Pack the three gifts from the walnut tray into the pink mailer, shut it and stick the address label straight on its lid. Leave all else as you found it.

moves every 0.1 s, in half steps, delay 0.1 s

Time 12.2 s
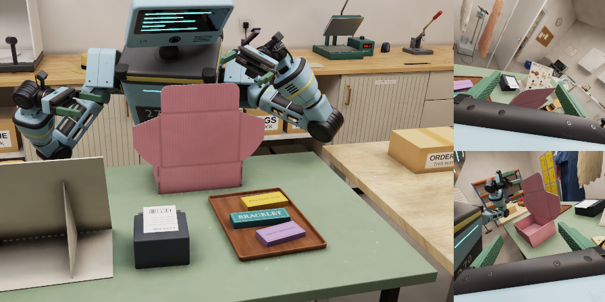C523 R400608588597506475474510404110e345671642 L510574562453507412417463542110e585629617

hold
R500494500e489490507 L500494500e515482517
R500480502e473470517 L500480502e534446543
R500464502498500500500e465448523 L501462504498500500500e542416560
R500452502e466436521 L501450504e536402559
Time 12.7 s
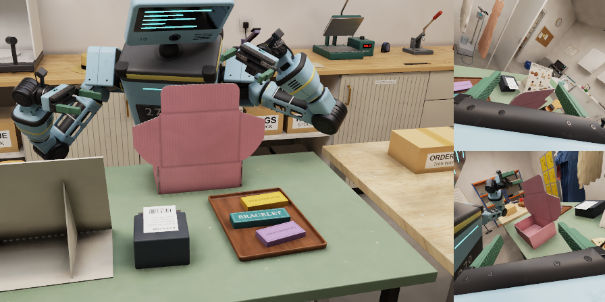C523 R400603588597506475474509404110e340664645 L510569562453506412417463542110e591618624

R500444502e467430515 L500442502e524404546
R498450500500500500500e474436513 L500448500500500500500e513422528
R498456500e483444513 L500456500e507440519
R500460500e487448516 L500460500e504448517
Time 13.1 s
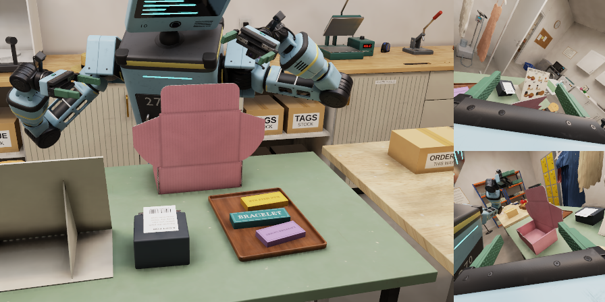C523 R400592588597506475474509404110e335650648 L510558563453506412417463542110e594601632

R502462500e486444518 L500460500e504448517
R500466500e487446522 L500466498e505448519
R500480498e490452527 L499480496e507450527
R499496496502500500500e491470523 L499498496502500500500e505470521
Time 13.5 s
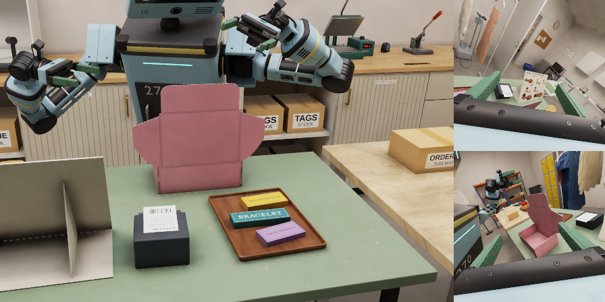C523 R400585588597506475474509404110e332638653 L510550562453506412417463542110e595589636

Re492490510 Le502490508
hold
hold
hold
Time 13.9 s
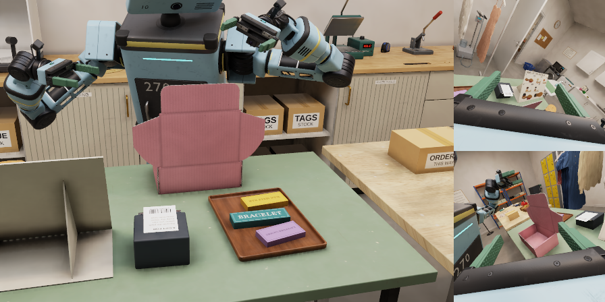C523 R400585588597506475474510404110e331637654 L510551562453507412417463542110e596588637

L500498500
L501496498498500500500
L504488493495500505500
L507476486492500510500e497500497
L507464480487500514500e499500496
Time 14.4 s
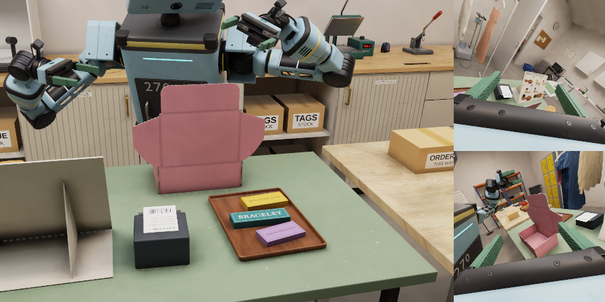C523 R400585588597506475474510404110e331637654 L510549561453503412418462543110e596588637

L510452475481500515500e499500494
L516444473478502518500e496502493
L518440473474504519500e496504493
L520438472471504518500e496502491
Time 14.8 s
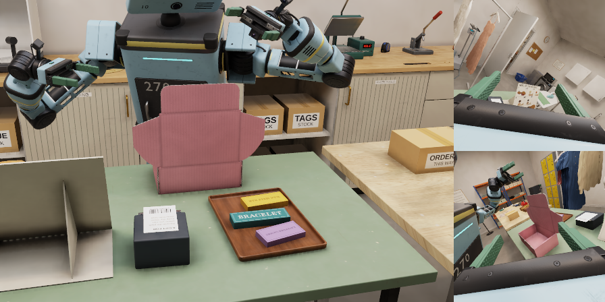C523 R400585588597506475474510404110e331637654 L513538555452485413424458549110e595589635

L520440474469506516500e496502491
L517446477468510512500e498506492
L514456480469512508500e495504489
L510468483469514502500e495506489
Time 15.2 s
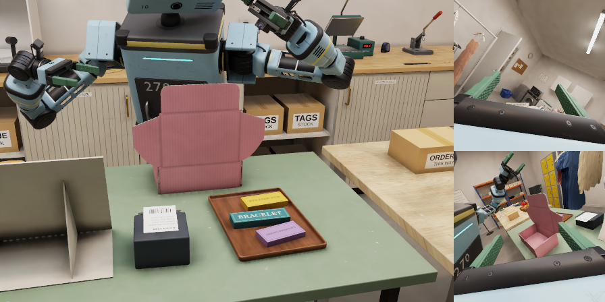C523 R400585588597506475474510404110e331637654 L516527550450463421431462561110e595589634

L502486485474518494500e495508489
L498504484478518487500e495504489
L494518485481518482500e496502491
L490536484488520476500e496502491
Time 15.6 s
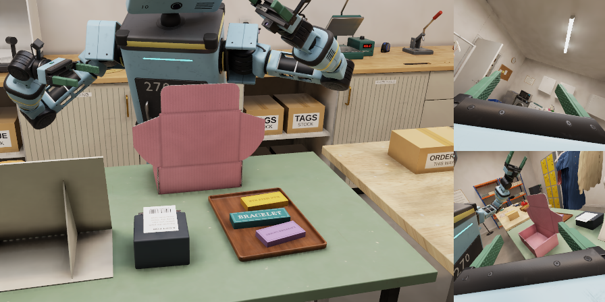C523 R400585588597506475474510404110e331637654 L517524547440451437439478576110e594590632

L487554481495518472500e496502491
L486568479500516469500e496502491
L491574480506514467500e496502491
L497578478511512468500
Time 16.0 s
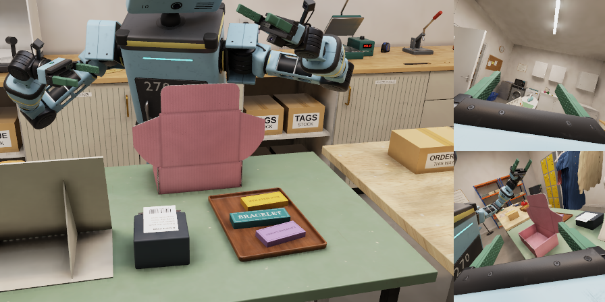C523 R400585588597506475474510404110e331637654 L515536543422462449447494585110e593591630

L501578479511510470500
L504570483512508472500
L505562486513506476500e496504493
L506550490510504483500e496506493
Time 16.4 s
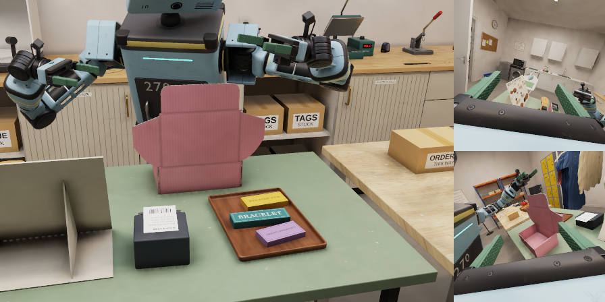C523 R400585588597506475474510404110e331637654 L515554538412488454454498589110e592591628

L506538492507502488500
L503520497504500493500
hold
L500500500
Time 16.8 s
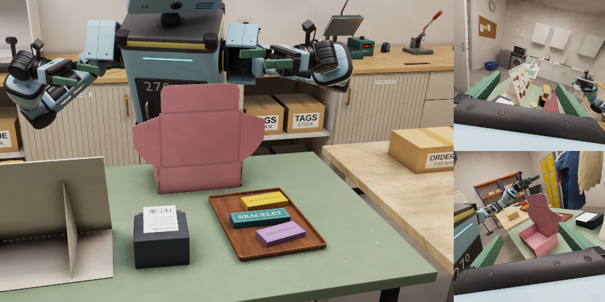C523 R400585588597506475474510404110e331637654 L516561537411497455455498589110e592591628

hold
hold
L503514495503502495500
L505530488505502488500
L510550481506504484500
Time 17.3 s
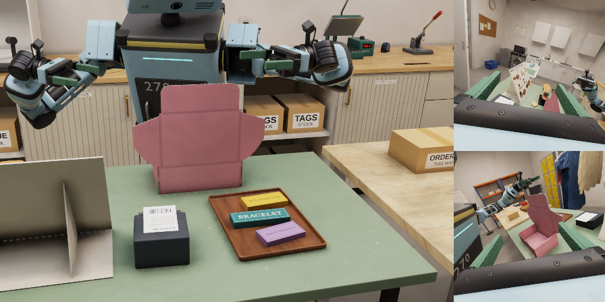C523 R400585588597506475474510404110e331637654 L516563536410500456456497590110e591591627

L514568474509504479500
L519586468512506472500
L522596465513508468460
L524604463514506466500
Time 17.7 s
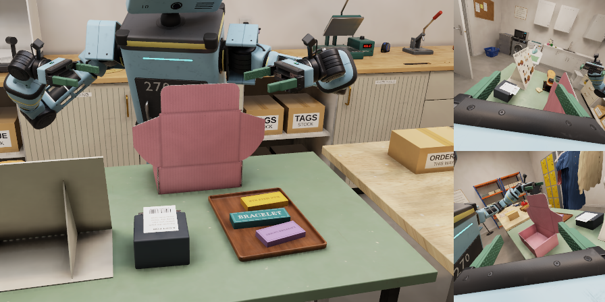C523 R400585588597506475474510404110e331637654 L519577531410516459458499591110e589592623

L524606463514506466500
L522604465512508466500
L520606466512508464500
L520608466512510464500e464500455
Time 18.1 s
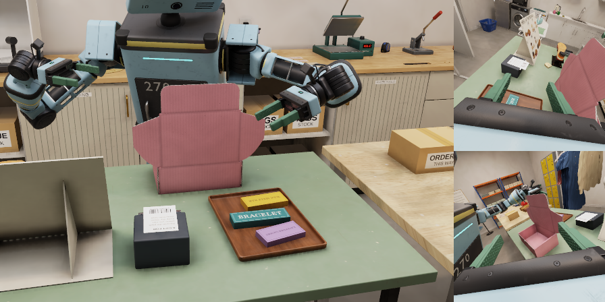C523 R400585588597506475474510404110e331637654 L525600523416542467464500593070e583595615

L521606470510510465500
L520602474510512465500
L517596479510512467500
L512588481509508471500
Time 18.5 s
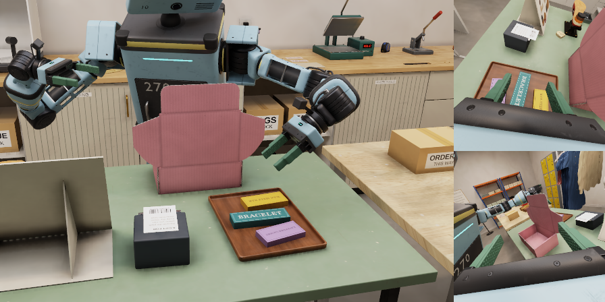C523 R400585588597506475474510404110e331637654 L530626516429568480474501596070e572596602

L506576484508504475500
L499556488504502484500
L494536493502500493500
L495516497
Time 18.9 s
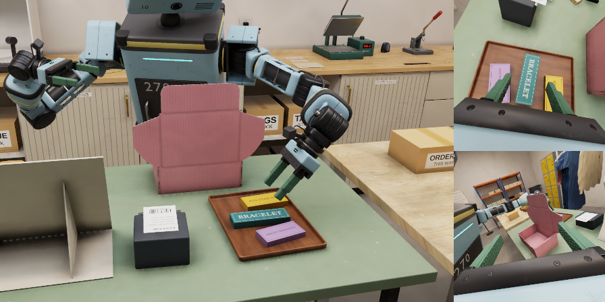C523 R400585588597506475474510404110e331637654 L531640513439578486477500597070e566597598

L498504499
hold
hold
L496506501500500500497
L490516501
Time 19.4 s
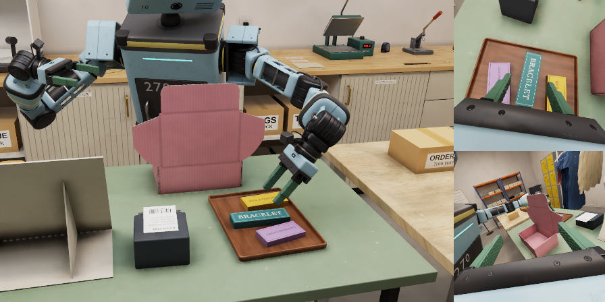C523 R400585588597506475474510404110e331637654 L530642513440579486477499597070e565598597

L482530501500502500500
L475540500
L477542498
L479538497
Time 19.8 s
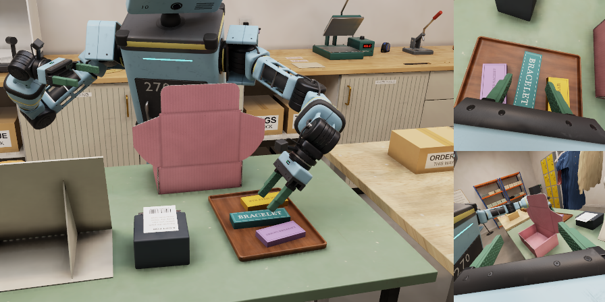C523 R400585588597506475474510404110e331637654 L527649513440579487478499597067e564601597

L483532498
L489524497
L493516498500502498500
L496512499
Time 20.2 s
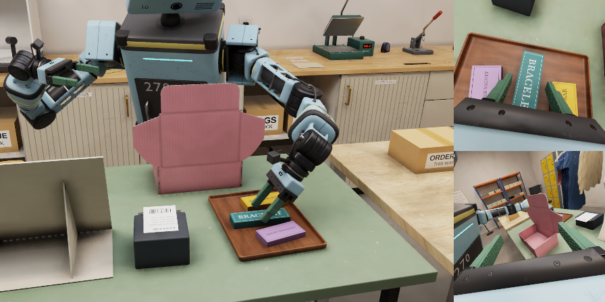C523 R400585588597506475474510404110e331637654 L523655512440579487478499597067e561604596

hold
hold
L500498500500498500460
L500500500500498500460
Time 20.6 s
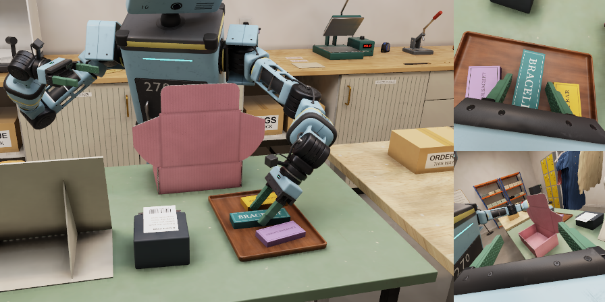C523 R400585588597506475474510404110e331637654 L522657512440579487479500598067e560605595

L500500500500500500460
L500500500500502500460
L500500500500500500490
L500500500500500500490
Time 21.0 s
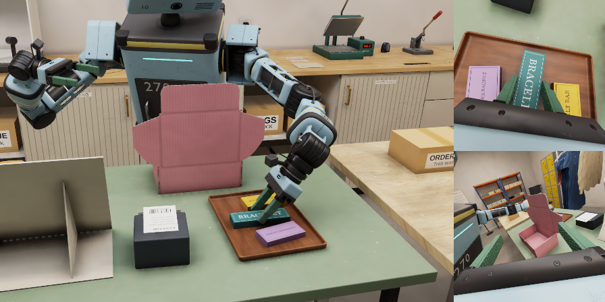C523 R400585588597506475474510404110e331637654 L522657512441579487478500598046e560604595

L500500500500500500490
L500500500
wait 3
L500490500
L500478500
L500462502
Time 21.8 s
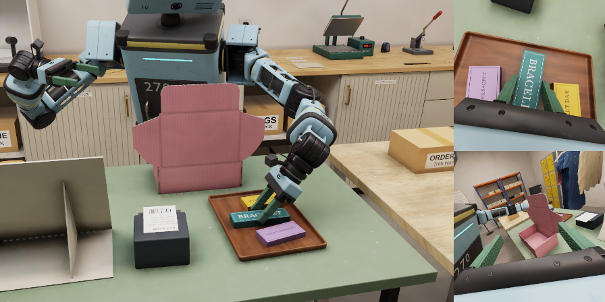C523 R400585588597506475474510404110e331637654 L522656512441579487478500598046e561604596

L503448505
L506438515499502502500
L508440525
L506456525500502502500
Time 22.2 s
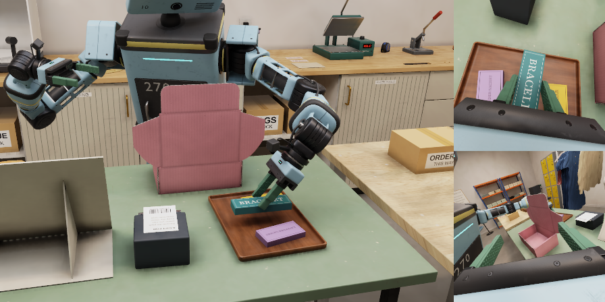C523 R400585588597506475474510404110e331637654 L523646513440579487479500598046e565600597

L503474522500504502500
L501490512
L501498504
hold
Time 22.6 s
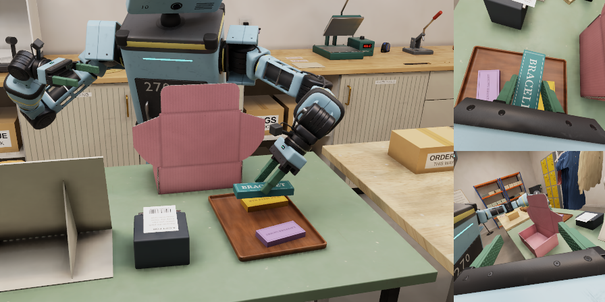C523 R400585588597506475474510404110e331637654 L524639518439579488480500598046e570598601

hold
B500499501
B500495507
B501488519
B502480531
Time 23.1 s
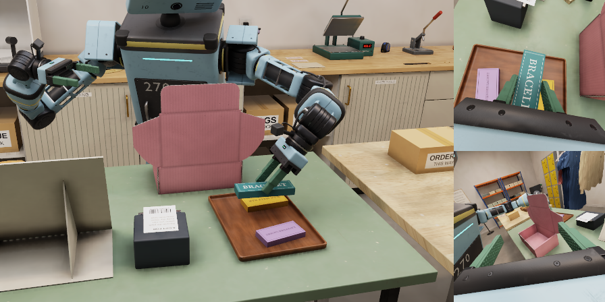C523 R401585586597506477477510403110e329637651 L526639520440578486478500598046e569598604

B502474539
B503471543
B503472543
B502476538
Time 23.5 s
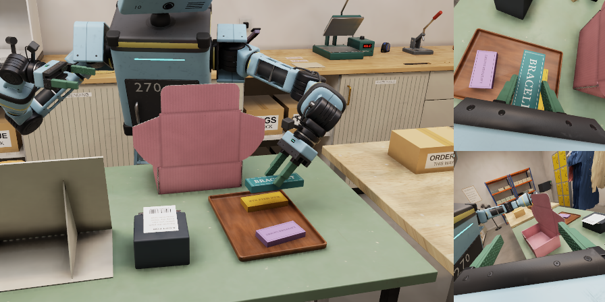C523 R400585581599506488488510401110e324637639 L533639529442579479467500594046e568598615

B501482529
B501490516
hold
hold
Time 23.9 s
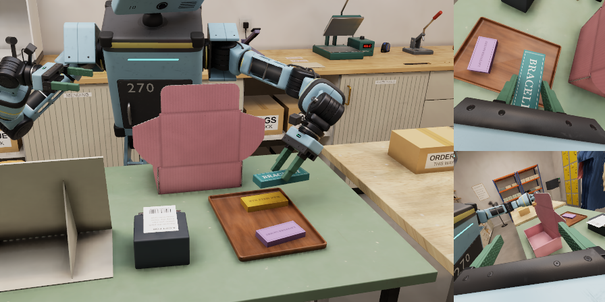C523 R401585577600506496495510401110e320637627 L537639535443579475460500592046e565598626

hold
hold
hold
hold
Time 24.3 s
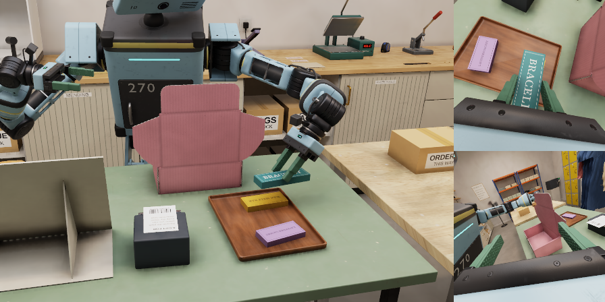C523 R402585577600506495495510401110e321637627 L538639535443579475460500592046e565598625

hold
L507502511500504500500
L513506526500510498500
L521510542501514498500
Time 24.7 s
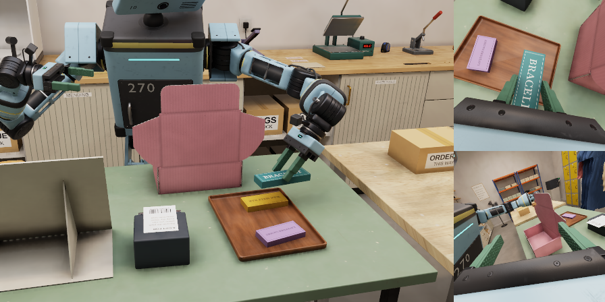C523 R402585577600506495495510401110e321637627 L539640537443579477464501593046e566598627

L527512557501520498500
L529514575501526498500
L531514589501530496500
L523508597501530496500
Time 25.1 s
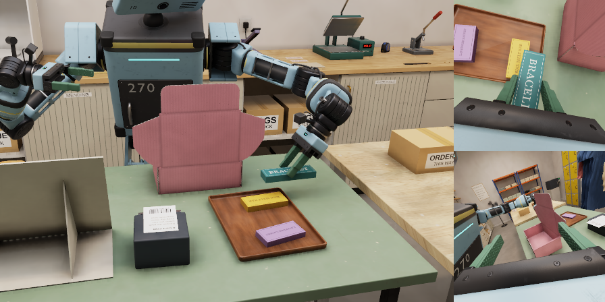C523 R402585577600506495495510401110e321637627 L546643553442581488481501598046e572599637

L511500602501530498500
L493490601501526498500
L470480594500520500500
L447468577500512502500
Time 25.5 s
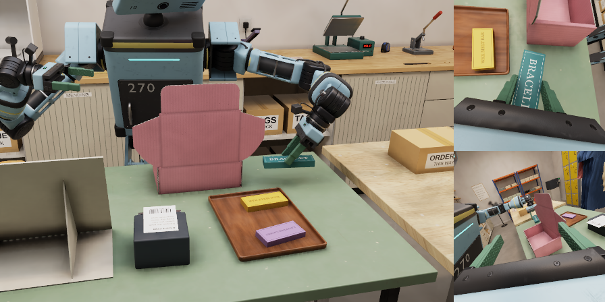C523 R402585577600506495495510401110e321637627 L544641575442582499500501600046e579596652

L431460561501506504500
L418456543501500504500
L411456531501494506500
L405458518500490506500
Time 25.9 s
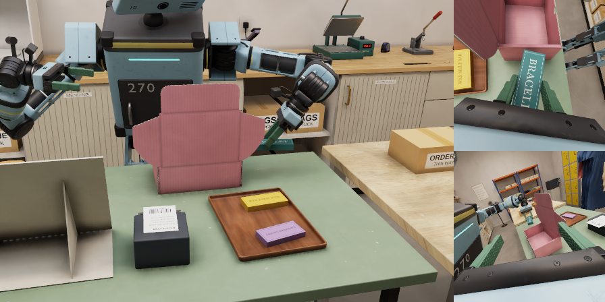C523 R402585577600506495495510401110e321637627 L527632586440580500501500600046e582592660

L403460508499488504500e499490490
L401466500499488504500
L402474494501488504500
L401488486501486504500
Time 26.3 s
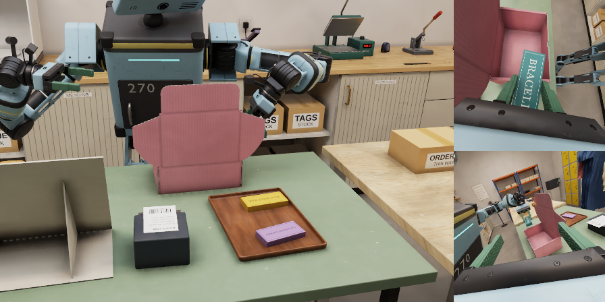C523 R402585577600506495495510401110e321637627 L506625587439579494491501600046e580592654

L403502477501486504500
L408520470500488502500
L416538463500488500500
L433556465500488500500
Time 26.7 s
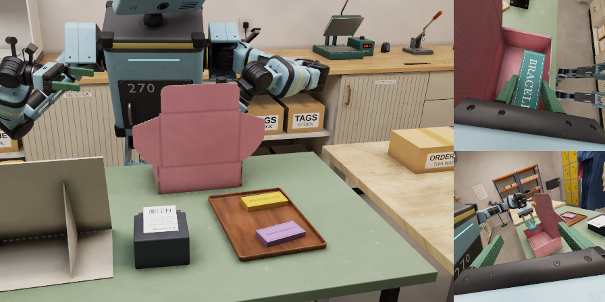C523 R402585577600506495495510401110e321637627 L488628581439579489482500598046e576596643

L451570469500492500500e474528461
L470574479500494500500
L484572487
L494566493
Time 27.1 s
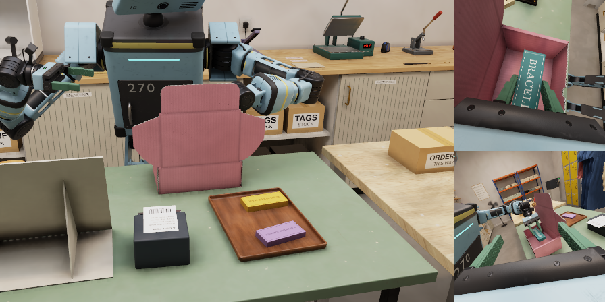C523 R402585577600506495495510401110e321637627 L478643576440579486477500597046e570602634

L497556497
L500546498
L502536500
L502524500
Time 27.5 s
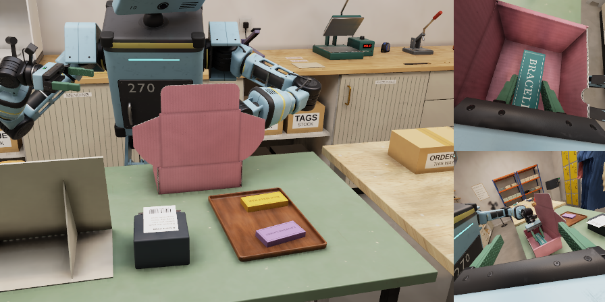C523 R402585577600506495495510401110e321637627 L477655575440578486476500597046e568608634

L500516500500500498518
hold
hold
hold
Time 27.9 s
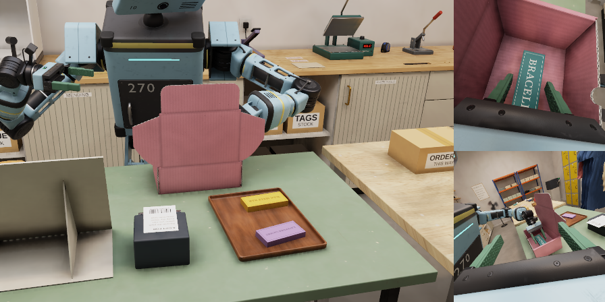C523 R402585577600506495495510401110e321637627 L477657575440579485476500597064e568609634

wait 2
L500488500
L500474502
L502454501
L505436503
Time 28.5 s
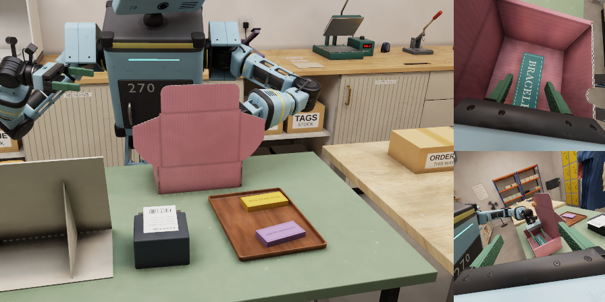C523 R402585577600506495495510401110e321637627 L477653575440579485476500597064e568607634

L522422513501502498500
L539418523503504495513e524452521
L563436536504504491500e531452540
L581458543503506487500e535460557
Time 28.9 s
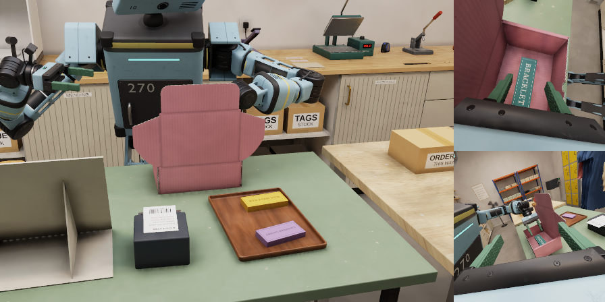C523 R402585577600506495495510401110e321637627 L482638578442580487478500597065e572600636

L592474545503508487500
L597484541503508489500
L601494534503508489500
L604498521502506491500
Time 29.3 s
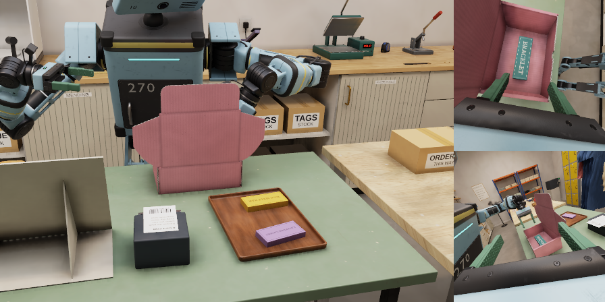C523 R402585577600506495495510401110e321637628 L502631587449586491482500598077e579593650

L606502502501504496500
L603504482500504500500
L593508458499500502500
L581510438498498507500
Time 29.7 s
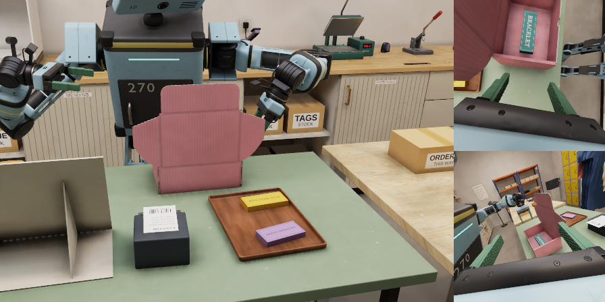C523 R402585577600506495495510401110e321637628 L524631588451587493486500599077e582590662

L565510422498494509500
L549510409498492509500e484512436
L530512400496488509500
L512512394496484509500
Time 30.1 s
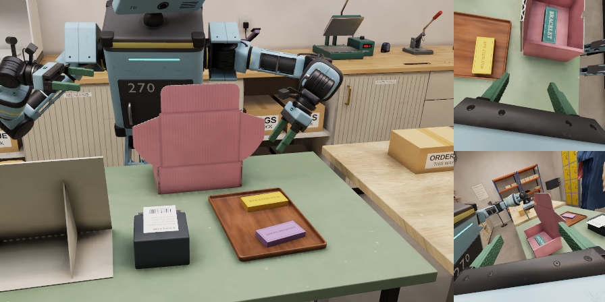C523 R402585577600506495495510401110e321637627 L539633572446583491483500599077e580592653

L494516394498484507500
L482520395499484504500
L472526406499484504500
L469530425499486502500
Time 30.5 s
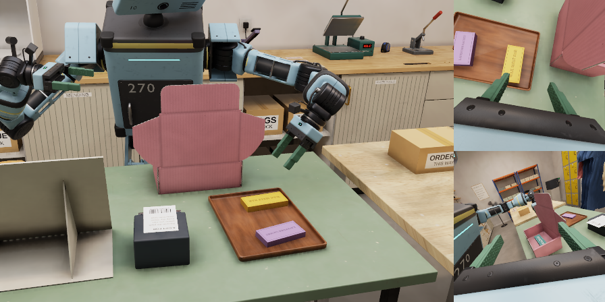C523 R402585577600506495495510401110e321637627 L539637549442580483472500596077e572597635

L474530453498490500500
L482524476
L491514490
hold
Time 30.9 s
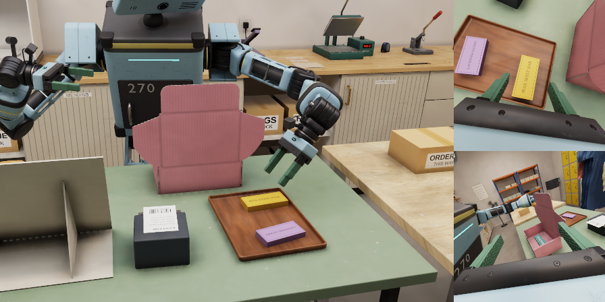C523 R402585577600506495495510401110e321637627 L534643537442579479465500594077e565600626

hold
hold
L496508499
L489516497
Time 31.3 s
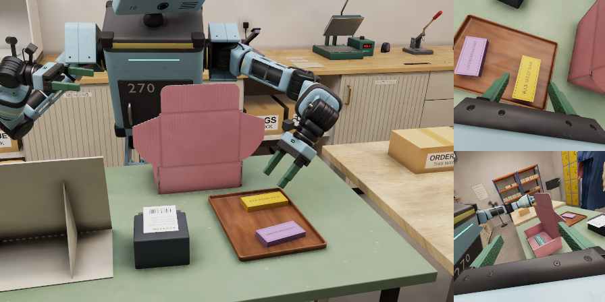C523 R402585577600506495495510401110e321637627 L534643537442579478465500594077e565600626

L482528492500502500500
L479536491
L479540491500502500500
L482536492
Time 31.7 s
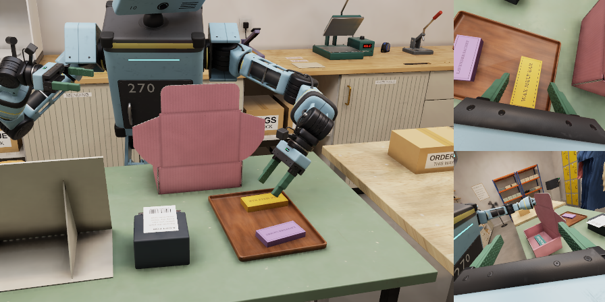C523 R402585577600506495495510401110e321637627 L529651535442579479466500594077e562604624

L486530495
L489524497
L493516498
L496510499
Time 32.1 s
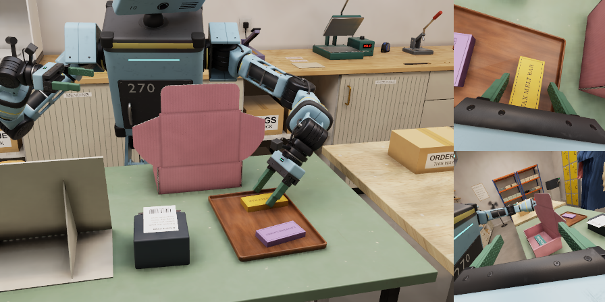C523 R402585577600506495495510401110e321637627 L527656534442579479467500594077e561606623

hold
hold
L500500500500500500460
L500500500500500500460
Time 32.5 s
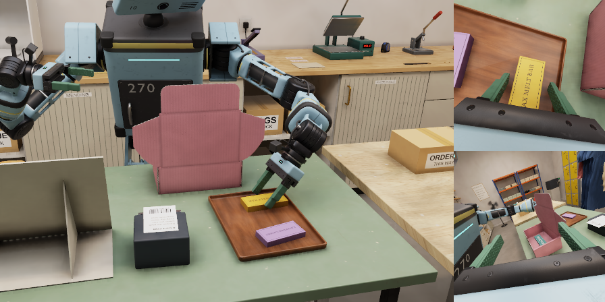C523 R402585577600506495495510401110e321637627 L526657534442579479467500594077e560606622

L500500500500500500460
L500500500500500500460
L500500500500500500490
L500500500500500500490
L500500500500500500490
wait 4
L500490500
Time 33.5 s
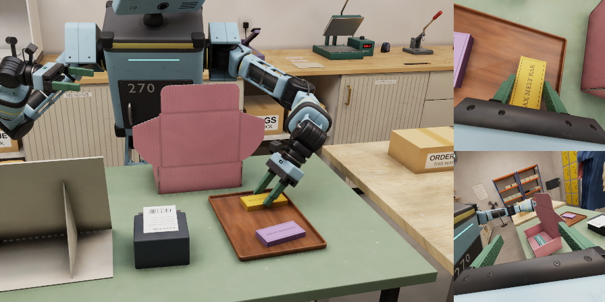C523 R402585577600506495495510401110e321637627 L526657534442579479467500594054e560606622

L502476501
L507456504500502500500
L516444513500504500500
L533440533500508502500
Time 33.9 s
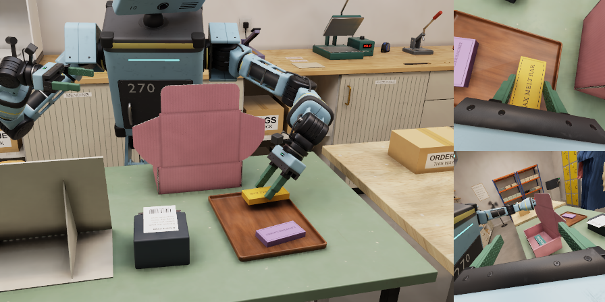C523 R402585577600506495495510401110e321637627 L527650535442579480467500595054e562604623

L552444551499512504500
L565452562500516506500
L569458569501518506500
L565464576501518504500
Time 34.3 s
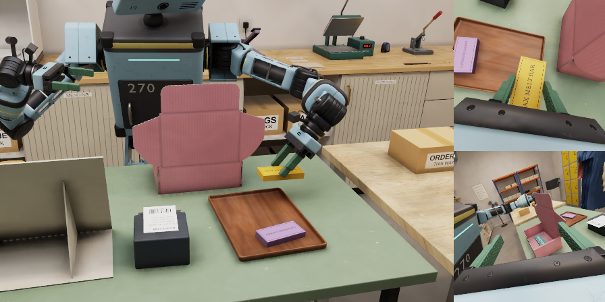C523 R402585577600506495495510401110e321637627 L540639547438577485477500597054e568600630

L558466582501520504500e532476554
L543468590501522504500
L524468595500524502500
L488474592500524500500
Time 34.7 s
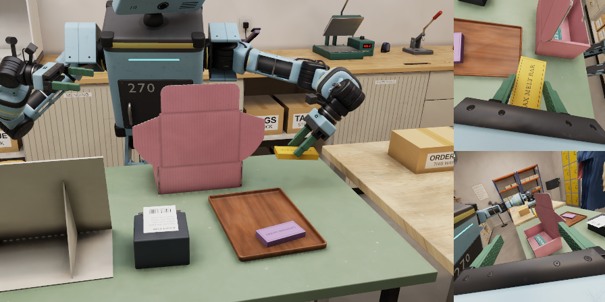C523 R402585577600506495495510401110e321637627 L551630568434575497494499600054e577594646

L453480584500522498500
L425488569499518496500
L410492554499512494500
L401494542499508494500
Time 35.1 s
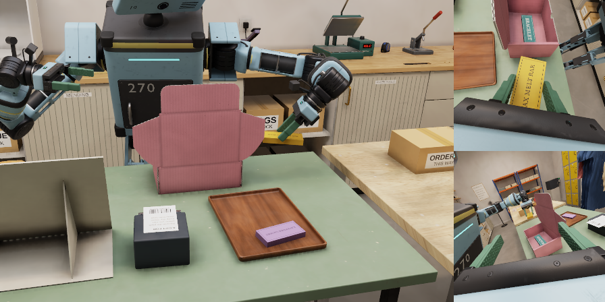C523 R402585577600506495495510401110e321637627 L540627582436577504506500600054e581592656

L397496534499506496500
L395500525499504496500
L393500517499500496500e494502475
L392502507500496498500e491504463
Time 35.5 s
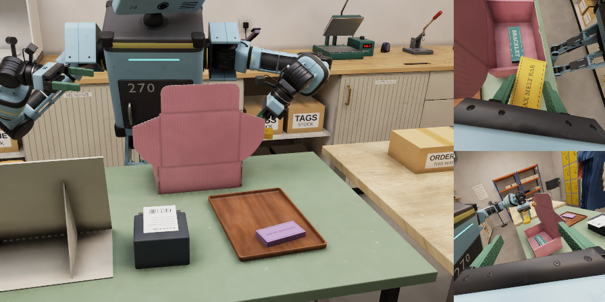C523 R402585577600506495495510401110e321637627 L517627589440580505510501599054e581592657

L394502496500490500500
L394506481500484500500
L399510466500478502500
L410520453501472504500
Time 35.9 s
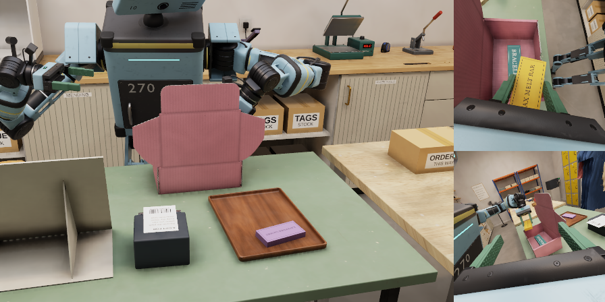C523 R402585577600506495495510401110e321637627 L494628587441581500501501600054e578594647

L422532445501468504500
L443550453501472504500
L464562464499480504500
L482564478499488502500e487524491
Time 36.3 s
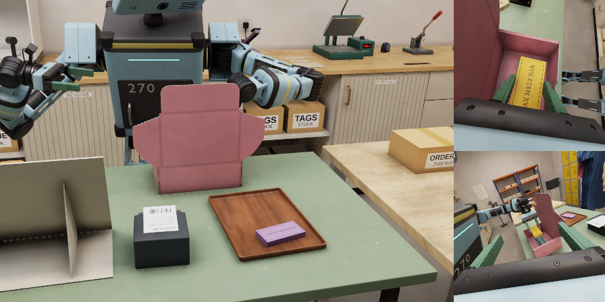C523 R402585577600506495495510401110e321637627 L478638576440579487479500598054e570602633

L493560489e494518500
L499552496500498500500
L500542500
L502528500
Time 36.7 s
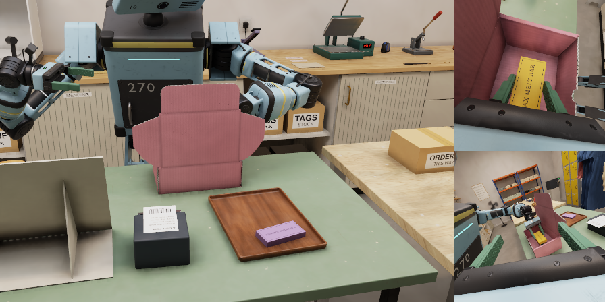C523 R402585577600506495495510401110e321637628 L477650575440579486476500597054e568606633

L502518500500500500517
L500510500
hold
hold
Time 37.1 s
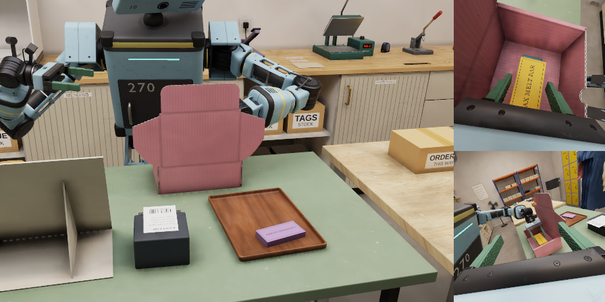C523 R402585577600506495495510401110e321637628 L477652575440579486476500597071e568607633

hold
hold
L500490500
L500476500
L500458500
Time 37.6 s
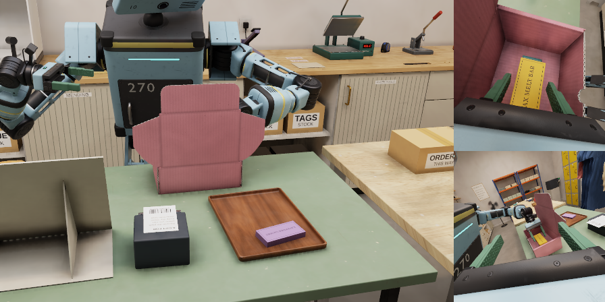C523 R402585577600506495495510401110e321637628 L477651575440579486476500597071e568607633

L502442501500498500500
L508426508500496500500
L518422516501492498500
L540436529503490495500
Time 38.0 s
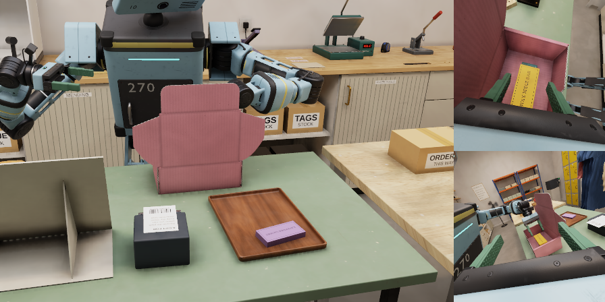C523 R402585577600506495495510401110e321637628 L478637576441579484474500597071e570602633

L561458538504492493500
L582474537502500493500
L593486534503506495500
L598492527503512495500
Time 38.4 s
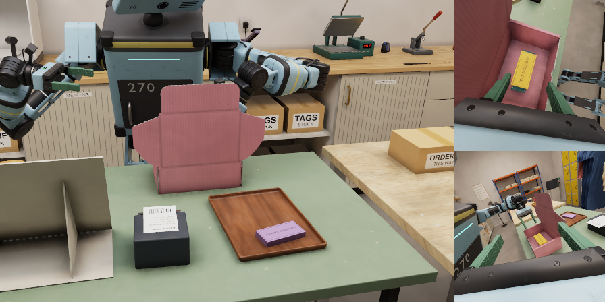C523 R402585577600506495495510401110e321637628 L493628584445582484471500596071e576595644

L598494521501514496500
L599496510501510498500
L600496497501506498500
L599494483500502500500
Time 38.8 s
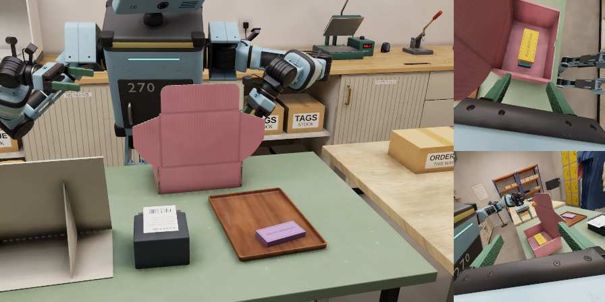C523 R402585577600506495495510401110e321637628 L518626587446584489479499598071e582590661

L596494472499496502500
L591496459499486504500e502494508
L586494447497480505500e500492492
L576492440496476507500e498498484
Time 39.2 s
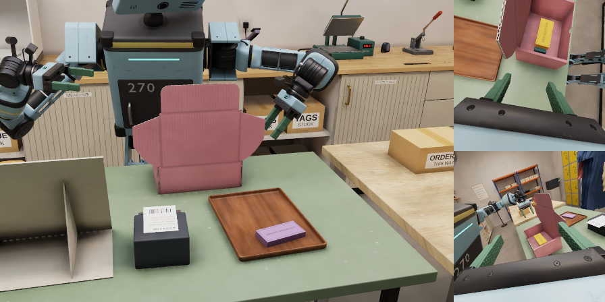C523 R402585577600506495495510401110e321637627 L538625578444581484471499596071e582588662

L565494438496474507500e496508483
L547496449497476505500e496506484
L529498466497484503500
L512498483498492500500
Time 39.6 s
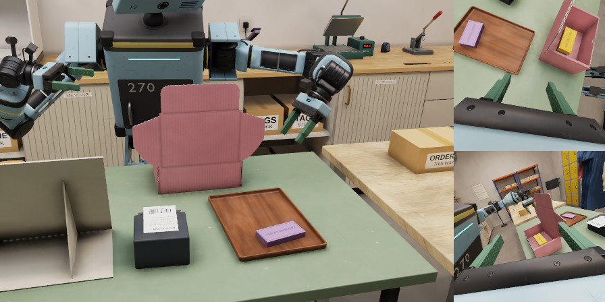C523 R402585577600506495495510401110e321637627 L549624567444578473456500590071e582590659

hold
hold
hold
B501500499
B509502492
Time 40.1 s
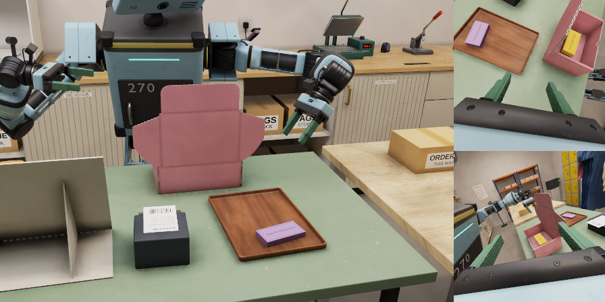C523 R402585577600506495495510401110e321637627 L549624566445578472454500589071e582589658

B524505481
B538507470
B546508464
B545507464
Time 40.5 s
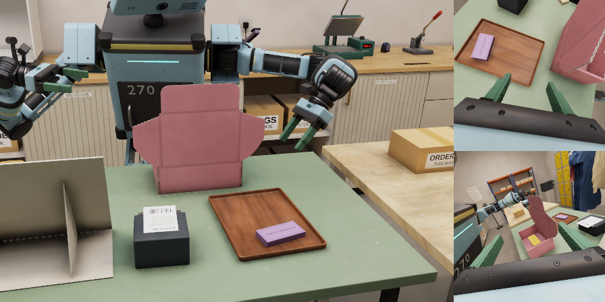C523 R397585566599506487486510401110e320637623 L543624543442578476462500592071e583589632

B536506471
B521504483
hold
hold
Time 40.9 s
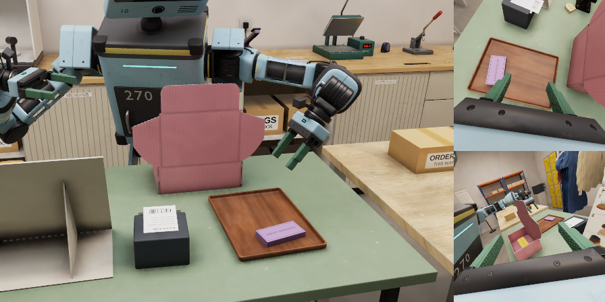C523 R393585557598506481481510402110e320637619 L537624525441578480468500595071e582590613

hold
hold
hold
hold
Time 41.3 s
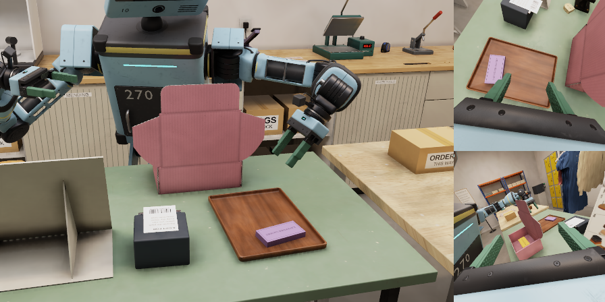C523 R393585559598506481481510402110e320637620 L538624527441578480467500594071e582589614

hold
hold
hold
hold
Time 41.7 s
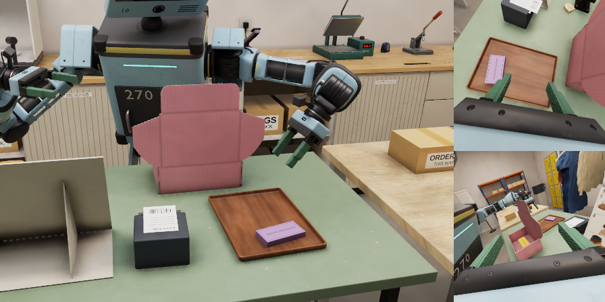C523 R393585558598506481481510402110e320637619 L538624527441578480467500594071e582589614

L501506489
L503514479
L504526460
L508536442500496500507
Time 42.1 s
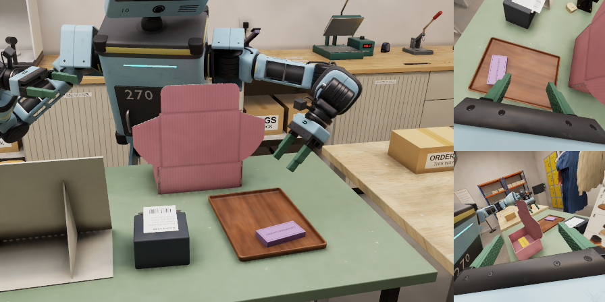C523 R393585558598506481481510402110e320637619 L538626524441578480467500595071e582590612

L512544425502492500500
L513548414501490498500
L510550417500486498500
L509548428500482498500
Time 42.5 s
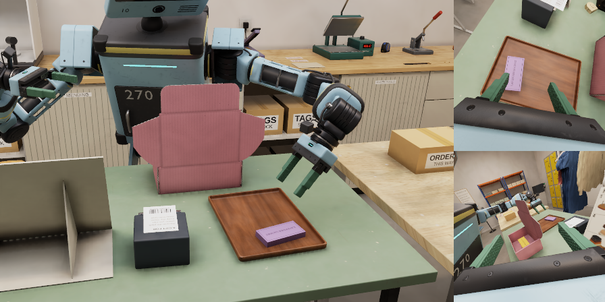C523 R393585558598506481481510402110e320637619 L541637505443579476460499592078e572596595

L503538454500486498500
L497526478
L496514493498496500500
hold
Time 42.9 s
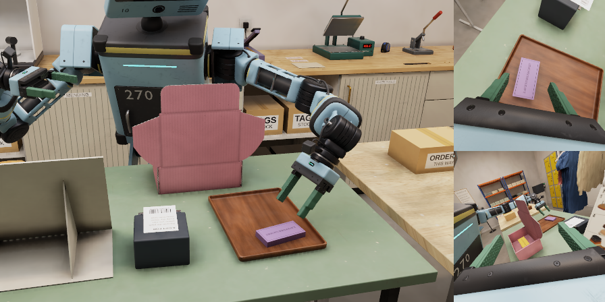C523 R393585558598506481481510402110e320637619 L540644498445579472454499589078e568599590

hold
hold
L497508497
L490516494500502500500
L483526492
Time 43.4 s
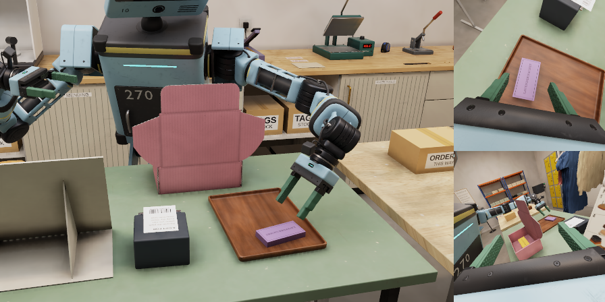C523 R393585558598506481481510402110e320637619 L540644498445579472454500589078e568599590

L479534489500502500500
L479538491
L482536492
L488528493
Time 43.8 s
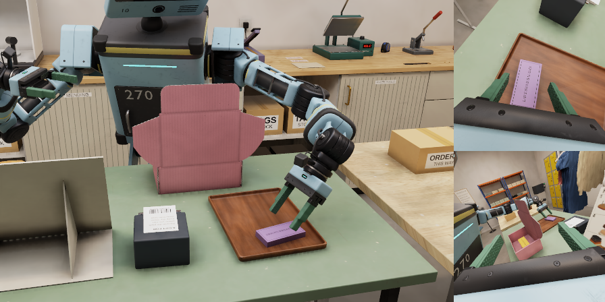C523 R393585558598506481481510402110e320637619 L536651496444579473456499590078e565602588

L490522494
L493516498
L498510499
L500504498
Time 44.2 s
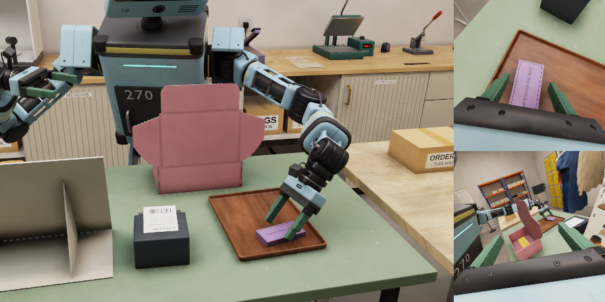C523 R393585558598506481481510402110e320637619 L533657495444579473455499590078e562605586

hold
hold
L500500500500500498460
L500500500500500498460
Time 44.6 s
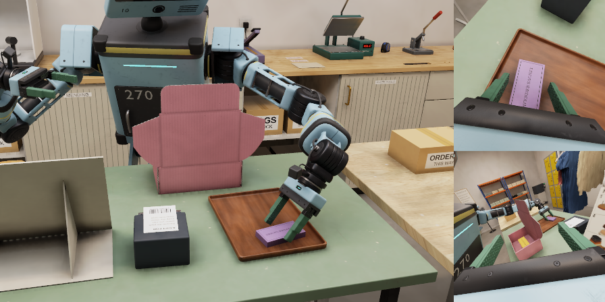C523 R393585558598506481481510402110e320637619 L533657495445579473455500590078e562605586

L500500500500500500460
L500500500500500500460
L500500500500500500490
L500500500500500500490
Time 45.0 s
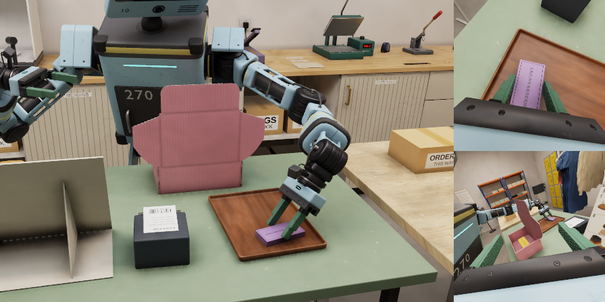C523 R393585558598506481481510402110e320637619 L533657494445579472455500590054e562605586

L500500500500500500490
L500500500500500500490
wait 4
L500492500
L500482500
L500468502
L500458502
L499448502500502502500
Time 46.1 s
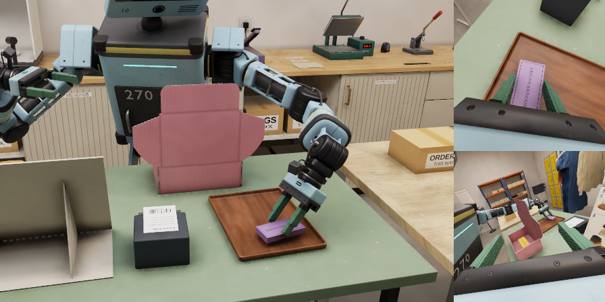C523 R393585558598506481481510402110e320637619 L533652495445579472455500589054e564602587

L495446503
L490460502500502500500
L488478503500502500500
L492492502e502492501
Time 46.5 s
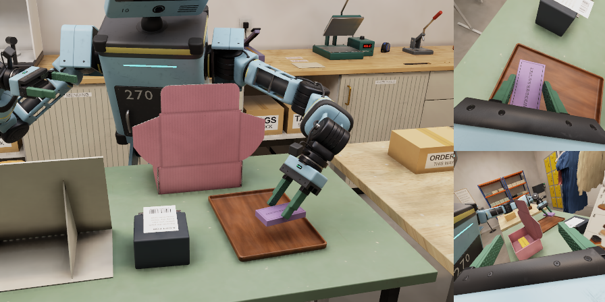C523 R393585558598506481481510402110e320637619 L532642495444579473457500590054e565599587

L498498500e502492501
hold
hold
B499500501
B493502505
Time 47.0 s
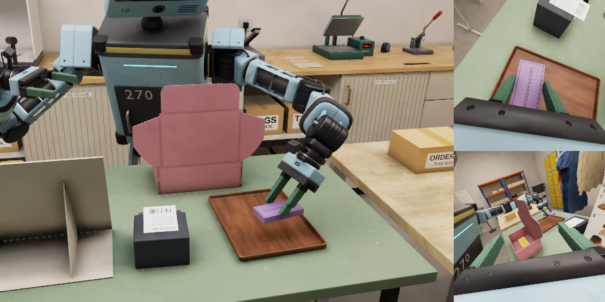C523 R393585558598506482481510402110e320637619 L531642495444579473457500590054e565598587

B482506512
B470511521
B459514530
B450516536
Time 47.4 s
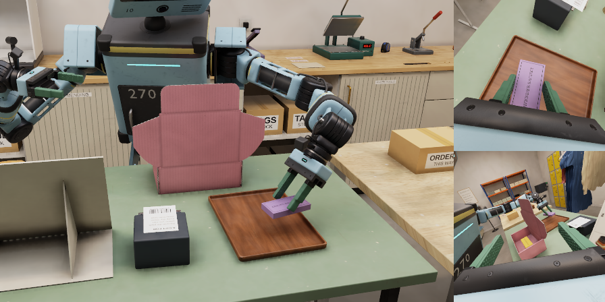C523 R399586563599506485485510402110e324637622 L539642505445579472454499589054e570598599

B445517539
B442518541
B443518541
B447517539
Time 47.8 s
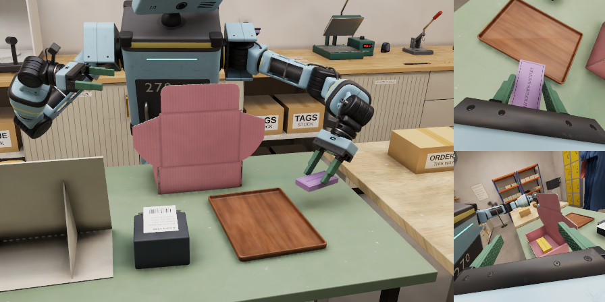C523 R419585583600506497496510401110e337637632 L565642542449579465443500582054e585598638

B453515534
B462512528
L497500497 B473509520
B485505511
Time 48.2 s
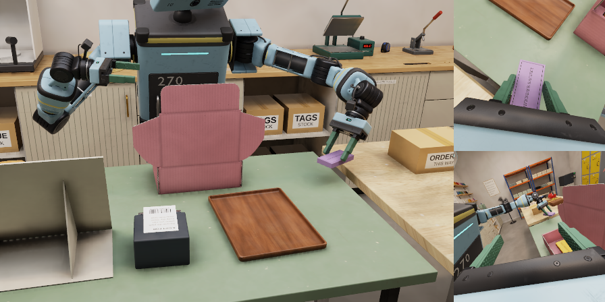C523 R435585603600506508507510401110e348637642 L585641578453578460435500576054e593598675

hold
hold
hold
hold
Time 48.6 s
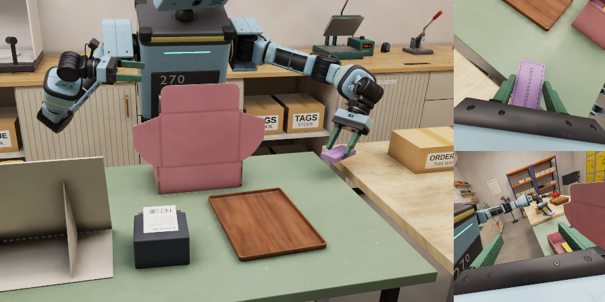C523 R437585606599506509509510401110e350637644 L587642584454579459434500575054e594598681

hold
hold
hold
L487498499
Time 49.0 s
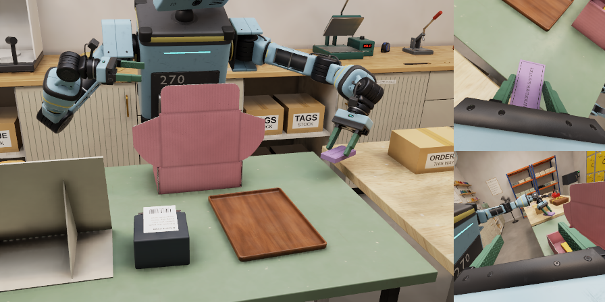C523 R437585606599506509509510401110e350637644 L587642584454579459434500575054e594598681

L473494501500502500500
L455490501500504500500
L436488502500506502500
L420486502500506502500
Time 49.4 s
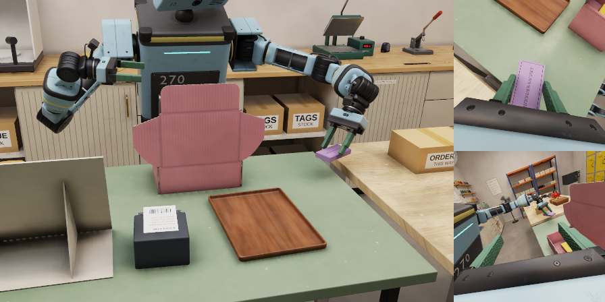C523 R437585606599506509509510401110e350637644 L580640584453579460435500576054e595598682

L408482503499506502500
L400480505499504502500
L396480506499504502500
L396480504
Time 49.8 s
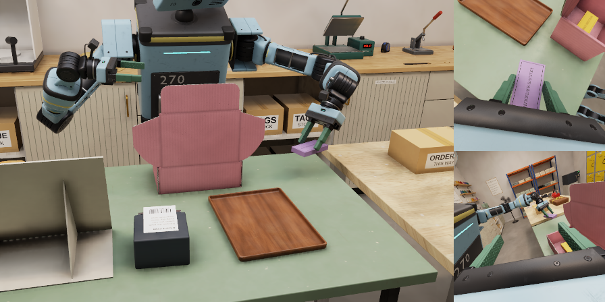C523 R437585606599506510509510401110e350637644 L559636585451578461438500578054e595598682

L396480504
L393482502498504500500e487492472
L394486498498508500500e482492463
L395490492500510500500
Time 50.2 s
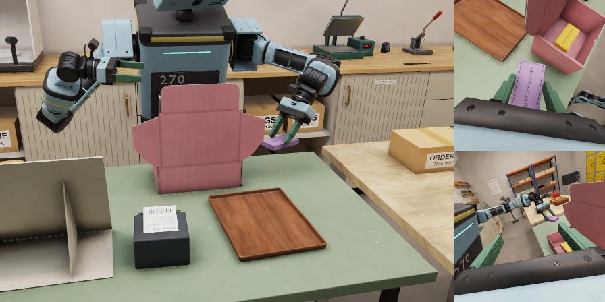C523 R437585606599506510509510401110e350637644 L536632586450577461440501580054e592597676

L396492487500514500500
L395492483500518500500
L396496481500520500500
L398498478500522498500
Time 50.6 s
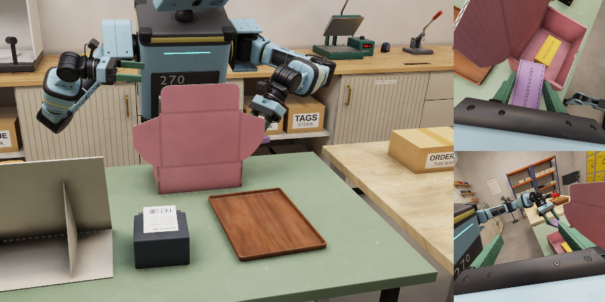C523 R437585606599506510509510401110e350637644 L515631583446577467448500585054e585597666

L398502478501522498500
L400508480502522500500
L406512480500522498500
L419522481500520498500
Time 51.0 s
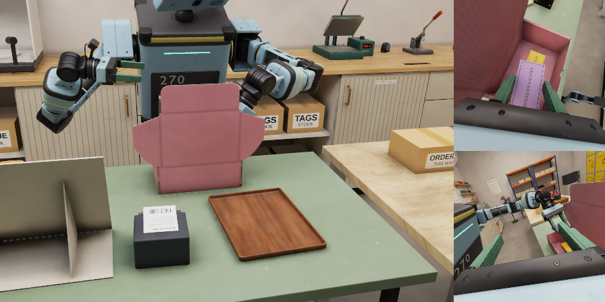C523 R437585606599506509509510401110e350637644 L493631579442578477463500593054e571598652

L434532484500516500500
L458544490500510500500
L478548495e478516493
L491546496500502500500e489514499
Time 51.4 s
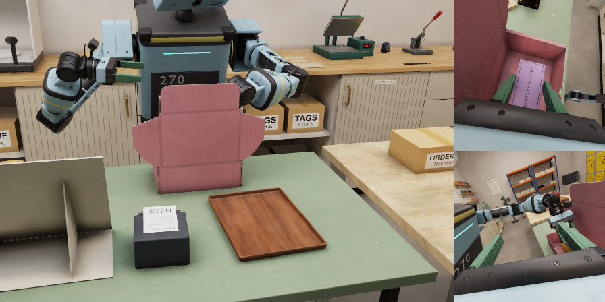C523 R437585606599506509509510401110e350637644 L478640575440579485476500597054e557602644

L498536499e494514501
L500528500
L500514500500500500518
L500510502
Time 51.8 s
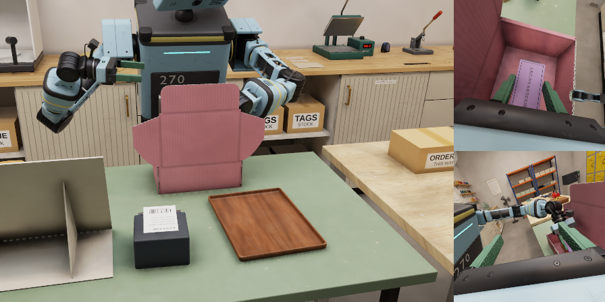C523 R437585606599506509509510401110e350637644 L477646575440579486476500597054e556604645

hold
hold
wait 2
R500502492499502504500 L500490500
R502504483500504508500 L500478500
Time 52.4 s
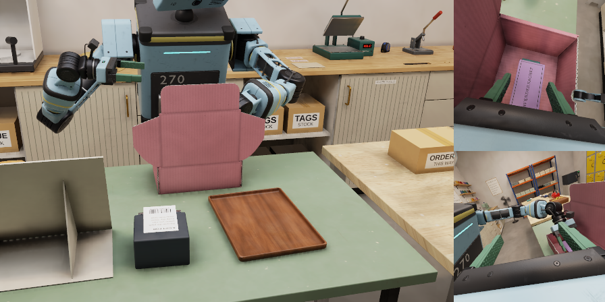C523 R437585606599506509509510401110e350637644 L477648575440579486476499597072e556605645

R503506472500506515500 L500462500
R505510462499508521500 L502448501500498500500
R507512453498510525500 L512432505500492498500
R509514444497510530500 L525422510500486498500
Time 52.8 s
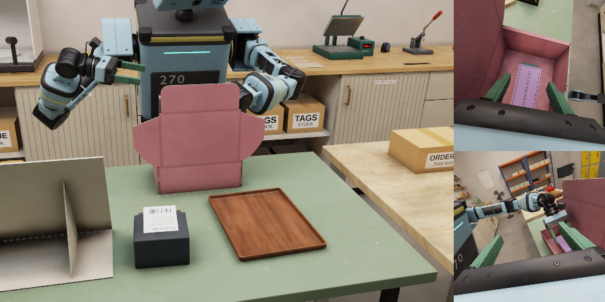C523 R438587598598519504502510401110e348629638 L477638575441579485475500597072e558599644

R508514440500512531500 L539420515500478498500
R507514438500514533500 L551426520500472498500
R507514438500514533500 L556428519500470498500
R505514437500514531500 L560428516501468498500
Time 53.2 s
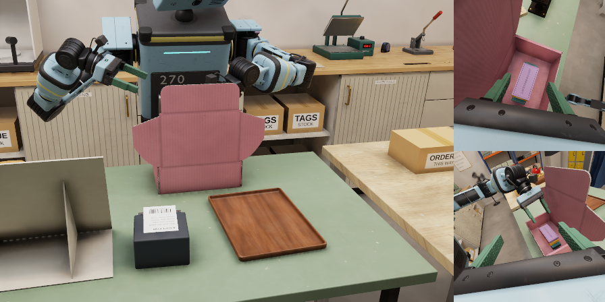C523 R440590587592539497493509401110e349620630 L485623578445580475460501592072e566592648

R505514437502512531500 L560428510502470500500
R505514437502512532460 L561426503500472500488
R506514434502514532460 L564430494500474500500
R505514431502514532460 L568436485502478500500
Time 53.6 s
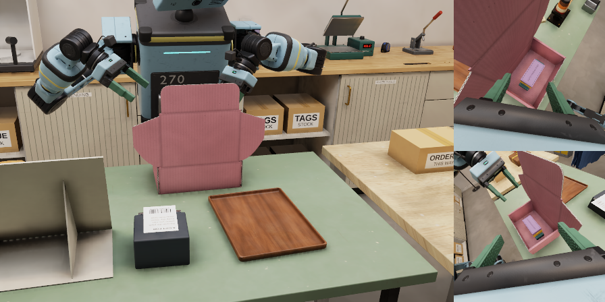C523 R441593571577563489480507402095e358607618 L500604580454580462438502578061e577580656

R506516424502514531472 L574456473505480497500
R509520421501514529500 L578478464507482496500
R511522429501512527500 L569502462507486494500
R511518444502510524500 L557518465507492494500
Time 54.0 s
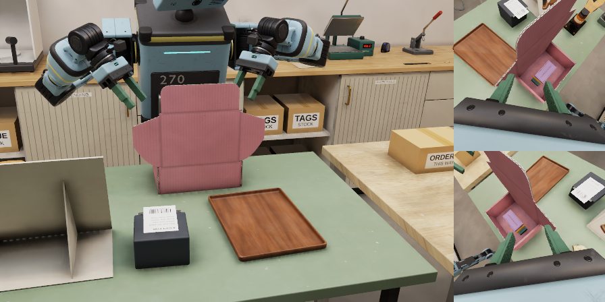C523 R442597556561577484470503405060e367600612 L515597575461582459428500569060e578577657

R506512466502508518500 L539522474505496495500
R503508481501506512500 L525518483503498497500
R500504492 L513510493501498498500
hold
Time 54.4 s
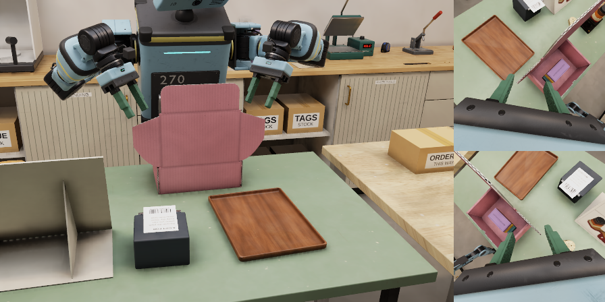C523 R443600547548586482464500407060e375594608 L524600569465585461425500566060e576577656

R500500500
hold
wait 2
R503508497 L497508497
R509516494 L496520491
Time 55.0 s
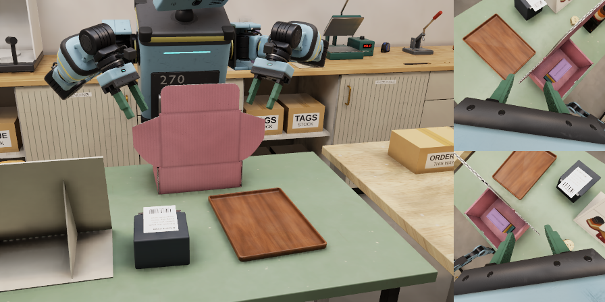C523 R443600547548586481464500407060e375594608 L525601569466586461425500566060e576577656

R518530489 L491536482
R525542485 L486546477
R527548485 L483552475
R526546487 L484550477
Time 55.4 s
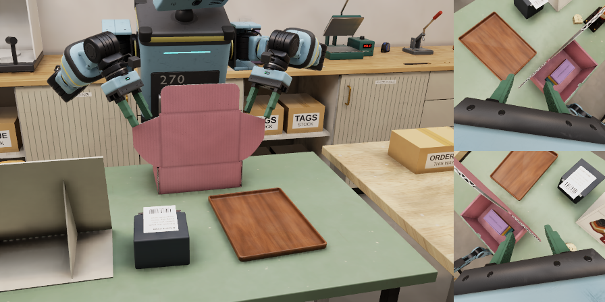C523 R447606545548586482464500407060e378597607 L523608565466586461425500566060e574580653

R521536493 L487538483500500500500
R511522495500500500476 L493524489500500500476
R503508497500504500500 L495510497500496500500
R499502502500510500466 L500502502500490500471e505492503
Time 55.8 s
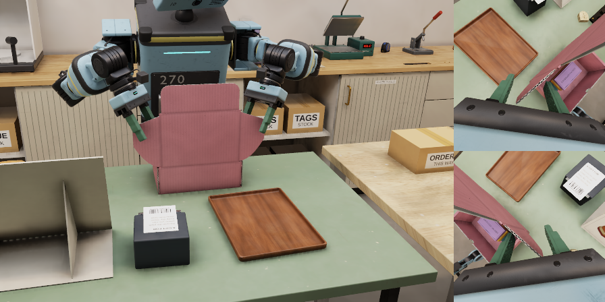C523 R451614543548586482463500407053e381600607 L520617561466586461424500566048e571584651

R494500510498518500500 L501500510500482500500
R492500518500528500486 L499500521500472500490
R493500522500534500500 L494500524500466500500
R496500524498536500491e484518508 L493500522500464500491
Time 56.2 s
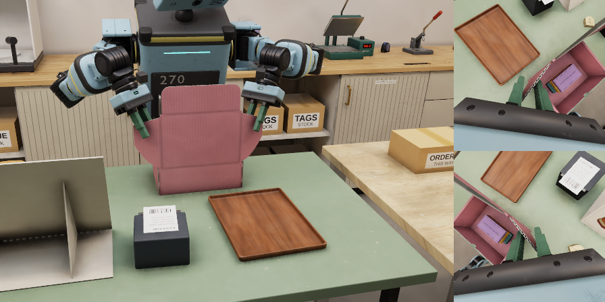C523 R451614545545586475452500412019e378602608 L519617564472586457417500555019e573583653

R500500523498536500500 L486500520500464500500
R503498520500538500494 L487500516500462500494
R509498518500538500494 L483498513500462500494
R508500515500538502500 L488500509502462500500
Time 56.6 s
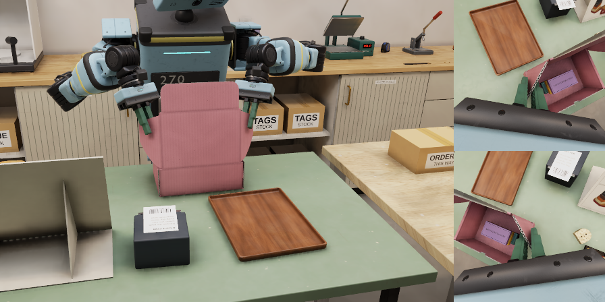C523 R451614550538585464430501428006e376605610 L516617568484585450405500531006e574581653

R511500512500538502500 L485502506502462500500
R513498509500538500500 L486500501502462500500
R510500508498538500500 L486500503500464500500
R508500508498536500500 L489502505498464500500
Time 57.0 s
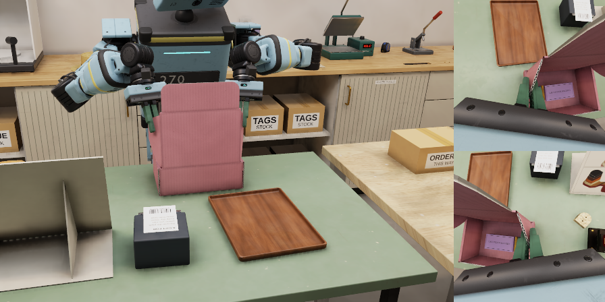C523 R454614553525586455413500451004e380605609 L513617569499586449400500502004e569579650

R505502511498534499500 L489504507498466500500
R504504516493532498500e510498498 L488506511496468499500e478490487
R501508520489526497500e492492500 L488512519491474498500
R497512528486520495500e478492503 L488516528487480497500
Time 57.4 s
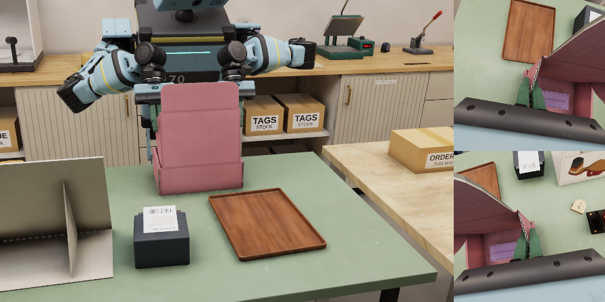C523 R455615556513584447403500477004e383604608 L510618571514584447403500474004e564577647

R492522535482512494500e465500507 L490526533483488496500
R489532540480504495500 L491536539480496495500
R489542538481500497500 L493546539480500495500
R489546532479498497495 L494548534480502493500
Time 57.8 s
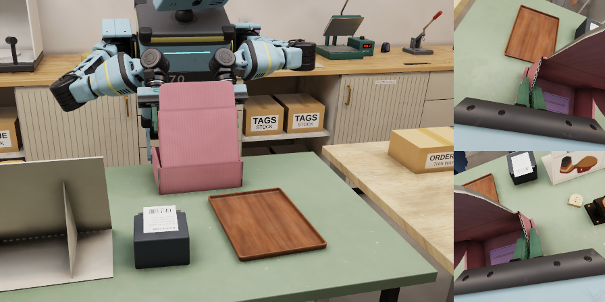C523 R454620564513574434401502484005e374608611 L508623579520574436405498469004e567581648

R490548525479496497500 L499550527482504492500
R490548519481496499500 L499550521483504492500
R490542511488498501500 L500542515488502493495
R493532504495500503500 L500530508493502496500
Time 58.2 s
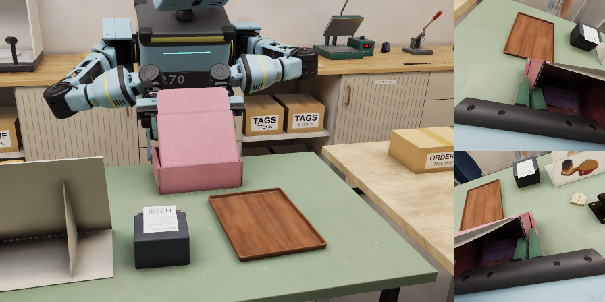C523 R453628570518562424402503479003e368613615 L507631584520563425404498472005e568587649

R496522499499502504500 L503518503
hold
hold
hold
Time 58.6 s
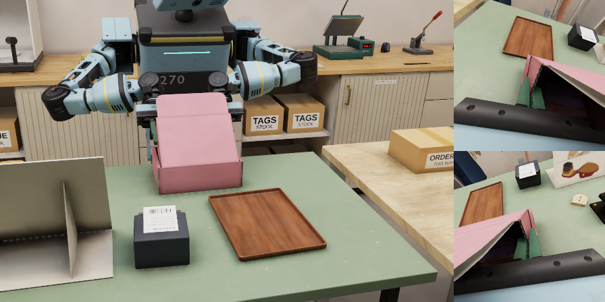C523 R452631571519558421403502478002e366616617 L506634585521558421404498474002e568589649

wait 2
R497512495507504502518 L506508500504498501518
hold
R501506496505502503500
hold
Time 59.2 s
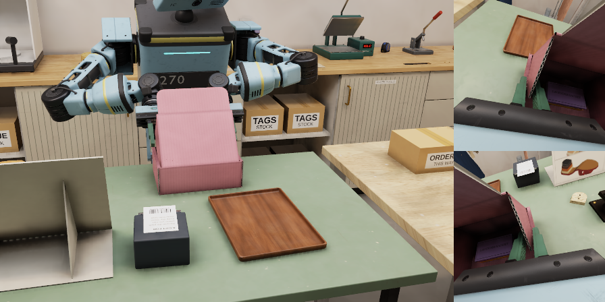C523 R452633570518560422402502479020e367616617 L507635585521559422404499473020e568590649

R500496506 L499498504
R495492512 L496494509e500490500
R493482522 L496488516
R491472537 L494480526
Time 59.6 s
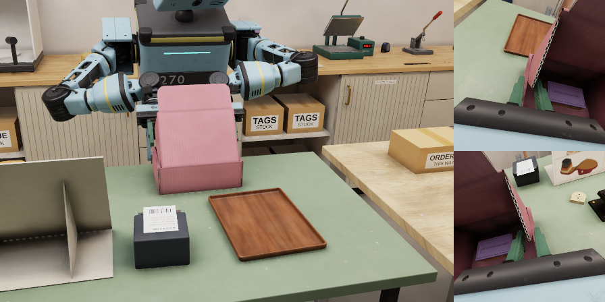C523 R451631571517560422402502479020e366615617 L507634586521560423404499473020e568589649

R487464547 L491474537
R484458551e491466490 L488468544
R491460548500496502500e492454485 L488466544
R503466536504490501500e499466490 L491468539502500500500
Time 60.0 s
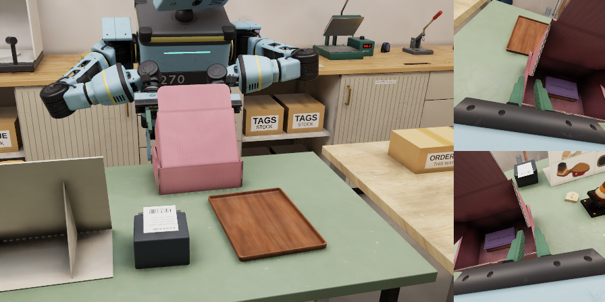C523 R449624581518560422402502479020e365611616 L505628594521560423404499473020e569586649

R518468531509482502525e508476490 L501468529505502503500
R532460529512474505500e515472486 L514462515510504506500
R541454531514470507500e522466482 L529456501515504511480
R545450532516468506500 L543452489518506516500
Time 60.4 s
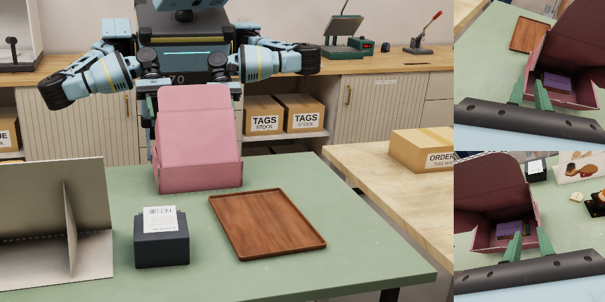C523 R453614590528566430407501464044e368602612 L506619600518564426403497475020e574580654

R549448531517468508500 L548456478519508518500
R553442530515470511500 L546460470519508520500
R559438528515474511500e560436477 L542470463518506522500
R566434525514478513500e563414478 L539478457515504525500
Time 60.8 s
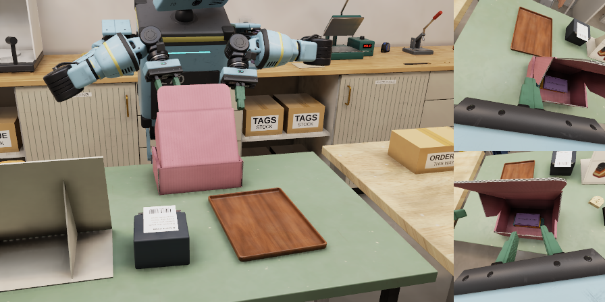C523 R463603596537574444416500445045e375596608 L515611596506575434403489478000e582577662

R570432517511488512500e571398486 L529492453511504526500
R570434509511502510500e576392497 L522506449509504527500
R564442498506514509500e572394509 L513514447509502527500
R552456487501526506500e564412515 L506524449507502527500
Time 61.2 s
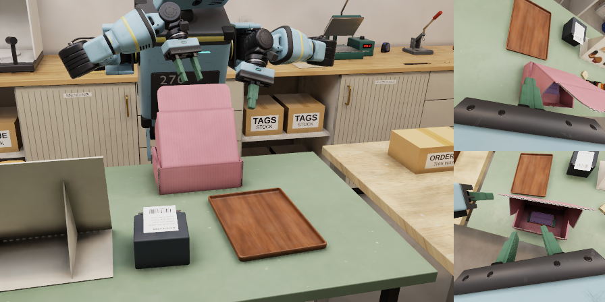C523 R478589600534582455421499438045e391574605 L521609586488581443406472479000e586580666

R538468480499534502500e556432517 L500530451507502529500
R530478478498536500500e544442520 L496532452507500529500
R523486478496534499500e538448521 L492536452509500527500
R517490479494534500500e539452523 L491538455509502527500
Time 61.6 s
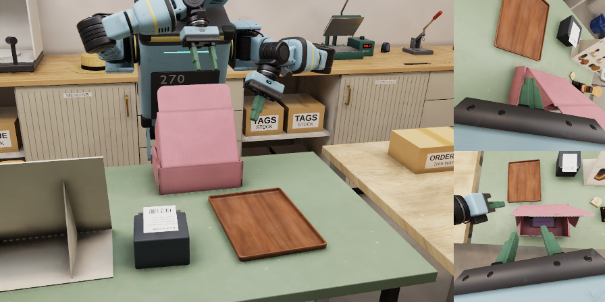C523 R487581596520584449409496458045e404557609 L522615575470580448414454477000e584586663

R514490480494536501500e535452526 L487536456511502526500
R511496479494536501500e540458527 L487544458513502526500
R509496479494534501500e541468525 L483544459512502524500
R507498480494534501500e543478522 L482544461514500521500
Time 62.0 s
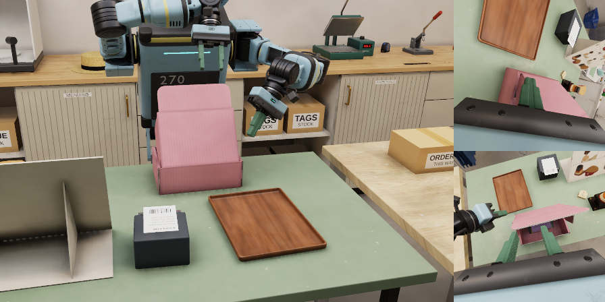C523 R491579591502581441401494488045e415545616 L518625564451576458426438473000e575595655

R505500480494532501500e541476525 L481540468513500519500
R504500483494530501500e539482523 L481540474513502517500
R503498487494526501500e535490518 L482528480509502512500
R501502489497518503500e527490516 L487524489506500507500
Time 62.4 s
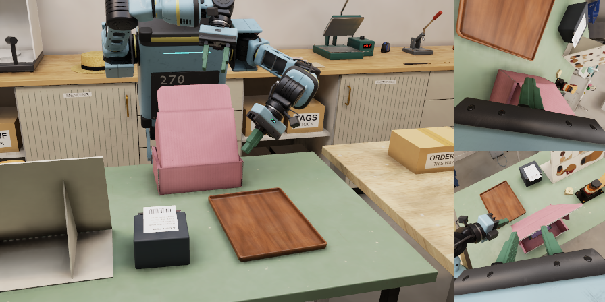C523 R492579587487579440401493513045e424542620 L514634557440572466435431467000e566600649

R500498494497510503500 L492510494
R502500500498504500500 L496506499
hold
hold
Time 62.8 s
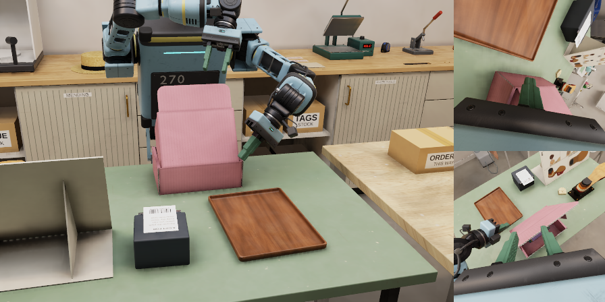C523 R493579585481577439402492520045e426541622 L512636556439572467437430466000e565601649

hold
hold
R501510496 L496504499
R502520491500502500500 L489510497
R502530491 L482520494500502500500
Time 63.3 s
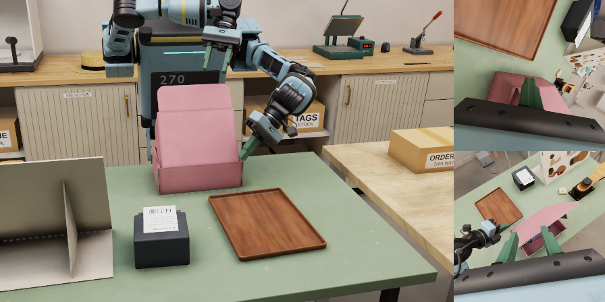C523 R493580585481577439402492520045e426542621 L512637556439572467437430466000e564601648

R501534498 L478524493
R496536517 L475522498
R490532535 L478516503
R488532542499498496500 L485510508
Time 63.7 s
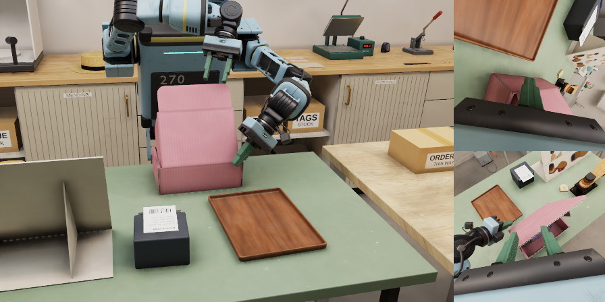C523 R492588587481577439402492521045e425544619 L507641555438572467437430467000e561604647

R491536537496494491500 L491504506
R494536524492488484500 L497502503
R493536514488482478500
R494540516484480477500
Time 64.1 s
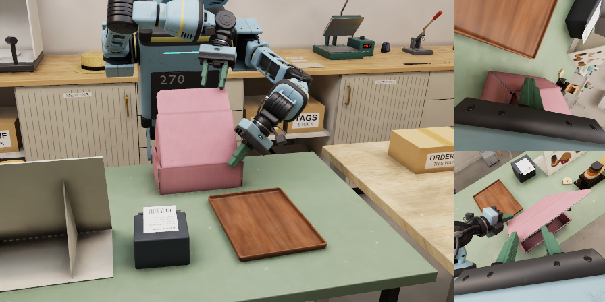C523 R491594593490576436401500516045e421545617 L505642556439572467436430467000e562604648

R495546520484482479500
R498552515491488482500 L498502500502502500500
R503556505496494483500
R505564495500498485500e494530485
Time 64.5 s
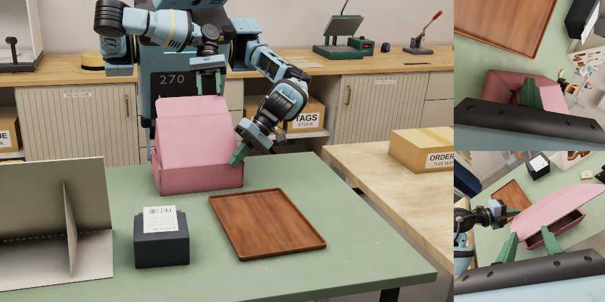C523 R488604599510568427402518503046e413550613 L505642556439572467436431467000e561604647

R506566490503498487500
R507560486501498487500
R508554483501500489500
R506548482
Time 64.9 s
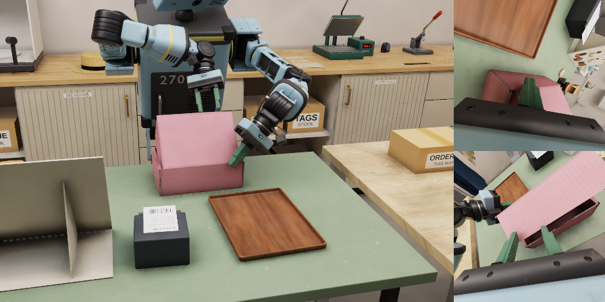C523 R489617597517567428404527503046e412558610 L505642556439572468436431467000e561604647

R506542482
R504540484504500501500
R503542489507500502500e507520496
R501542498509500502500
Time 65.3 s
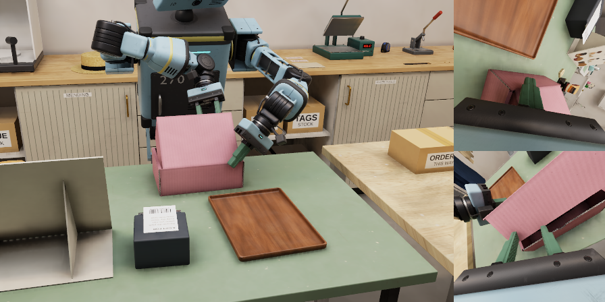C523 R490625594517568429404528503045e413562608 L505642556439572468436431467000e561604647

R498542509509500504500
R497544513509500504500
R497542511509500502500
R500526506
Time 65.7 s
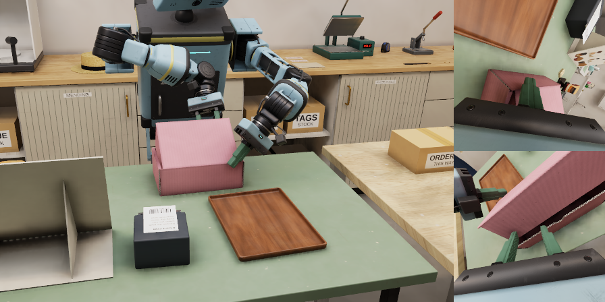C523 R490634596516572433404526505045e414567607 L505642556439572468436431467000e561604647

R500510500502500501500
hold
hold
L498492500
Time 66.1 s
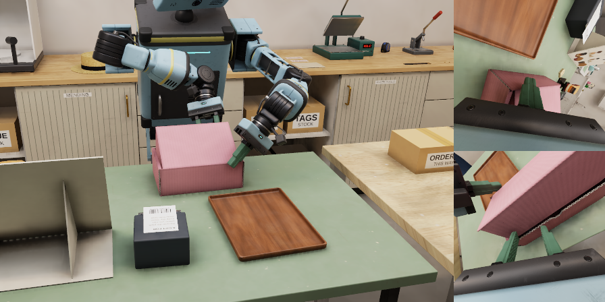C523 R490637597517574435404526505045e414569607 L505642556439572468436431467000e561604647

L495478503500504500500
R500500498 L485458514500510500500
L474444527500518500500
L461438541500524502500
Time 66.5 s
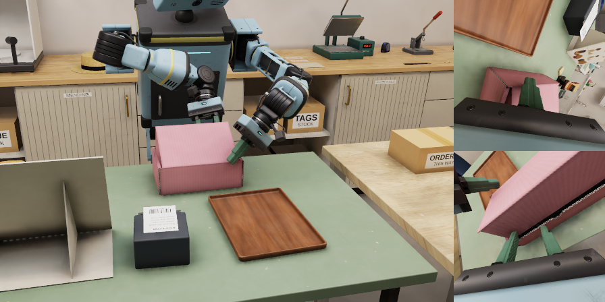C523 R490638597517574435404526505045e414569607 L504638557438572470435431469000e562602647

L449438552500526502500
L440444558502522501500
L432458565504518501500
L442466556502510500500
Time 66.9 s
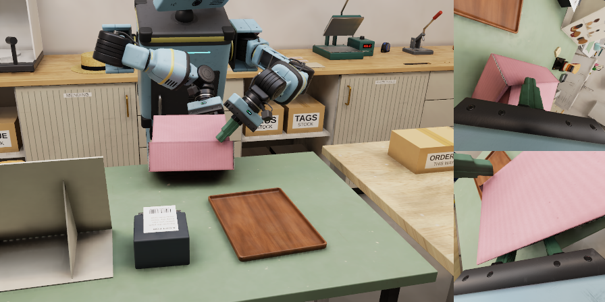C523 R490638597516575435404526505045e414569607 L494625567433572480431431480000e563597647

L454480547
L470504535500502502500
L484526525
L491538521
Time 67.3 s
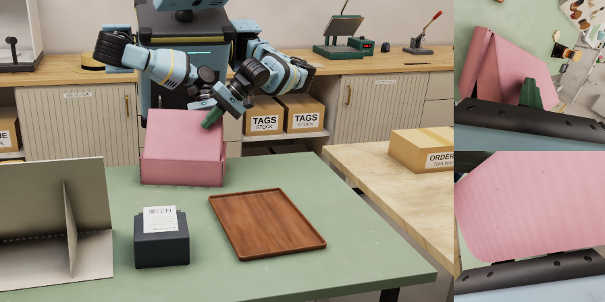C523 R490638597516574435404526505045e414569607 L484621577433572482430430483000e566597648

L488544519
L488548517
L487548516
hold
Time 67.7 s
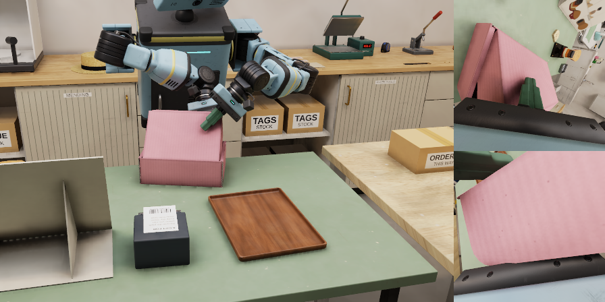C523 R490638599517573433403526504045e415569607 L484623579431570480432429484000e567599650

L487540516
hold
hold
hold
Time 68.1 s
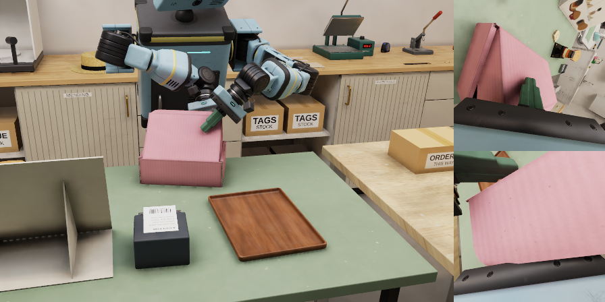C523 R490638599517572432403526504045e415569607 L484624579431570479432428484000e568600650

hold
R499498496504502501500 L494514501505502497500
R499496511502500500500e505492503 L499494490502500500500e497486495
R498496525e505492503 L502482477
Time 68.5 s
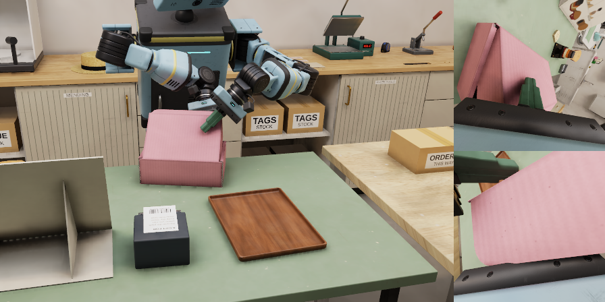C523 R490637599516571431403526504045e416569607 L484624579432570480432429484000e568600650

R493494539504500501460e509494504 L506476467500500500500
R480498542501502504460e507496502 L517476461500498500500
R463506542500502506460e505496503 L531484453500494498500
R442520533499504511471e496498499 L549500450501490498500
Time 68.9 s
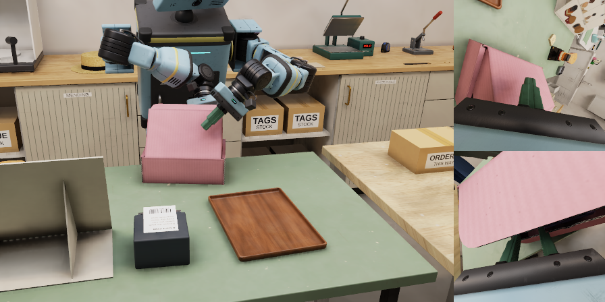C523 R486637607515571431403524504021e418567608 L487619571432570479432428483000e564595647

R425528521495506514500 L564514453502488500500
R412534512494506516500 L574524457502486500500
R405538509494506518500e480514493 L576536464501486498500
R406538505494508518500e480516493 L573538469501486498500
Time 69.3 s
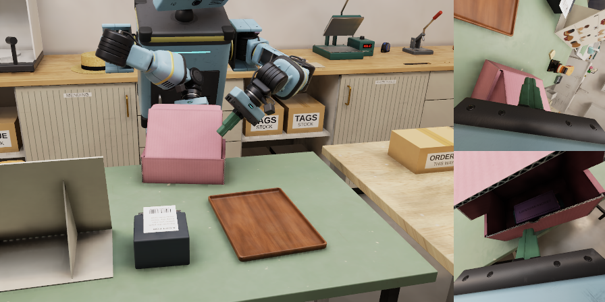C523 R472642612507570429401516506000e415569607 L499622562434571475434429476000e563595647

R411540500496508517500e480520495 L566540475502486500500
R424538494498506515500e478516493 L550538479502488500500
R442536492499504513500e482518494 L535538485502490500500
R465526490e489514499 L516526490
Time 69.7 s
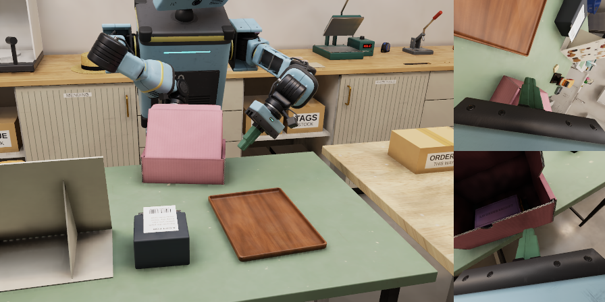C523 R453651612494568427401504511000e410572606 L513630556437572469436430469000e565598648

R481518490499502504500e493506498 L502518493500496498500
Re498506499
R500504498 L498504500
hold
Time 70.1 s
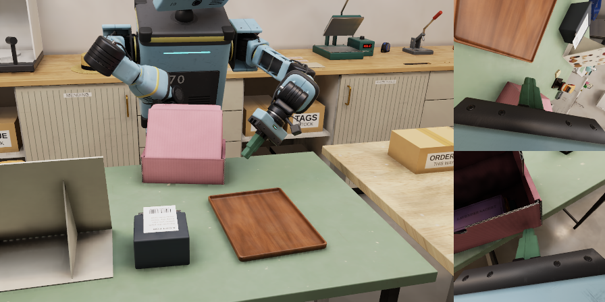C523 R447655610491567426401500512000e408574605 L515634555439572467436431467000e564599648

hold
R501500496500498500500
R504500491
R504500483500494500500
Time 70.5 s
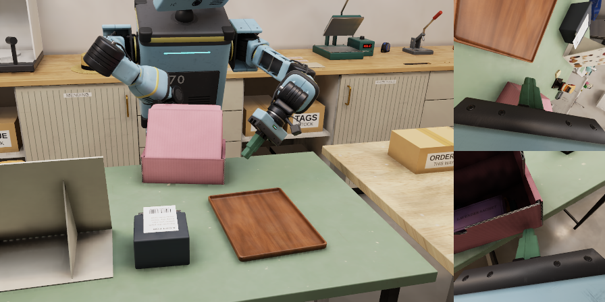C523 R447655609491567426401500512000e408574605 L515634555439572467436431466000e564599648

R506500474500490500500
R506500466500488500500
R508500459500488500500e462490497
R511500452500486500500e452504498
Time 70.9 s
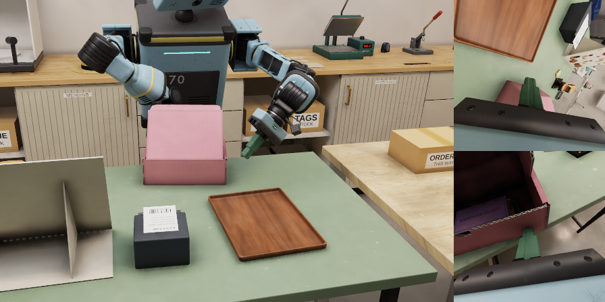C523 R449655602497567426400500503000e402572605 L515634555439572467436431466000e564599648

R512500450500484500500e454498499
R510500456500484500500e468490502
R508500467500488500500e478488502
R504500476500492500500e486490501
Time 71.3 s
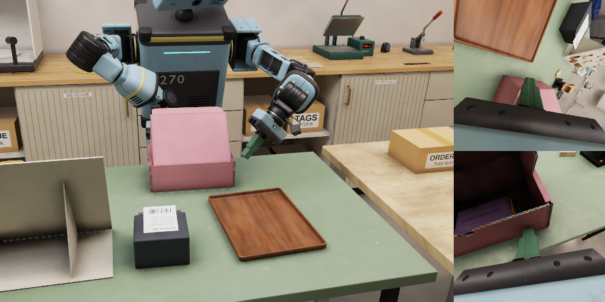C523 R451655593505567426400499493000e395571605 L515634555439572467436431466000e564599648

R502500485
R502500493500498498500
hold
hold
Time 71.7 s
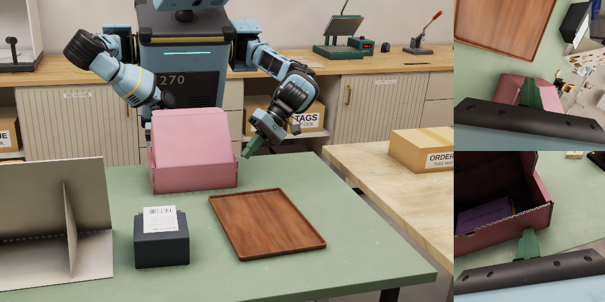C523 R452655590508567426401500490000e393570605 L515634555439572467436431467000e564599648

hold
hold
R500492508 L498502499
R503480520500502500500 L494504500
R514462530502506501500 L489506499
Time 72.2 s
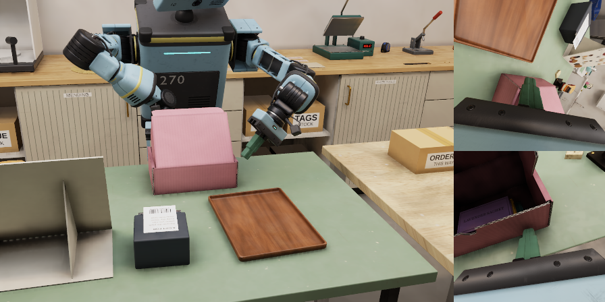C523 R452654592507567426400500490000e393570605 L514635555439572467436431466000e564599648

R527446534506512500540e535468508 L487510497
R542434537508516498540e544460510 L483512496500502500500
R552428536508518500539e550460512 L477514498e489502497
R556424533508516500500e549460514 L472516497e486508493
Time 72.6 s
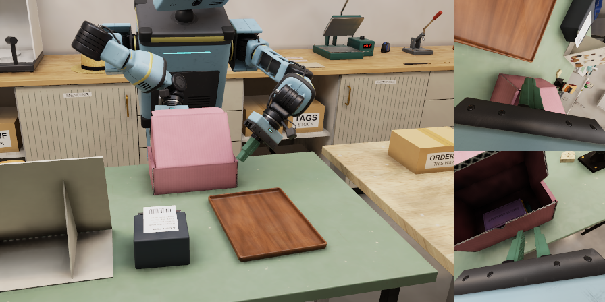C523 R459641599501570429400501500027e399563607 L511637554438572468436431467000e562600647

R555422531510512498500e539462517 L474516496
R551418530509506496500e525458518 L478514495
R547414529509500494500e514452521 L481514497
R546410517504494491500 L484514500
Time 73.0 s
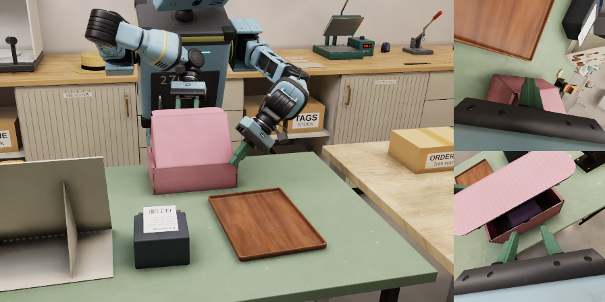C523 R471623606498575434400503507045e408554610 L505640553438572468436431467000e559602645

R546410501499492486500 L484510500
R544422479492494484500 L487508499
R544440460485498483500 L491508498
R534462463486500485500 L496506499
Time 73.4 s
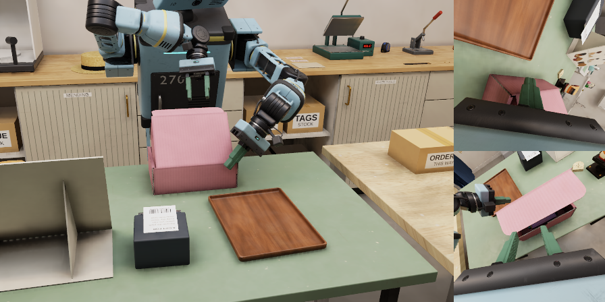C523 R482603603509571430401515502045e407545614 L502643553438572468436431467000e557603645

R521480476491502490500 L498502500
R509492487495502495500 L498500500
hold
R500500500
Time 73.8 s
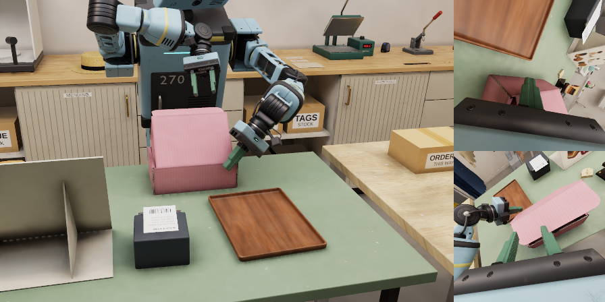C523 R485600600512568427402520502045e408545614 L502643553438572468436431467000e557603645

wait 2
R500506500 L497502505
R500512500 L494502510
R500524502 L494502510
R500532502500500498500e507510496 L494500508
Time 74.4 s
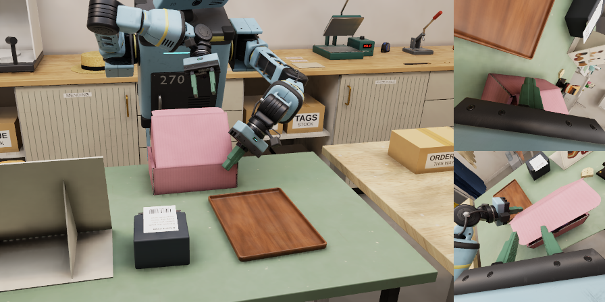C523 R485602600512567427402520502045e409547614 L501643554439572468436431467000e558604646

R500530500
R500526500
R501530496 L498504500
R501538489501502498500
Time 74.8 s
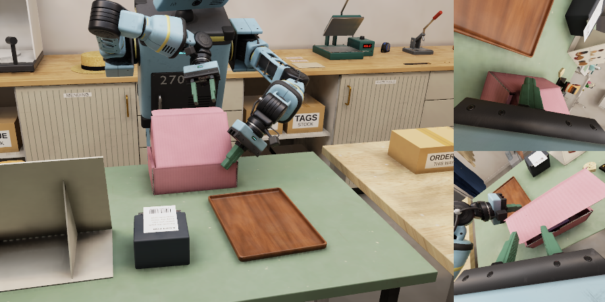C523 R485609600513567427402521502045e410550612 L500643555439572468436431467000e559604646

R503540487502502493500
R503542489502500491500
R504544484500500492500e499526490
R506544482500500492500e502526491
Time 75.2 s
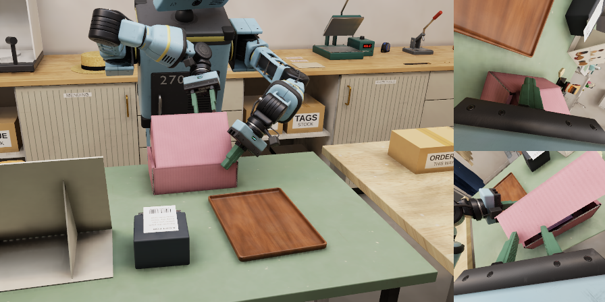C523 R486617598515567428403525503045e410555610 L500643555439572468436431467000e559604646

R504542483
R502540485501500498500
R503542487504502501500
R501540489507502502500
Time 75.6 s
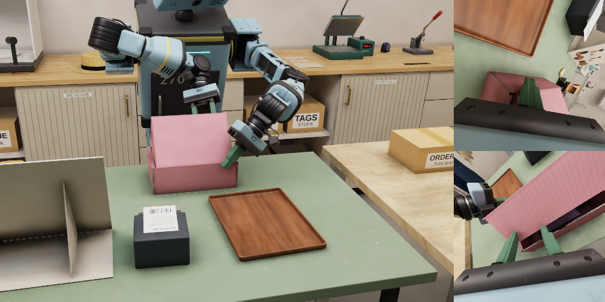C523 R487627594517567428404529504045e411562608 L500643555439572468436431467000e559604646

R500540498509500502500
R498542507511500501500e505520497
R497542511509500504500e505516497
R495538512509500504500e503516497
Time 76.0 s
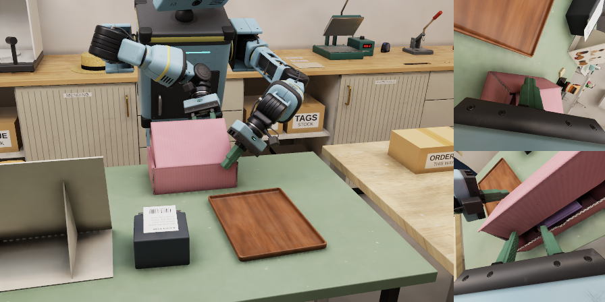C523 R487635594516571432404527506045e411566607 L500643555439572468436431467000e559604646

R498524507
hold
R500508500
hold
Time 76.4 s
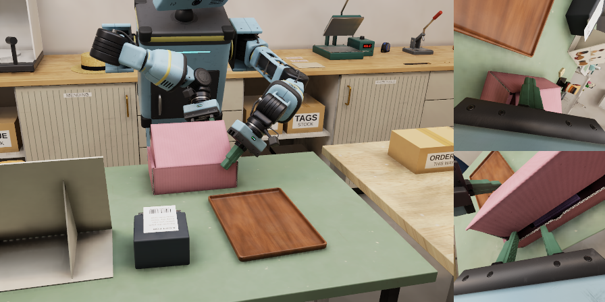C523 R486639596515574434404526506045e412568607 L500643555439572468436431467000e558604646

L500496498
L501476496
L500452498
L488444526500502500500
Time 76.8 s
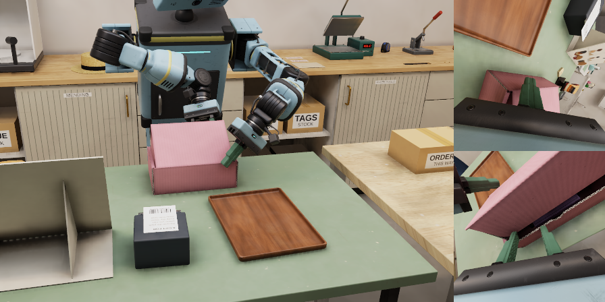C523 R486640596515574434403525506045e412568607 L500638555439572468436431467000e559601645

L477450555
L475462564500500502500
L477478557
L482502542
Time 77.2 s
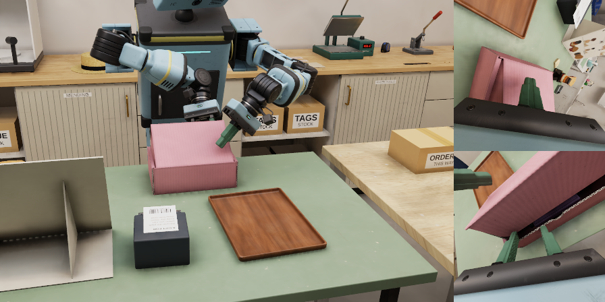C523 R486640596515574434403525506045e412568607 L495630568438572468436430467000e569599651

L486520526
L491520515
L494516510
L495514505
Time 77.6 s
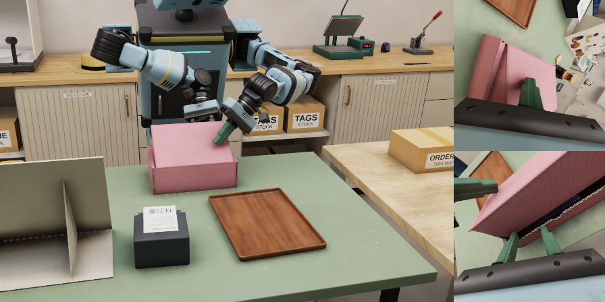C523 R486640596515574435403525506044e412568607 L494631571438571467437430467000e571600653

hold
hold
L495514505
L496518507
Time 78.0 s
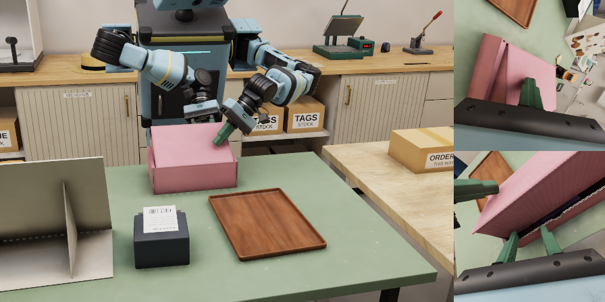C523 R486640596515574435403525506044e412568607 L494632571438571467437430467000e571600653

L494520508
L496520507
hold
hold
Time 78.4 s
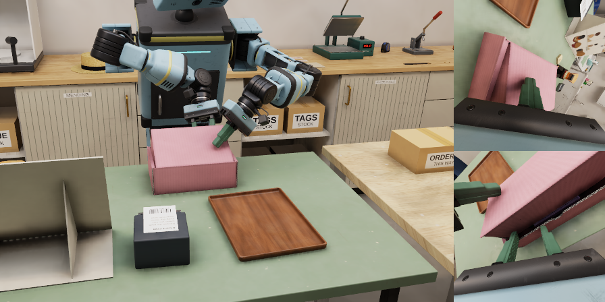C523 R486640596515574435403525506044e412568607 L494633572438571467437430467000e571601653

hold
R498500507
R496496517
R494484526
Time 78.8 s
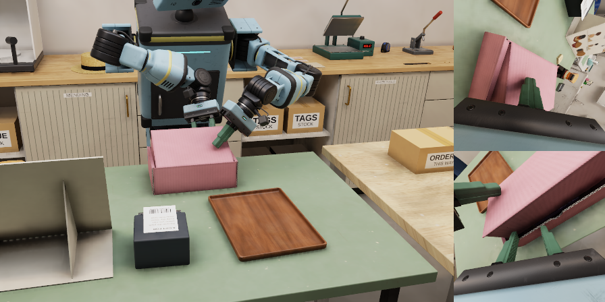C523 R485640598515575435403525506045e412568607 L494634572438571467437430467000e571601653

R492466527500500498460
R493452514499494502460
R493446498498486509460
R491450482499478513500e467458506 L497508503
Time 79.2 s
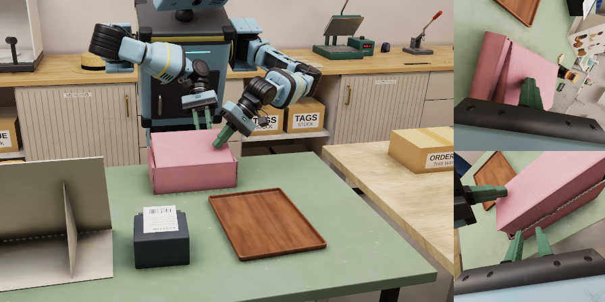C523 R484632602516574435403524503018e411564607 L494634572438571468437430467000e571602653

R489460474500472515500e459462508 L497512503
R488470470498470515500e456468507 L497514503
R488478470498470515500e458482504 L499514502
R488480468497468513500e456486505 L498506500
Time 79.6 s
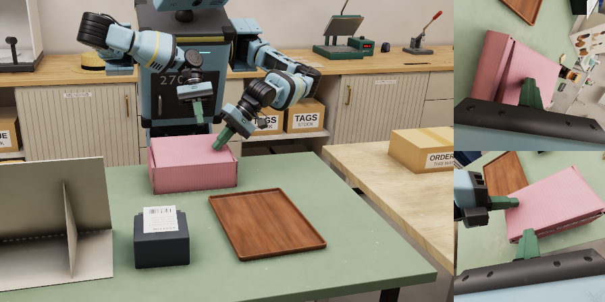C523 R482623595522576438403511479000e400555609 L493636573438572468436430467000e571602654

R483492467497468513500 L498510500
R483496465499468513500
R482504463501468510500
R480510464500470508500
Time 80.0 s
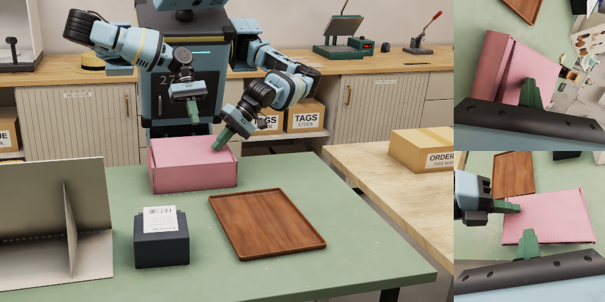C523 R478622589529577443409503458000e392554610 L493637573438572468436430467000e571603654

R480514470500474506500
R484514477501480504500
R490512484502488501500
R496508491
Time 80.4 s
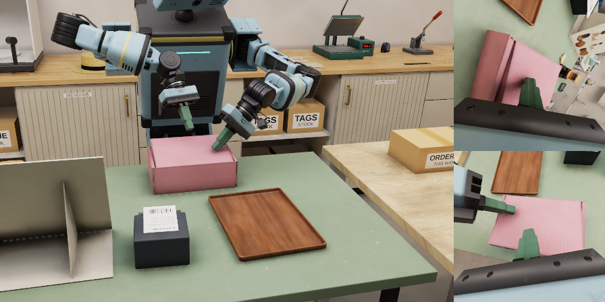C523 R475624583535579449418500443000e383557610 L493637573438572468436430467000e571603654

R499502496500498500500
R500500500
hold
R500502500
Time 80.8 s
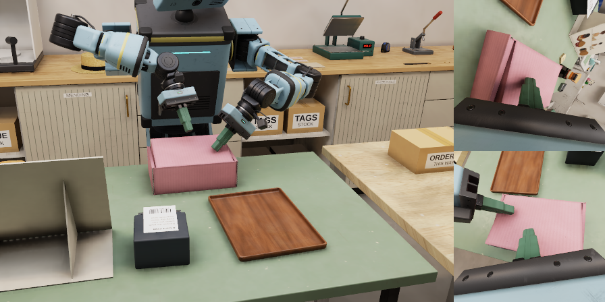C523 R474625582536579450419500442000e381558610 L493637573438572468436430467000e571603654

R499508502500498500500e500500500
R499518504500496500500e498504499
R500532506500492500500e499512496
R498544509500490500500
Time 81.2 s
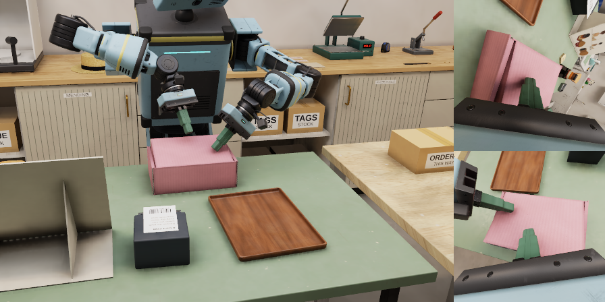C523 R474628583537579451420500440000e381558610 L493637573438572468436430467000e571603654

R498544509500490500500
R498540507500492500500
R499534504500494500500
R499528504
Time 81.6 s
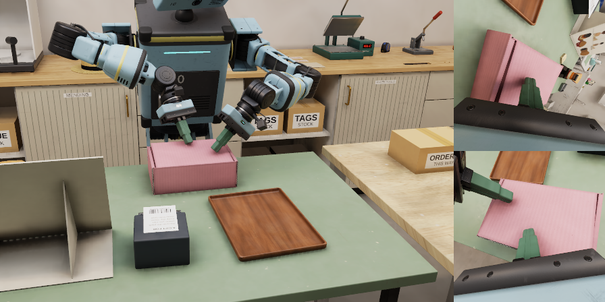C523 R474637584541579453425500434000e380565608 L493637573438572468436430467000e571603654

R499520502
R499514502500498500500
hold
hold
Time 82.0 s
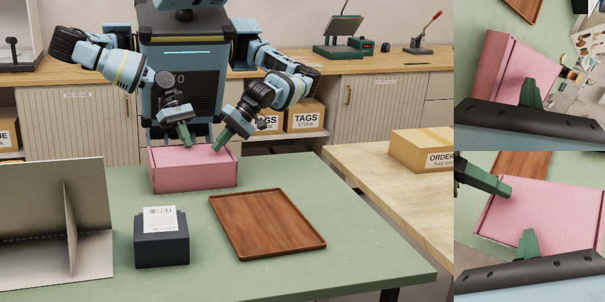C523 R474639585542578453426500433000e380567608 L493637573438572468436430467000e571603654

R499510502 L508492500
R499506502 L516482500500498500500
R498500500 L524470496498490500500
R498494500e505484503 L529464491495482503500
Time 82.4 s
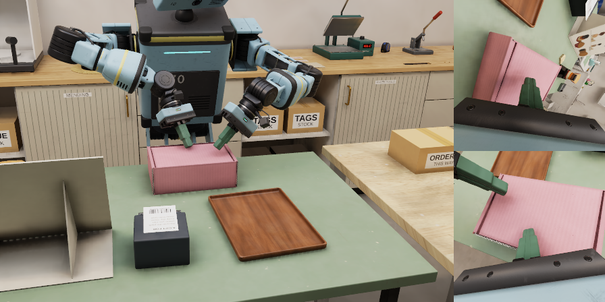C523 R474639585542578453426500433000e380567608 L495635573439572467437430466000e572602654

R498484499502500501500e499480504 L527468483493474504500
R499476494502498500500e493482506 L521478476493470504500
R495476487500494500500 L514484467491472504500
R491476482500492500500 L513488460493476506540
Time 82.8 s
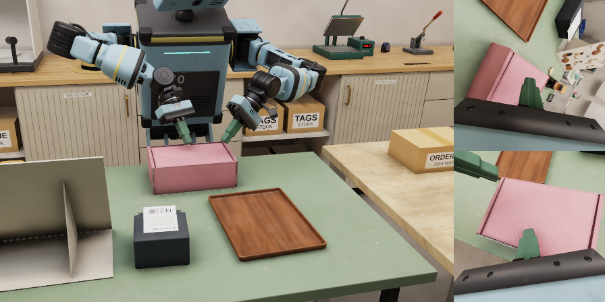C523 R473635583542579455427500432000e378563609 L501628568446567449448426458000e576599657

R490476476500490500500 L508492457499474511500
R486478470500488500500 L506494457504472516500
R483480465500486502500 L505496462506470517500
R482482461500484502500 L503496464507470519500
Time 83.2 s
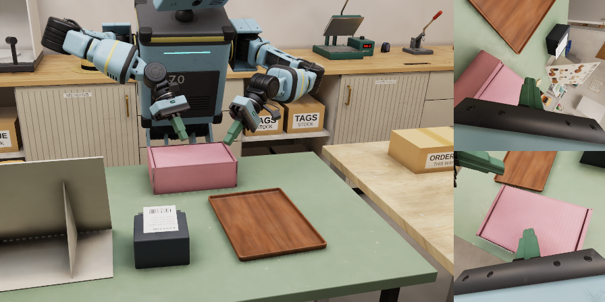C523 R470630578545579458432500426000e375561611 L502627559450564441463423448000e574599655

R482482461500484500500 L501498465505470519500
R480484462500484500500 L504500466504468517500
R482486463500484500500 L502498468505468519500
R483488467500486500500 L502498468505470519500e483504490
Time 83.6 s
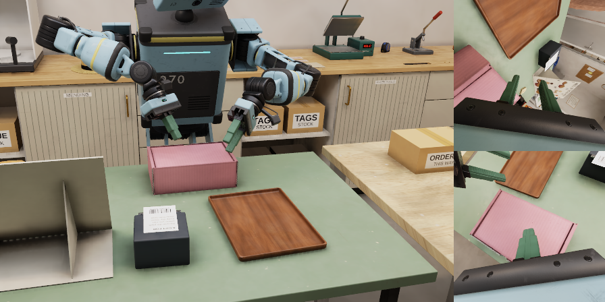C523 R466626569550579464442500419000e370560613 L503626552457560432488422439040e570601652

R485492473500488500500 L501498471503470520500e483504488
R487494474500488500500 L503498470502470518500
R490496478500490500500 L503502472502472518500
R492494484500494500500 L502496475502474516500
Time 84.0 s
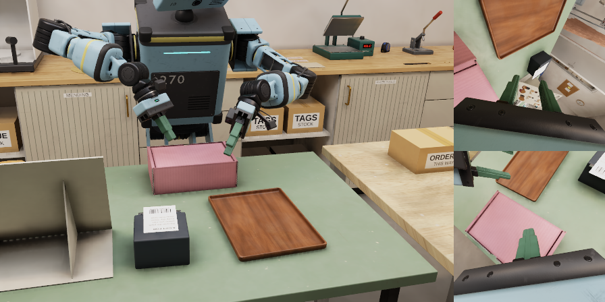C523 R463624563554579469451500413000e367563613 L503626544466555424516424437040e565603649

R493498489500496500500 L502498483501480512500
R496498493500496500500 L501500487500486508500
R499500496 L502502493499492504500
L500500498
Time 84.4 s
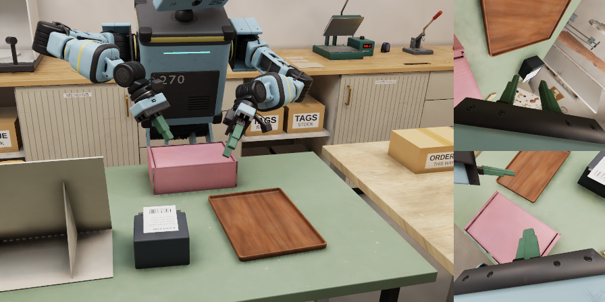C523 R462624561554579471453500412000e366564613 L504626541471554421528426439040e562605648

R500500500 L500500500500500500500
hold
B501500499
B508504490
B521510473
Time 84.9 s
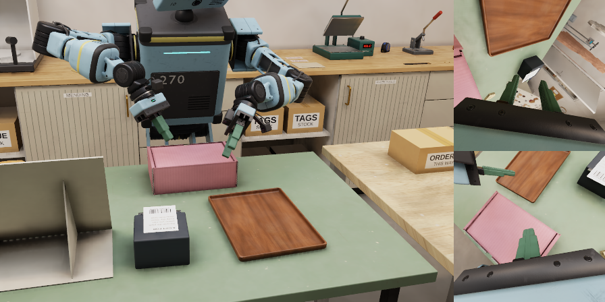C523 R462623561554579471453500412000e366564613 L503625541471553420529426440040e562605648

B535515456
B544518445
B548520440
B546519443
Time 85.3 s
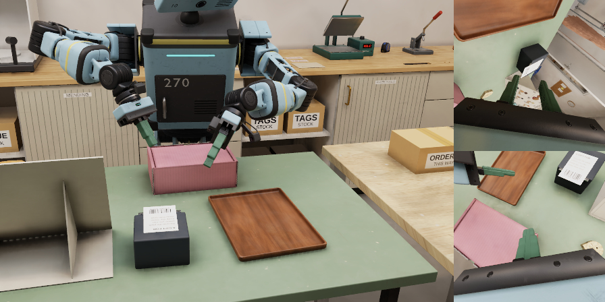C523 R448624545549579462439500421000e362564612 L485626518459554426518426436040e561605614

B537516452
B525511467
B511505486
hold
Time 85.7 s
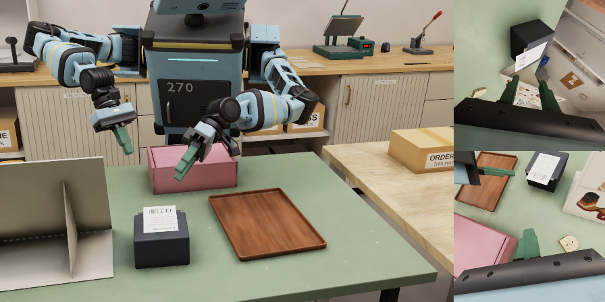C523 R438624535544579458431500428000e359564612 L472626505451554431511426434040e557605594

hold
hold
hold
hold
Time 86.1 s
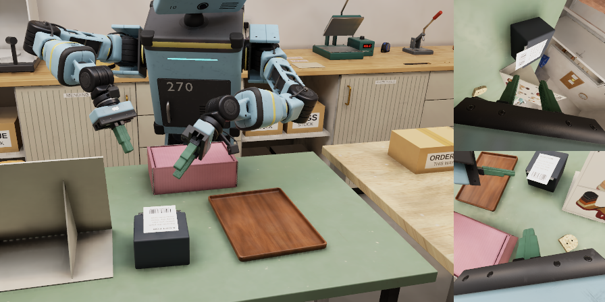C523 R438623537545579457431500428000e359564612 L472625507451553431512426434040e557605594

hold
hold
hold
L500500500
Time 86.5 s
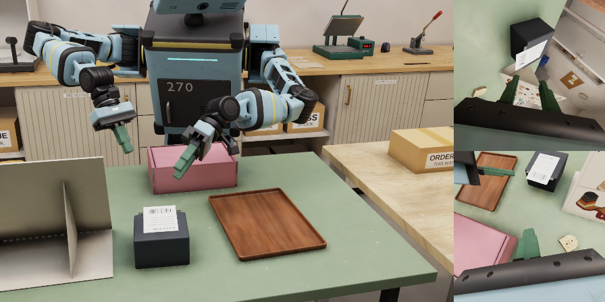C523 R438623537545579457431500428000e359564612 L472625506451553431512426434040e557605594

L500502500
L500508498
L497518495
L493532489
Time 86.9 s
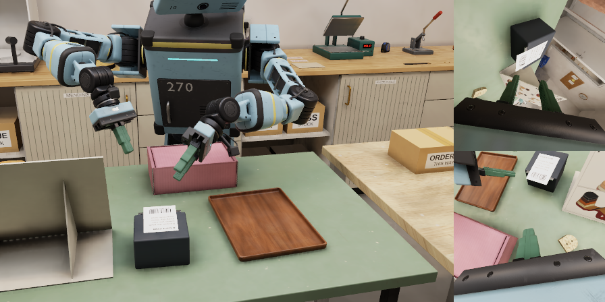C523 R438623536545579457431500428000e359564612 L472627506451554431511426434040e557606594

L490544484
L483552475
L477552465
L473546459
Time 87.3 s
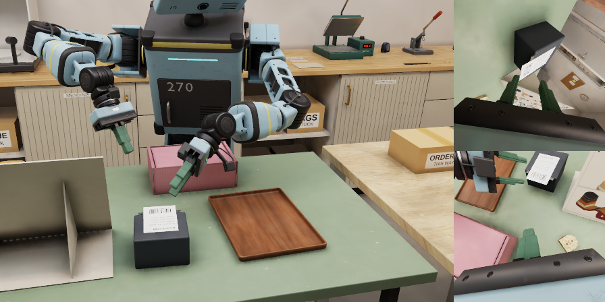C523 R438624536544579457431500428000e359564612 L468638500451554431511426434040e549610593

L471536460
L478524469
L486514479
L495498489
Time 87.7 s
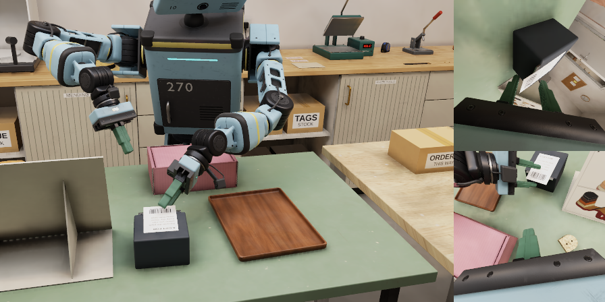C523 R438624536544579457431500428000e359564612 L463644493451554431511426434040e537610592

L497484497
L500476498
L500476500
L500484500e507486496
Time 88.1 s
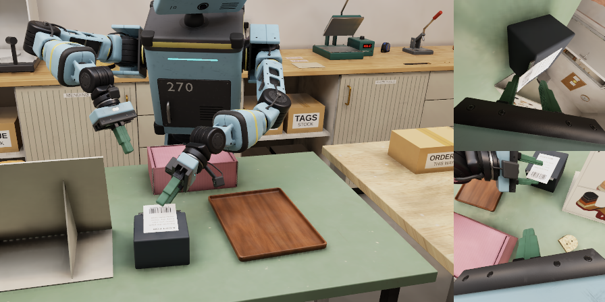C523 R438624536545579457431500428000e359564612 L463641493451554431511426434040e537609592

hold
hold
L500500500500500500460
hold
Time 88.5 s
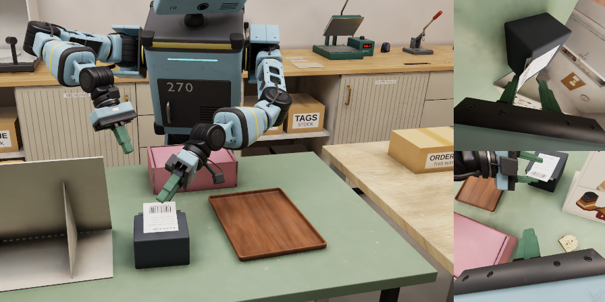C523 R438624536545579457431500428000e359564612 L463640493451554431511426434040e538607591

hold
hold
hold
hold
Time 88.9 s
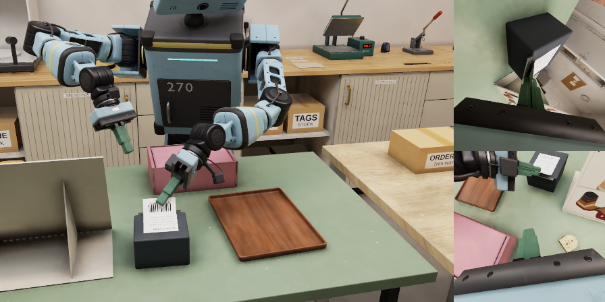C523 R438623537545579457431500428000e359564612 L463639493451554431511426434000e538607591

hold
hold
hold
hold
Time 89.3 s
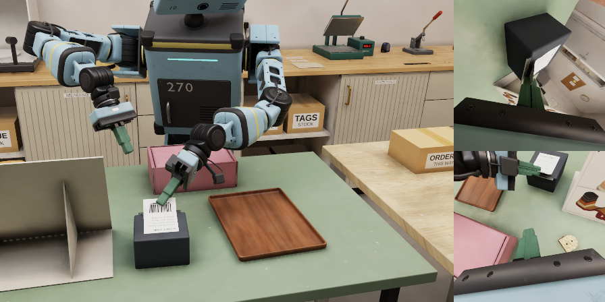C523 R438624536545579457431500428000e359564612 L463640493451554431511426434000e538607591

L500492498
L501482496
L503464495
L501454498
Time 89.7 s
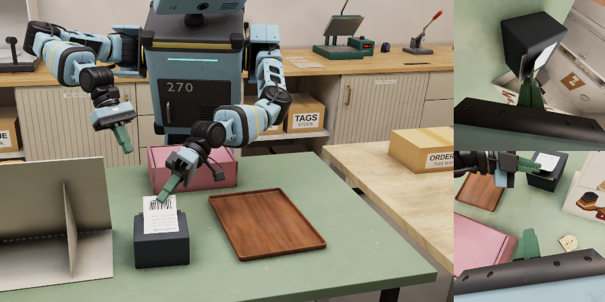C523 R438624536545579457431500428000e359564612 L463637492451554431511426434000e538606591

L502440510500502500500
L505430528500506500500
L505432554500508500500
L505440575500510500500
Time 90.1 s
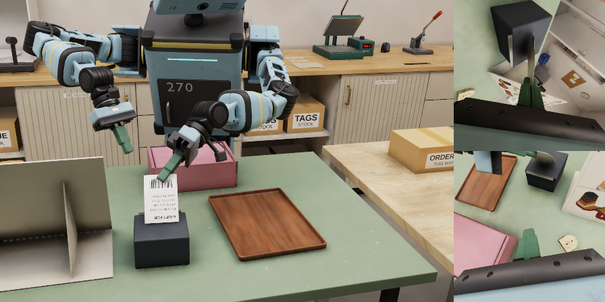C523 R438624536545579457431500428000e359564612 L464621498449553433509426434000e546600590

L504456590500512500500e571492513
L502468598500514500500e568494516
L501478603502514500500e562500517
L501486603502512501500e554506517
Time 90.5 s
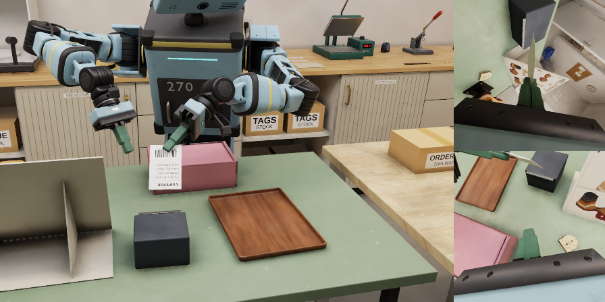C523 R438624536545579458431500428000e359564612 L465613519443553438503425434000e561599593

L501490595502512501500e546506517
L502494582502512500500e537504515
L501498562502508500500e526502512
L500500539500506500500
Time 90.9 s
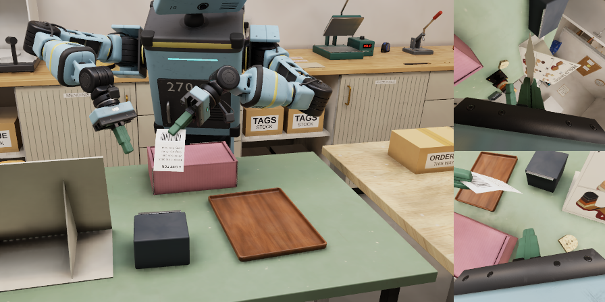C523 R438624536545579457431500428000e359564612 L466611536439553442499426433000e568600596

L499500519
hold
hold
hold
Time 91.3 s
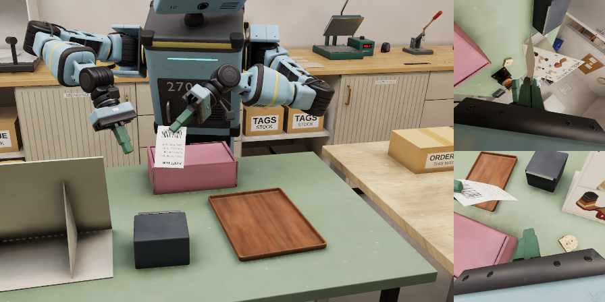C523 R438624536545579457431500428000e359564612 L466611539438553443498426433000e570601597

B497498504
B487492517
B475483533
L496496509 B464475547
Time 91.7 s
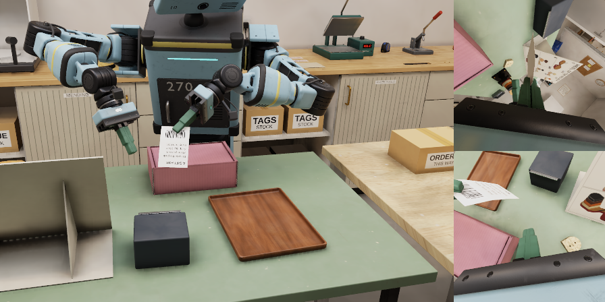C523 R443624539547579460435500424000e360564612 L471611544441554440501426433000e571601608

B458470555
B457469557
B461472552
B469478542
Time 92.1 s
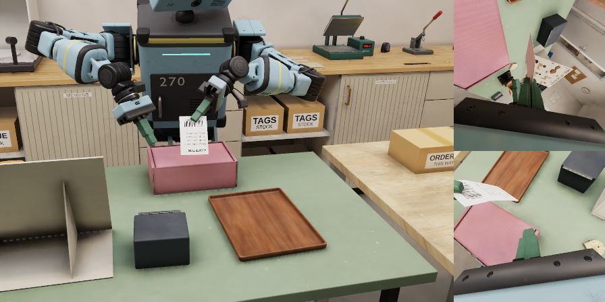C523 R453623554552579467447500415000e361564612 L480610563450553431511425434000e571601635

B480486527
hold
hold
hold
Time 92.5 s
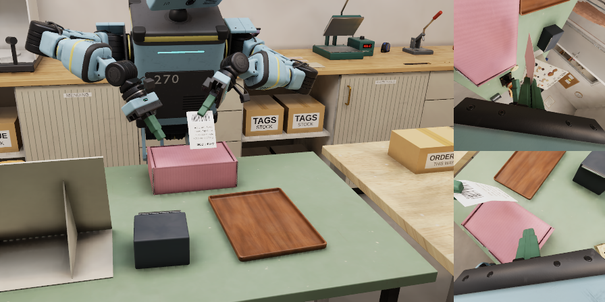C523 R456623561554579471452500412000e361564613 L483610571455553428515425435000e568601654

hold
hold
hold
hold
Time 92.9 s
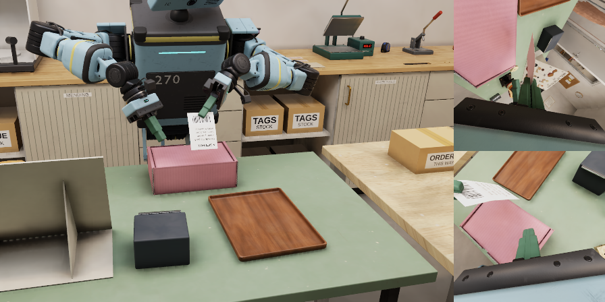C523 R457623560554579471452500412000e362564612 L483611570455553428515426435000e569601653

hold
hold
hold
R504506501 L494504501
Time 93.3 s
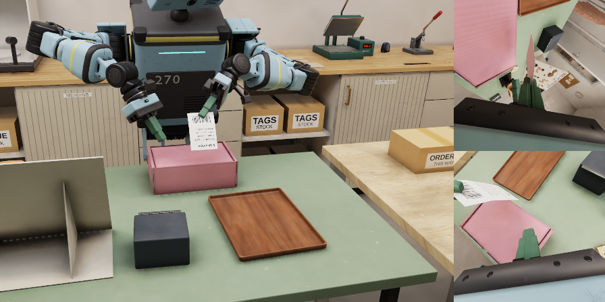C523 R457624560554579471452500412000e362564612 L483611570455553428515426435000e569601653

R509512502 L486510503
R516520504 L475520508
R520524507 L470528514500498500500
R518522506 L469542524
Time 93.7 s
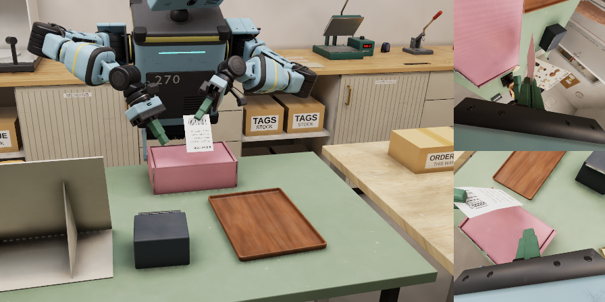C523 R460627561554579471452500412000e363565611 L480614572455553428515426435000e567602652

R513514503 L471552532
L480558534e486568518
L489556532e484580527
R500502500 L492552527e490564525
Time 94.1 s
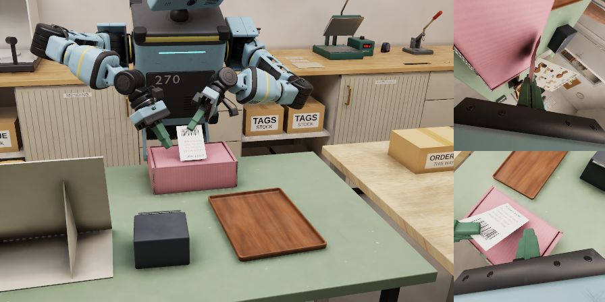C523 R462629561554579471452500412000e366565610 L474627579455553428516426435000e563617656

L495544520e491550523
R500500500 L497538513e487546522
L498530509e490534519
L500522506
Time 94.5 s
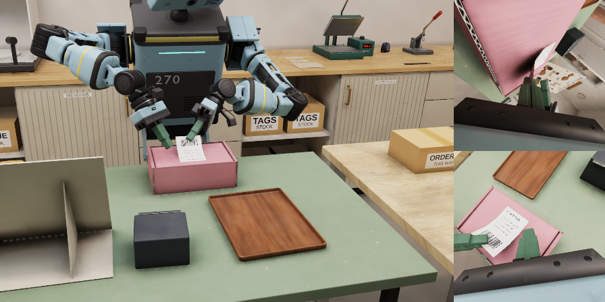C523 R462630561554579471452500412000e366566610 L473635583455553428516426435000e561627660

L499516504
hold
hold
hold
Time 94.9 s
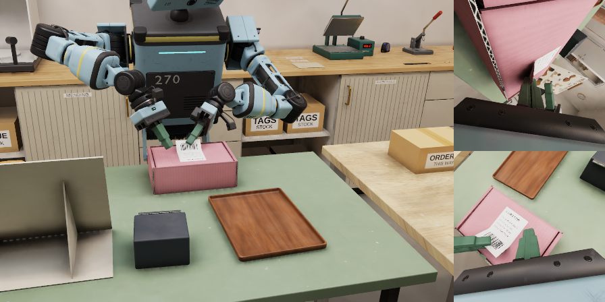C523 R462630561554579471452500412000e366566610 L473637583455553428516426435000e561628661

R511500501
R524502504
R543506506
R560510508
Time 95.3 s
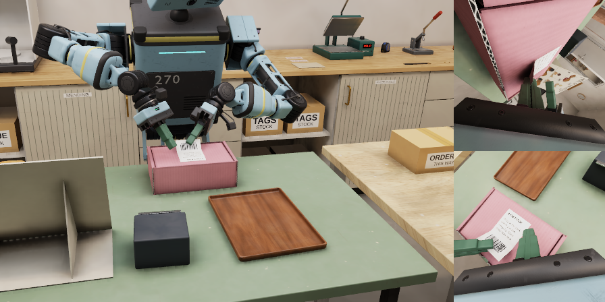C523 R465630562554579471452500412000e368565609 L473637583455553428516426435000e561628661

R562514509e555494488
R552516510e551500489
R533516506e533508492
R515518502e517508496
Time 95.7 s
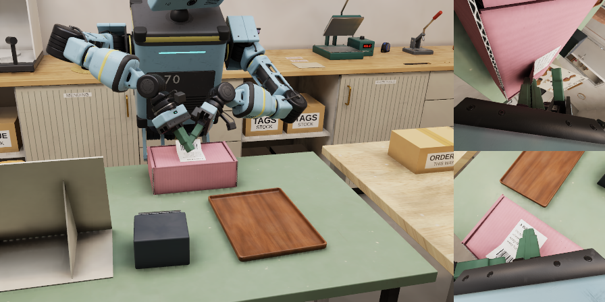C523 R478633563554579471453500412000e379565607 L473637583455553428516426435000e561628661

R506514500
R502512500
R498518500
R500512500
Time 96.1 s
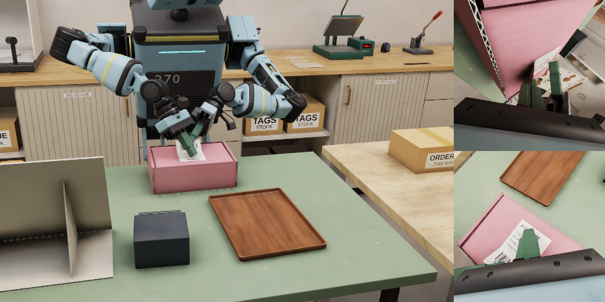C523 R479637563554579471452500412000e382568606 L473637583455553428516426435000e561628661

R500512500
R500512500 L500500500500500500516
R500512500
hold
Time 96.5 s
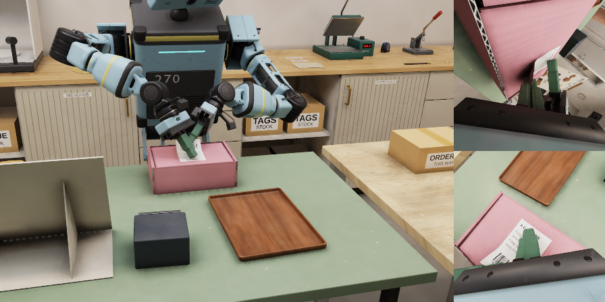C523 R479638564555578470452500412000e382568606 L473637583456553428516426435008e561628661

hold
hold
hold
hold
L505496503
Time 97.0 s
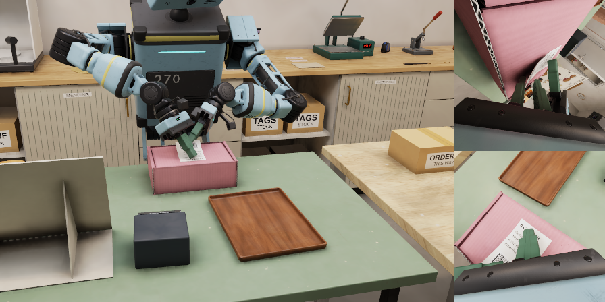C523 R479638564555578470452500412000e382568606 L473637583455553428516426435016e561628661

L509492510
L515486519
R500510500 L521480526
R500498500 L535472530
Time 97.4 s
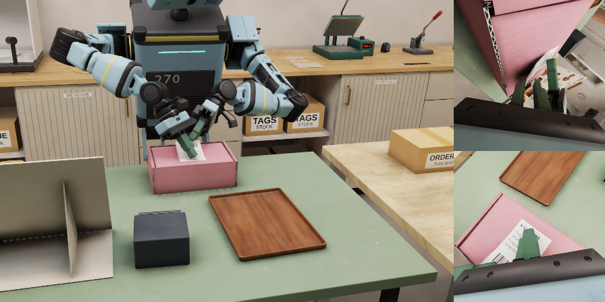C523 R479638564555578470452500412000e382568606 L475635586455553428516426435016e563628663

R498486507 L548466533500500500524e548476525
R492482533 L562462534e560466534
R486492557e480472509 L570460534e563462546
R490512544 L569464530e558462549
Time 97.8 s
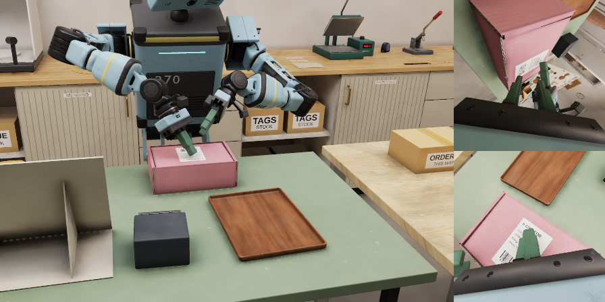C523 R478636567554579471452500412000e380566606 L486628593456553428516426435036e573623669

R496528517500500500500 L566470523e550464549
R499524504 L553476515e539470542
L542480512e529474534
R499498502 L529488509e521482526
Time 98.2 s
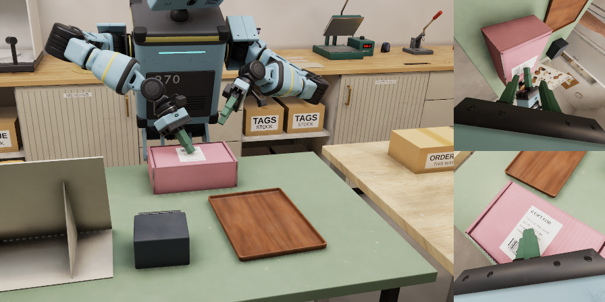C523 R477638573554578470452500412000e378565607 L500621598456553428516425435040e585615679

R498484509 L519490503
R492482533 L509494502
R485494555
R490512542
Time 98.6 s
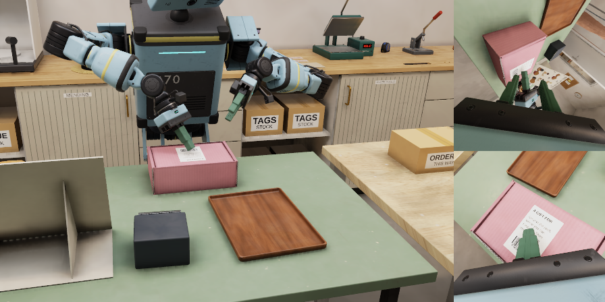C523 R476636576554579471452500412000e377563608 L504619600456553428516426435040e588612683

R496526517e501510498
R499524504 L501502498
R500510502
hold
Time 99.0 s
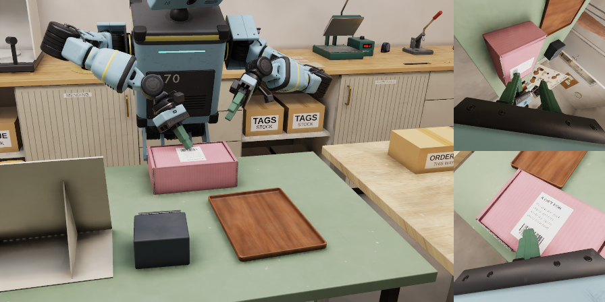C523 R475638582555578470452500412000e375564608 L504619600455553428516426435040e588612684

hold
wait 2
R500502502
R499490502500500502540
R495468503
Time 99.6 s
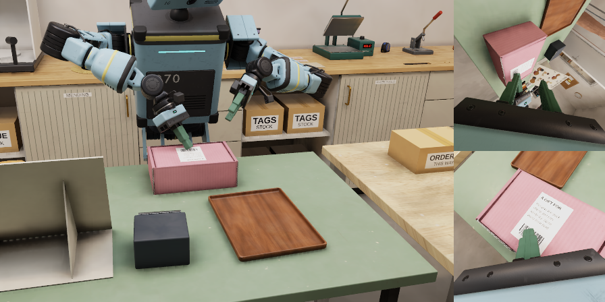C523 R475638582554579470452500412000e375564608 L504619600456553428516426435040e588612684

R487446505
R474432513e465456523
R465426517e456454530
R460428522e451460533
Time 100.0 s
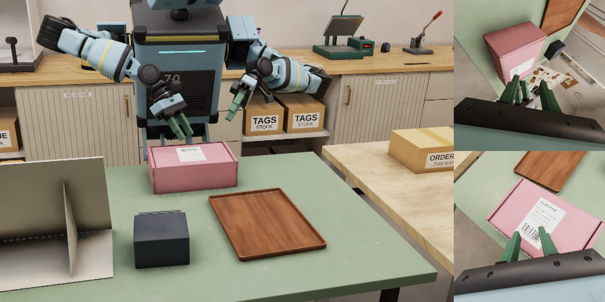C523 R471628583554579470452499412040e370558611 L504619600455553428516426435040e588612684

R460430522e451468533
R464444520e454476530
R471458516
R480470509
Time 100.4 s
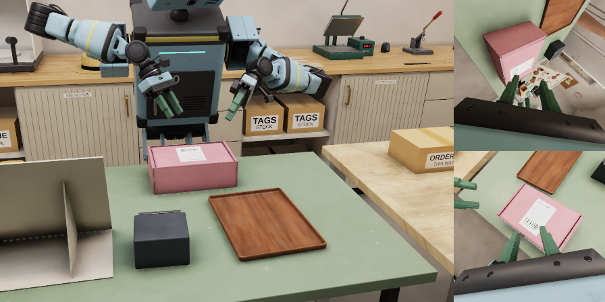C523 R463613588554579470452499412040e360550618 L504619600455553428516426435040e588612683

R487480505
R495492503
hold
hold
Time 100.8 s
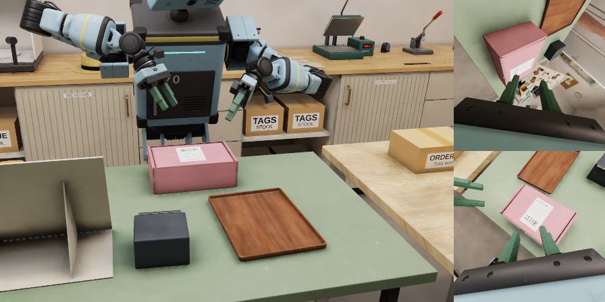C523 R460608590554579470452500412040e356549621 L504619600456553428516426435040e588612683

hold
hold
hold
hold
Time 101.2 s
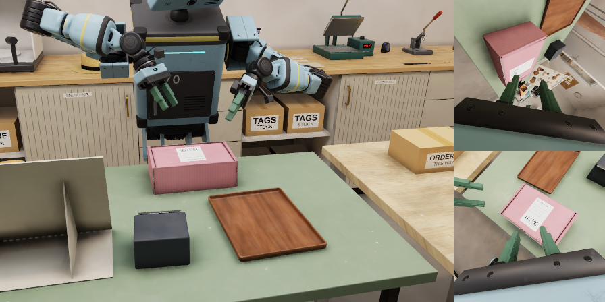C523 R460608590554579470452500412040e356549621 L504619600456553428516426435040e588612683

hold
hold
hold
hold
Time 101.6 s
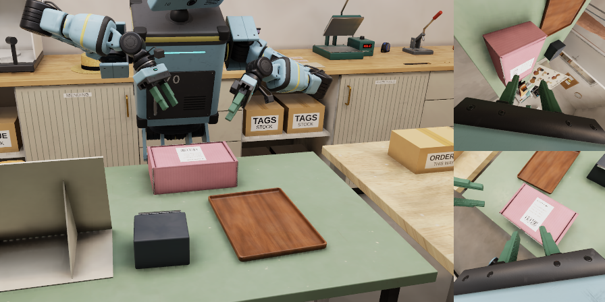C523 R460608590554579470452500412040e356549621 L504619600456553428516426435040e588612683

done
